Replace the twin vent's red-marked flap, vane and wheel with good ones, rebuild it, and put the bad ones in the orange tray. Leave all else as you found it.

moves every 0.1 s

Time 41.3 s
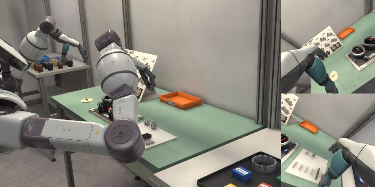C517 R488605604500600501588500548119t521487652i530630654m506630655e481617499 L395596737501600500413501451119t521513652i530370654m506370654e295624742

hold
R500498500 L500498500
R500494500e499491497 L500494500e499494500
R500488499e497483495 L499488500e498488499
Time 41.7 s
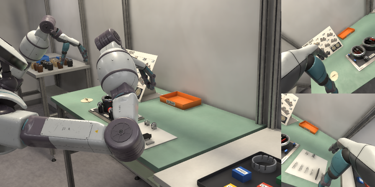C517 R488603604500600500588500548119t521487652i530630654m506630655e481616499 L395594737501600500413501451119t521513652i530370654m506370654e295623742

R499482499e496478494 L498482499e498483498
R499478499e496474495 L499478499e499480498
R499475500e496472496 L500475500e501477499
R500472500e497470497 L501472500e504476500
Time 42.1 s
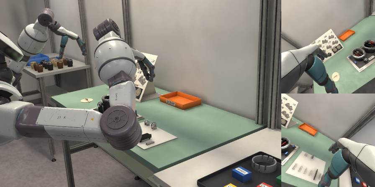C517 R487593604500600500588500548119t521487652i530630654m506630655e479605497 L394584737501600500413501452119t521513652i530370654m506370654e295615741

R500471500e497471498 L501471500e506477500
R500475500500500499500e497474498 L500475500500500499500e503479499
R500476500e497475498 L500477500e500479499
R500478500e497477497 L499479500e500479499
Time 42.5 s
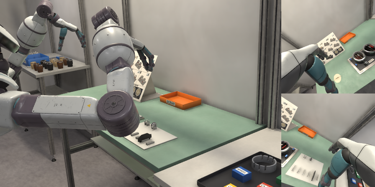C517 R488582604501600500588499548119t521487652i530630654m506630655e478593497 L394573737502600500413501452119t521513652i530370654m506370654e297605741

R500478500501500500500e497478497 L499478500e501480499
R500479500e497478497 L500478500e501479499
R500480500e497477498 L501479499501500500500e500479499
R500481500e497478498 L500481499e499481499
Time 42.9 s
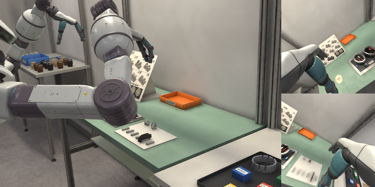C517 R488573604501600501588499548119t521487652i530630654m506630655e477583496 L394564737501600501413502452119t521513652i530370654m506370654e297596740

R500481500e497479498 L500482500e500482499
R500482500e497480498 L500482501e500483499
R500483500e497481498 L500483500e499483498
R500481500e496478498 L500481500e498480498
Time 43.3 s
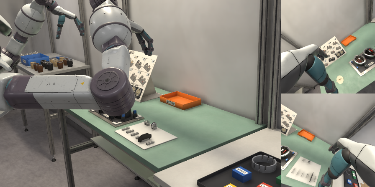C517 R488565604501600501588499548119t521487652i530630654m506630655e475574495 L394556737502600501413502452119t521513652i530370654m506370654e297588740

R500478500e496475497 L500478500e499478498
R500479500e496476497 L499479500e499479498
R499481500e495478497 L500481500e499481498
R500483500e495478496 L501483500e497480497
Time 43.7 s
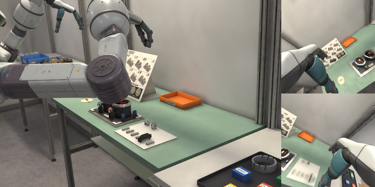C517 R487557604501600501588499548119t521487652i530630654m506630655e474564494 L394548737501600501413502452119t521513652i530370654m506370654e297579739

R501486500e494479495 L501486500e495481496
R501493500e494483495 L501492500e493485496
R501498501500500501500e496490497 L501497501499500501500e496492498
R501502501 L501502501e500499499
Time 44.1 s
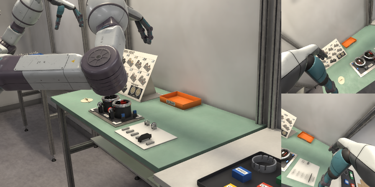C517 R488554604500600501588500548119t521487652i530630654m506630655e471557492 L394544737500600500413500452119t521513652i530370654m506370654e294573738

L501502501500500500500
hold
hold
R499498499
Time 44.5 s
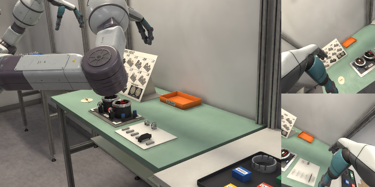C517 R488554604500600501588500548119t521487652i530630654m506630655e471557492 L395545737501600500413501452119t521513652i530370654m506370654e295573738

B500499504
B501496513
B503492527
B505488540
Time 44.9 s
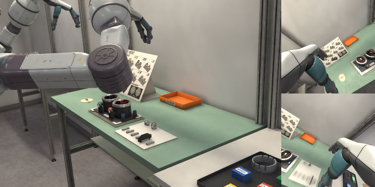C517 R487554612500600501585500553119t521487652i530630654m506630655e475557496 L387545739501600500415501447119t521513652i530370654m506370654e289573735

B506484551
B507481560
B509479568
B509478573
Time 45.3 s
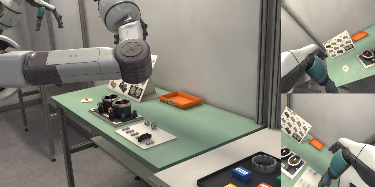C517 R483554637499600501574500568119t521487652i530630654m506630655e492557520 L360544744501600501427501432119t521513652i530370654m506370654e266573722

B509477575
B509477575
L500499500 B509478572
B509480567
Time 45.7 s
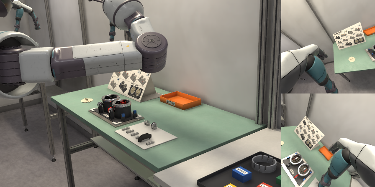C517 R472554665499600500557500582119t521487652i530630654m506630655e506557553 L329544742501600501443501418119t521513652i530370654m506370654e241573701

B508482560
B506485550
B504488539
B503492526
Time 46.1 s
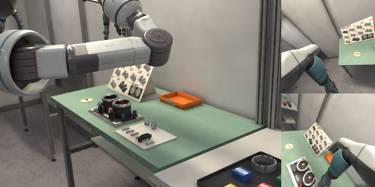C517 R462554681499600500546500589119t521487652i530630654m506630655e511557578 L311545739501600501455501411119t521513652i530370654m506370654e227573683

B501496513
hold
hold
hold
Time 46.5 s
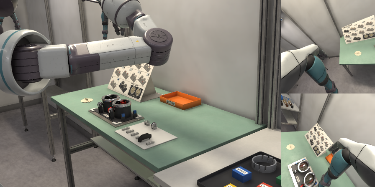C517 R460554683499600501544500590119t521487652i530630654m506630655e512557581 L307544737501600501457501410119t521513652i530370654m506370654e225573680

hold
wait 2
Ri499500500m500497500
Ri497500500m500476497
Ri494500500m501442479
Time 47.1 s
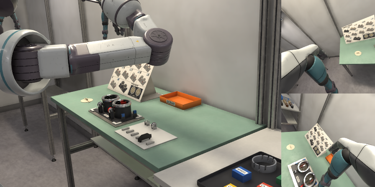C517 R460554683499600501544500590119t521486652i529630654m506622654e512557581 L307544737500600501457501410119t521513652i530370654m506370654e225573680

Ri493500499m502434450
Rm502456446
Rm502484464
hold
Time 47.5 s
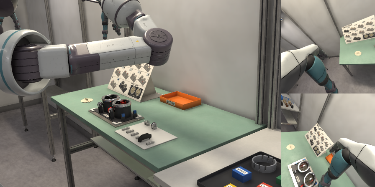C517 R460554683499600501544500590084t521486652i522626654m508556601e512557581 L307544737500600501457501410119t521513652i530370654m506370654e225573680

Rm500499496
hold
Rm500500499 Lt511494502i500495498m500498500
Lt549464500i502486494m500486498
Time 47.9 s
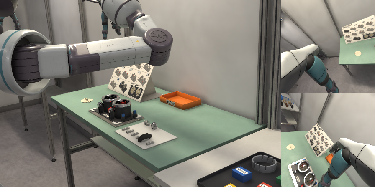C517 R460554683499600501544500590083t521486652i522626654m508554593e512557581 L307544737500600501457501410119t524512652i530370653m506369655e225573680

Lt572427482i505468481m500467491
Lt558400456i507459470m500457483
Lt506397443m501464480
Lt479431458i503484485m501476481
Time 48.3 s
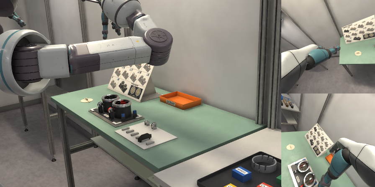C517 R460554683499600501544500590083t521486652i522626654m508554593e512557581 L307544737500600501457501410059t601407612i536332630m506324638e226573680

Lt481471482m500487488
Lt490494498i498504503m500497498
Lt494511510i491532523m499529519
Lt486528516i488573531m499595522
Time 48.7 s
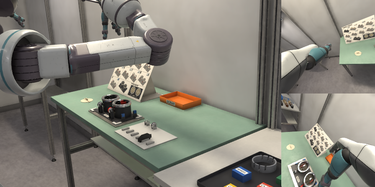C517 R460554683499600501544500590083t521486652i522626654m508554593e512557581 L307544737500600501457501410021t575383602i530351644m506333644e225573680

Lt475544512i493593518m501623477
Lt462552497i499573503m503591442
Lt468540493i501538495
Li501514496
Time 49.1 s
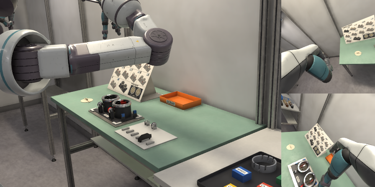C517 R460554683499600501544500590083t521486652i522626654m508554593e512557581 L307544737500600501457501410000t537441606i525436655m508445596e225573680

Lt491505493i500506498m501501495
Lt497502497i500505499
L505504498500501499500t498502498m500500499e495498496
L513510495501503498500t498502498i500502499e488495490
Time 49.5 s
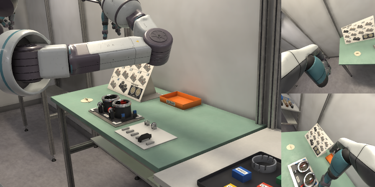C517 R460554683499600501544500590083t521486652i522626654m508554593e512557581 L309546737501600501456501410000t531446601i526440654m509446593e225573679

L522518490503506498500i500501500e487500488
L531524486504508496500t499499499
L537530485503509495500
L539531485503510495500
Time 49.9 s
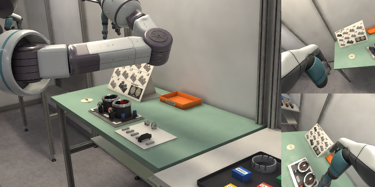C517 R460553683499600501544500590083t521486652i522626654m508554593e512557581 L321555732506600505447507415000t530446600i526440654m508446593e222576676

L539531485504510495500t500499499
L539530484504510494500e507527499
L539530483504510494500e510530500
L539531484504510495500
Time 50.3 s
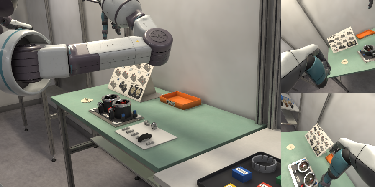C517 R460554683499600501544500590083t521486652i522626654m508554593e512557581 L338568725514599509436516425000t530446600i526440654m508446593e224586675

L539531484503510495500
L539531484503510494500
L538530485504510494500
L538530485504510495500
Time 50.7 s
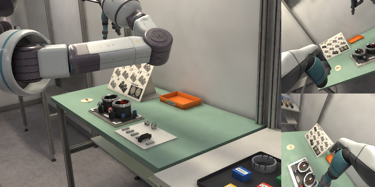C517 R460554683499600501544500590083t521486652i522626654m508554593e512557581 L357582717523596512426526438000t530446600i526440654m508446593e229597675

L538531485504510495500
L538531484504509495500
L538531484503509495500
L539530485504510495500
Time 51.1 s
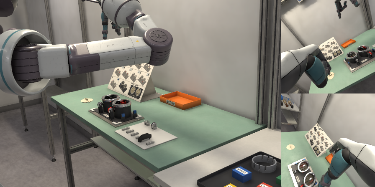C517 R460554683499600501544500590083t521486652i522626654m508554593e512557581 L371594711530594513421533448000t530446600i526440654m508446593e237610675

L539531485504510494500
L538530485504510494500
L538530484504510495500
L538530485504510495500
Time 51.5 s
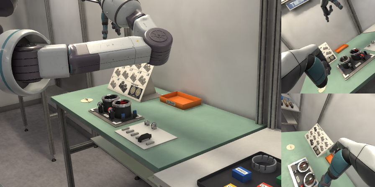C517 R460553683499600501544500590083t521486652i522626654m508554593e512557582 L391608703540591513416542465000t530446600i526440654m508446593e246623672

L538531486504509495500
L537530486503509495500
L530524488503508496500
L521517492503505497500
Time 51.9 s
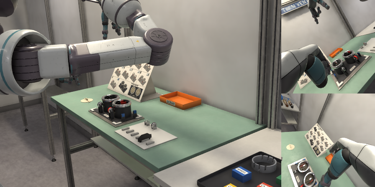C517 R460554683499600501544500590083t521486652i522626654m508554593e512557581 L404619698546588512416548476000t530446600i526440654m508446593e255633669

L512510495501503498500
hold
hold
hold
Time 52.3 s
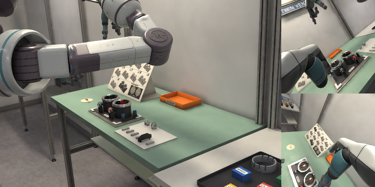C517 R460554683499600501544500590083t521486652i522626654m508554593e512557581 L407621697548587512416550479000t530446600i526440654m508446593e257635669

hold
R500501500
R498502500500500501500
R496503500500500503500
R493505500500499505500
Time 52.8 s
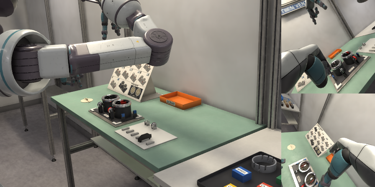C517 R459554683497600501544501590083t521486652i522626654m508554593e512557581 L407621697548587512416550479000t530446600i526440654m508446593e257635669

R491507499499499508500e501504497
R488509499499500510500e502504495
R486510499499500512500e502506494
R483511497498500514500e502508494
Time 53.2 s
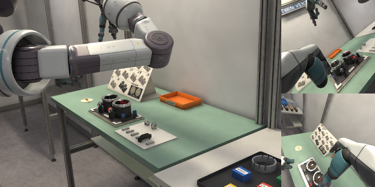C517 R454557683486599500543506590083t521486652i522626654m508554593e513560580 L407621697548587512416550479000t530446600i526440654m508446593e257635669

R480510497498500516500e502509493
R477511496497500518500e502511493
R475509494496501521500e502511492
R474508493495502523500e503513490
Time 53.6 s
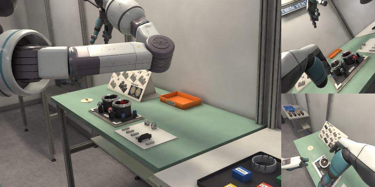C517 R444562681462593497540519590083t521486652i522626654m508554593e513564577 L407621697548587512416550479000t530446600i526440654m508446593e257635669

R473505492495503525500e503513488
R472502491493504527500e503514487
R472499490491505529500e502515487
R473495490490505531500e502515486
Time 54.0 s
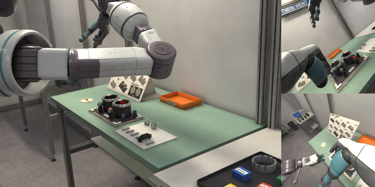C517 R429562677427568492532544584083t521486652i522625654m508554593e514569572 L407621697548587512416550479000t530446600i526440654m508446593e257635669

R475490490488506533500e502515485
R478486491486508534500e502515484
R482481492484509535500e502514483
R487477494482509536500e502514482
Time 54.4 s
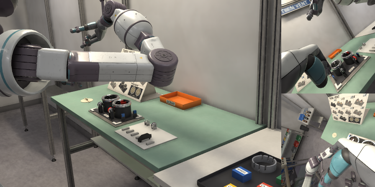C517 R418554674403523493512570571083t521486652i522625654m508554593e515575566 L407621697548587512416550479000t530446600i526440654m508446593e257635669

R492472497480509537500e502514481
R498469500478510538500e501512481
R505468504476511539500e502511479
R512467508475511540500e502509480
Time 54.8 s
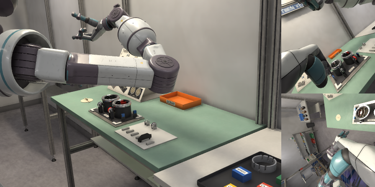C517 R417539675406468510476585547083t521486652i522625654m508554593e515579558 L407621697548587512416550479000t530446600i526440654m508446593e257635669

R520469511473511541500e501508480
R526471515472512541500e501505480
R532476518471512541500e501503480
R537484520469511542500e501502481
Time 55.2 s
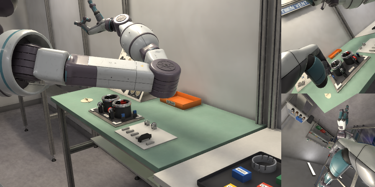C517 R429525682443431545433571523083t521486652i522625654m508554593e516581550 L407621697548587512416550479000t530446600i526440654m508446593e257635669

R542493521468511542500e501501480
R544503521468511542500e501500481
R545513519468510542500e501498480
R544524517467510541500e500499482
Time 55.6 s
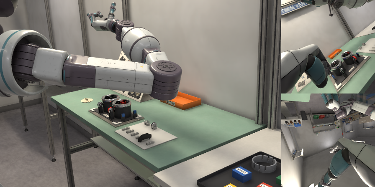C517 R448524691489437577406532513083t521486652i522625654m508554593e516580542 L407621697548587512416550479000t530446600i526440654m508446593e257635669

R541533513467510540500e500499482
R537542509467511540500e500499483
R533548504468511539500e500497483
R528554498468511538500e500496483
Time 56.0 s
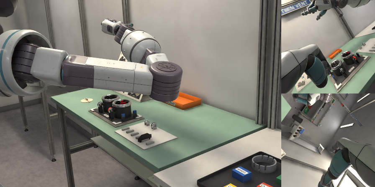C517 R468545697530493595407474527083t521486652i522625654m508554593e516579534 L407621697548587512416550479000t530446600i526440654m508446593e257635669

R523557492469512536500e500496484
R517558487469512534500e500495486
R512558483470512532500
R507555481471513529500
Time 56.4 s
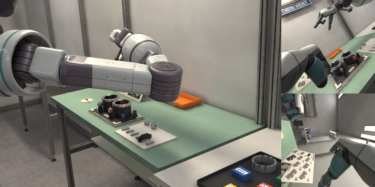C517 R476569692535544583432451555083t521486652i522625654m508554593e516578528 L407621697548587512416550479000t530446600i526440654m508446593e257635669

R505552480473513526500
R503548481475513523500
R502544483476512520500
R501539485478511517500e501499506
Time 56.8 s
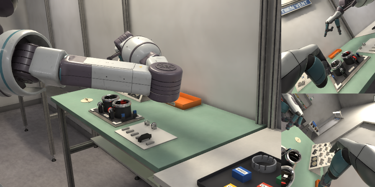C517 R477593682523582553464457583083t521486652i522625654m508554593e515578527 L407621697548587512416550479000t530446600i526440654m508446593e257635669

R501535488480511514500e501500509
R500530490482510511500e501502512
R499527492484509509500e501503513
R500523494486509507500e500504514
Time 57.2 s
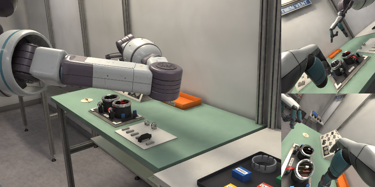C517 R477610675508597522487479597083t521486652i522625654m508554593e516578532 L407622697548587512416550479000t530446600i526440654m508446593e257635669

R500518496488508506500e500503514
R499516496489506505500e500502513
R499514497491505503500e500503512
R500510498493504502500e500502509
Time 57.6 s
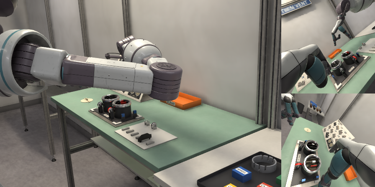C517 R476618673502600506498494600083t521486652i522625654m508554593e516580537 L407621697548587512416550479000t530446600i526440654m508446593e257635669

R500507498494503502500e500502508
R500504499496502501500e500501506
R500504499e500500503
hold
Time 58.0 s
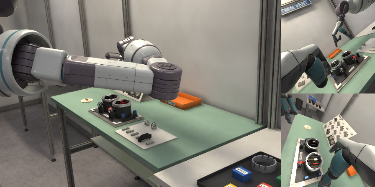C517 R476620672500600500501500600083t521486652i522625654m508554593e516580539 L407621697548587512416550479000t530446600i526440654m508446593e257635669

hold
hold
hold
R494500508
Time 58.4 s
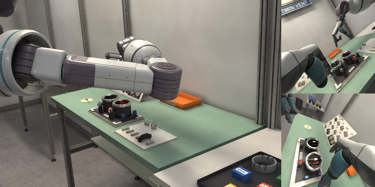C517 R476620672500600500501500600083t521486652i522625654m508554593e516580539 L407621697548587512416550479000t530446600i526440654m508446593e257635669

R488500516
R481500527
R475500536
R472500540
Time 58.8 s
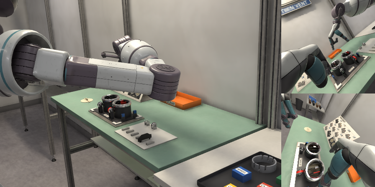C517 R469620683500600500501500600083t521486652i522625654m508554593e515585553 L407621697548587512416550479000t530446600i526440654m508446593e257635669

R471500540e489510551
R472499539500501500500
R473499536
R479500528
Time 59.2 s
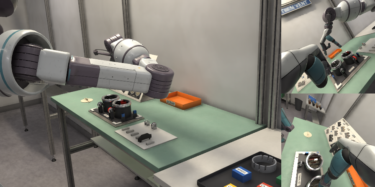C517 R457620700499600499502501600083t521486652i522625654m508554593e510589574 L407621697548587512416549479000t530446600i526440654m508446593e257635669

R486500519
R494500509
hold
hold
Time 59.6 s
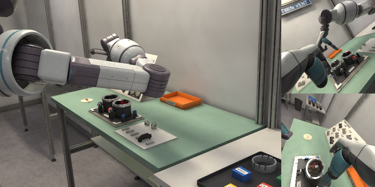C517 R453620705500600499502501600083t521486652i522625654m508554593e508590581 L407621697548587512416550479000t530446600i526440654m508446593e257635669

hold
hold
R498506500 L509503496501500499500
R497513498 L519507491501500498500
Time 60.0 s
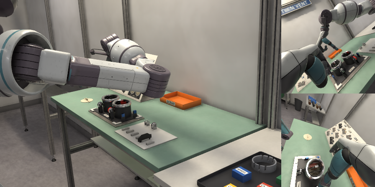C517 R453620705500600500502500600083t521486652i522625654m508554593e507591580 L407621697548587512416550479000t530446600i526440654m508446593e258636668

R496522496 L531512485501500497500
R496525496 L540514481501500496500
R496522496e499507495 L545516478501501496500
R497515497e500503496 L544517479501501495500
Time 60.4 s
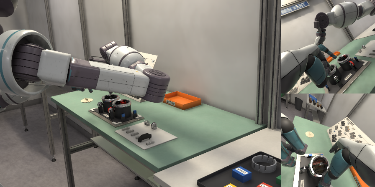C517 R451630703500600500502500600083t521486652i522625654m508554593e507595578 L424628688553584512418554480000t530446600i526440654m508446593e273647664

R498507499 L538522482502500495500
R499503499500501500500 L531528485502500495500
R500499500 L522530491502500495500
L513533496501500495500
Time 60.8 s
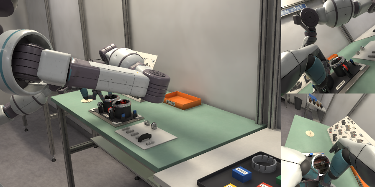C517 R451632703500600500503500600083t521486652i522625654m508554593e507595578 L437637682558580514422560482000t530446600i526440654m508446593e282656655

L507535499501499495500
L505534500502499495500
L504530499501500495500
L503523500501500496500
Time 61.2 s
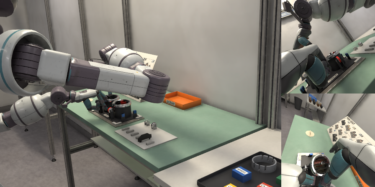C517 R451632703500600500503500600083t521486652i522625654m508554593e507595578 L441652682564575515427566482000t530446600i526440654m508446593e280660647

L502513500
hold
hold
hold
L500502500
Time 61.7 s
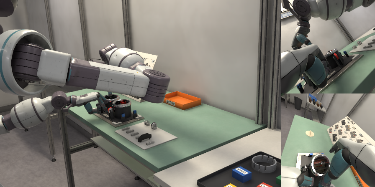C517 R451632703500600500503500600083t521486652i522625654m508554593e507595578 L442656681565574516428567483000t530446600i526440654m508446593e280661646

L500505501
L500507500
L500507500
L500507500
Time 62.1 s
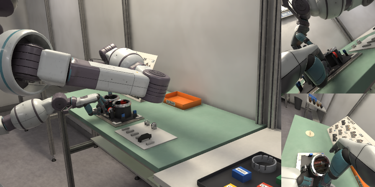C517 R451632703500600500503500600083t521486652i522625654m508554593e507595578 L442658682565574516428567483000t530446600i526440654m508446593e279661645

L500506500
L500507500
L500507500
L500508500i500501500
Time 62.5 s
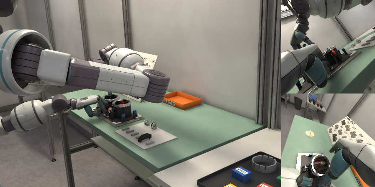C517 R451632703500600500503500600083t521486652i522625654m508554593e507595578 L442660682566574516428568483000t530446600i526439654m508446593e279661645

L500509500
L501509501i501503499
L502509501i501504499
L502510501
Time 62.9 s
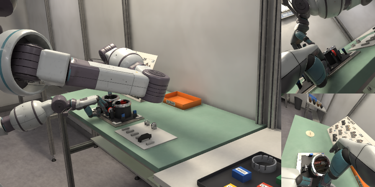C517 R450632703500600500503500600083t521486652i522625654m508554593e507595578 L441660681566573516429568483000t530446600i526437655m508446593e278661645

hold
Li501507498
hold
Li501508497
Li501509497
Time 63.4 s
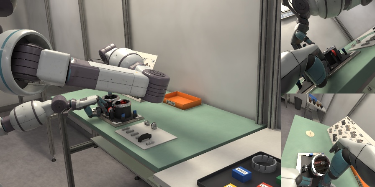C517 R451632703500600500503500600083t521486652i522625654m508554593e507595578 L441660681566573516429568483000t530446600i525437655m508446593e278661645

Li501508497
R500503501 L502511501
R498507502 Li501509497
R495511502 Li501507498
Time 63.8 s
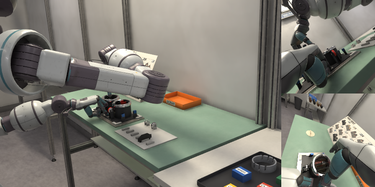C517 R450634703500600500503500600083t521486652i522625654m508554593e506596578 L441660681566573516429568483000t530446600i525438654m508446593e278661645

R494514503 Li501508497
R495515503 Li502510496
R498514502
R500512501
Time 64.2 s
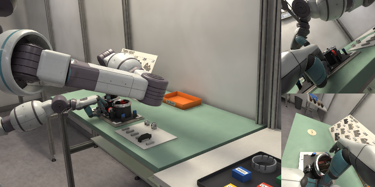C517 R448639704500600500503500600083t521486652i522625654m508554593e505599579 L441660681566573516429568483000t530446600i526439654m508446593e278661645

R501511500 Li501510496
R501509501t500503501i500496501 L501511500
R501506501t500507501i500493500
Rt500509501i500493500
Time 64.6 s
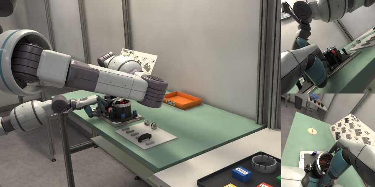C517 R448642704500600500503500600076t521491653i522621655m508554593e505601578 L442660681566573516429568483000t530446600i526439654m508446593e278661644

Rt500510500i500502499
R501500501t500510500
Rt500505500
Ri500499500 Li502510496
Rt500510501i500488502m500500498
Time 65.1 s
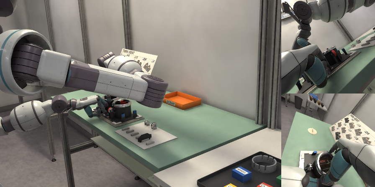C517 R448642703500600500503500600068t521500653i522623654m508554593e505601578 L442660681566573516429568483000t530446600i526439654m508446593e279662645

Rt501524501i501474503m500499496
Rt502538498i502462501
Rt502542497i503459500m500500496
Rt502542496i503459499m500500496
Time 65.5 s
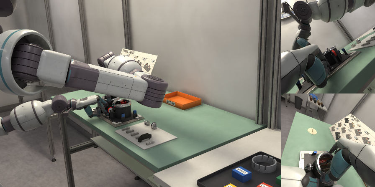C517 R448642703500600500503500600062t521503654i522618655m509554588e505601578 L442660682566573516429568483000t530446600i526440654m508446593e279662644

Rm500500496
Rm500500496
Rm500500496
hold
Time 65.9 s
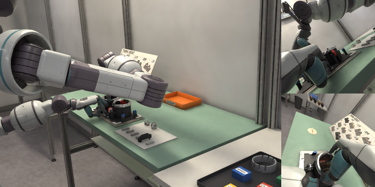C517 R448642703500600500503500600062t521503654i522618655m509554583e505601578 L442660682566573516429568483000t530446600i526440654m508446593e279662645

Rm500500496 Li501509496
R502502502
R502503502 Li501508496
Rt502541496m500502499 Li501508497
Li501507497
Li501507497
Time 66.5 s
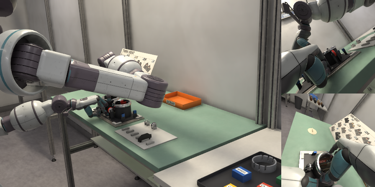C517 R448642704500600500503500600063t521503654i522618655m509556579e505601578 L442660681566573516429568483000t530446600i526439654m508446593e279662644

R501502501
R501500501 Li501506497
R502498501
R501496501 Li500505497
R501494501
R501493501 Li500505498
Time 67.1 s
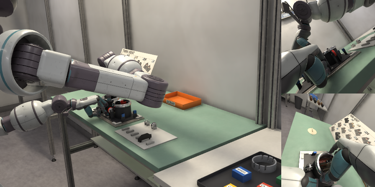C517 R448641704500600500503500600063t522503654i522618655m509556579e505600578 L442660681566573516429568483000t530446600i526439654m508446593e278662644

R501495501 Li500504498
Li500504498
Li500504498
Li500503498
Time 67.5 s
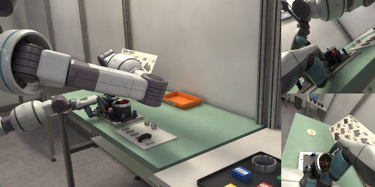C517 R448639704500600500503500600063t522503654i522618655m509556579e505600579 L441660681566573516429568483000t530446600i526439654m508446593e278661645

hold
R501500501
R501494501 Li500503498
R502488501 Li500503498
R511485502e505488499 Li500502499
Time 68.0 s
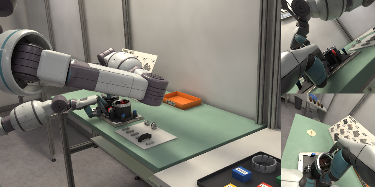C517 R448637704500600500503500600063t522503654i522618655m509556579e505599579 L441660681566573516429568483000t530446600i526439654m508446593e278661644

R523486504
R537491506500500500500
R546499507
R551503508 Li500502499
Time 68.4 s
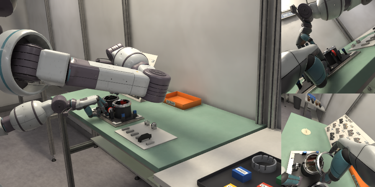C517 R462632705500600500503500600063t522503654i522618655m509556579e508594575 L441660681566573516429568483000t530446600i525438654m508446593e278662644

R550508508
R545518507e503499490
R539530506e501503491
R534538506e499508493 Li500501499
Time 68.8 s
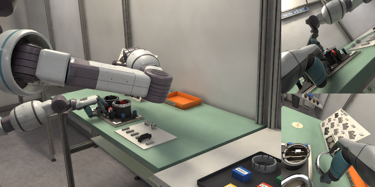C517 R481639707500600500503500600063t522503654i522618655m509556579e509594571 L441660681566573516429568483000t530446600i525438654m508446593e278661644

R531540505 L501511501
R526536504
R520529503 L502511501
R512521503
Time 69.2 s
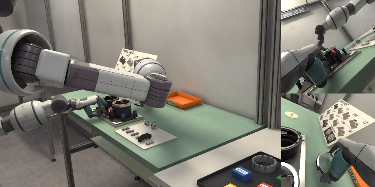C517 R493654709500600500503500600063t522503654i522618655m509556579e508598570 L441660681566573516429568483000t530446600i525438654m508446593e278661644

R504516502
R500514501
R500512501
R501509501 Li499501499
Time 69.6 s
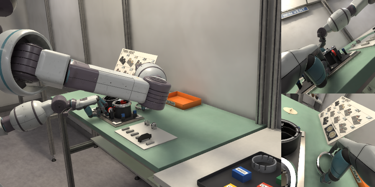C517 R493660709500600500503500600063t522503654i522618655m509556579e507601570 L441660681566573516429568483000t530446600i525438654m508446593e278661644

R501507501
hold
hold
hold
R501502500t501521500i501480502
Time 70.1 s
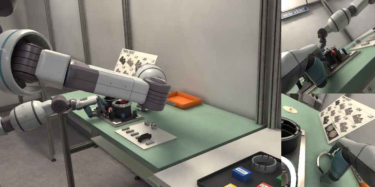C517 R493661709500600500503500600063t522503654i522618655m509556579e507601570 L441660681566573516429568483000t530446600i525438654m508446593e278661644

R501503500t499500500i500499500
Rt500499500i500501500
Li499500499
Rt500501500i500500501
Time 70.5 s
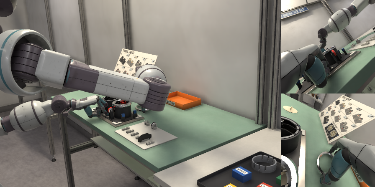C517 R494661709500600500503500600067t521500653i522620655m509556579e507601570 L441660681566573516429568483000t530446600i525437654m508446593e278661644

Rt501500500i500500501
Rt500496500i500503499m500500501
R501501501t500489500i500508498m500499506
R501498501t500486498i500510497m500498509
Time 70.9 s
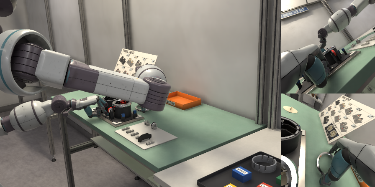C517 R493661709500600500503500600073t521495653i522622655m509555581e507601570 L441660681566573516429568483000t530446600i525437654m508446593e278661644

R501493501t500491498i500509497m500498509
R501489501t500496499i500504499m500500507
R501486501500499500500
R498478498500496500500m500501503e505488498
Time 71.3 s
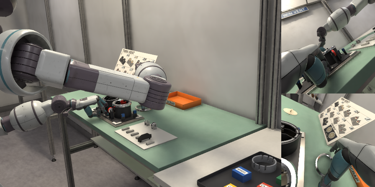C517 R494656709500600500503500600085t521486651i522629653m509554591e507600570 L441660681566573516429568483000t530446600i525437654m508446593e278661644

R495470495500492500500t500508502i500499501m500500502e507484496
R493463491500489500500t500512502i500495502e508483494
R490461488499487501500t500513501i500492502e507483494
R485462487499487501500t500512500i500490501
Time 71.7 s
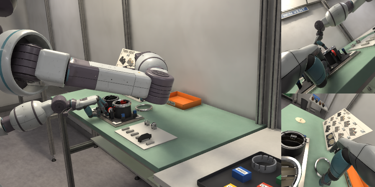C517 R490641705501600501488500599071t522497653i522624654m509554593e511593567 L441660681566573516429568483000t530446600i525437654m508446593e278661645

R480468487499487501500t500511500i500490500
R469483488499486501500t500511500i500490500
R459494491499486501500t500511500i500490500 L502512501
R454500496499486500500t500511500i500490500
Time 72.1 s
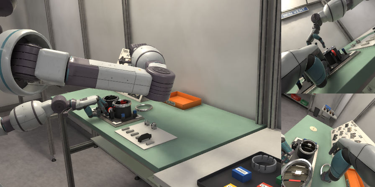C517 R476632700500600501468500595051t522511653i522610655m509554593e511590566 L441660681566573516429568483000t530446600i525437654m508446593e278661644

R454500502499487500500t500510500i500490500e495503517
R455499507499487501500t500509500i500490500e494503523 Li500501499
R458499510499488501500t500508500i500490500e492504525
R468500508500490501500t500501500i500489500
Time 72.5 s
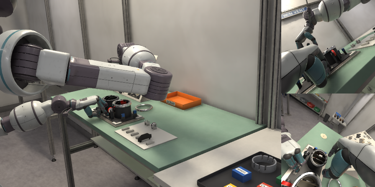C517 R459631701501600500452500588034t522522653i522599655m509554593e509592575 L441660681566573516429568483000t530446600i525437655m508446593e278662644

R479499507500493501500t500502500i500495500 Li500502499
R491501503t500502500i500495500 L502511501
R498502502t500503500
Ri500495499m500500499 Li500502499
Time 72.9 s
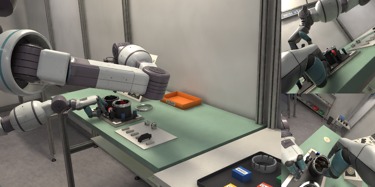C517 R451631703500600500445500584026t521525653i522590655m509554593e507593579 L441660681566573516429568483000t530446600i525437655m508446593e278661644

Rt501510498i502488498m500500497 Li500502499
Rt500502500i500499500m500501500
Rt499499500i499504501m500500501
R502501501t499496501m500500502
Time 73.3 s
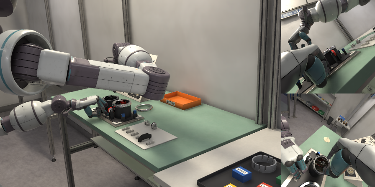C517 R451631703500600500445500584021t522529653i522587654m509555592e507593579 L441660681566573516429568483000t530446600i525437655m508446593e278661644

hold
Ri500501500
hold
R500504501
R498508502
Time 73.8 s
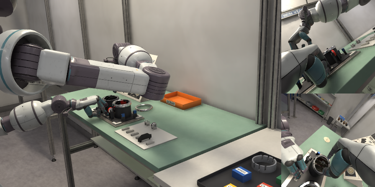C517 R451631703500600500445500584024t521527653i522589655m509554593e507593579 L441660681566573516429568483000t530446600i525437655m508446593e278661644

R496512503
R494515503
R495516503 Li500503499
R498515502
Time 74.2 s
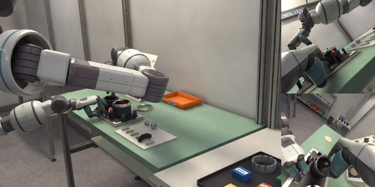C517 R448637704500600500445500584024t521527653i522589655m509554593e506596580 L441660681566573516429568483000t530446600i525437655m508446593e278661644

R501512501
R502511501 Li500503498
R501509501t500505500i500496500 Li500502499
R501506501t500506500i500495500
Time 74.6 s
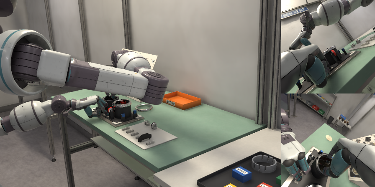C517 R448641704500600500445500584022t521529654i522588655m509554593e506597579 L441660681566573516429568483000t530446600i525437655m508446593e278661644

R501503501t500506500i500500499
Rt500504499i500496499m500500499
Rt501510498i502489498m500500497
Rt502517495i503480496m500499496
Rt502523494i504476494m500500496
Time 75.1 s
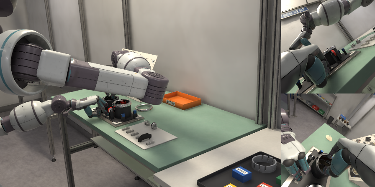C517 R448641704500600500445500584019t521531653i523587655m509554590e505598579 L441660681566573516429568483000t530446600i525437655m508446593e278661644

Rm500500496
Rt502523494i503477494m500500496
Rm500500496
Rm500500496
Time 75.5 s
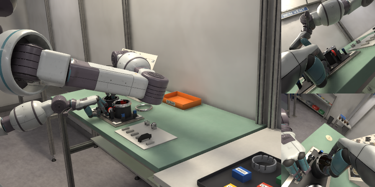C517 R448641704500600500445500584018t521531653i522586654m509554585e505598579 L441660681566573516429568483000t530446600i525437655m508446593e278661644

Rm500500496
R501499501m500500496
R501496501m500501497
R501491501m500501498
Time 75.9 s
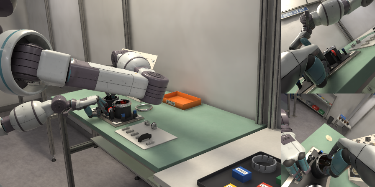C517 R448640704500600500445500584018t521531653i522586654m509554580e506597579 L441660681566573516429568483000t530446600i525437655m508446593e278661644

R501489501
R501487501m500501499 Li500503499
R501486502e502491503
R498487508
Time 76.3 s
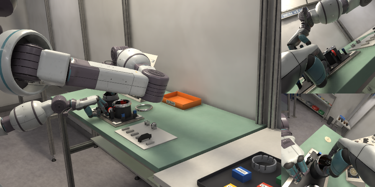C517 R448634704500600500445500584019t521531653i522586654m509556579e506595580 L441660681566573516429568483000t530446600i525437655m508446593e278661644

R492491517
R485496528
R480499537 Li500504498
R478502541
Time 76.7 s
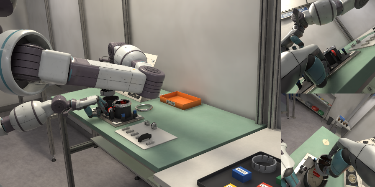C517 R443631715500600500445500584019t521531653i522586654m509556579e502594592 L441660681566573516429568483000t530446600i525437655m508446593e278661644

R478504542 Li501505498
R479508541e477500537
R479515539
R481524535
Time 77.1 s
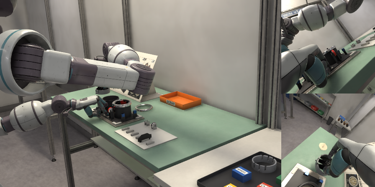C517 R433634732500600499445501584019t521531653i522586654m509556579e491595609 L441660681566573516429568483000t530446600i525438654m508446593e278661644

R484531530
R489533522
R494532513
R498526507 Li500504498
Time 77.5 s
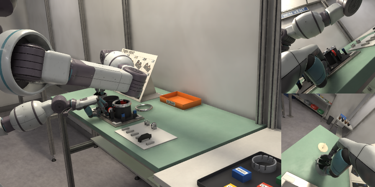C517 R428647742500600499445501584019t521531653i522586654m509556579e483601616 L441660681566573516429568483000t530446600i525437654m508446593e278662644

R501519503 Li500504498
R501514501t503523494
R501513500e501503498
R501510501
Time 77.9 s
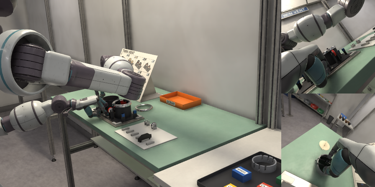C517 R428654742500600500445500584019t521531653i522586654m509556579e482604616 L441660681566573516429568483000t530446600i525437654m508446593e278662644

R501507501
R500505501
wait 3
Rt502522494i503478494 Li500504498
R501503501t501511498i501489498
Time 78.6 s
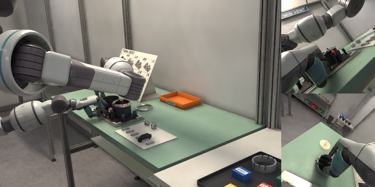C517 R428655742500600500445500584020t521531653i522587655m509556579e482604616 L441660681566573516429568483000t530446600i525437654m508446593e278662644

Rt500499500i500500501
Ri500501500
Li500504498
Rt501500500i500500499 Li500504498
Rt500499500i500501500 Li500503498
Rt500498500i500502500
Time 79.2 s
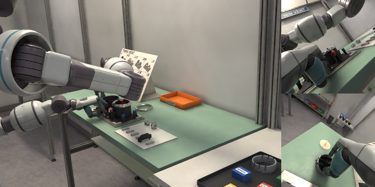C517 R428656742500600500445500584023t521529653i522588654m509556579e482604616 L441660681566573516429568483000t530446600i525437654m508446593e278662644

Rt500498500
R501498501t500497500
R501493501i500499500
R501489501m500500501
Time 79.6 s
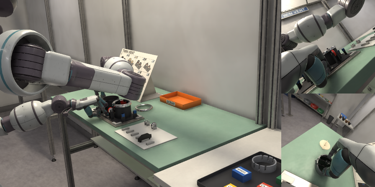C517 R428654742500600500445500584026t521526653i522590655m509556579e482604616 L441660681566573516429568483000t530446600i525437654m508446593e278662644

R502486500m500499506
R505481494500501500500m500500507
R510478486501503501500t500502500i500499500m500499512
R517478475501504501500t500506500i500496500
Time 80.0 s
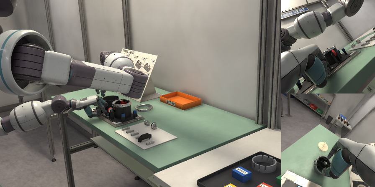C517 R429647740500600500446500584026t521526653i522589655m509555585e486601613 L441660681566573516429568483000t530446600i525437654m508446593e278662645

R522480467501504501500t500509500i501492500e528492467
R524483463500504502500t500511500i501490500e529492462
R524487462500504502500t500510500i501489500e528494460
R525494460500504502500t500504499i500496499e526497457
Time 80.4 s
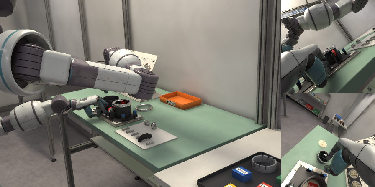C517 R438638723499600503453497588008t521538653i523578655m509555592e498598597 L441660681566573516429568483000t530446600i525437654m508446593e278661645

R526498460500504502500t500499500i500501500e523498455
R525500461500504502500t500501500i500499500e521497455
R523504464500504501500t500503499i500497499e517497458
R516509475500503501500t501513496i502487496m500500497e511500469
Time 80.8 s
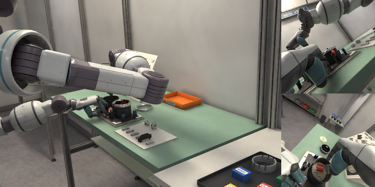C517 R448637706498600505458494591005t522540653i524576654m509555593e506597577 L441660681566573516429568483000t530446600i525437654m508446593e278662645

R509511488500502501500t500501501i500500501m500500501
R504511497t500500501i500502501m500500501
Rt501507498i501494498m500500498
Rt500499500i500502500m500500501
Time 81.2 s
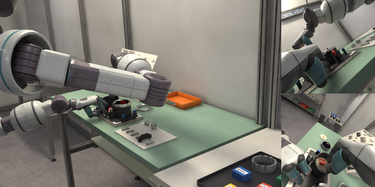C517 R450640703497600505460494592000t522545652i525571653m509555592e508598573 L441660681566573516429568483000t530446600i525437654m508446593e278662645

Rt500504499i500497500m500500499
Rt499494502i499507502m500500502
Rt500499501i500502501
Rt499495501i499503501
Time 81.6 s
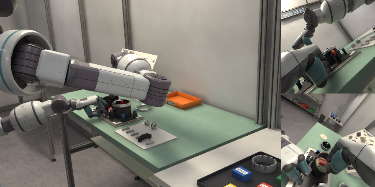C517 R450640703497600505460494591000t522544653i524574654m509555593e508598573 L441660681566573516429568483000t530446600i525437654m508446593e278662644

hold
R500502501
R498505501
R496510502
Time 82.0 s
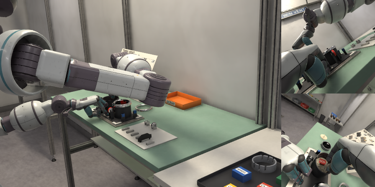C517 R450641703497600505460494592002t521542653i524574655m509555593e507598573 L441660681566573516429568483000t530446600i525437654m508446593e278662644

R494513502
R494515503
R496515502
R499514501
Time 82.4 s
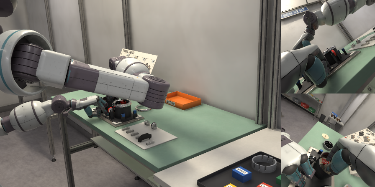C517 R447646703497600505460494591002t521542653i524574655m509555593e506601574 L441660681566573516429568483000t530446600i525437654m508446593e278662644

R501513501
R501511501
R501507501
R502504501500501500500
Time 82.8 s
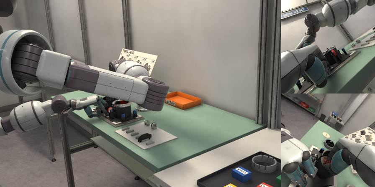C517 R447650703497600505460494591001t521543653i524574655m509555593e505603574 L441660681566573516429568483000t530446600i525437654m508446593e278662644

Rt500500501i500499500
Rt500503500i500496500 Li500503498
Rt500504500
Rt500504500i500495500
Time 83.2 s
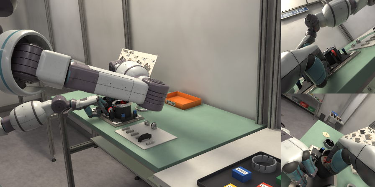C517 R447650703497600505461494592000t521545653i524572655m509555593e505603573 L441660681566573516429568483000t530446600i525437654m508446593e278662644

Rt500503500i500495500
Rt500503500i500495500
Rt500501499i500498499
Rt501505498i501494497m500500498
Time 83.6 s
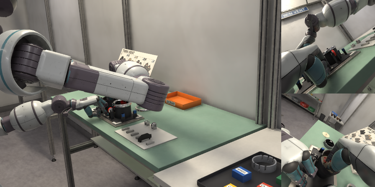C517 R447650703497600505461494592000t521547653i524569656m509555593e505603573 L441660681566573516429568483000t530446600i525437654m508446593e278662644

Rt502510497i502490496m500499496
Rt501511496i502489496
Rt501510497m500500496
Rm500500496
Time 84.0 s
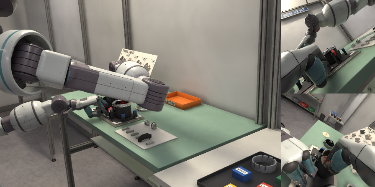C517 R447650703497600505461494592000t521549652i525568655m509554589e505603573 L441660681566573516429568483000t530446600i525437654m508446593e278662644

R500500501m500500496
R501498501m500500496
R501496501
R501493501m500500496
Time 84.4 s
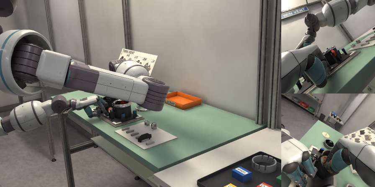C517 R447649703497600505461494592000t521549652i525568655m509554584e506602573 L441660681566573516429568483000t530446600i525437654m508446593e278662644

R501485501
R501477501m500501497
R501476501e504487503
R500481501
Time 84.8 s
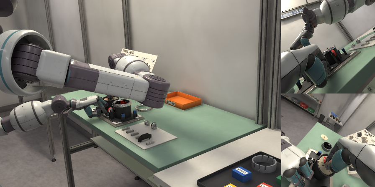C517 R447640703497600505461494592000t521549652i525568655m509555580e507599574 L441660681566573516429568483000t530446600i525437654m508446593e278662644

R501489501
hold
hold
hold
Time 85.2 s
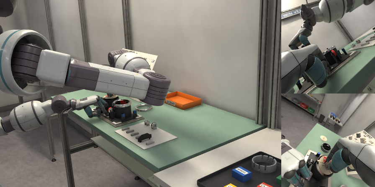C517 R447637703497600505461494592000t521549652i525568655m509555580e507597574 L441660681566573516429568483000t530446600i525437654m508446593e278662644

R508498503m500501499
R518495504
R533496505500502501500
R545500506
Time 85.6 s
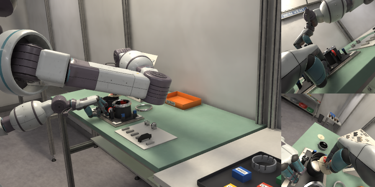C517 R454636704497600505462494592000t521549652i525568655m509556579e508596573 L441660681566573516429568483000t530446600i525437654m508446593e278662644

R552502507500502500500
R553503508500503500500
R552505508e503494495
R552506508500502500500e502494497
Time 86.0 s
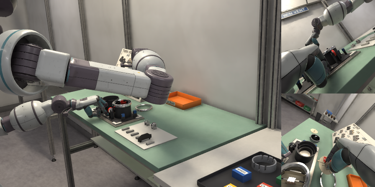C517 R477637706496600505465494593000t521549652i525568655m509556579e510594569 L441660681566573516429568483000t530446600i525437654m508446593e278662644

R552506508500503499500e501496500
R551508508e500499502
R551509508500502500500e500500504
R552509508500503500500
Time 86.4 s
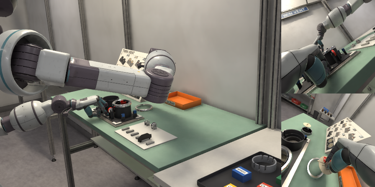C517 R502639709496600505468494595000t521549652i525568655m509556579e510593570 L441660681566573516429568483000t530446600i525437654m508446593e278662644

R552510507
R552509507500502499500
R551510508500503499500
R551510508500503499500
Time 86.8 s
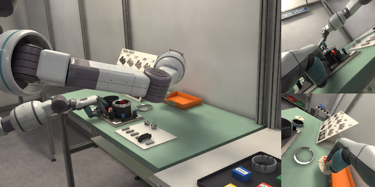C517 R524643711496600505472494596000t521549652i525568655m509556579e508594575 L441660681566573516429568483000t530446600i525437654m508446593e278662644

R551510508500503499500
R551510509500503499500e492494526
R551510509e490491531
R549511508500502499500e487490536
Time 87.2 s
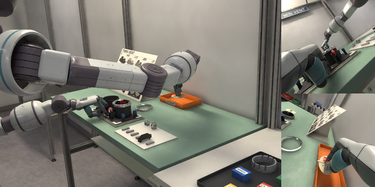C517 R546647713496600506474493596000t521549652i525568655m509556579e505592587 L441660681566573516429568483000t530446600i525437654m508446593e278662644

R536519506499503499500e487496530
R522523505e488500522
R510523502e492505511
R504515502e495503504
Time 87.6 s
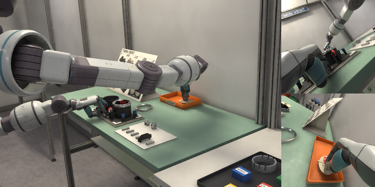C517 R554655714496600505476494597000t521549652i525568655m509556579e500591598 L441660681566573516429568483000t530446600i525437654m508446593e278662644

R501513501500501499500t502510497
R500512502
R501511502500500499500
R501507502
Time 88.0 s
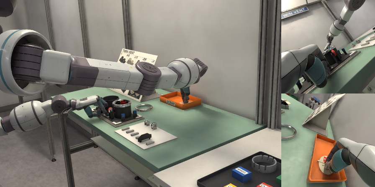C517 R554659714497600506477494597000t521549653i525568655m509556579e499593599 L441660681566573516429568483000t530446600i525437654m508446593e278662644

R501505501
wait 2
Rt501505499i500495499
Rt500499500i500499500
Ri500501500
hold
Rt500499500i500501500
Ri500501500
Rt500497500i500502499
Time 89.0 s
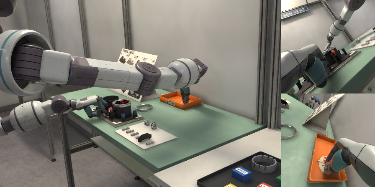C517 R554659714498600506477494597000t521547653i525570655m509556579e499593599 L441660681566573516429568483000t530446600i525437654m508446593e278662644

Ri500503499
Rt501496500i500502500
hold
R501498501 Li501503498
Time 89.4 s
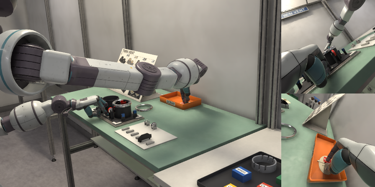C517 R554659714498600506477494597000t522545652i525572655m509556579e499593599 L441660681566573516429568483000t530446600i525437654m508446593e278662644

R501491501i500499500
R501484501i499500500m500498503
R500480501t499500501m500499504
R493481500500502501500t499499501i499502500m500499509
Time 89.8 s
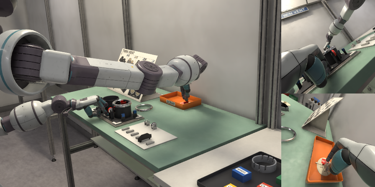C517 R554653714498600505477494597000t522543653i524572655m509555581e500591597 L441660681566573516429568483000t530446600i526437655m508446593e278662644

R480486499500506501500i500502500m500501506 Li500504498
R466493498500510500500t500499500m500500504
R454497497500512500500m500500503e517504456
R448498497500513501500m500500503
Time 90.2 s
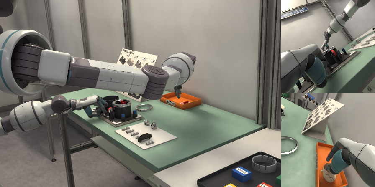C517 R540648714499600505490495599002t521542653i524574655m509555588e507593581 L441660681566573516429568483000t530446600i525437654m508446593e278661645

R446498497500513501500m500500503
R446499498500513501500m500500503
R446499500501513501500
R446498502501513501500
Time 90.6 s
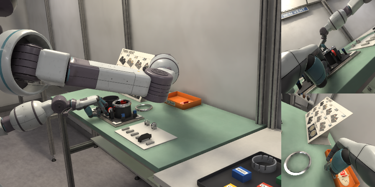C517 R517647713500600506510494599002t521542653i524574655m509555592e510593570 L441660681566573516429568483000t530446600i525437654m508446593e278661645

R447498502500513501500e499503502
R447498504499513501500e496504509
R448498506499514501500e493508515
R448498508500514501500e490510521
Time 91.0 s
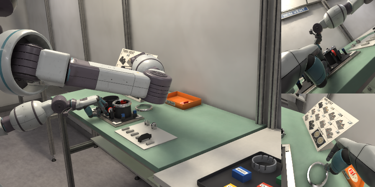C517 R493645715501600506530494595002t521542653i524574655m509555592e508595573 L441660681566573516429568483000t530446600i525437654m508446593e278661644

R447499510499513500500
R448498513499513500500
R448500515499513500500
R449502517499513500500e476511541
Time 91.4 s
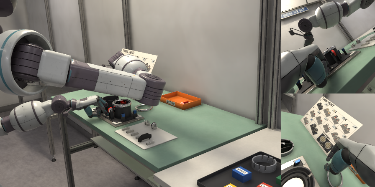C517 R471644720501600506548494587002t521542653i524574655m509555592e501601586 L441660681566573516429568483000t530446600i525437654m508446593e278662644

R449502519499513499500e473509545
R450502522499513499500e468510547
R450504523499513500500e464511548
R452503525499514500500e460508547
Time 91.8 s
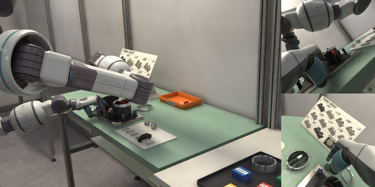C517 R452644727502600506563494578002t521542653i524574655m509555592e489606606 L441660681566573516429568483000t530446600i525437654m508446593e278662644

R453504526499514499500e457506547
R453503528500513499500e453503547
R453505529499513499500e450503545
R455504531499513499500e446500543
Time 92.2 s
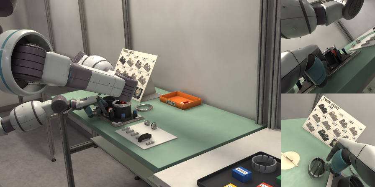C517 R432645739503600505577494563002t521542653i524574655m509555592e470608626 L441660681566573516429568483000t530446600i525437654m508446593e278662644

R455506531500513500500e444498541
R456506532500513500500e442495538
R457509531500513499500e438494535
R463509528500512499500e444490530
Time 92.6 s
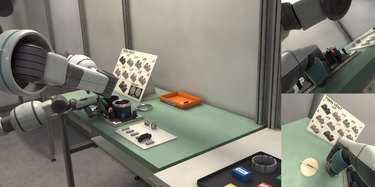C517 R410647754504600504589495544002t521542653i524574655m509555592e445606642 L441660681566573516429568483000t530446600i525437654m508446593e278662644

R472509521500509500500e460485522
R484506513500505500500e477486514
R495502507e491492507
hold
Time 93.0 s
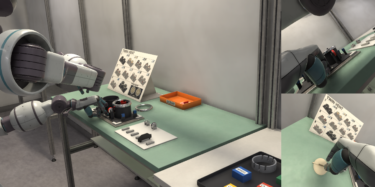C517 R402649760505600503593494536002t521542653i524574655m509555592e433601649 L441660681566573516429568483000t530446600i525437654m508446593e278661644

hold
hold
R501501501
hold
hold
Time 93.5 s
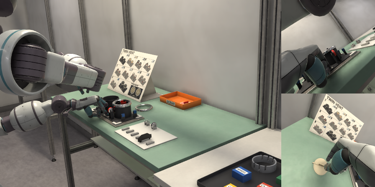C517 R402649760505600503593494536002t521542653i524574655m509555592e434601649 L441660681566573516429568483000t530446600i525437654m508446593e278662644

R500506503
R500511506500501500500e495495503
R500515508e495490505
R500515508500501500500e495489506
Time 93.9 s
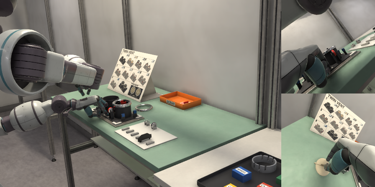C517 R402653762505600503593494535002t521542653i524574655m509555592e432599651 L441660681566573516429568483000t530446600i525437654m508446593e278661644

R499516505e496494504
R500514502e499497502
R501512501e501497501
R502511501e501498501
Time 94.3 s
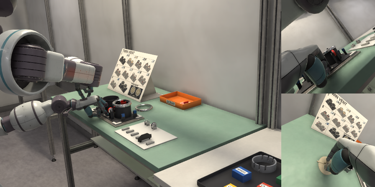C517 R402659763505600503594494535002t521542653i524574655m509555592e431597652 L441660681566573516429568483000t530446600i525437654m508446593e278662644

R501507501e500499500
hold
hold
Rt500502500
R501502501t500505500i500496500
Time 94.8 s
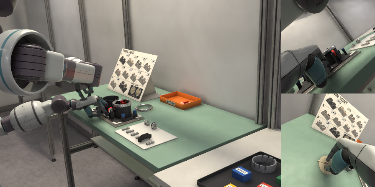C517 R402660763505600503594494535002t521542653i524574655m509555592e431597652 L441660681566573516429568483000t530446600i525437654m508446593e278661644

hold
Rt500505500i500496500
Rt500504500i500496500
Rt500504500i500496500
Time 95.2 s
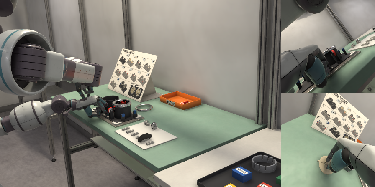C517 R402660763505600503594494535000t521548653i524570655m509555592e431597652 L441660681566573516429568483000t530446600i525437654m508446593e278661644

Rt500501499i500499499
Rt501506498i501495498m500500499
Rt501510496i502491496m500499496
Rt501511496i502489496
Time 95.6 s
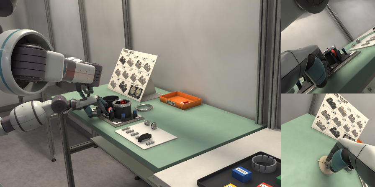C517 R402660763505600503594494535000t521549653i525569655m509555592e431597652 L441660681566573516429568483000t530446600i525437654m508446593e278661644

Rm500500496
Rm500500496
R501500501m500500496
R501498501m500500496e503492503
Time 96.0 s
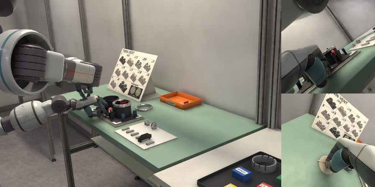C517 R402660763505600503594494535000t521549652i525568654m509554586e431597652 L441660681566573516429568483000t530446600i525437654m508446593e278661644

R501495501e504488504
R501493501m500500496e503488503
R501489501e503489502
R501485501
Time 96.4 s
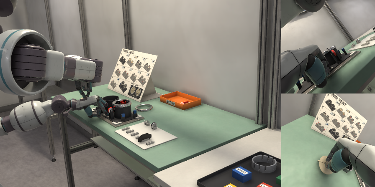C517 R402656763505600503593494535000t521549652i525568654m509554581e433592653 L441660681566573516429568483000t530446600i525437654m508446593e278661644

R501481501m500501498
R500480501e504484504
R500484501499500500500e504481504
R501488501e503484503
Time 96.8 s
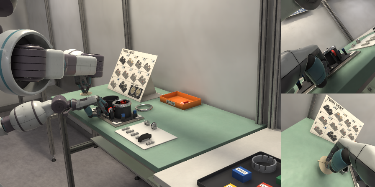C517 R402649763505600503593494535000t521549652i525568654m509555579e435586654 L441660681566573516429568483000t530446600i525437654m508446593e278661644

R501495501
hold
R501502501
hold
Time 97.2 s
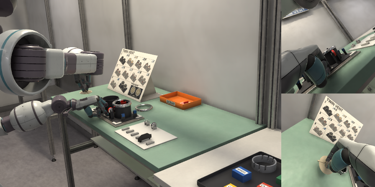C517 R402646763505600503594494535000t521549652i525568654m509555579e435584654 L441660681566573516429568483000t530446600i525437654m508446593e278662644

R502501500500499500500
R505500497500497500500
R508498493500493500500
R513495487500488500500
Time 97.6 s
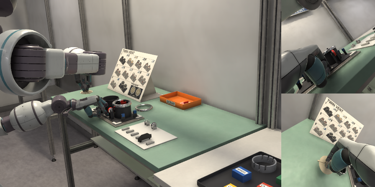C517 R403646761505600503592494538000t521549652i525568654m509555579e440584653 L441660681566573516429568483000t530446600i525437654m508446593e278662644

R517493481500484501500
R519493478499483501500e550493478
R519493478499483501500e547491477
R518492479499482501500e545492475
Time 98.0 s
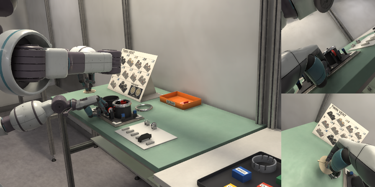C517 R410642752505600505579493561000t521549652i525568654m509555579e459581644 L441660681566573516429568483000t530446600i525437654m508446593e278661645

R519492479499482501500e544493473
R519492479499482501500e542493472 Li501504498
R519493479500482501500e539494471 Li501504498
R519492479500482501500e537493469 Li501504498
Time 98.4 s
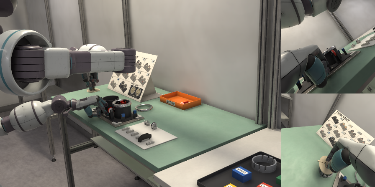C517 R417638742504600506560493580000t521549652i525568654m509555579e477578632 L441660681566573516429568483000t530446600i525437654m508446593e278662645

R519492479499482501500t502510497m500501500e535492468
R519494479499482501500e533493468
R520496479499482501500e532495466
R520498479499482501500e530495465
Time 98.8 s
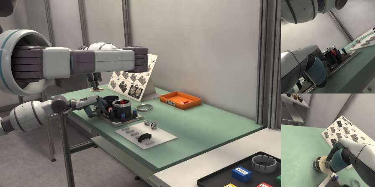C517 R424635734503600506540493592000t521549653i525568654m509556579e491576617 L441660681566573516429568483000t530446600i525437655m508446593e278661645

R520498479500482502500e528494465
R520500478499482502500 Li500504498
R520502478499482501500
R520501479500482501500
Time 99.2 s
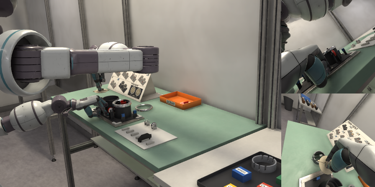C517 R432634722500600506511494599000t521549653i525568654m509556579e502573602 L441660681566573516429568483000t530446600i525437654m508446593e278662645

R520502478499483501500
R520502478499483501500
R520502479499482501500e516491468
R521502479500482501500e514490469
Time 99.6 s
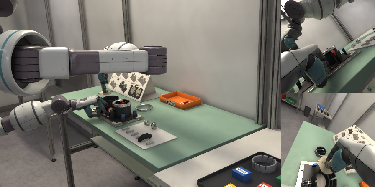C517 R440635712499600506485494599000t521549653i525568654m509556579e509571588 L441660681566573516429568483000t530446600i525437654m508446593e278662645

R520501480500482502500
R517502482499484501500
R514502486499488501500
R508507493499493501500
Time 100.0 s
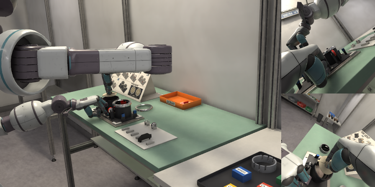C517 R446635705498600506464494593000t521549653i525568654m509556579e513569578 L441660681566573516429568483000t530446600i525437654m508446593e278661644

R504512499
R501510501
hold
R501501501
hold
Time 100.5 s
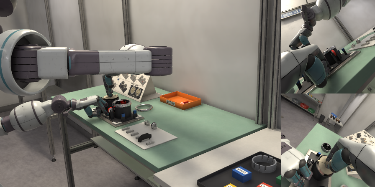C517 R447638703497600505461494592000t521549653i525568654m509556579e513570577 L441660681566573516429568483000t530446600i525437654m508446593e278661644

hold
R501503502501502499500
R500505502502503499500
R500504501502502500500
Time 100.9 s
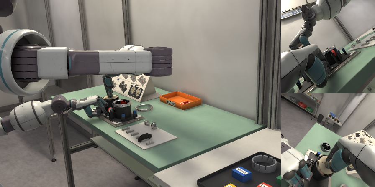C517 R447639703498600507463493593000t521549653i525568654m509556579e513571577 L441660681566573516429568483000t530446600i525437654m508446593e278661644

hold
hold
hold
Rt503510497
hold
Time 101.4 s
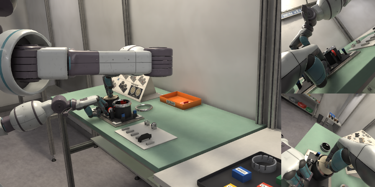C517 R447639703498600508463492593000t521549653i525568654m509556579e513571576 L441660681566573516429568483000t530446600i525437654m508446593e278661644

hold
hold
R500502501
hold
R500503502
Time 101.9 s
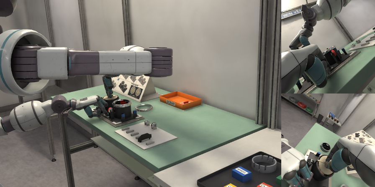C517 R447639703498600508463492593000t522549653i525568654m509556579e513571576 L441660681566573516429568483000t530446600i525437654m508446593e278661644

R501504502
R501505501
R501505501
R501506501
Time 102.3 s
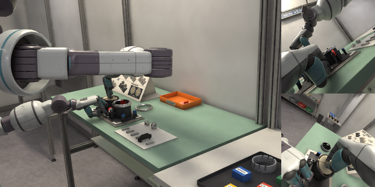C517 R447640704497600508463492593000t522549653i525568654m509556579e513572577 L441660681566573516429568483000t530446600i525437654m508446593e278661644

R501506501e500498501
R501507501
R501507501
R501508501
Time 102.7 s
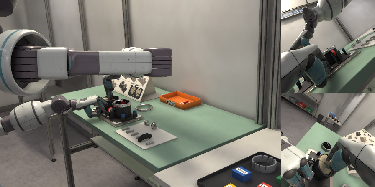C517 R447643704497600508463492593000t522549653i525568654m509556579e513572577 L441660681566573516429568483000t530446600i525437654m508446593e278661644

R501507501
R501507501
R501507501
R501507501
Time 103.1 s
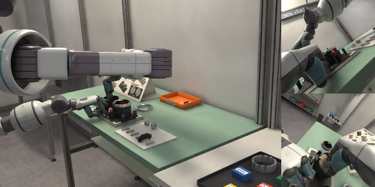C517 R447645704497600507463492593000t522549653i525568654m509556579e512573577 L441660681566573516429568483000t530446600i525437654m508446593e278661644

R501507501 Li501505498
R501507501
R501507501
R500509501
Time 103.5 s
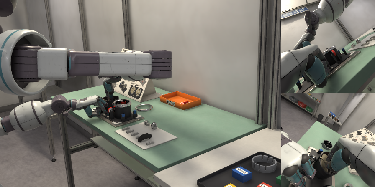C517 R447647704497600508463492593000t522549653i525568654m509556579e512574577 L441660681566573516429568483000t530446600i525437654m508446593e278661644

R500510501
R500501501
hold
hold
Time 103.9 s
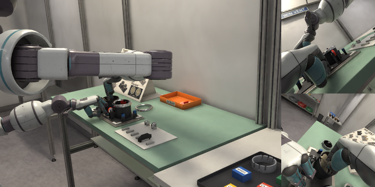C517 R447647704497600508463492593000t522549653i525568654m509556579e512574577 L441660681566573516429568483000t530446600i525437654m508446593e278661644

hold
hold
hold
R499497501
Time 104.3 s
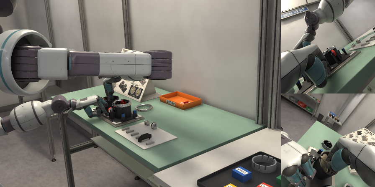C517 R447647704498600508463492593000t522549653i525568654m509556579e512574577 L441660681566573516429568483000t530446600i525437654m508446593e278661644

R499492501 L501512501
R501489501
R502488501
R501484501
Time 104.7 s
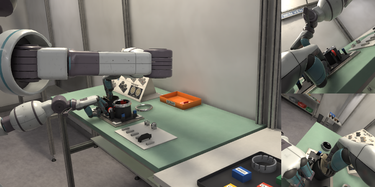C517 R447641703497600508463492593000t522549653i525568654m509556579e513572577 L441660681566573516429568483000t530446600i525437654m508446593e278661644

R501479501
R501475502e501486500
R500474502
R501475506
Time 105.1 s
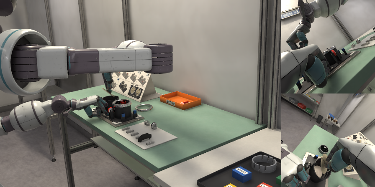C517 R447631704498600508463492593000t522549653i525568654m509556579e513567576 L441660681566573516429568483000t530446600i525437654m508446593e278661644

R502480512499499500500 Li500504498
R505488526
R507497540499499500500e489498531
R508505547498499500500e486500537
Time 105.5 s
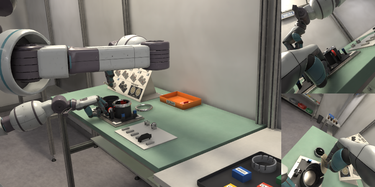C517 R449626716497600506462493592000t522549653i525568654m509556579e511565584 L441660681566573516429568483000t530446600i525437654m508446593e278661644

R509506548499499500500e484503537
R509509547499499500500e482506536
R509511546500499500500e480508536
R507518542e480511532 L501511501
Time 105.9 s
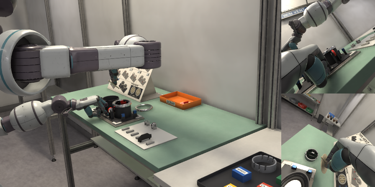C517 R453628733497600504460495592000t522549653i525568654m509556579e503568601 L441660681566573516429568483000t530446600i525437654m508446593e278662644

R507523538e480514529
R507527535e480516526
R506530532e480517525
R505529528e481516521
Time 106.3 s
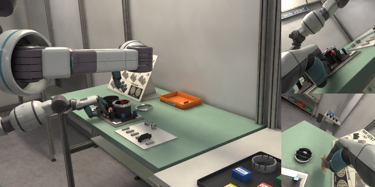C517 R455640749496600504460495591000t522549653i525568654m509556579e494574613 L441660681566573516429568483000t530446600i525437654m508446593e278662644

R505525524
R504521514
R502519505
R501516500
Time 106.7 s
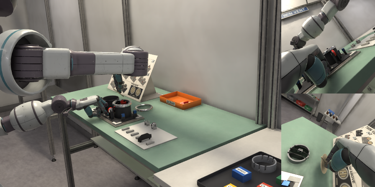C517 R456649754497600505460494591000t522549653i525568654m509556579e489580619 L441660681566573516429568483000t530446600i525437654m508446593e278661644

R501514500
R499512500
R497510499
R497509498
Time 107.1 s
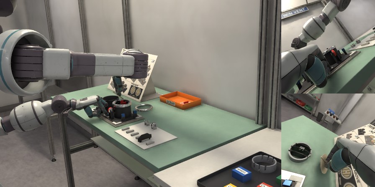C517 R455653754497600505460494591000t522549653i525568654m509556579e488582619 L441660681566573516429568483000t530446600i525437654m508446593e278661644

R497508497
R497509497
R496510497
R496511498e500500499
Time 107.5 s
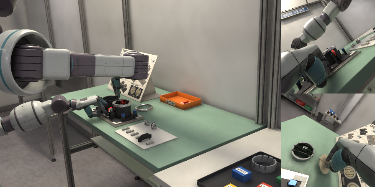C517 R453655752497600505460494592000t522549653i525568654m509556579e489583618 L441660681566573516429568483000t530446600i525437654m508446593e278661644

R497511498 L501512501
R498509499
R498510498
R498508499 Li501505498
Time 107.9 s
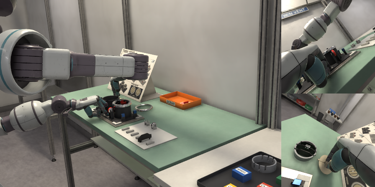C517 R452659751497600505460494592000t522549653i525568654m509556579e489584617 L441660681566573516429568483000t530446600i525437654m508446593e278661644

R499508500
hold
hold
hold
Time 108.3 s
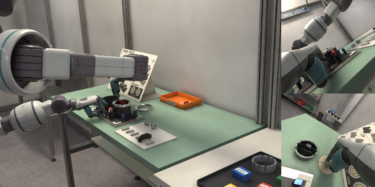C517 R452660751497600505460494592000t522549653i525568654m509556579e489585617 L441660681566573516429568483000t530446600i525437654m508446593e278661644

hold
hold
R500498501
R500494501
R501489501
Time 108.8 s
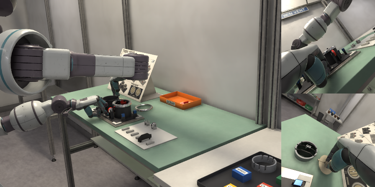C517 R451658751497600505460494592000t522549653i525568654m509556579e489584617 L441660681566573516429568483000t530446600i525437654m508446593e278661644

R501485501
R501477500
R501471496e509481496
R500470482500500499500
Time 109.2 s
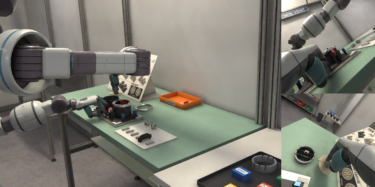C517 R451648750497600505460494592000t522549653i525568654m509556579e491579616 L441660681567573516429568483000t530446600i525437654m508446593e278661644

R499474466
R498478457
R498482455499500500500e525485465
R497488454499499499500e522486465
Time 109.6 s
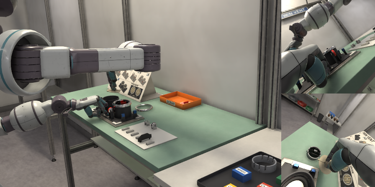C517 R450638733499600506460494592000t522549653i525568654m509556579e502571602 L441660681566573516429568483000t530446600i525437654m508446593e278661645

R497493453e521490463
R497498452499500500500
R498501452
R498499459499500500500
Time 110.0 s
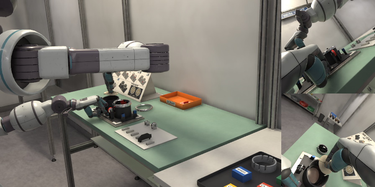C517 R448635710500600507460494592000t522549653i525568654m509556579e510568585 L441660681566573516429568483000t530446600i525437654m508446593e278661645

R499502468
R499508483e504499488
R500513495
hold
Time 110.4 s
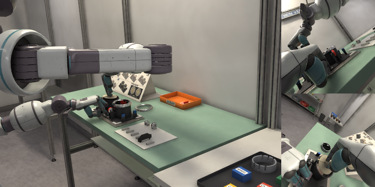C517 R447638703501600506460495592000t522549653i525568654m509556579e512568578 L441660681566573516429568483000t530446600i525437655m508446593e278661644

R501505501
hold
Li500505498
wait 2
R500502501501500496500i501491497
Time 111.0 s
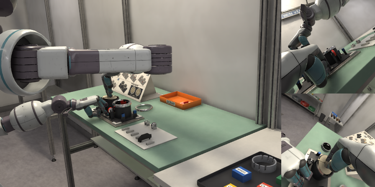C517 R447638703500600506460495592000t522549653i525568654m509556579e512569578 L441660681566573516429568483000t530446600i525437654m508446593e278661644

R499502501502499492500
R499502500503499490500
R500502500503500491500
R500501501
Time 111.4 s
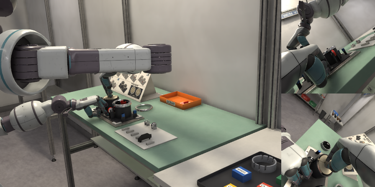C517 R447639703512599509459497591000t522549653i525568654m509556579e512568579 L441660681566573516429568483000t530446600i525437655m508446593e278661644

R500501501500500498500 Li501506497
hold
hold
hold
R501501502
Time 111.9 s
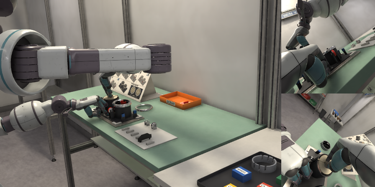C517 R447639703515598509459498591000t522549653i525568654m509556579e512568580 L441660681566573516429568483000t530446600i525437654m508446593e278661644

R501501502500499501500
R501501502
R502502502500499500500
R502503502500499500500
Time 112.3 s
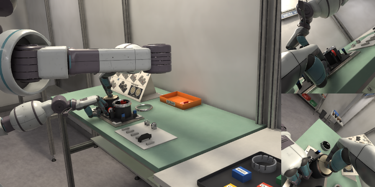C517 R447639703514598510458497591000t522549653i525568654m509556579e512568580 L441660681566573516429568483000t530446600i525437654m508446593e278661644

R501503501
R501503501
R501503501
R501504501
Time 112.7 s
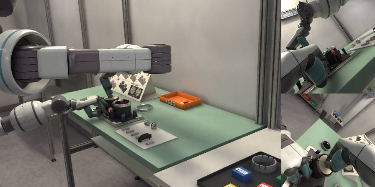C517 R447639704514599510457497590000t522549653i525568654m509556579e512569580 L441660681566573516429568483000t530446600i525437654m508446593e278661644

R501504501
hold
hold
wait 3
R500504501
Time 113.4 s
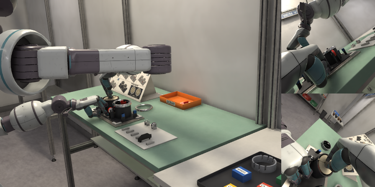C517 R447640704514599510457497590000t522549653i525568654m509556579e512569580 L441660681566573516429568483000t530446600i525437654m508446593e278661644

R500506501t501511496
R500507501500501500500
R501507501501501500500
R500507501
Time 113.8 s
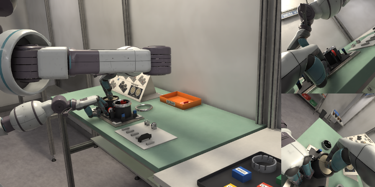C517 R447643703514598510458497591000t522549653i525569654m509556579e512571580 L441660681566573516429568483000t530446600i525437654m508446593e278661644

R501507501
R501508501
R501509501
R500508501
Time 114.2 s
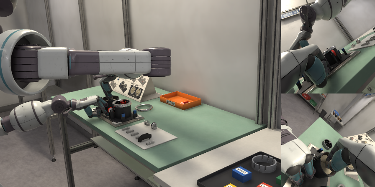C517 R447645703514598511458496591000t522549653i525569654m509556579e511572580 L441660681566573516429568483000t530446600i525437654m508446593e278661644

R501507501e500498501
R501505501e500498501
hold
hold
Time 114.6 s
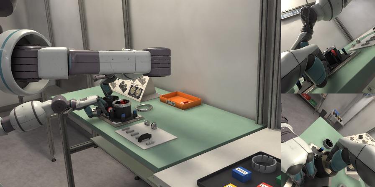C517 R447647703514598511458496591000t522549653i525569654m509556579e511572580 L441660681566573516429568483000t530446600i525437654m508446593e278661644

hold
hold
R501502501
R501504501
R501505501
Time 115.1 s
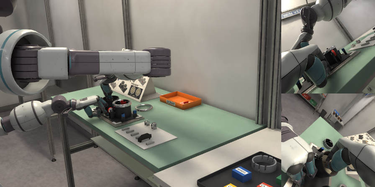C517 R447648703514598511458496591000t522549653i525569654m509556579e511572580 L441660681566573516429568483000t530446600i525437654m508446593e278661644

R500506501
R500505501
R501505501
R501505502
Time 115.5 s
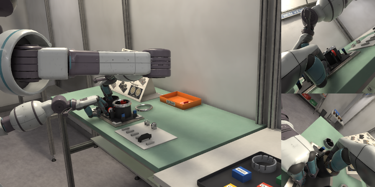C517 R447650703514598511458496591000t522549653i525569654m509556579e511573580 L441660681566573516429568483000t530446600i525437654m508446593e278661644

R501506501
R501505501
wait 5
Rt501505499i501495499
Rt501500500i500499500
Rt500499500i500501500
hold
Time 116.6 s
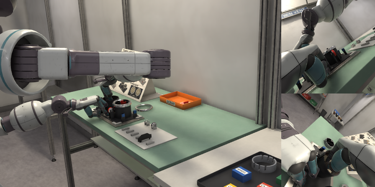C517 R447650703514598511458496591000t521548653i525569655m509556579e511574580 L441660681566573516429568483000t530446600i525437654m508446593e278661644

Rt500499500i500501500
Ri500502500
Rt500497500i499503500
Ri499503500
Rt500496500i499503500
hold
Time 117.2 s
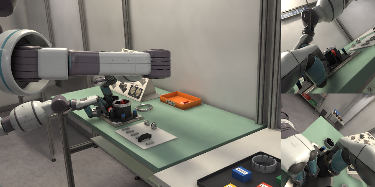C517 R447650704514598511458496591000t521546652i524572654m509556579e511574581 L441660681566573516429568483000t530446600i525437654m508446593e278661644

R501498501t501497500
R501489501i500501500
R501480501i500499500
R501476501m500501504
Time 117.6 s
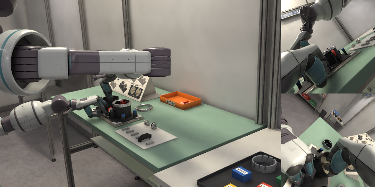C517 R447646704514598511458496591001t522543652i524573654m509556579e512572580 L441660681566573516429568483000t530446600i525437654m508446593e278661644

R498477507499499501500t499494501i499505501m500498508
R494480517497497503500t500491501i499509500m500496507e495486517
R489487530496496503500t500488501i499511500m500499507e489488530
R484495541496496504500t500488500i499511500m499502504e483496540
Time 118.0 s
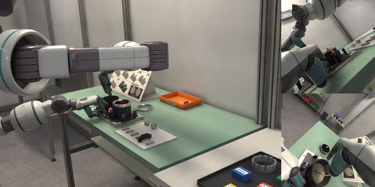C517 R444637710511599508455497589012t522535653i523581655m509553588e510567587 L441660681566573516429568483000t530446600i525437654m508446593e278661644

R481502547496495504500i499508500m499502504e478503546
R480507548496495504500m500500503e475507546
R481512546497496504500e473510544
R482518544497496504500e471515540
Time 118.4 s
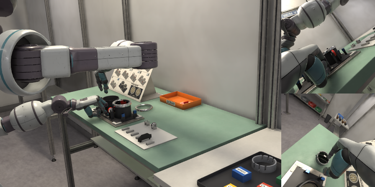C517 R435640732503600502448500586024t521527653i522589655m509555592e499569607 L441660681566573516429568483000t530446600i525437654m508446593e278662644

R486519537498496504500m500500501e473517534
R490515527499497503500e480512523
R495510516
R498504507500500500500 L501511501
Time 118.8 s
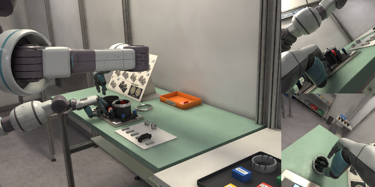C517 R430645742500600500445500583025t521527653i522589655m509555593e490574618 L441660681566573516429568483000t530446600i525437654m508446593e278661644

R501502501
hold
hold
Li501505498
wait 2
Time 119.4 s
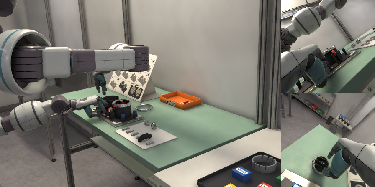C517 R430645742500600500445500584025t521527653i522589655m509555593e490575618 L441660681566573516429568483000t530446600i525437654m508446593e278661644

R499506502
R496510502500499500500
R494514502
R494516503
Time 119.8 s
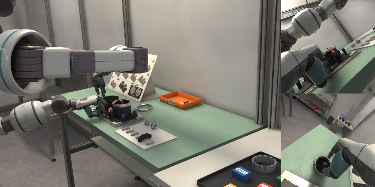C517 R428649742500600500444500583025t521527653i522589655m509555593e489576619 L441660681566573516429568483000t530446600i525437654m508446593e278661644

R496516502
R499514501
R501512501
R501511501t500501500i500499500 Li500505498
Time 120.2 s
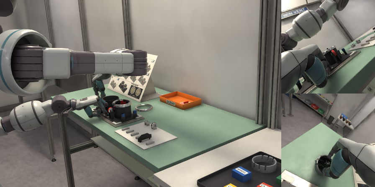C517 R427654742500600500444500583025t521527653i522589655m509555593e488580620 L441660681566573516429568483000t530446600i525437654m508446593e278661644

R501507501t500505500i500495500
R501504501
Rt500499500i500499500
Rt501505499i501495499m500500499
Rt501513497i502487497m500499496
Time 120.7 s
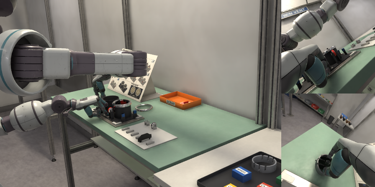C517 R428655742500600500444500583021t521529653i523587655m509555592e487581620 L441660681566573516429568483000t530446600i525437654m508446593e278661644

Rt502522495i503479495
Rt502523494i503478494m500500496
Rt502523494i503478494m500500496
Rm500500496
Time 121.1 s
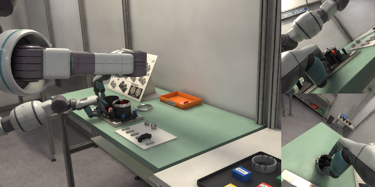C517 R428655742500600500444500583019t521530653i522585654m509554587e487581620 L441660681566573516429568483000t530446600i525437654m508446593e278661644

Rm500500496
Rm500500496
R500500501m500500496 Li500504498
R500497501m500500496
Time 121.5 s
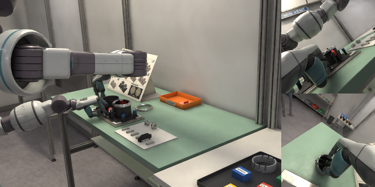C517 R427655742500600500444500583019t521530653i522585654m509554581e488581620 L441660681566573516429568483000t530446600i525437654m508446593e278661644

R501493501m500501497
R501492501
R501490501m500501499e502491500
R502482499e505487498
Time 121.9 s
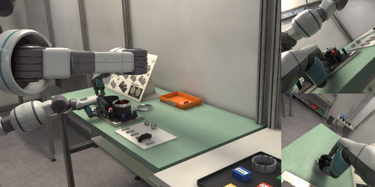C517 R427652742500600500444500583019t521530653i522585654m509555579e488578620 L441660681566573516429568483000t530446600i525437654m508446593e278661644

R505472495e509484493
R509467487e515482486
R514466479e520481479
R519473470e524485471
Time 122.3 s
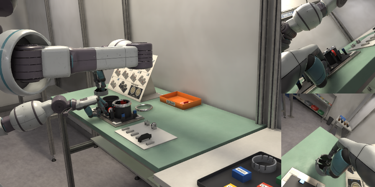C517 R432636735500600501444500583019t521530653i522585654m509556579e494571614 L441660681566573516429568483000t530446600i525437654m508446593e278661645

R522480466e526488465
R524488462e525492462
R524494461e524496460
R524497461500501501500e522497459
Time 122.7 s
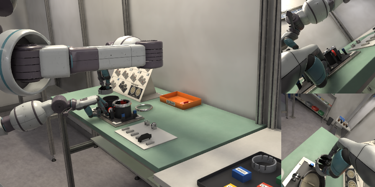C517 R441631718500600501445499583019t521530653i522585654m509556579e505567598 L441660681566573516429568483000t530446600i525437654m508446593e278661645

R523501462e520498459
R521500467
R516503475
R508508488
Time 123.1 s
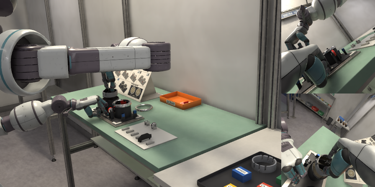C517 R448631705500600502445499584019t521530653i522585654m509556579e511566582 L441660681566573516429568483000t530446600i525437654m508446593e278661645

R502511498
R501509502
hold
hold
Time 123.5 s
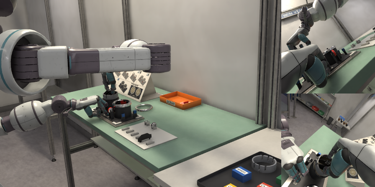C517 R448634705500600501445499584019t521530653i522585654m509556579e511568581 L441660681566573516429568483000t530446600i525437654m508446593e278661644

hold
hold
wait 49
R500501500
hold
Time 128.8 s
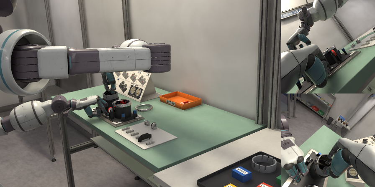C517 R448634704500600501445499584019t521530653i522585654m509556579e511568581 L441660681566573516429568483000t530446600i525437654m508446593e278661644

R500502501
R501503501
R501504501 Li501504498
R501504501
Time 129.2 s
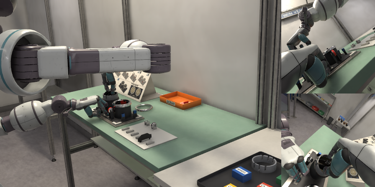C517 R448635704500600501445499584019t521530653i522585654m509556579e511568581 L441660681566573516429568483000t530446600i525437654m508446593e278661644

R500504501
R500505501
R501507501
R501507501 Li500504498
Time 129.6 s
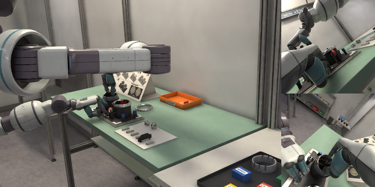C517 R448637704500600501445499584019t521530653i522585654m509556579e511569581 L441660681566573516429568483000t530446600i525437654m508446593e278661644

R501507501
R501506501500500499500
R501507501
R501506501500500500500
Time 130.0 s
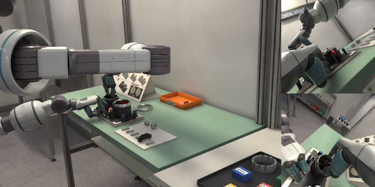C517 R448639704501600501445500584019t521530653i522585654m509556579e511570582 L441660681566573516429568483000t530446600i525437654m508446593e278661644

R501507501
R501506501
R501505501
R501503501
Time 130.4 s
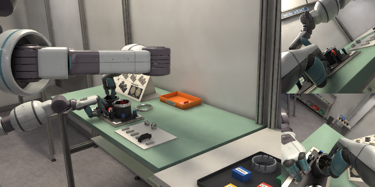C517 R448641704500600501445499584019t521530653i522586654m509556579e511571582 L441660681566573516429568483000t530446600i525437654m508446593e278661644

hold
hold
Rt503523494
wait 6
Rt501514497i502486497
R501502501t500502500i500498500
Rt500499500i500501500
hold
Rt500499500
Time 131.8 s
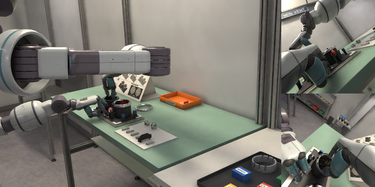C517 R448641704500600501445499584023t521528653i522588655m509556579e511571582 L441660681566573516429568483000t530446600i525437654m508446593e278661644

Ri500500499
Rt501498500i500502500
hold
R500497501t501498499e500495501
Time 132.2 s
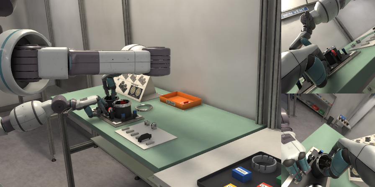C517 R448641704500600501445499584025t522527653i522590655m509556579e511571582 L441660681566573516429568483000t530446600i525437654m508446593e278661644

R500493501t500498500e501493500
R501489502m500499503
R503487501t499498501i499502500m500499507
R511484502500504500500t499495500i499506500m500498509
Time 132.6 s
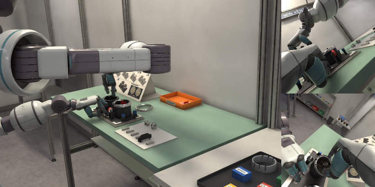C517 R449635704500600501446499584027t521525653i522591655m509554584e511569581 L441660681566573516429568483000t530446600i525437654m508446593e278661644

R522487501499509500500t500492500i500509500m500499509
R535492500499512500500t500489500i500511500m500500506
R545497498500513500500t500489500i500511500m500501504e507494479
R550501495500513500500t500489500i500511500e508495475
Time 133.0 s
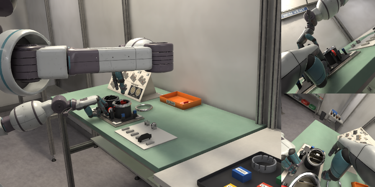C517 R465632703500600501462500592046t521512653i522605655m509554592e514566575 L441660681566573516429568483000t530446600i525437654m508446593e278661644

R550501493500513500500t500489500i500510500e507496475
R549503495500513500500t500489500i500510500e505498479
R548503501500513500500t500489500i500510500e503498486
R541514508499513500500t500489500i500510500 L501512501
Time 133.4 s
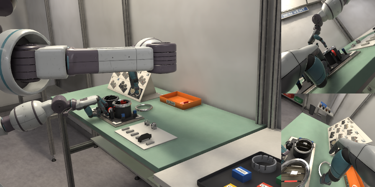C517 R483632701500600501478499598065t521500653i521617655m509554592e516565566 L441660681566573516429568483000t530446600i525437654m508446593e278661644

R532525514499513500500t500489500i500510499
R524535517500513500500t500490499i500509498
R519538517500512499500
R512532514500510499500
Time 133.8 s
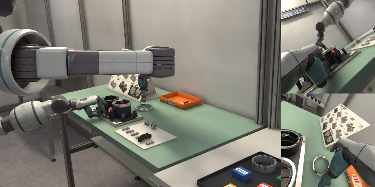C517 R495647707499600499499501600085t521486652i521629653m509554592e514570570 L441660681566573516429568483000t530446600i525437654m508446593e278661644

R508521511501507499500e497506510
R504511506
hold
R500502501
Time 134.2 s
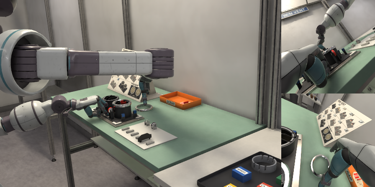C517 R497650709500600500503500600085t521486652i521629653m509554592e514572573 L441660681566573516429568483000t530446600i525437654m508446593e278661644

hold
hold
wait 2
R498505501
R496510502
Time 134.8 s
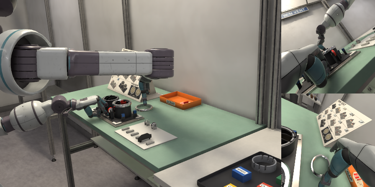C517 R496651709500600500503500600085t521486652i521629653m509554592e514572573 L441660681566573516429568483000t530446600i525437654m508446593e278661644

R494514502 Li501504498
R494516502
R496516501
R499514500
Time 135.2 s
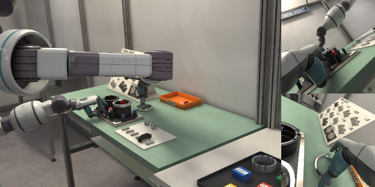C517 R493657709500600500503500600085t521486652i521629653m509554592e513575574 L441660681566573516429568483000t530446600i525437655m508446593e278661644

R501512501
R501511501t500505502i500498501
R501508501t500508502i500495502
R501504501t500511501i500492501
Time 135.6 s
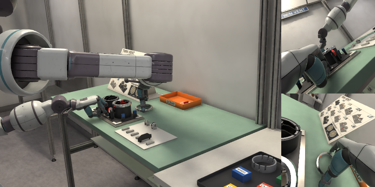C517 R493661709500600500503500600080t521490653i521627654m509554592e512577574 L441660681566573516429568483000t530446600i525437655m508446593e278661644

Rt500511500i500490501
Ri500491500
Rt500495499i500499500
Rt500506502i500490503m500500498
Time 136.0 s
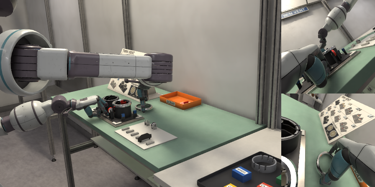C517 R493661709500600500503500600069t521496654i521618655m509554592e512577574 L441660681566573516429568483000t530446600i525437655m508446593e278661644

Rt501525504i502475504m500499496 Li500505498
Rt502542499i503460498
Rm500500496
Ri503462497m500500496
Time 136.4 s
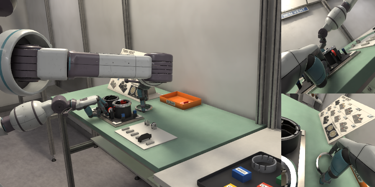C517 R493661709500600500503500600064t522499655i522614656m509554588e512577574 L441660681566573516429568483000t530446600i525437654m508446593e278661644

Rt501539499m500500496
R501502501m500500496
Rm500500496
hold
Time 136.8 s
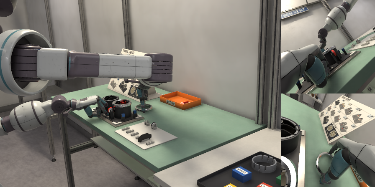C517 R494661709500600500503500600064t521499654i522614656m509554583e512577574 L441660681566573516429568483000t530446600i525437654m508446593e278661644

R501501501m500501497
R501498501
R501494501
R501492501m500501499e501492501
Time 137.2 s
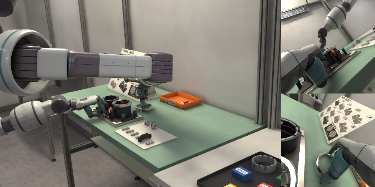C517 R494660709500600500503500600065t521499654i522614656m509555580e513576574 L441660681566573516429568483000t530446600i525437654m508446593e278661644

R499491501
R492483500
R483474499
R477465498
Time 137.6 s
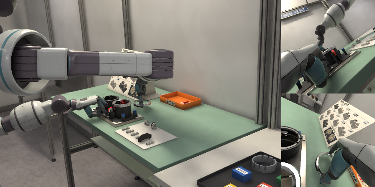C517 R490652709500600501503499600065t521499654i522614656m509556579e513572573 L441660681566573516429568483000t530446600i525437654m508446593e278661644

R473462498499500500500
R470462498e501483503
R465467497e500484505
R459477496e498490509
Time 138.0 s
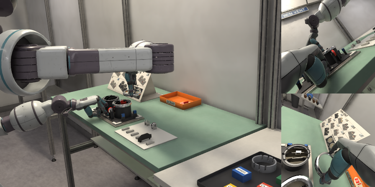C517 R479637708500600500503500600065t521499654i522614656m509556579e514566574 L441660681566573516429568483000t530446600i525437654m508446593e278661644

R454490495e497496511
R451498495e495501515
R452501496e494503517
R461507497e495504515
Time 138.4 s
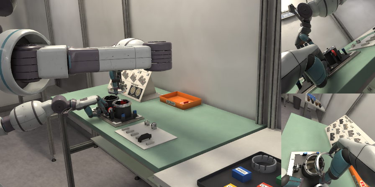C517 R455632705500600500503500600065t521499654i522614656m509556579e512566580 L441660681566573516429568483000t530446600i525437654m508446593e278661644

R473514497
R487515499
R497514500
R501509501
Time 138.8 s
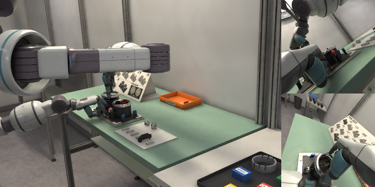C517 R448637704500600500503500600065t521499654i522614656m509556579e511569583 L441660681566573516429568483000t530446600i525437654m508446593e278661644

hold
hold
R501502501
R501502501
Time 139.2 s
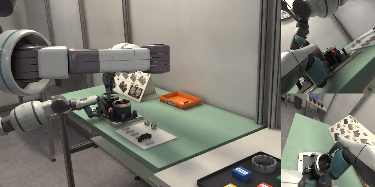C517 R448638704500600500503500600065t521499654i522614656m509556579e511569583 L441660681566573516429568483000t530446600i525437654m508446593e278661644

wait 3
R501502501
R501503501
R501504501
R501505501
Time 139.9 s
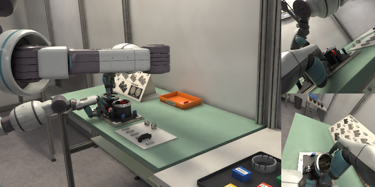C517 R448639704500600500503500600065t521499654i522614656m509556579e511569583 L441660681566573516429568483000t530446600i525437654m508446593e278661644

R501506501
R501505501
R501505501
R501505501
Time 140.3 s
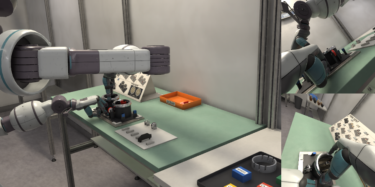C517 R448641704500600500503500600065t521499654i522614656m509556579e511570583 L441660681566573516429568483000t530446600i525437654m508446593e278661644

R501506501
R501506501
R501507501
R501507501
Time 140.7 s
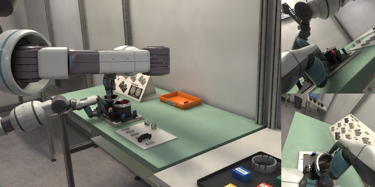C517 R448642705500600500503500600065t521499654i522614656m509556579e511571583 L441660681566573516429568483000t530446600i525437654m508446593e278661644

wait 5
Rt501519501i501481501
Rt501500500i500499500
R501505500t500499500i500501500 Li501506498
hold
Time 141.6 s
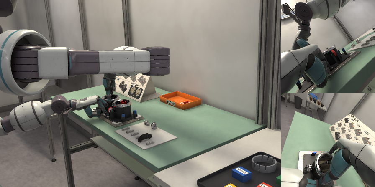C517 R448642705500600500503500600068t521497654i522617655m509556579e511571583 L441660681566573516429568483000t530446600i525437655m508446593e278662644

Rt500500501i500500501
R501503501t500500501
Rt500496499i500503500m500500501
R501501501t501491498i501510498m500499506
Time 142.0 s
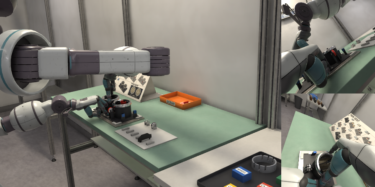C517 R448643704500600500503500600074t521493654i521621655m509555580e511572583 L441660681566573516429568483000t530446600i525437654m508446593e278662644

R501497501t501491497i501512496m500500507
R501492501t500494499i500507498m500500507 Li501506497
R501488501m500500507e501491500
R502485500m500499506e502489498
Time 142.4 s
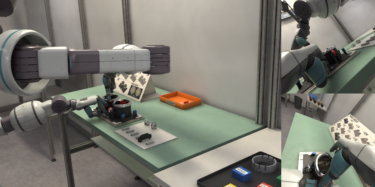C517 R448639704500600500503500600085t521486652i522629653m509555590e511570583 L441660681566573516429568483000t530446600i525437654m508446593e278662644

R507480494e505488490
R514480484m500500502e508488479
R524485472
R531493463
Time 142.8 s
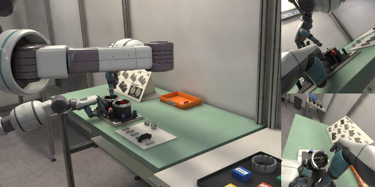C517 R453631697501600500503500600085t521486652i522630653m509554592e514565573 L441660681567573516429568483000t530446600i525437654m508446593e278661644

R533501459
R532503461e509496449
R525504470e506495460
R517503481
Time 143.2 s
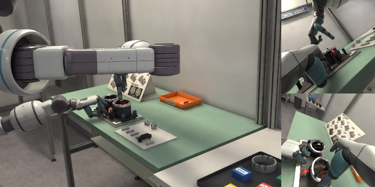C517 R466631679500600501503499600085t521486652i522630653m509554593e518564552 L441660681566573516429568483000t530446600i525437654m508446593e278661645

R508504491
hold
Li501505498
Li501505498
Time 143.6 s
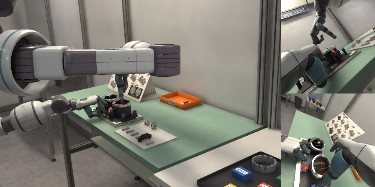C517 R468632678500600500503500600085t521486652i522630653m509554593e518564549 L441660681566573516429568483000t530446600i525437654m508446593e278661644

R502501501 Li501505498
Li501505498
R501501501
hold
R500502501
R499506502
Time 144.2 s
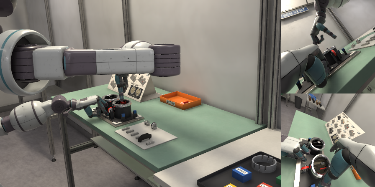C517 R468632678500600500503500600085t521486652i522630653m509554593e518564549 L441660681566573516429568483000t530446600i525437654m508446593e278661644

R497510502
R496514502
R495515503
R497515502500499501500 Li500505498
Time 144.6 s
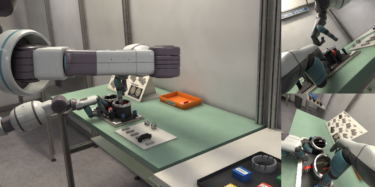C517 R466637678500600500503500600085t521486652i522630653m509554593e518566551 L441660681566573516429568483000t530446600i525437654m508446593e278661644

R500514502
R501513501500500500500
R501510501t501502501i500498501
R501507501t501505501i500495501
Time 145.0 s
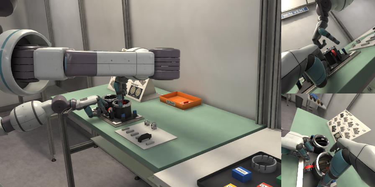C517 R465641678500600500503500600085t521486652i522630653m509554593e517568551 L441660681566573516429568483000t530446600i525437654m508446593e278661644

R501504501t500508502i499492502
Rt500510501i500492501
Rt500511501i500499500
Rt500508500i500504499
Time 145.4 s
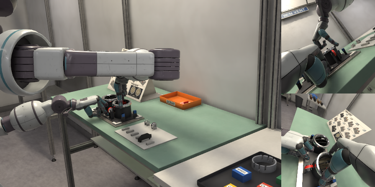C517 R465642679500600500503500600070t521496654i522619656m509554593e517568552 L441660681566573516429568483000t530446600i525437654m508446593e278661644

Rt500501500i500498500
Rt500513503i501481503m500500497
Rt500529503i502464502m500499496
Rt501536502i502462501m500500496
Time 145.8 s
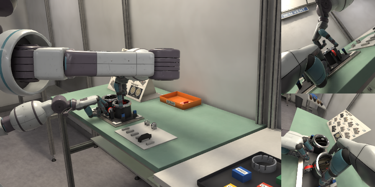C517 R465642679500600500503500600068t521497655i522616656m509555591e517568552 L441660681566573516429568483000t530446600i525437654m508446593e278661644

Rt501537502i502465501m500500496
Rt501538502m500500496 Li500504498
Rm500500496
Rm500500496
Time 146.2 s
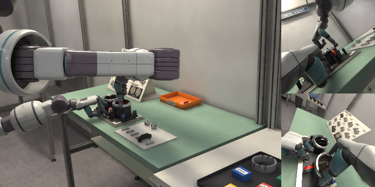C517 R465642679500600500503500600067t521497655i521614657m509554585e517568552 L441660681567573516429568483000t530446600i525437654m508446593e278661644

hold
Rm500500496
R501503500
R501502502
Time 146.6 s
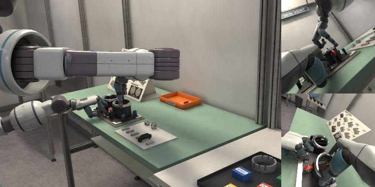C517 R465642679500600500503500600067t521496655i521614657m509554580e517568552 L441660681566573516429568483000t530446600i525437654m508446593e278661644

R501500502m500501498
R501497501
R501494501
R501492501
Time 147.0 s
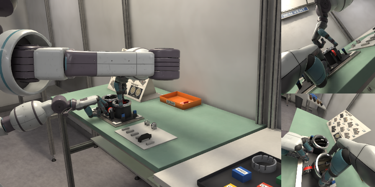C517 R466640680500600500503500600068t521495654i522612657m509555578e517568552 L441660681566573516429568483000t530446600i525437654m508446593e278661644

hold
Rt501540502i502470500
hold
R501501501t502542502i502471500
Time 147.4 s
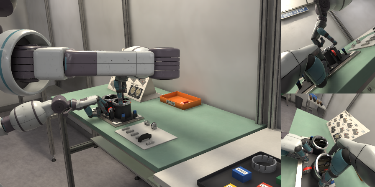C517 R466639680500600500503500600069t521493654i522611657m509555578e517567552 L441660681566573516429568483000t530446600i525437654m508446593e278661644

R501499501e500496501
R501494501e500494501
R502488502e500494500
R508486506e500494501
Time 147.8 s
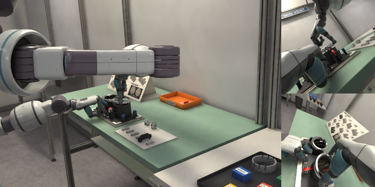C517 R466636680500600500503500600069t521493654i522610657m509555578e518565552 L441660681566573516429568483000t530446600i525437654m508446593e278661644

R517486512
R529492520
R537499526
R541504527
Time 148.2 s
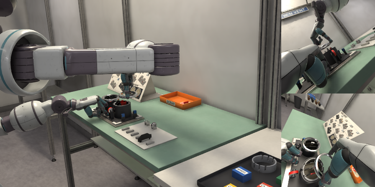C517 R475632685500600500503500600069t521493654i522610657m509555578e517564554 L441660681566573516429568483000t530446600i525437654m508446593e278661644

R540507527e499500511
R535518524e498503513 Li501505498
R530530520e497510514
R525539516e497513513
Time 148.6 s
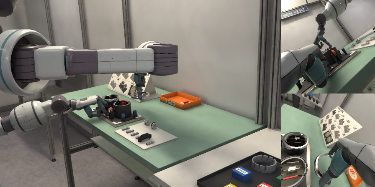C517 R492639696499600499502501600069t521493654i522610657m509555578e517566560 L441660681566573516429568483000t530446600i525437654m508446593e278661644

R521541514e497514512
R517536512e497513510
R514529509
R508522505 L501511501
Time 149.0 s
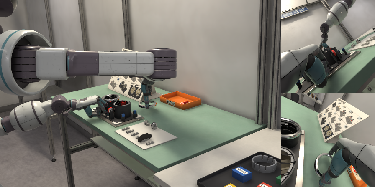C517 R500654701499600499502501600069t521493654i522610657m509555578e515571565 L441660681566573516429568483000t530446600i525437654m508446593e278662644

R502517502
R500513501
R500512500
R501510501
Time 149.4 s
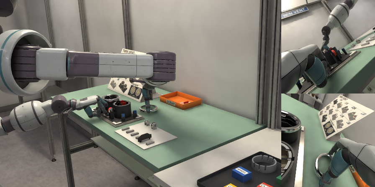C517 R500659701500600500502500600069t521493654i522610657m509555578e515574566 L441660681566573516429568483000t530446600i525437654m508446593e278662644

R501507501t503542502i501472500
R501504501
hold
hold
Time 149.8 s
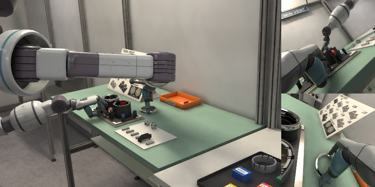C517 R500661701500600500503500600069t522493654i521610657m509555578e515575567 L441660681566573516429568483000t530446600i525437654m508446593e278662644

R501502501t501521503i501486501 Li500505498
R501503501t499500500i500501500
hold
Rt500501500i500502500
Rt500501500
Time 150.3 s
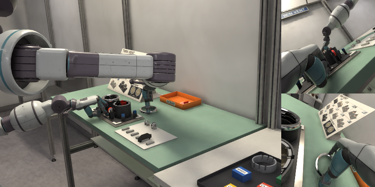C517 R500661701500600500503500600072t522491653i521612657m509555578e515575567 L441660681566573516429568483000t530446600i525437654m508446593e278662644

Ri500502500
Rt500498499i500504499
R500502501i500504499
R500498501t500498500i500505499
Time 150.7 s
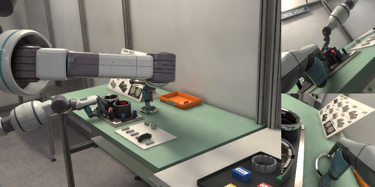C517 R500661701500600500503500600074t522489652i521612657m509555578e515575566 L441660681566573516429568483000t530446600i525437654m508446593e278662644

R501494501i500506498
R501489502i500507498m500500502
R500485501i500509498m500499507
R497477499501497500500t500499500i501512497m500500507e503487493
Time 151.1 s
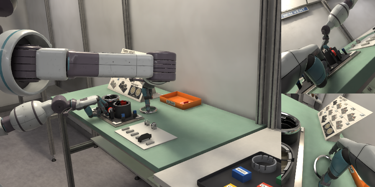C517 R500657701500600500503500600076t522488652i521615657m509555580e515573566 L441660681566573516429568483000t530446600i525437654m508446593e278662644

R494468496501493501500t499504501i500506498m500499512
R491460493501491501500t499508501i500498499
R486459490502490501500t500511500i500494499
R480463486502488501500t500511500i500495499
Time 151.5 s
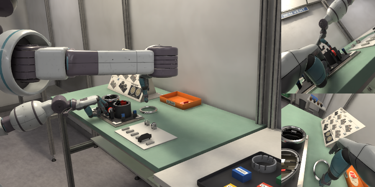C517 R496640698500600503491497600068t521496654i521616657m509554593e517567560 L441660681566573516429568483000t530446600i525437654m508446593e278662645

R472471481501487502500t500510500i500496498e503490482
R465483477501488502500t500510500i500495499e503493481
R462493474502489502500t500511500i500493500e502497480
R460499472501489502500t500511500i500491500e502500481
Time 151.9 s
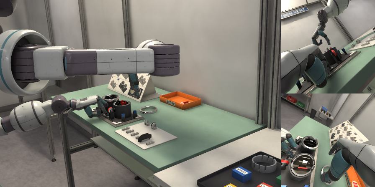C517 R481631688498600506473494596051t521509653i522608655m509554593e518564552 L441660681566573516429568483000t530446600i525437654m508446593e278661644

R463497474501490502500t500510500i500490500e501499484
R471500480501492502500t500510500i500489500
R481499488501494501500t500509500i500489500 L501512501
R490501494t500509500i501489500 L501512501i500504498
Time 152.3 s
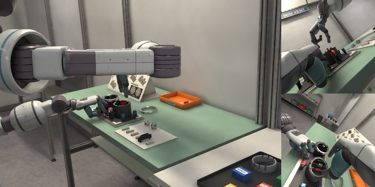C517 R469630680496600508463491592034t521520653i522597655m509554593e518564546 L441660681566573516429568483000t530446600i525437654m508446593e278661644

R497501499499499501500t500509500i501489500
Rt500509500i501489500
Rt500510500i501490500
Rt500510500i501494500
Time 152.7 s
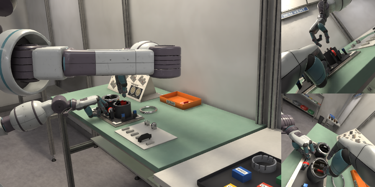C517 R467630679495600508461491592014t521533653i523581655m509554593e518564546 L441660681566573516429568483000t530446600i525437654m508446593e278661644

Rt500506500i501494500
Rt500504500
Rt500503499i500496499
R500502501t500501500i500498500
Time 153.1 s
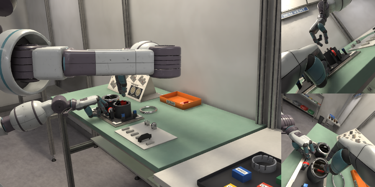C517 R467630679495600507461491592004t522540653i524575655m509554593e518564546 L441660681566573516429568483000t530446600i525437654m508446593e278661644

R495507497t500504500i500496500
R489512492t500504500
R487515490t500505500i501495500
R487515492t500505500i501495500
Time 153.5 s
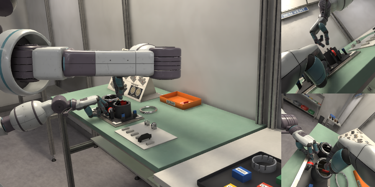C517 R463634676495600507461491592000t522544653i524571655m509554593e518566545 L441660681566573516429568483000t530446600i525437654m508446593e278661644

R493515496t500504500i501495500
R498513499t499505500i500495500
R502509502t500503500i500498500
R504504503t500504499i500495499m500500499
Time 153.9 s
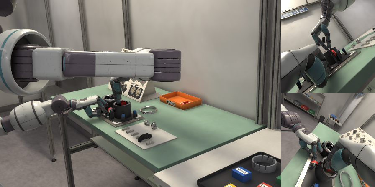C517 R461639675495600507461491592000t521549654i525566656m509554593e518567545 L441660681566573516429568483000t530446600i525437654m508446593e278661644

R505501504t501509497i502490497m500500496
R505500504t501512496i502487496
R504501504t501506498i501494498m500500496
R505502503m500500496
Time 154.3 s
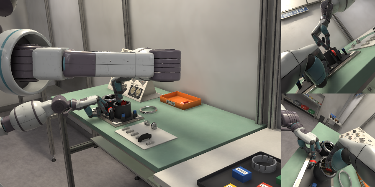C517 R462639676495600507461491592000t521551653i525564655m509554589e518568545 L441660681566573516429568483000t530446600i525437654m508446593e278661644

R505502503m500500496
R505501504m500500496
R505502504t501505499m500500497
R504501504t501506499
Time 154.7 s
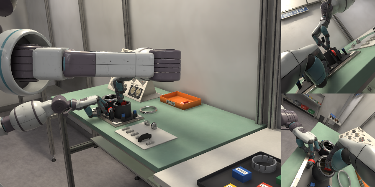C517 R464639677495600507461491592000t521551653i525564655m509554584e518568545 L441660681566573516429568483000t530446600i525437654m508446593e278661644

R502498501t501503499i501497499m500500501
R501496498t501499500i500502500m500500506
R503497495t501496500i499505500m500500508
R505499493i499505500m499501507e501495490
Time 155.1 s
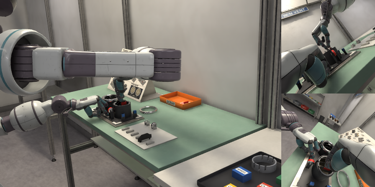C517 R465637676495600508461491592000t521549653i525567655m509554589e518567544 L441660681566573516429568483000t530446600i525437654m508446593e278661644

R506501492500500501500
R506503493m500500502
R505507496
R503508499
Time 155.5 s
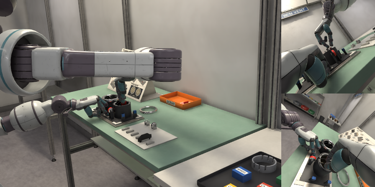C517 R467638673495600508461491592000t522547653i524570655m509554593e518566540 L441660681566573516429568483000t530446600i525437654m508446593e278661644

R501508501
R501508502 Li501504498
R501508501
R501509501t500502500i500498500
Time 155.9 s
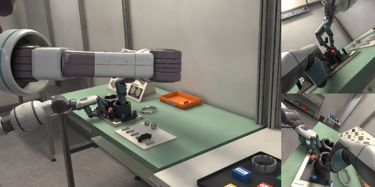C517 R467640673495600508461491592000t522547653i524570655m509554593e518567540 L441660681566573516429568483000t530446600i525437654m508446593e278661644

R501511501t500504500i501495500
R501512502
R501513502t500501500i500497499
Rt500505498i501494497m500500497
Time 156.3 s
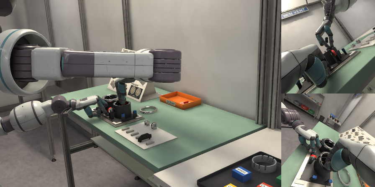C517 R467640673495600508461491592000t522549653i525568656m509554593e518567541 L441660681566573516429568483000t530446600i525437655m508446593e278661644

Rt501509497i502490496m500499496
Rt502509497i502489496m500499496 Li500505498
Rt501509497m500500496
Rm500500496 Li501505498
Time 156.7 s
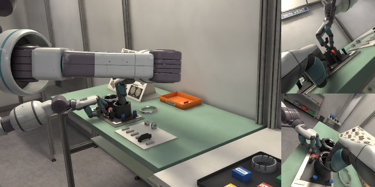C517 R467641673495600508461491592000t521550652i525568655m509553589e518568541 L441660681566573516429568483000t530446600i525437655m508446593e278661644

R501507500500500500500m500500496
Li501506498
R502505500m500500496
R502503501
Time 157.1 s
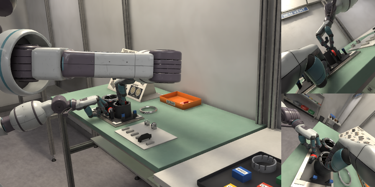C517 R467641673495599509461490592000t521551652i525568655m509554583e518568540 L441660681566573516429568483000t530446600i525437655m508446593e278661644

R501501501m500500496
R501499501
R501497501m500501498 Li501506497
R501495501
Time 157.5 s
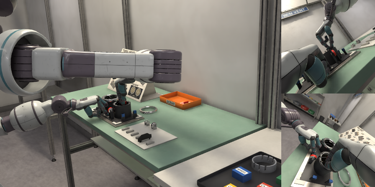C517 R467640673495600508461490592000t521550652i525568655m509554580e518567540 L441660681566573516429568483000t530446600i525437654m508446593e278661644

R501495501m500502499
R501494501
R501493501
R501493501
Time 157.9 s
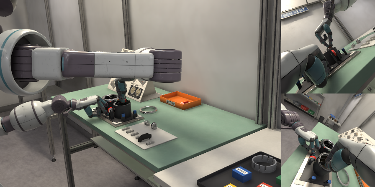C517 R467637673495600508461490592000t521550652i525568655m509556579e518567539 L441660681566573516429568483000t530446600i525437654m508446593e278661644

hold
hold
hold
hold
hold
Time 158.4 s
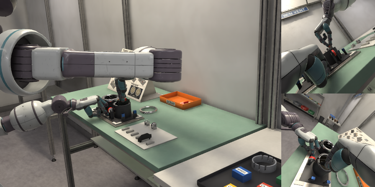C517 R467636673495600508461490592000t521550652i525568655m509556579e518566539 L441660681566573516429568483000t530446600i525437654m508446593e278661644

R501495501
R501489501
R501485501e500492501
R502485503 Li501505498
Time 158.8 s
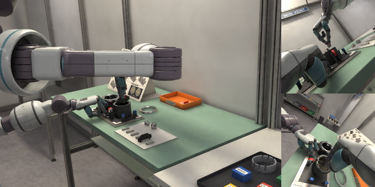C517 R467631673495600508461490592000t521550652i525568655m509556579e518565539 L441660681566573516429568483000t530446600i525437654m508446593e278661644

R510488511500501500500
R520494520500503500500
R530498528499504500500
R536501533500505500500
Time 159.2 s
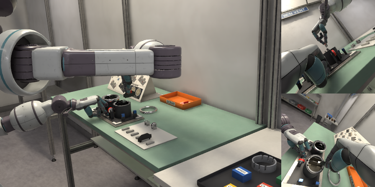C517 R477627681495600508465491593000t521550652i525568655m509556579e518564543 L441660681566573516429568483000t530446600i525437654m508446593e278661644

R538503536500505500500e499501523
R537507535500505500500e498501525
R537509535500505500500e498502524
R537511535501506499500
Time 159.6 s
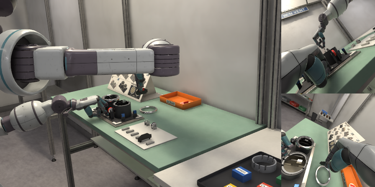C517 R493630695495600508472491596000t521550652i525568655m509556579e517565554 L441660681566573516429568483000t530446600i525437654m508446593e278661644

R537513534501506499500 Li500505498
R537511535501505499500
R538513535500505499500e493506530
R537514535500505499500e492506531
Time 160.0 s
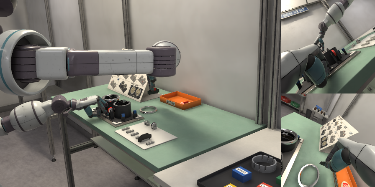C517 R509635710495600508480491597000t521550652i525568655m509556579e515568567 L441660681566573516429568483000t530446600i525437654m508446593e278662644

R537513535501506499500e491508532
R537514534501506499500e489510533
R537512534501505499500e487509536 L501511501
R537514534501505499500e484510539
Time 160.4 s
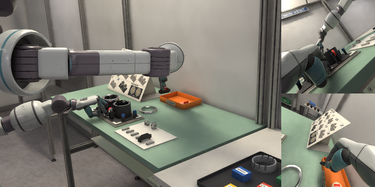C517 R524639723495599509487490599000t521550652i525568655m509556579e511572582 L441660681566573516429568483000t530446600i525437654m508446593e278661644

R537515535501506499500
R535514534501506498500
R525522524500505498500
R515525514500504498500
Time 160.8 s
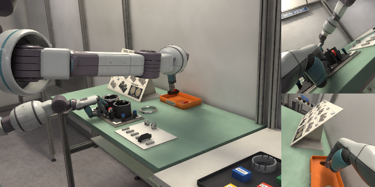C517 R537647735496599510494490599000t521550652i525568655m509556579e502578600 L441660681566573516429568483000t530446600i525437654m508446593e278661644

R508523507
R503517502
R501514501
R501512501
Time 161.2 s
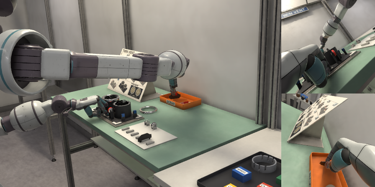C517 R538652735498599510495490599000t521550652i525568655m509556579e499582603 L441660681566573516429568483000t530446600i525437654m508446593e278661644

R501511501
R501507501
hold
R500503501 Li500504498
hold
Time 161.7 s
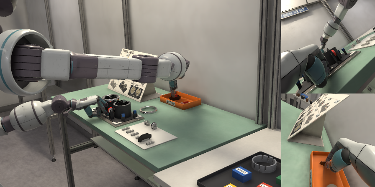C517 R538655735498599510495490599000t521550652i525568655m509556579e499583604 L441660681566573516429568483000t530446600i525437654m508446593e278661644

hold
Rt502504499i501494498
Rt501500500i500499500
Rt500499500i500501500
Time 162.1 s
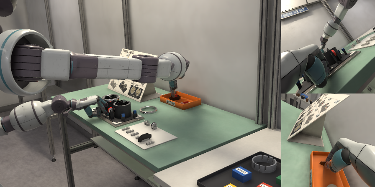C517 R538655735498599510495490599000t521549653i525569655m509556579e499583604 L441660681566573516429568483000t530446600i525437654m508446593e278661644

hold
Rt500499500i500501500
Rt500499500i500501500
Rt500497500i499503500
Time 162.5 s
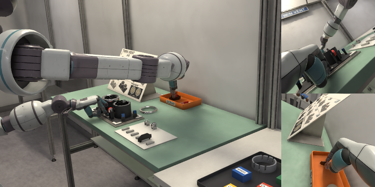C517 R538655735498599510495490599000t521548653i525570655m509556579e499583604 L441660681566573516429568483000t530446600i525437654m508446593e278661644

hold
Ri500502500m500500502
Rt501498500i500501500m500499506
R501498501m500496507
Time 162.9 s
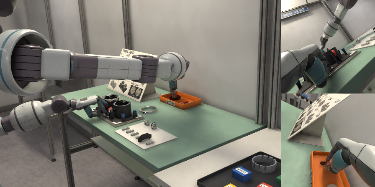C517 R538655735498599510495490599000t521545653i524572655m509555581e499583604 L441660681566573516429568483000t530446600i525437654m508446593e278661644

R501493501m500500506e503492498
R501487501m500501505
R501483501m500501506
R499486492t500498501i500502500m500500505
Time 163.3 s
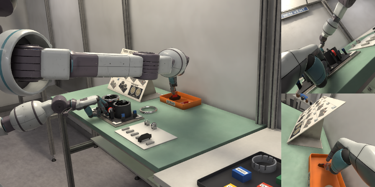C517 R538649735498599510495490599000t521544653i524573655m509554590e500580603 L441660681566573516429568483000t530446600i525437654m508446593e278661644

R494491478500499501500
R491497462500498501500t500498500m500500502
R488497454500497501500e527490445
R487497451500496501500e523489444
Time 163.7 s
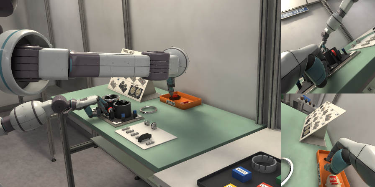C517 R534646722498599510493489599002t521542653i524574655m509554593e510576584 L442660681566573516429568483000t530446600i525437654m508446593e278661645

R486496451499496501500e518491444
R486496451499496501500e515492447
R486497450499496502500e512492448
R486497450499496502500e509492449 L501512501
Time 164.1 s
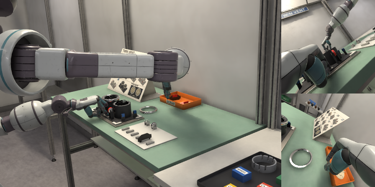C517 R527644700498599510488489599002t521542653i524574655m509554593e516572560 L441660681566573516429568483000t530446600i525437654m508446593e278661645

R486496451499496501500e506493450
R486496451499496501500e504493451 L501511501
R487496451499496502500e502492451 Li501505498
R487497451499496502500e500492453 L501512501
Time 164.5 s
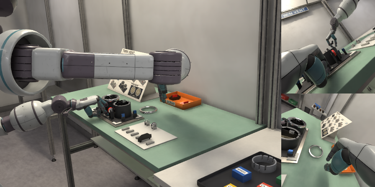C517 R519641676497599510482489598002t521542653i524575655m509554593e518568539 L441660681566573516429568483000t530446600i525437654m508446593e278661645

R487497451499497501500
R486499451499497501500
R486502451499496501500
R487504451499496501500
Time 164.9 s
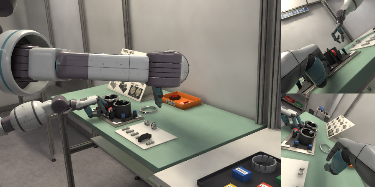C517 R513640655497599510477490597002t521542653i524575655m509554593e515565518 L441660681567573516429568483000t530446600i525437654m508446593e278662645

R487505451499496502500 L501511501
R487505451499496502500
R486505451500496501500
R486504451500497501500
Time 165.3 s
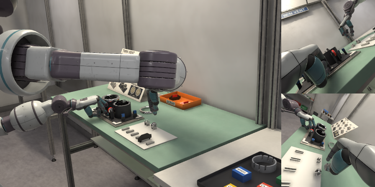C517 R506642634496599510472489595002t521542653i524575655m509554593e510560499 L441660681566573516429568483000t530446600i525437654m508446593e278662645

R487504450499497501500
R487504451499496501500e481488459
R487505451499496501500
R487504452499496501500
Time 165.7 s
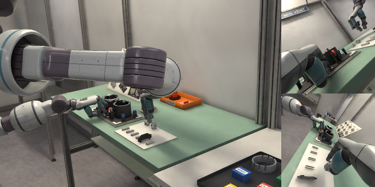C517 R500643615495599510468489594002t521542653i524575655m509554593e501555481 L441660681566573516429568483000t530446600i525437654m508446593e278661645

R487505452499497501500
R489504459499497501500
R492504470
R496502483e489499486
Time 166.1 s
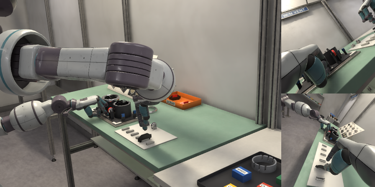C517 R494644596495599509464490593002t521542653i524575655m509554593e491549468 L441660681566573516429568483000t530446600i525437654m508446593e278661645

R499502494499499501500
L501512501
hold
R501501501500500500500
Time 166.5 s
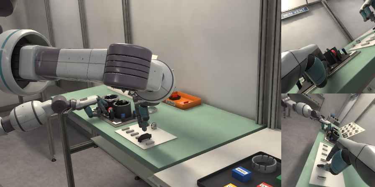C517 R494644595494599509464490593002t521542653i524575655m509554593e490550466 L441660681566573516429568483000t530446600i525437654m508446593e278661644

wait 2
Li500505498
hold
R501503502
R501507503
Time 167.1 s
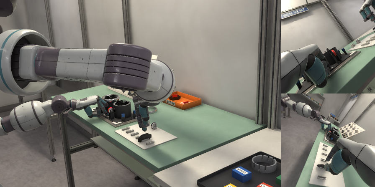C517 R494645595494599509464490593002t521542653i524575655m509554593e490550466 L441660681566573516429568483000t530446600i525437654m508446593e278661644

R501511504
R501514505500499500500
R500515505
R500515503
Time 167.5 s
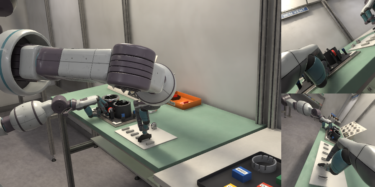C517 R494650597494599509463489592002t521542653i524575655m509554593e492551469 L441660681566573516429568483000t530446600i525437654m508446593e278661644

R500513501
R501512501
R501509501
hold
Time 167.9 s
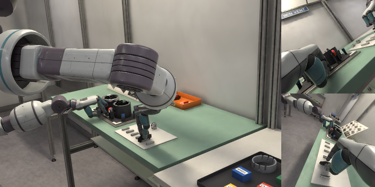C517 R494654597494599509463490592002t521542653i524575655m509554593e494552471 L441660681566573516429568483000t530446600i525437654m508446593e278661644

hold
Rt500501500i500498500
Rt500504500i500495500
Ri500495500
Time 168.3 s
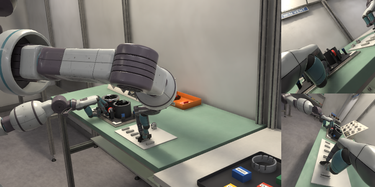C517 R494655597494599509463489592000t521543653i524573655m509554593e494552471 L441660681566573516429568483000t530446600i525437654m508446593e278661644

Rt500504500i501494500
Rt500504500i501494500
Rt500504500
Rt500499500i500498499
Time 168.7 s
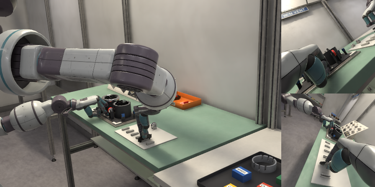C517 R494655597494599509463489592000t521547653i525567656m509554593e494552471 L441660681566573516429568483000t530446600i525437654m508446593e278661644

Rt501504499i501494498m500500499
Rt501509497i501491497m500499496
Rt501514495i501491496
Rm500500496
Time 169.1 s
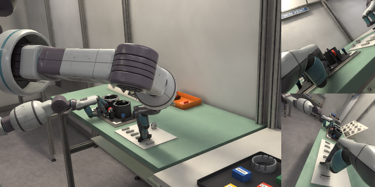C517 R494655597494599509463489592000t521546653i525563655m509553589e494552471 L441660681566573516429568483000t530446600i525437654m508446593e278661644

Rt501512496m500500496
R501500501i501493497m500500496
R501498501m500500496
R501495501
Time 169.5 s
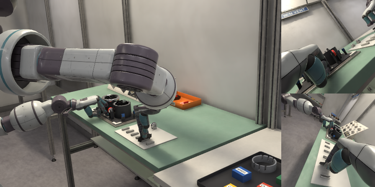C517 R494654597494599509463489592000t521545653i525563654m509554585e494552471 L441660681566573516429568483000t530446600i525437654m508446593e278661644

R501493501m500500496
R501489501
R501484501t502513496m500500497
R501481501m500501498
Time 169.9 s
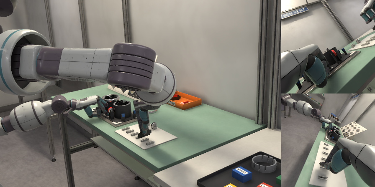C517 R494648597494599509463489592000t521545653i525563654m509554580e492551469 L441660681566573516429568483000t530446600i525437654m508446593e278661644

R501480501
R500484501m500502498
R501488502
R501495501
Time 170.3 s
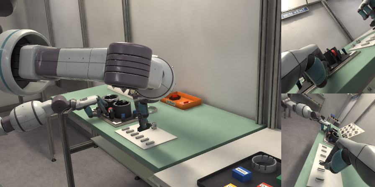C517 R494641597494599509463490592000t521545653i525563654m509556578e490549467 L441660681566573516429568483000t530446600i525437654m508446593e278661644

R501499501
hold
hold
R497498511
R493494522
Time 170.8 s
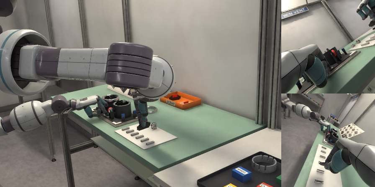C517 R493641598494599509463489592000t521545653i525563654m509556578e491549468 L441660681566573516429568483000t530446600i525437654m508446593e278661644

R488491536
R485488545
R482486549
R482486550
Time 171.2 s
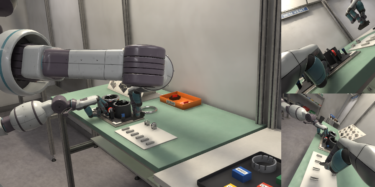C517 R487635616494599509463490592000t521545653i525562654m509556578e500553480 L441660681566573516429568483000t530446600i525437654m508446593e278661644

R482486550
R482487550
R482491551
R482494551500499500500t503513496i501495498
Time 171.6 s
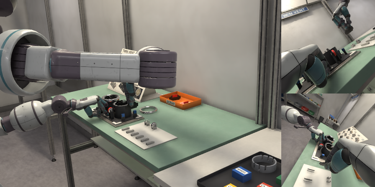C517 R478629640494599508463490592000t521545653i525562654m509556578e510560500 L441660681566573516429568483000t530446600i525437654m508446593e278661644

R482496552e516513552
R482498552
R481498552
R481501550
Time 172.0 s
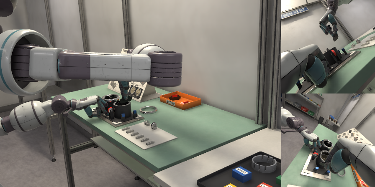C517 R471628660494599508462490592000t521545653i526563654m509556578e516565524 L441660681566573516429568483000t530446600i525437654m508446593e278661644

R486505541
R490511530 Li501505498
R495514516
R499515505e500502504
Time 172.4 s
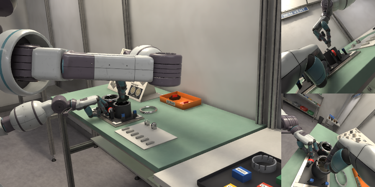C517 R466632673494599508462490592000t521545653i526563654m509556578e517570539 L441660681566573516429568483000t530446600i525437654m508446593e278661644

R501514500
R501511500501500500500
R501508501t504514496
hold
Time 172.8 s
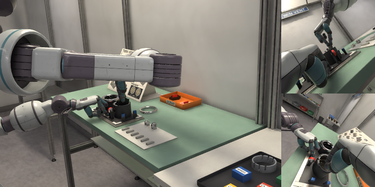C517 R467636673494599509462489592000t522545653i526563654m509556578e517570539 L441660681566573516429568483000t530446600i525437654m508446593e278661644

R501502501
hold
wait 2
R500502503496501498500
R500503505493503495500
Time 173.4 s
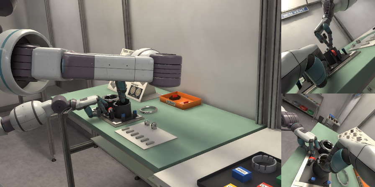C517 R467636673495600507463492592000t522545653i526563654m509556578e517570540 L441660681566573516429568483000t530446600i525437654m508446593e278661644

R500502505
hold
hold
R501501501
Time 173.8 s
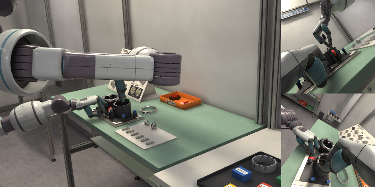C517 R466636674498600503464497593000t522545653i526563654m509556578e517570543 L441660681566573516429568483000t530446600i525437654m508446593e278661644

Li500505498
hold
hold
hold
R500501501499500500500
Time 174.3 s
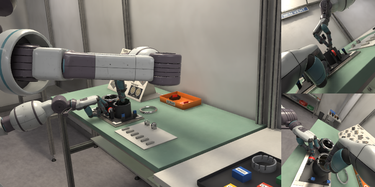C517 R466636674498600503464497593000t522545653i526563654m509556578e517570543 L441660681566573516429568483000t530446600i525437654m508446593e278661644

hold
R500502502499501500500
R500502501499501500500
R500503501
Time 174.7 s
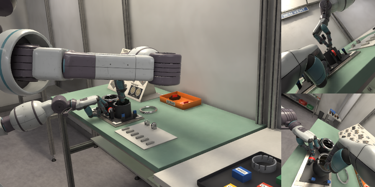C517 R466637674498600502465498594000t522545653i526563654m509556578e517570544 L441660681566573516429568483000t530446600i525437654m508446593e278661644

R501504501
R501504501
R501504501
hold
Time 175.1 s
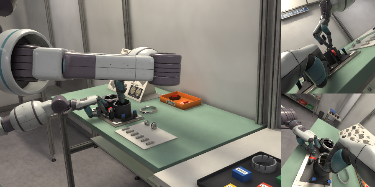C517 R466638674498600502465498594000t522545653i526563654m509556578e517571544 L441660681566573516429568483000t530446600i525437654m508446593e278661644

hold
hold
hold
hold
R501501501499499500500
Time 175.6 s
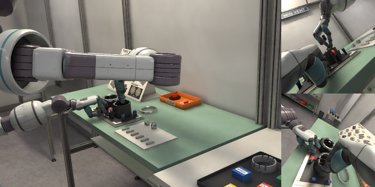C517 R466638674498600501465498594000t522545653i526563654m509556578e517571544 L441660681566573516429568483000t530446600i525437654m508446593e278661644

R501502501499498501500
R502504502
R502505501
R501506501
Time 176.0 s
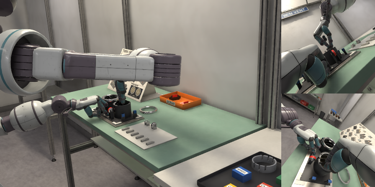C517 R466639674498600501463498593000t522545653i526563654m509556578e517571544 L441660681566573516429568483000t530446600i525437654m508446593e278661644

R500506501
R500506501
hold
hold
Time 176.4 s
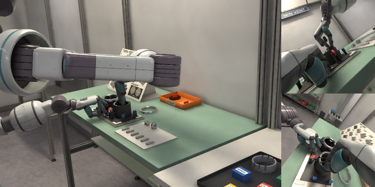C517 R466641674498600501463498593000t522545653i526563654m509556578e517572544 L441660681566573516429568483000t530446600i525437654m508446593e278661644

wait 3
R501501501
Rt502511497i500496499
R502501500t501504499i500499500
Rt500499500i500501500
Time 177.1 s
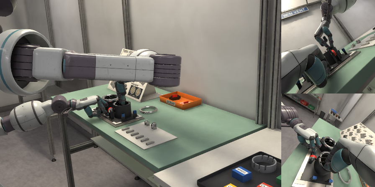C517 R466641674498600501463498593000t521546653i525565655m509556578e517572544 L441660681566573516429568483000t530446600i525437654m508446593e278661644

R501501501
Rt500498500
Rt501498500i500502501
Rt501497500i500504501
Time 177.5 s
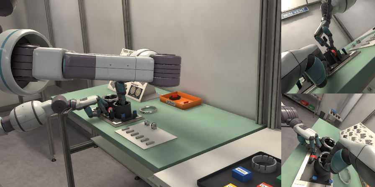C517 R466640674498600501463498593000t521544653i526563655m509556578e517572544 L441660681566573516429568483000t530446600i525437654m508446593e278661644

Rt501492500i498513502m500499504
Rt501491500i498516500m500498509
Rt501490501i497520500m500498509
Rt500491501i497518498m500500509
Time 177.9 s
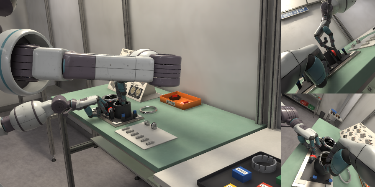C517 R467640673498600501463498593002t522540652i525569652m509554587e517572544 L441660681566573516429568483000t530446600i525437654m508446593e278661644

Rt499495501i497517500m500500503 Li501505498
Rt499495501i497516502m500500503
Rt499501501i497514503m500500502
Rt500504500i497515504
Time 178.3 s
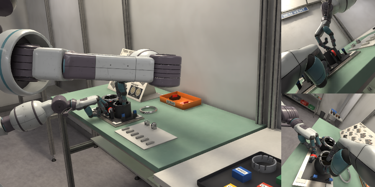C517 R467640673498600501463498593008t521534653i525573651m509554591e517572543 L441660681566573516429568483000t530446600i525437654m508446593e278661644

Rt500506500i497514505m500500502
Ri497514506
Rt500503500
Rt500503499i497515504
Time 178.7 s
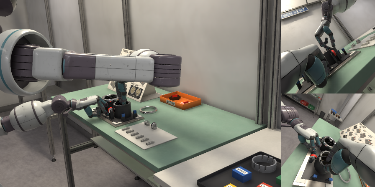C517 R467640673498600501463498593003t521539654i524572654m509554593e517572543 L441660681566573516429568483000t530446600i525437654m508446593e278661644

Rt500503499
Rt500503500
R499498505t500503500
R499494505i497516504
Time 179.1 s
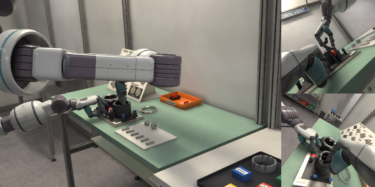C517 R467640673498600501463499593002t521541653i524573654m509554593e517571543 L441660681566573516429568483000t530446600i525437654m508446593e278661644

R498489505i497516503
R499487506t500503500i499507502
R503492510501499501500t500505500i501495500
R509499514502499501500t500505500i502484498e500498506
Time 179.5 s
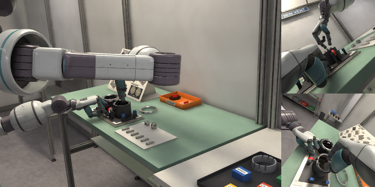C517 R467635676497600502462497593000t521546653i524576657m509554593e517571545 L441660681567573516429568483000t530446600i525437655m508446593e278661644

R513501516503498501500t500505500i502485498
R513501517503498501500t500505500
R511503516503499501500t500500499
R509505513503499501500t500505498i501493498m500500498
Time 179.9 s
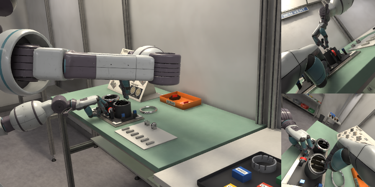C517 R472636682496600506461493592000t521548653i525566655m509554593e517571548 L441660681566573516429568483000t530446600i525437654m508446593e278661644

R507508508t501509497i502490497m500500496
R503509503t501514496i502487495
R500506500t501513496i502488496m500500496
R497503499m500500496
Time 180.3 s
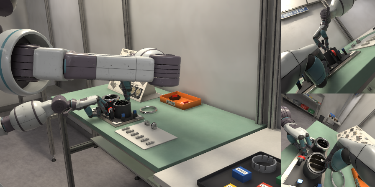C517 R473638683495600507460492591000t521550653i525565655m509554589e517573548 L441660681566573516429568483000t530446600i525437654m508446593e278661644

R497501498m500500496
R497502498t501509497i501491497m500500496
R497502498t501508498i501493498m500500496
R497501498t501507498i501494498m500501497
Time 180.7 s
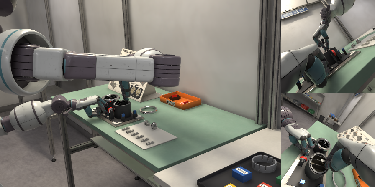C517 R471638682496600507460492591000t521549653i525564655m509554583e517573547 L441660681566573516429568483000t530446600i525437654m508446593e278661644

R497501499t501507498i501495498m500501500
R498501499t501510497i501490497
Rt501513496i502487496m500500499
Rm500500497
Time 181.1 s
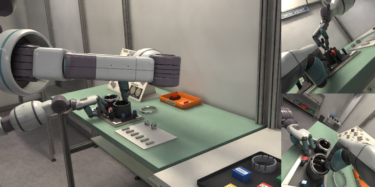C517 R470638681496600507460492591000t521550653i525564655m509555582e517572547 L441660681566573516429568483000t530446600i525437654m508446593e278661644

Rt501507498i501492498
Rt501501500i500501500m500500502
Rt501506499i500497499m500499507 Li500506498
Rt502514496i502487496m500500504
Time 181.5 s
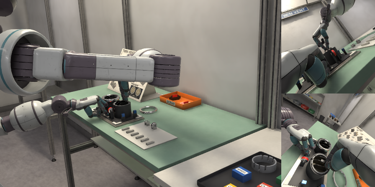C517 R470638681496600507460492591000t521550653i525566655m509555584e517572547 L441660681566573516429568483000t530446600i525437654m508446593e278661644

Rt502513496m500500498
Rt501507497i501491497 Li500505498
Rt501503499i500497499m499500500
Rt502506498i501494498m500500504
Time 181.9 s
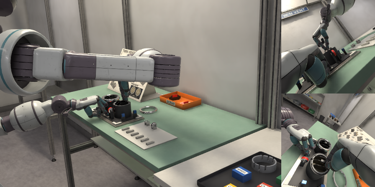C517 R470638681496600507460492591000t520550653i525566655m509555583e517572547 L441660681566573516429568483000t530446600i525437655m508446593e278661644

Rt502512496i502488496m500500501
Rt502513496i502487496m500500498
Rm500500496
Rt502507498i501493498
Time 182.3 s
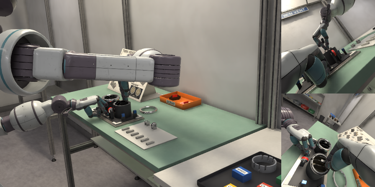C517 R470638681496600507460492591000t520550653i525564655m509555582e517572547 L441660681566573516429568483000t530446600i525437655m508446593e278661644

Rt501501500i500501500m500500502
Rt501502500i500499500m500500506
Ri500499500m500500507
Rm500500506
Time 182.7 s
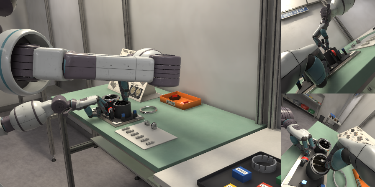C517 R470638681496600507460492591000t520549654i525566655m509554587e517572547 L441660681566573516429568483000t530446600i525437655m508446593e278661644

Rt501504499i500498499m500500504
Rt501502499i500499500m500500503
Rm500500502
hold
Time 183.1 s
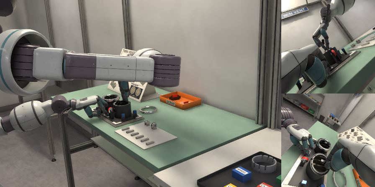C517 R470638681496600507460492591000t520549654i525565655m509554592e517572547 L441660681566573516429568483000t530446600i525437655m508446593e278661644

Rt502506499i501497499
Rt502507499i501496499m500500499
Rt501504499i500499500 Li501506498
Rt501503499i499500500
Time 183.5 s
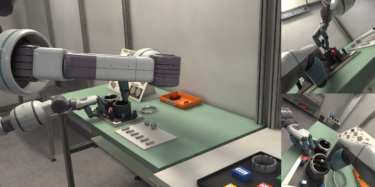C517 R470638681496600507460492591000t520549654i525565655m509554591e517572547 L441660681566573516429568483000t530446600i525437655m508446593e278661644

Rm500500501
R500500501i500499500
R499495500t501505499i500496499
R498493499
R494496496t501503499i500498499
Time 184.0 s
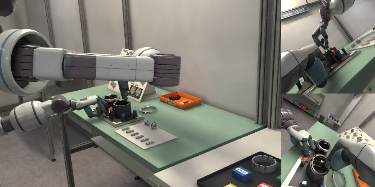C517 R469636681496600507460492591000t520550654i525565655m509554592e517572546 L441660681566573516429568483000t530446600i525437655m508446593e278661644

R491500494t501503499
R493503496t502509497i501492497m500500499
R497505499t502513496i502487496m500499496
R499506500t502513496i502487496e500499502
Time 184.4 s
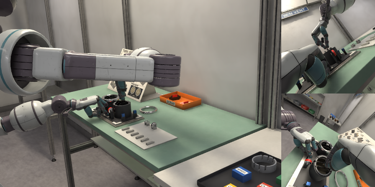C517 R466636679496600507460492591000t520551653i525566655m509554591e517572545 L441660681566573516429568483000t530446600i525437655m508446593e278661644

R500506500t502511497i502489497m500500496e500498502 Li501507497
Ri502486495m500500496
Rt502507498i501490497m500500496
Rm500501497
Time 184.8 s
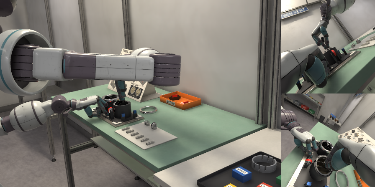C517 R466637678496600507460492591000t520549654i525563655m509554586e517571545 L441660681566573516429568483000t530446600i525437654m508446593e278661644

R501504501t502509497i501492497m500501499
R501501501
R501494501m500500501
R505489504499501500500t502507498i501497499m500500501
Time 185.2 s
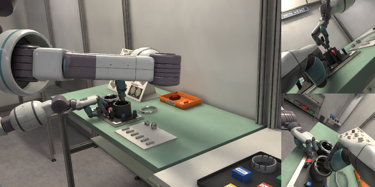C517 R466636678495600507460492591000t520548654i525562654m509555584e517571545 L441660681566573516429568483000t530446600i525437654m508446593e278661644

R516489511499505500500t501485503i498521504m500500503
R526494517498508500500t501456502i496550504m500500506
R535499523498510500500t501444498i496564498m500500507
R540501526498511499500t501456495i498547495m500500505e499499515
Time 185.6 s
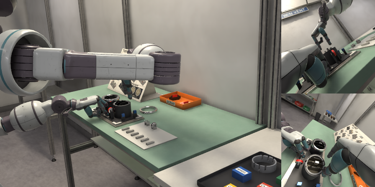C517 R476632684496600505470494595050t521509657i522605658m509554590e517570548 L441660681566573516429568483000t530446600i525437654m508446593e278661644

R542502527498511498500i500524494e499497516
R541505526498511498500i500511497e498500518
R538516523498512498500t500497499e498503517
R532527521498513499500
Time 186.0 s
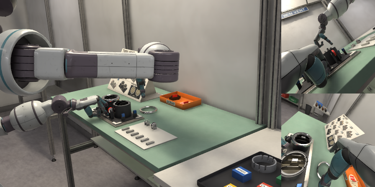C517 R493635694498600502486498599083t521487652i522628653m509554593e517570556 L441660681566573516429568483000t530446600i525437654m508446593e278661644

R525536517498512498500
R519536513499510498500 L501511501
R513530508499507498500
R508519505500505499500 Li501506498
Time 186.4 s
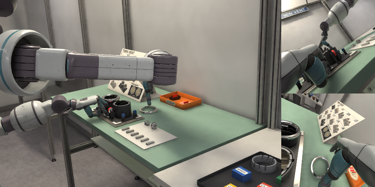C517 R502647699499600500500500600085t521486652i522629653m509554593e515575562 L441660681566573516429568483000t530446600i525437654m508446593e278662644

hold
hold
hold
R501502501
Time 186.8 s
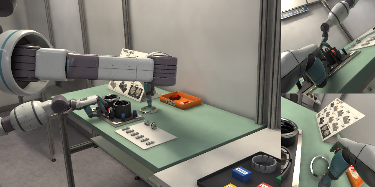C517 R503650700500600500503500600085t521486652i522629653m509554593e515576562 L441660681566573516429568483000t530446600i525437654m508446593e278662645

hold
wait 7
R499506500
R496511499
R494515498e500501499
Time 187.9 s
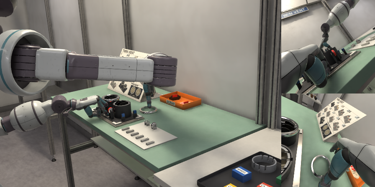C517 R502652699500600500503500600085t521486652i522629653m509554593e515577562 L441660681566573516429568483000t530446600i525437654m508446593e278662645

R494515498
R496514499
R498514500
R500514501
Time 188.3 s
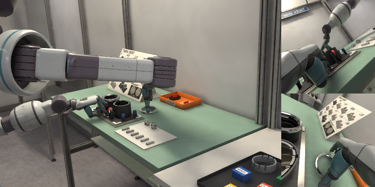C517 R500658698500600500503500600085t521486652i522629653m509554593e515578562 L441660681566573516429568483000t530446600i525437654m508446593e278662645

R501511501t500507502i500498501
R501507501t500510502i500495502
R501504501t500512501i500492501
Rt500511500i500490501
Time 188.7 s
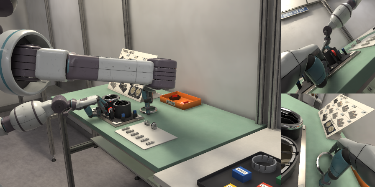C517 R500661699500600500503500600071t522496654i522622655m509554593e515580563 L441660681566573516429568483000t530446600i525437654m508446593e278662645

Rt500508499i500491499
Rt500504501i500497501
Rt500519502i500483503m500500497
Rt501534501i502466503m500499496
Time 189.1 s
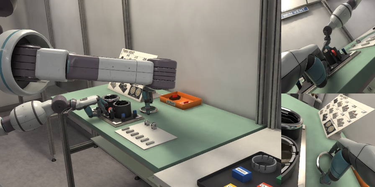C517 R500661699500600500503500600065t521501654i521619656m509555592e515580563 L441660681566573516429568483000t530446600i525437654m508446593e278662645

Rt502538499i503460501m500500496
Rt502542498i503465500m500500496
Ri502468500m500500496
Rt502544498m500500496
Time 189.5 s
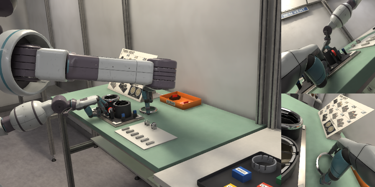C517 R500661699500600500503500600064t521500654i522615657m509554586e515580563 L441660681566573516429568483000t530446600i525437654m508446593e278662645

Rt502541498i502465500m500500496
hold
Rt502539498m500500496
hold
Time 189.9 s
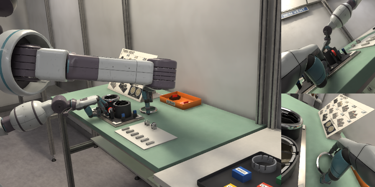C517 R500661699500600500503500600064t521501654i522616656m509554582e515580563 L441660681566573516429568483000t530446600i525437654m508446593e278662645

R501498501
R501494501m500501498
R500491501
R500490501
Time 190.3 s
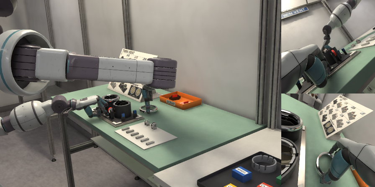C517 R500659698500600500503500600064t521501654i522616656m509555579e515579562 L441660681566573516429568483000t530446600i525437654m508446593e278662645

R496482498
R491473495
R487463492e504484491
R483460490e504482490
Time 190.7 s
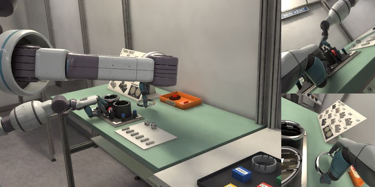C517 R497649697500600500503500600064t521501654i522616656m509555578e516575559 L441660681566573516429568483000t530446600i525437654m508446593e278662645

R479461488499499500500e503485490
R474467485e503487489
R467480481
R462492477
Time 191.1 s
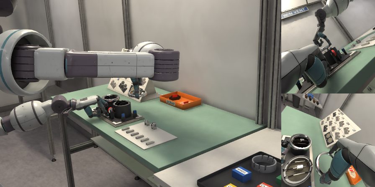C517 R484633690500600500503500600064t521501654i522616656m509555578e517569554 L441660681566573516429568483000t530446600i525437654m508446593e278661645

R460500475
R461502476
R469507481
R479513488e500502498
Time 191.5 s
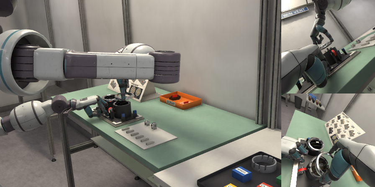C517 R468633680500600500503500600064t521501654i522616656m509555578e517570550 L441660681566573516429568483000t530446600i525437654m508446593e278661645

R490517495
R498514500
R501510501 L501512501
hold
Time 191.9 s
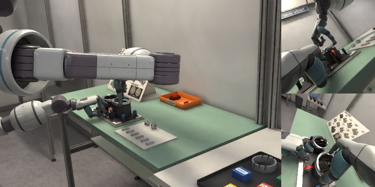C517 R465639678500600499503501600064t521501654i522616656m509555578e517572550 L441660681566573516429568483000t530446600i525437654m508446593e278661645

hold
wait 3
R500502502
hold
R501503502
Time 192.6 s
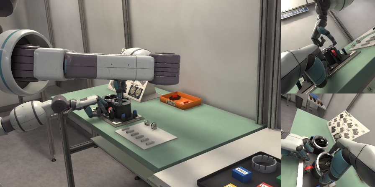C517 R465639678500600499503501600064t521501654i522616656m509555578e517572551 L441660681566573516429568483000t530446600i525437654m508446593e278661645

R501504501
R501505501
R501505501501500500500t503540498
R501505501 Li501507497
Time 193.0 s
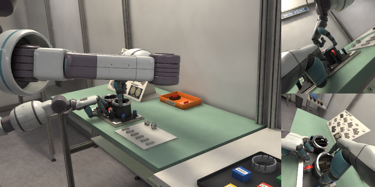C517 R465640679500600500503500600064t521501654i522616656m509555578e517573550 L441660681566573516429568483000t530446600i525437654m508446593e278661645

R501505501
R501506501
R500506501
R501507501 Li501506498
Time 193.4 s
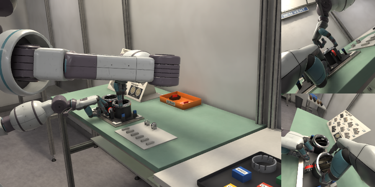C517 R465642679500600501503499600064t521501654i522616656m509555578e517573550 L441660681566573516429568483000t530446600i525437654m508446593e278661645

R501507501
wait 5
Rt502520501i501482502 Li501507497
Rt500501500i500499500 L501510501
Rt500499500i500501500 L502505501
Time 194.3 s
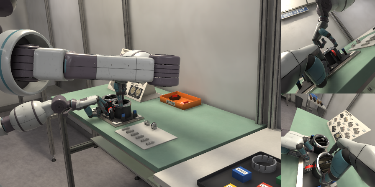C517 R465642679500600500503500600066t521500654i521617656m509555578e517573550 L441660681566573516429568483000t530446600i525437654m508446593e278661644

L502498501
Rt500500501i500499500 L501491501
R500501500i500499500 L498485501
Rt500497500i500504499m500500501 L489478505499500502500i500501500
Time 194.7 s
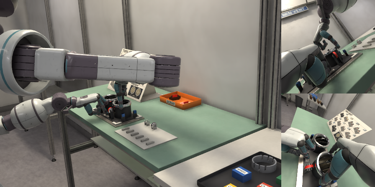C517 R465643679500600500503500600070t521497654i521619656m509555578e517574550 L442656682565574516428567483000t530447600i526442653m508446593e279661646

R500499500t500490498i500509498m500499507 L478476510499500505500i500499501
R500495500t500489497i500510497m500498509 L469472515498500506500
R499490500t500493498i500505498m500499509 L464468517498501507500
R499484500m500500507 L462466518498501507500
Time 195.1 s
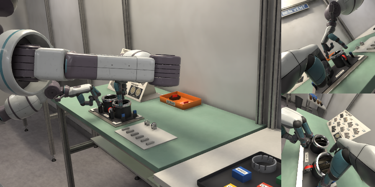C517 R465641679500600500503500600083t521487652i521626654m509553587e517573550 L429644688559579514423561482000t530446600i526441653m508446593e270652656

R500482500499499500500i500503499m500501505 L462466518498500507500
R498484498500494500500 L463467518497500508500
R494487495501489500500e501491495 L465467518497500507500
R489492489501486501500m500500501e501492491 L472474514498501506500
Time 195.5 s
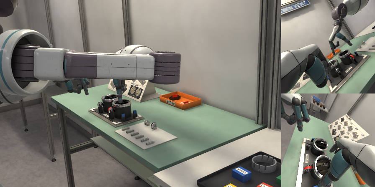C517 R465634678500600501497499600084t521486652i521627654m509554592e517570549 L415631695552585513418553480000t530446600i526441653m508446593e259638667

R483497484500484501500e501496490 L481483509499501504500
R480501481501483501500e501498488 L491492504499500502500
R481502481501483501500
R485506485500484501500
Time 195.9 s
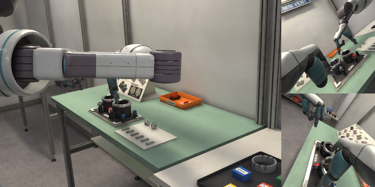C517 R457633672500600502473498596084t521486652i521627653m509554593e518568544 L408625698548587511415549480000t530446600i526441653m508446593e255632671

R489511489500485501500
R493513494500488501500 L500501501
R498511498500492501500
R500507500500496501500
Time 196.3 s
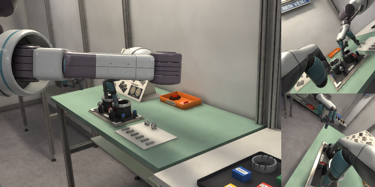C517 R453637668499600503453497588084t521486652i521627653m509554593e518570543 L408625698548587511415549480000t530446600i526441653m508446593e255632671

hold
hold
hold
Rt500509502i500496501
Rt500513502i500493501
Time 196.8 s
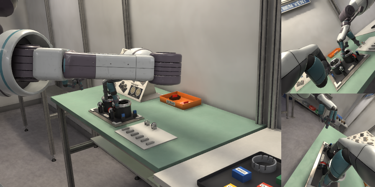C517 R453638668498600503452496588081t521488652i521626654m509554593e518570543 L408625698548587511415549480000t530446600i526441653m508446593e255632671

Rt500515501i500491500
Rt500512500i500493499
Rt500510500i500494499
Rt500510500i500494499
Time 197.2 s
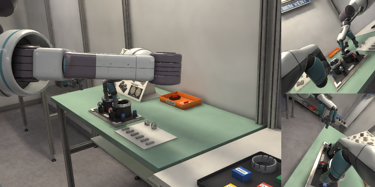C517 R453638668498600503452497588058t521506653i522613655m509554593e518570543 L408625698548587511415549480000t530446600i526441653m508446593e255632671

Rt500510500i500492500
Rt500511500i500490500
Rt500510500i500490500
Rt500509500i500489500
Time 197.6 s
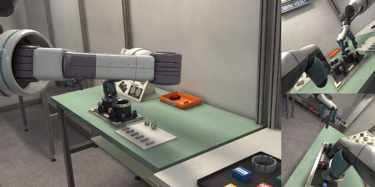C517 R453638668498600503452497588039t521519653i522602655m509554593e518570543 L408625698548587511415549480000t530446600i526441653m508446593e255632671

Rt500508500i500489500
Rt500508500i501489500
Rt500498500i500499500
Rt501508498i501490498m500500498
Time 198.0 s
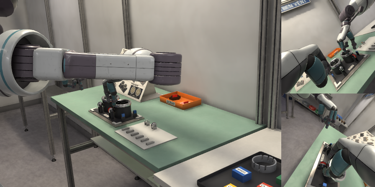C517 R453638668498600503452497588025t521527653i522590655m509554593e518570543 L408625698548587511415549480000t530446600i526441653m508446593e255632671

Rt500500499i500498500m499500500
Rt500503500i500496500m500500501
Rt500502500i500498500m500500501
Rt501518497i502482496m500500497
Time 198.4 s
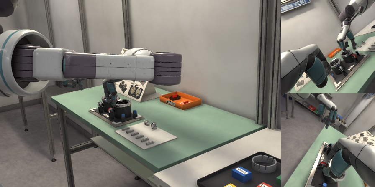C517 R453638668498600503452497588020t522529653i522586654m509554593e518570543 L408625698548587511415549480000t530446600i526441653m508446593e255632671

Rt500500501i500500501m500501500
Rt500502500i500499500m500500501
Rt499493502i499509502
hold
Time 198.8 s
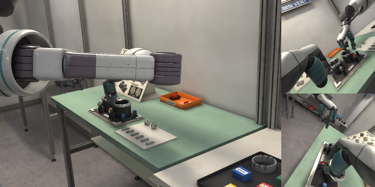C517 R453638668498600503452497588013t522534653i523581654m509554593e518570543 L408625698548587511415549480000t530446600i526441653m508446593e255632671

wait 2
Rt500499500
hold
R499499499
hold
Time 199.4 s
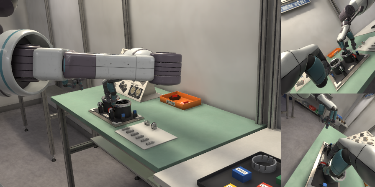C517 R453638668498600503452497588018t521531653i523585655m509554593e518570543 L408625698548587511415549480000t530446600i526441653m508446593e255632671

hold
hold
R499505501
R498511502
R497515503
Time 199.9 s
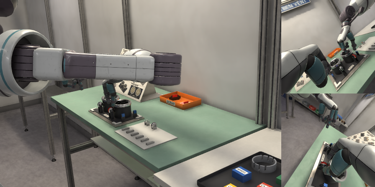C517 R452640668498600503452497588018t521531653i523585655m509554593e517571544 L408625698548587511415549480000t530446600i526441653m508446593e255632671

R497516504
R498516502
R499513501
R500511500
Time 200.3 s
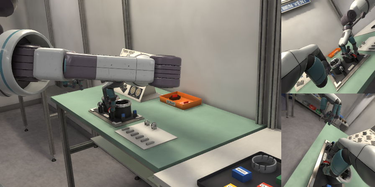C517 R451646669498600503452497588018t521531653i523585655m509554593e517574546 L408625698548587511415549479000t530446600i526441653m508446593e255632671

R500510500e500500502
R500506500
hold
hold
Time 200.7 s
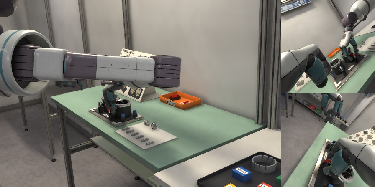C517 R451649669498600503452497588018t521531653i523585655m509554593e517574546 L408625698548587511415549480000t530446600i526441653m508446593e255632671

R500500499t500505500i500496500
Rt500506500i500494500
Rt500506500i500494500
Rt500505500i501494500
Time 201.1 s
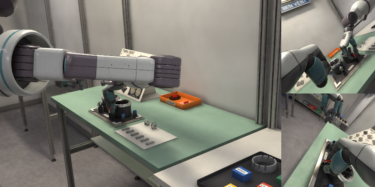C517 R451649669498600503452497588010t521537654i523580655m509554593e517574546 L408625698548587511415549480000t530446600i526441653m508446593e255632671

Rt500505500i501494500
Rt500502499i500497499
Rt501506498i501493498m500500498
Rt501511496i502489496m500499496
Rt501512497i502488497
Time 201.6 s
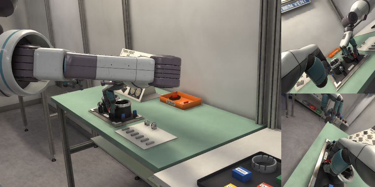C517 R451649669498600503452497588007t522538653i524578655m509554590e517574546 L408625698548587511415549480000t530446600i526441653m508446593e255632671

Rt501512497i502488497m500500496
Rm500500496
Rm500500496
Rm500500496
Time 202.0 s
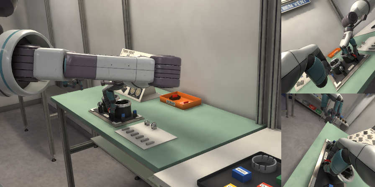C517 R451649669498600503452497588006t521539653i524578655m509554585e517574546 L408625698548587511415549480000t530446600i526441653m508446593e255632671

R500499500
R500497500m500500496
R500495500
R500494500m500501497
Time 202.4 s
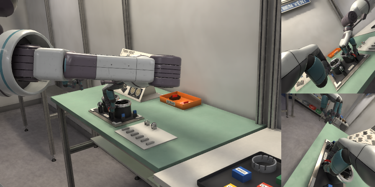C517 R451647669498600503452497588006t521539653i524578655m509554581e517573546 L408625698548587511415549480000t530446600i526441653m508446593e255632671

R500492500
R499488500
R498484499m500501499
R498482498
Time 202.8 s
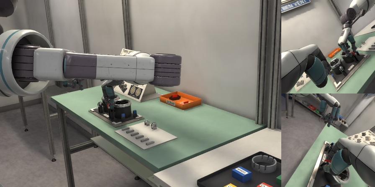C517 R451642669498600503452496588007t521539653i524578655m509555579e517572545 L408625698548587511415549480000t530446600i526441653m508446593e255632671

R502479501
R507474505500501500500
R519477512
R532487520499502500500e500494506
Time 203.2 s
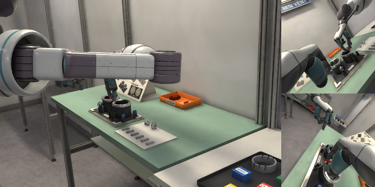C517 R456632672498600503453496588007t521539653i524578655m509556579e518569545 L408625698548587511415549480000t530446600i526441653m508446593e255632671

R542497525499503500500e500496508
R545500527e500497509
R544501527500502500500
R543501527501503500500
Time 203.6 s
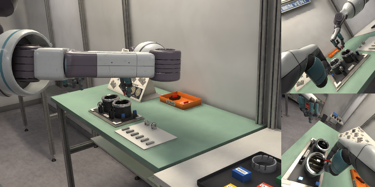C517 R476632683498600502457497590007t521539653i524578655m509556579e518568549 L408625698548587511415549479000t530446600i526441653m508446593e255632671

R543504526
R543507526500502499500
R544509527500503499500e497504520
R543512527t502511497i501488496e496505521
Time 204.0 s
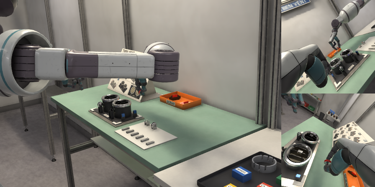C517 R495635694497600502460497591007t521539653i524578655m509556579e517570557 L408625698548587511415549479000t530446600i526441653m508446593e255632671

R543512526501502499500e496506522
R542513525500503499500e495508524
R543512526500503499500e493508526
R543511527501502499500e492507529
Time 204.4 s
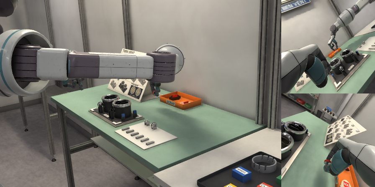C517 R511640703497600502462497593008t522538653i523577655m509556579e515574568 L408625698548587511415549480000t530446600i526441653m508446593e255632671

R543512526501502498500
R542513526500503498500
R543511527
R543512527500502499500
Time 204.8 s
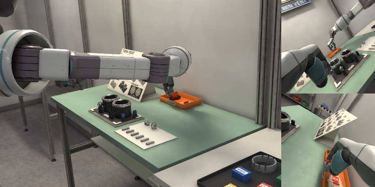C517 R530645714498600503465497594008t522538653i523577655m509556579e509578584 L408625698548587511415549480000t530446600i526441653m508446593e255632671

R535517522500503499500
R523523515
R512523507
R504517503501501498500e495505506
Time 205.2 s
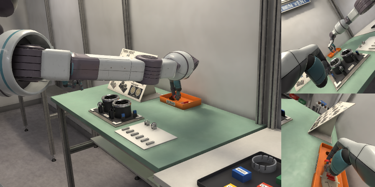C517 R541654721497600503467497594008t522538653i523577655m509556579e502583599 L408625698548587511415549479000t530446600i526441653m508446593e255632671

R501512501
R500511499
R499511499
R500508501
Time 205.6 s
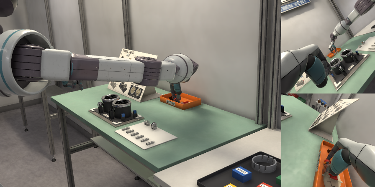C517 R541659720499600503468496595008t522538653i523577655m509556579e501585599 L408625698548587511415549480000t530446600i526441653m508446593e255632671

hold
R500501500
hold
hold
hold
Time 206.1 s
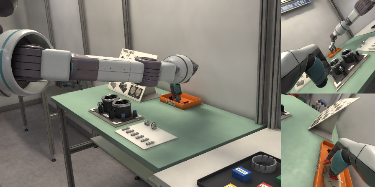C517 R541659721499600503468496595008t522538653i523577655m509556579e500585600 L408625698548587511415549480000t530446600i526441653m508446593e255632671

Rt501506499i501494499
Rt499500500i500499500
Rt500499500i500501500
hold
Rt500499500i500501500
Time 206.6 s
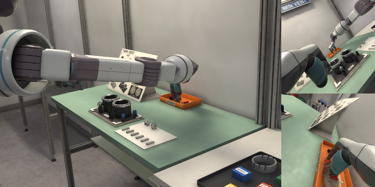C517 R541659721499600503468496595010t522536653i523579655m509556579e500585600 L408625698548587511415549480000t530446600i526441653m508446593e255632671

hold
Rt500495500i499505500m500500501
Rm500501504
Rm500498508
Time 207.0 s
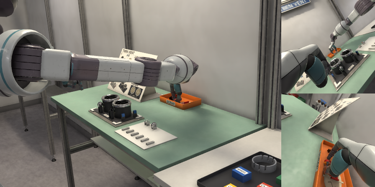C517 R541659721499600503468496595017t522532653i523584655m509556582e500585600 L408625698548587511415549480000t530446600i526441653m508446593e255632671

Rm500499505
Rm500499508
Rm500500507
R500496500
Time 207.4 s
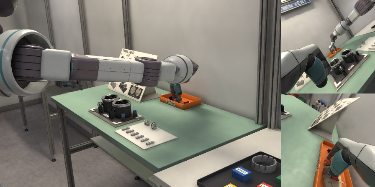C517 R541659721499600503468496595017t522531653i523584655m509554591e500585600 L408625698548587511415549480000t530446600i526441653m508446593e255632671

R500489500
R500482500
R500478500m500500501
R498479493t500499500i500501500
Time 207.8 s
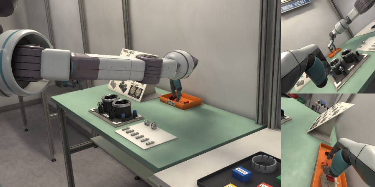C517 R541653721499600503468496595017t522531653i523584655m509554592e502582598 L408625698548587511415549480000t530446600i526441653m508446593e255632671

R493484481500499500500e518489469
R489488467
R485490457500498501500
R484493451
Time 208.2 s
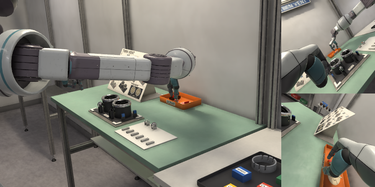C517 R537647708500600503466497594018t522531653i523585655m509554593e511579579 L408625698548587511415549480000t530446600i526441653m508446593e255632671

R483494451500498501500e517492443
R482494451500498501500e514489446
R482494452499498502500e510490448
R482495451499498502500e507492450
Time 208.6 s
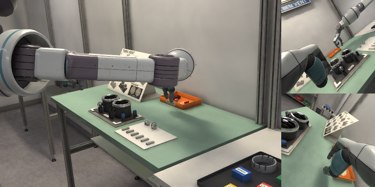C517 R529644688500600503464497593019t522531653i523585655m509554593e516574555 L408625698548587511415549480000t530446600i526441653m508446593e255632670

R483496451499497502500e504492450
R483497451e502491451
R483501451499498501500e500492452
R483504451500498501500e498491453
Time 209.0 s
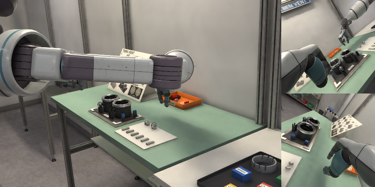C517 R521643667500600503462497592019t522531653i523585655m509554593e517571533 L408625698548587511415549480000t530446600i526441653m508446593e255632670

R483505451500498501500e496490454
R483504451499498501500e494490455
R482505451499498501500e493487458
R483505452500498501500
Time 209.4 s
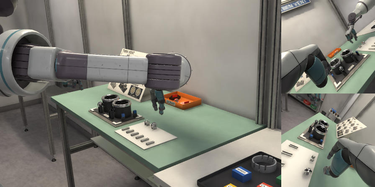C517 R512645644500600503459497591019t522531653i523585655m509554593e514565514 L408625698548587511415549480000t530446600i526441653m508446593e255632671

R483504453500498502500
R486504459499498501500
R490503470499498501500
R494502483
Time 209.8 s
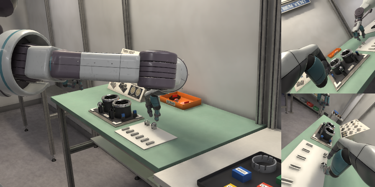C517 R506646628499600503457497590019t522531653i523585655m509554593e510560499 L408625698548587511415549480000t530446600i526441653m508446593e255632671

R497501494
R500501499
hold
hold
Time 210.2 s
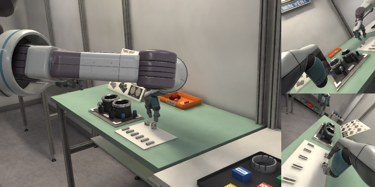C517 R506646628498600503456497590019t522531653i523585655m509554593e509560497 L408625698548587511415549479000t530446600i526441653m508446593e255632671

hold
R501505503
R502511506500499500500
R502516508500497500500
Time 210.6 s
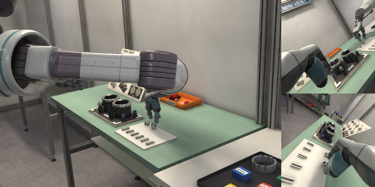C517 R506648629498600503456497590019t522531653i523585655m509554593e510561499 L408625698548587511415549480000t530446600i526441653m508446593e255632671

R502517508500497500500
R502516505
R501513502
R500511500
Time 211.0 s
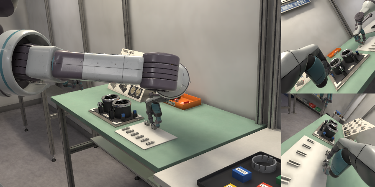C517 R507655631498600503453497588019t522531653i523585655m509554593e511563503 L408625698548587511415549480000t530446600i526441653m508446593e255632671

R500509499
R500506500
hold
hold
Rt500502500i500497500
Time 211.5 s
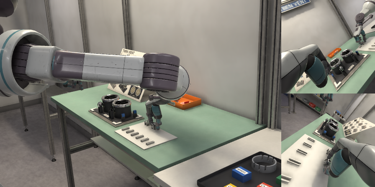C517 R507658631498600503453497588019t522531653i523585655m509554593e511564504 L408625698548587511415549480000t530446600i526441653m508446593e255632671

Rt500505500i501494500
Rt500505500i501494500
Rt500505500i501494500
Rt500504500i501494500
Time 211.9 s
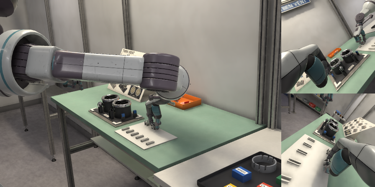C517 R507658631498600503453497588010t522536653i524580655m509554593e511564504 L408625698548587511415549480000t530446600i526441653m508446593e255632671

Rt500504500i500499500
Rt499500500i500497499
Rt500504499i501492498m500500499
Rt501509498i502488497m500499496
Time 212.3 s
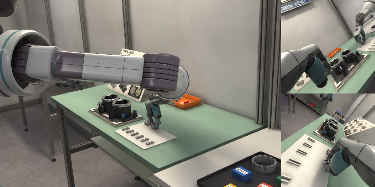C517 R507658631498600503453497588008t522538653i524578655m509554592e511564504 L408625698548587511415549480000t530446600i526441653m508446593e255632671

Rt501511497i502485496
R500500499t501511497m500500496
Ri502487496m500500496
Rm500500496
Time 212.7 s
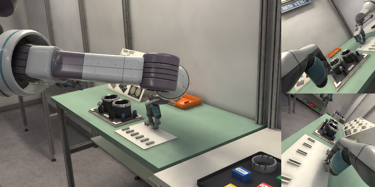C517 R507658631498600503453497588006t522538653i524577655m509554587e511564504 L408625698548587511415549480000t530446600i526441653m508446593e255632671

Rm500500496
Rm500500496
hold
R501496499m500500496
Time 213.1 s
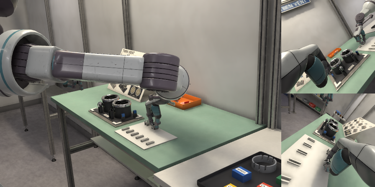C517 R507658631498600503453497588006t522538653i524577655m509554583e511564504 L408625698548587511415549480000t530446600i526441653m508446593e255632671

R501492499
R500486500
R498483501m500502499
R487482508
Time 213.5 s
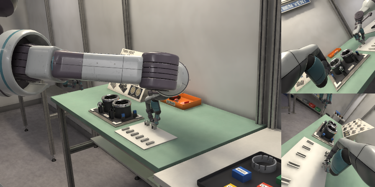C517 R506652631498600503454497589007t522538653i524577655m509555579e511563503 L408625698548587511415549480000t530446600i526441653m508446593e255632671

R474484517
R464483525
R459481528
R457479529500499500500
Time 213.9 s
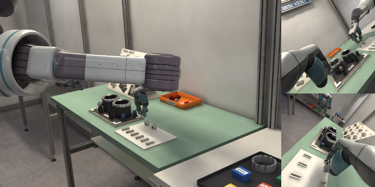C517 R493645641498600503454497588008t522538653i524577655m509556579e513565509 L408625698548587511415549479000t530446600i526441653m508446593e255632671

R457479527e506505528
R457480527e506504531
R457479528e506504532
R456482528e505506536
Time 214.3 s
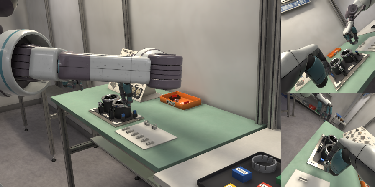C517 R474636653498600502453497588008t522538653i524577655m509556579e516567522 L408625698547587511415549479000t530446600i526441653m508446593e255632671

R457484529e504506539
R455492529e503508543
R457501528e501511544
R469514520501499500500e499512532
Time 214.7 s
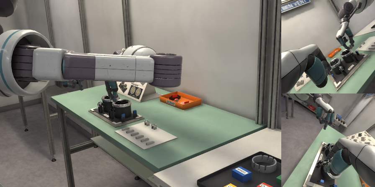C517 R454633668498600502453497588008t522538653i524577655m509556579e517571540 L408625698548587511415549479000t530446600i526441653m508446593e255632671

R483525511e498512518
R493525503
R498517500
R500508499t502511497m500500499
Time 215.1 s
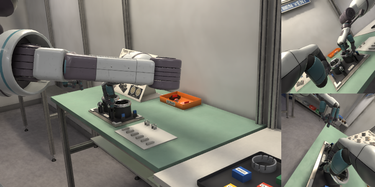C517 R451642669498600503452497588008t522538653i524577655m509556579e517575545 L408625698548587511415549480000t530446600i526441653m508446593e255632671

hold
hold
hold
hold
R501500500
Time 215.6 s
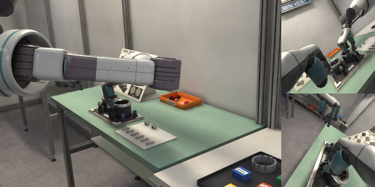C517 R451642669498600503452496588008t522538653i524577655m509556578e517575545 L408625698548587511415549480000t530446600i526441653m508446593e255632671

R502500501
R502500502
R501502502
R500503501
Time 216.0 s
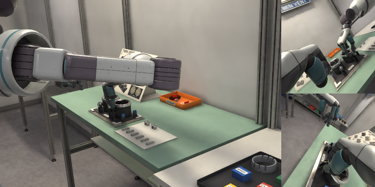C517 R452643670498600503452496588008t522538653i524577655m509556578e517575545 L408625698548587511415549480000t530446600i526441653m508446593e255632671

R500504500
R500504499
R500505499
R500506500
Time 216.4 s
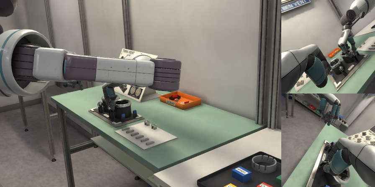C517 R452645670498600503452496588008t522538653i524577655m509556578e517576545 L408625698548587511415549480000t530446600i526441653m508446593e255632671

R500506500
R500506500
R500506500
R500505500
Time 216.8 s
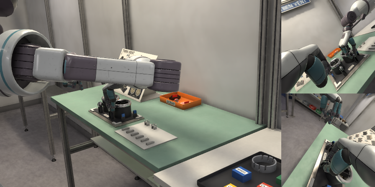C517 R452647670498600503452497588008t522538653i524577655m509556578e517577546 L408625698548587511415549480000t530446600i526441653m508446593e255632671

R500505500
R500505500
hold
R500501500
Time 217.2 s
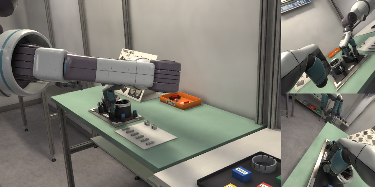C517 R452649670498600503452496588008t522538653i524577655m509556578e516578546 L408625698548587511415549480000t530446600i526441653m508446593e255632671

hold
hold
hold
Rt501506499i500494499
Rt500499500i500499500
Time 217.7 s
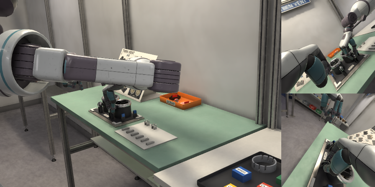C517 R452649670498600503452496588009t522537653i524577655m509556578e516578546 L408625698548587511415549480000t530446600i526441653m508446593e255632671

Ri500501500
hold
Rt500499500i500501500
Ri500501500
Rt500495500i499505500m500500501
Ri499506500m500499507
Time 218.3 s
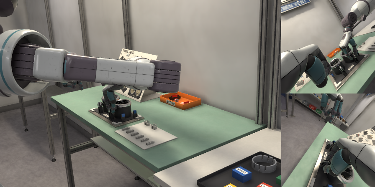C517 R452649670498600503452496588013t522534653i524580655m509556578e516578546 L408625698548587511415549480000t530446600i526441653m508446593e255632671

Rt500497500
Ri500501500m500500507
Rm500500507
Rm500500503
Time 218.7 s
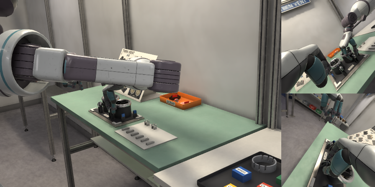C517 R452649670498600503452496588018t522531653i523584655m509555588e516578546 L408625698548587511415549480000t530446600i526441653m508446593e255632671

R500495500m500500503
R500486500m499500503
R500477500
R500473500m500500502
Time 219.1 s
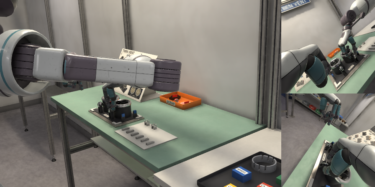C517 R452644670498600503452496588018t522531653i523584655m508554592e517576545 L408625698548587511415549480000t530446600i526441653m508446593e255632671

R502471498500501500500t500498500i499502499e502487496
R506470495499503500500t500495500i499506499e502485492
R513470489499505500500t500491500i499509500e502485483
R521473481499506500500t500490500i499511500
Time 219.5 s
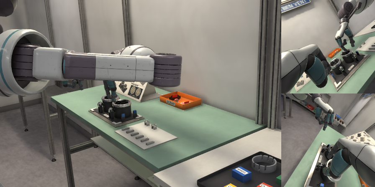C517 R454631667499600503456497590025t522526653i522590655m509555593e517570541 L408625698548587511415549480000t530446600i526441653m508446593e255632671

R526477475499507500500t500489500i499511500
R528477474499507500500t500489500i500511500
R529480474498506500500t500491500i500508500
R530481474498506500500
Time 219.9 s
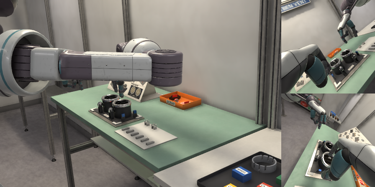C517 R466621656499600502465498594045t521513653i522603655m509555593e516565525 L408625698548587511415549480000t530446600i526441653m508446593e255632671

R530483474499507499500
R530484474499507499500
R526486477499505500500
R520490483499504500500
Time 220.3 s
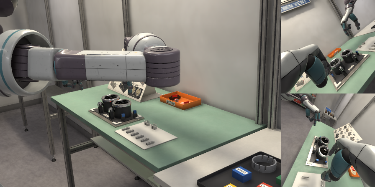C517 R478614644500600501474499597048t521511653i522605655m509555593e513560509 L408625698548587511415549480000t530446600i526441653m508446593e255632671

R512494490
hold
hold
L500500500
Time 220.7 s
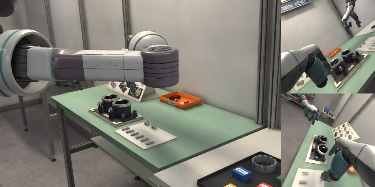C517 R481612642500600500476500597048t521511653i522605655m509555593e512559506 L408625698548587511415549479000t530446600i526441653m508446593e255632671

hold
hold
hold
hold
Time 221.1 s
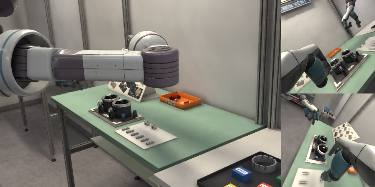C517 R481612642500600500476500597048t521511653i522605655m509555593e512559506 L408625698548587511415549480000t530446600i526441653m508446593e255632671

hold
hold
hold
hold
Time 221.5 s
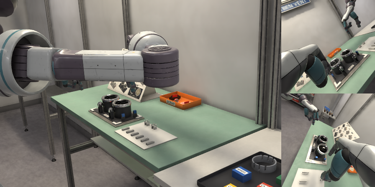C517 R481612642500600500476500597048t521511653i522605655m509555593e512559506 L408625698548587511415549480000t530446600i526441653m508446593e255632671

done
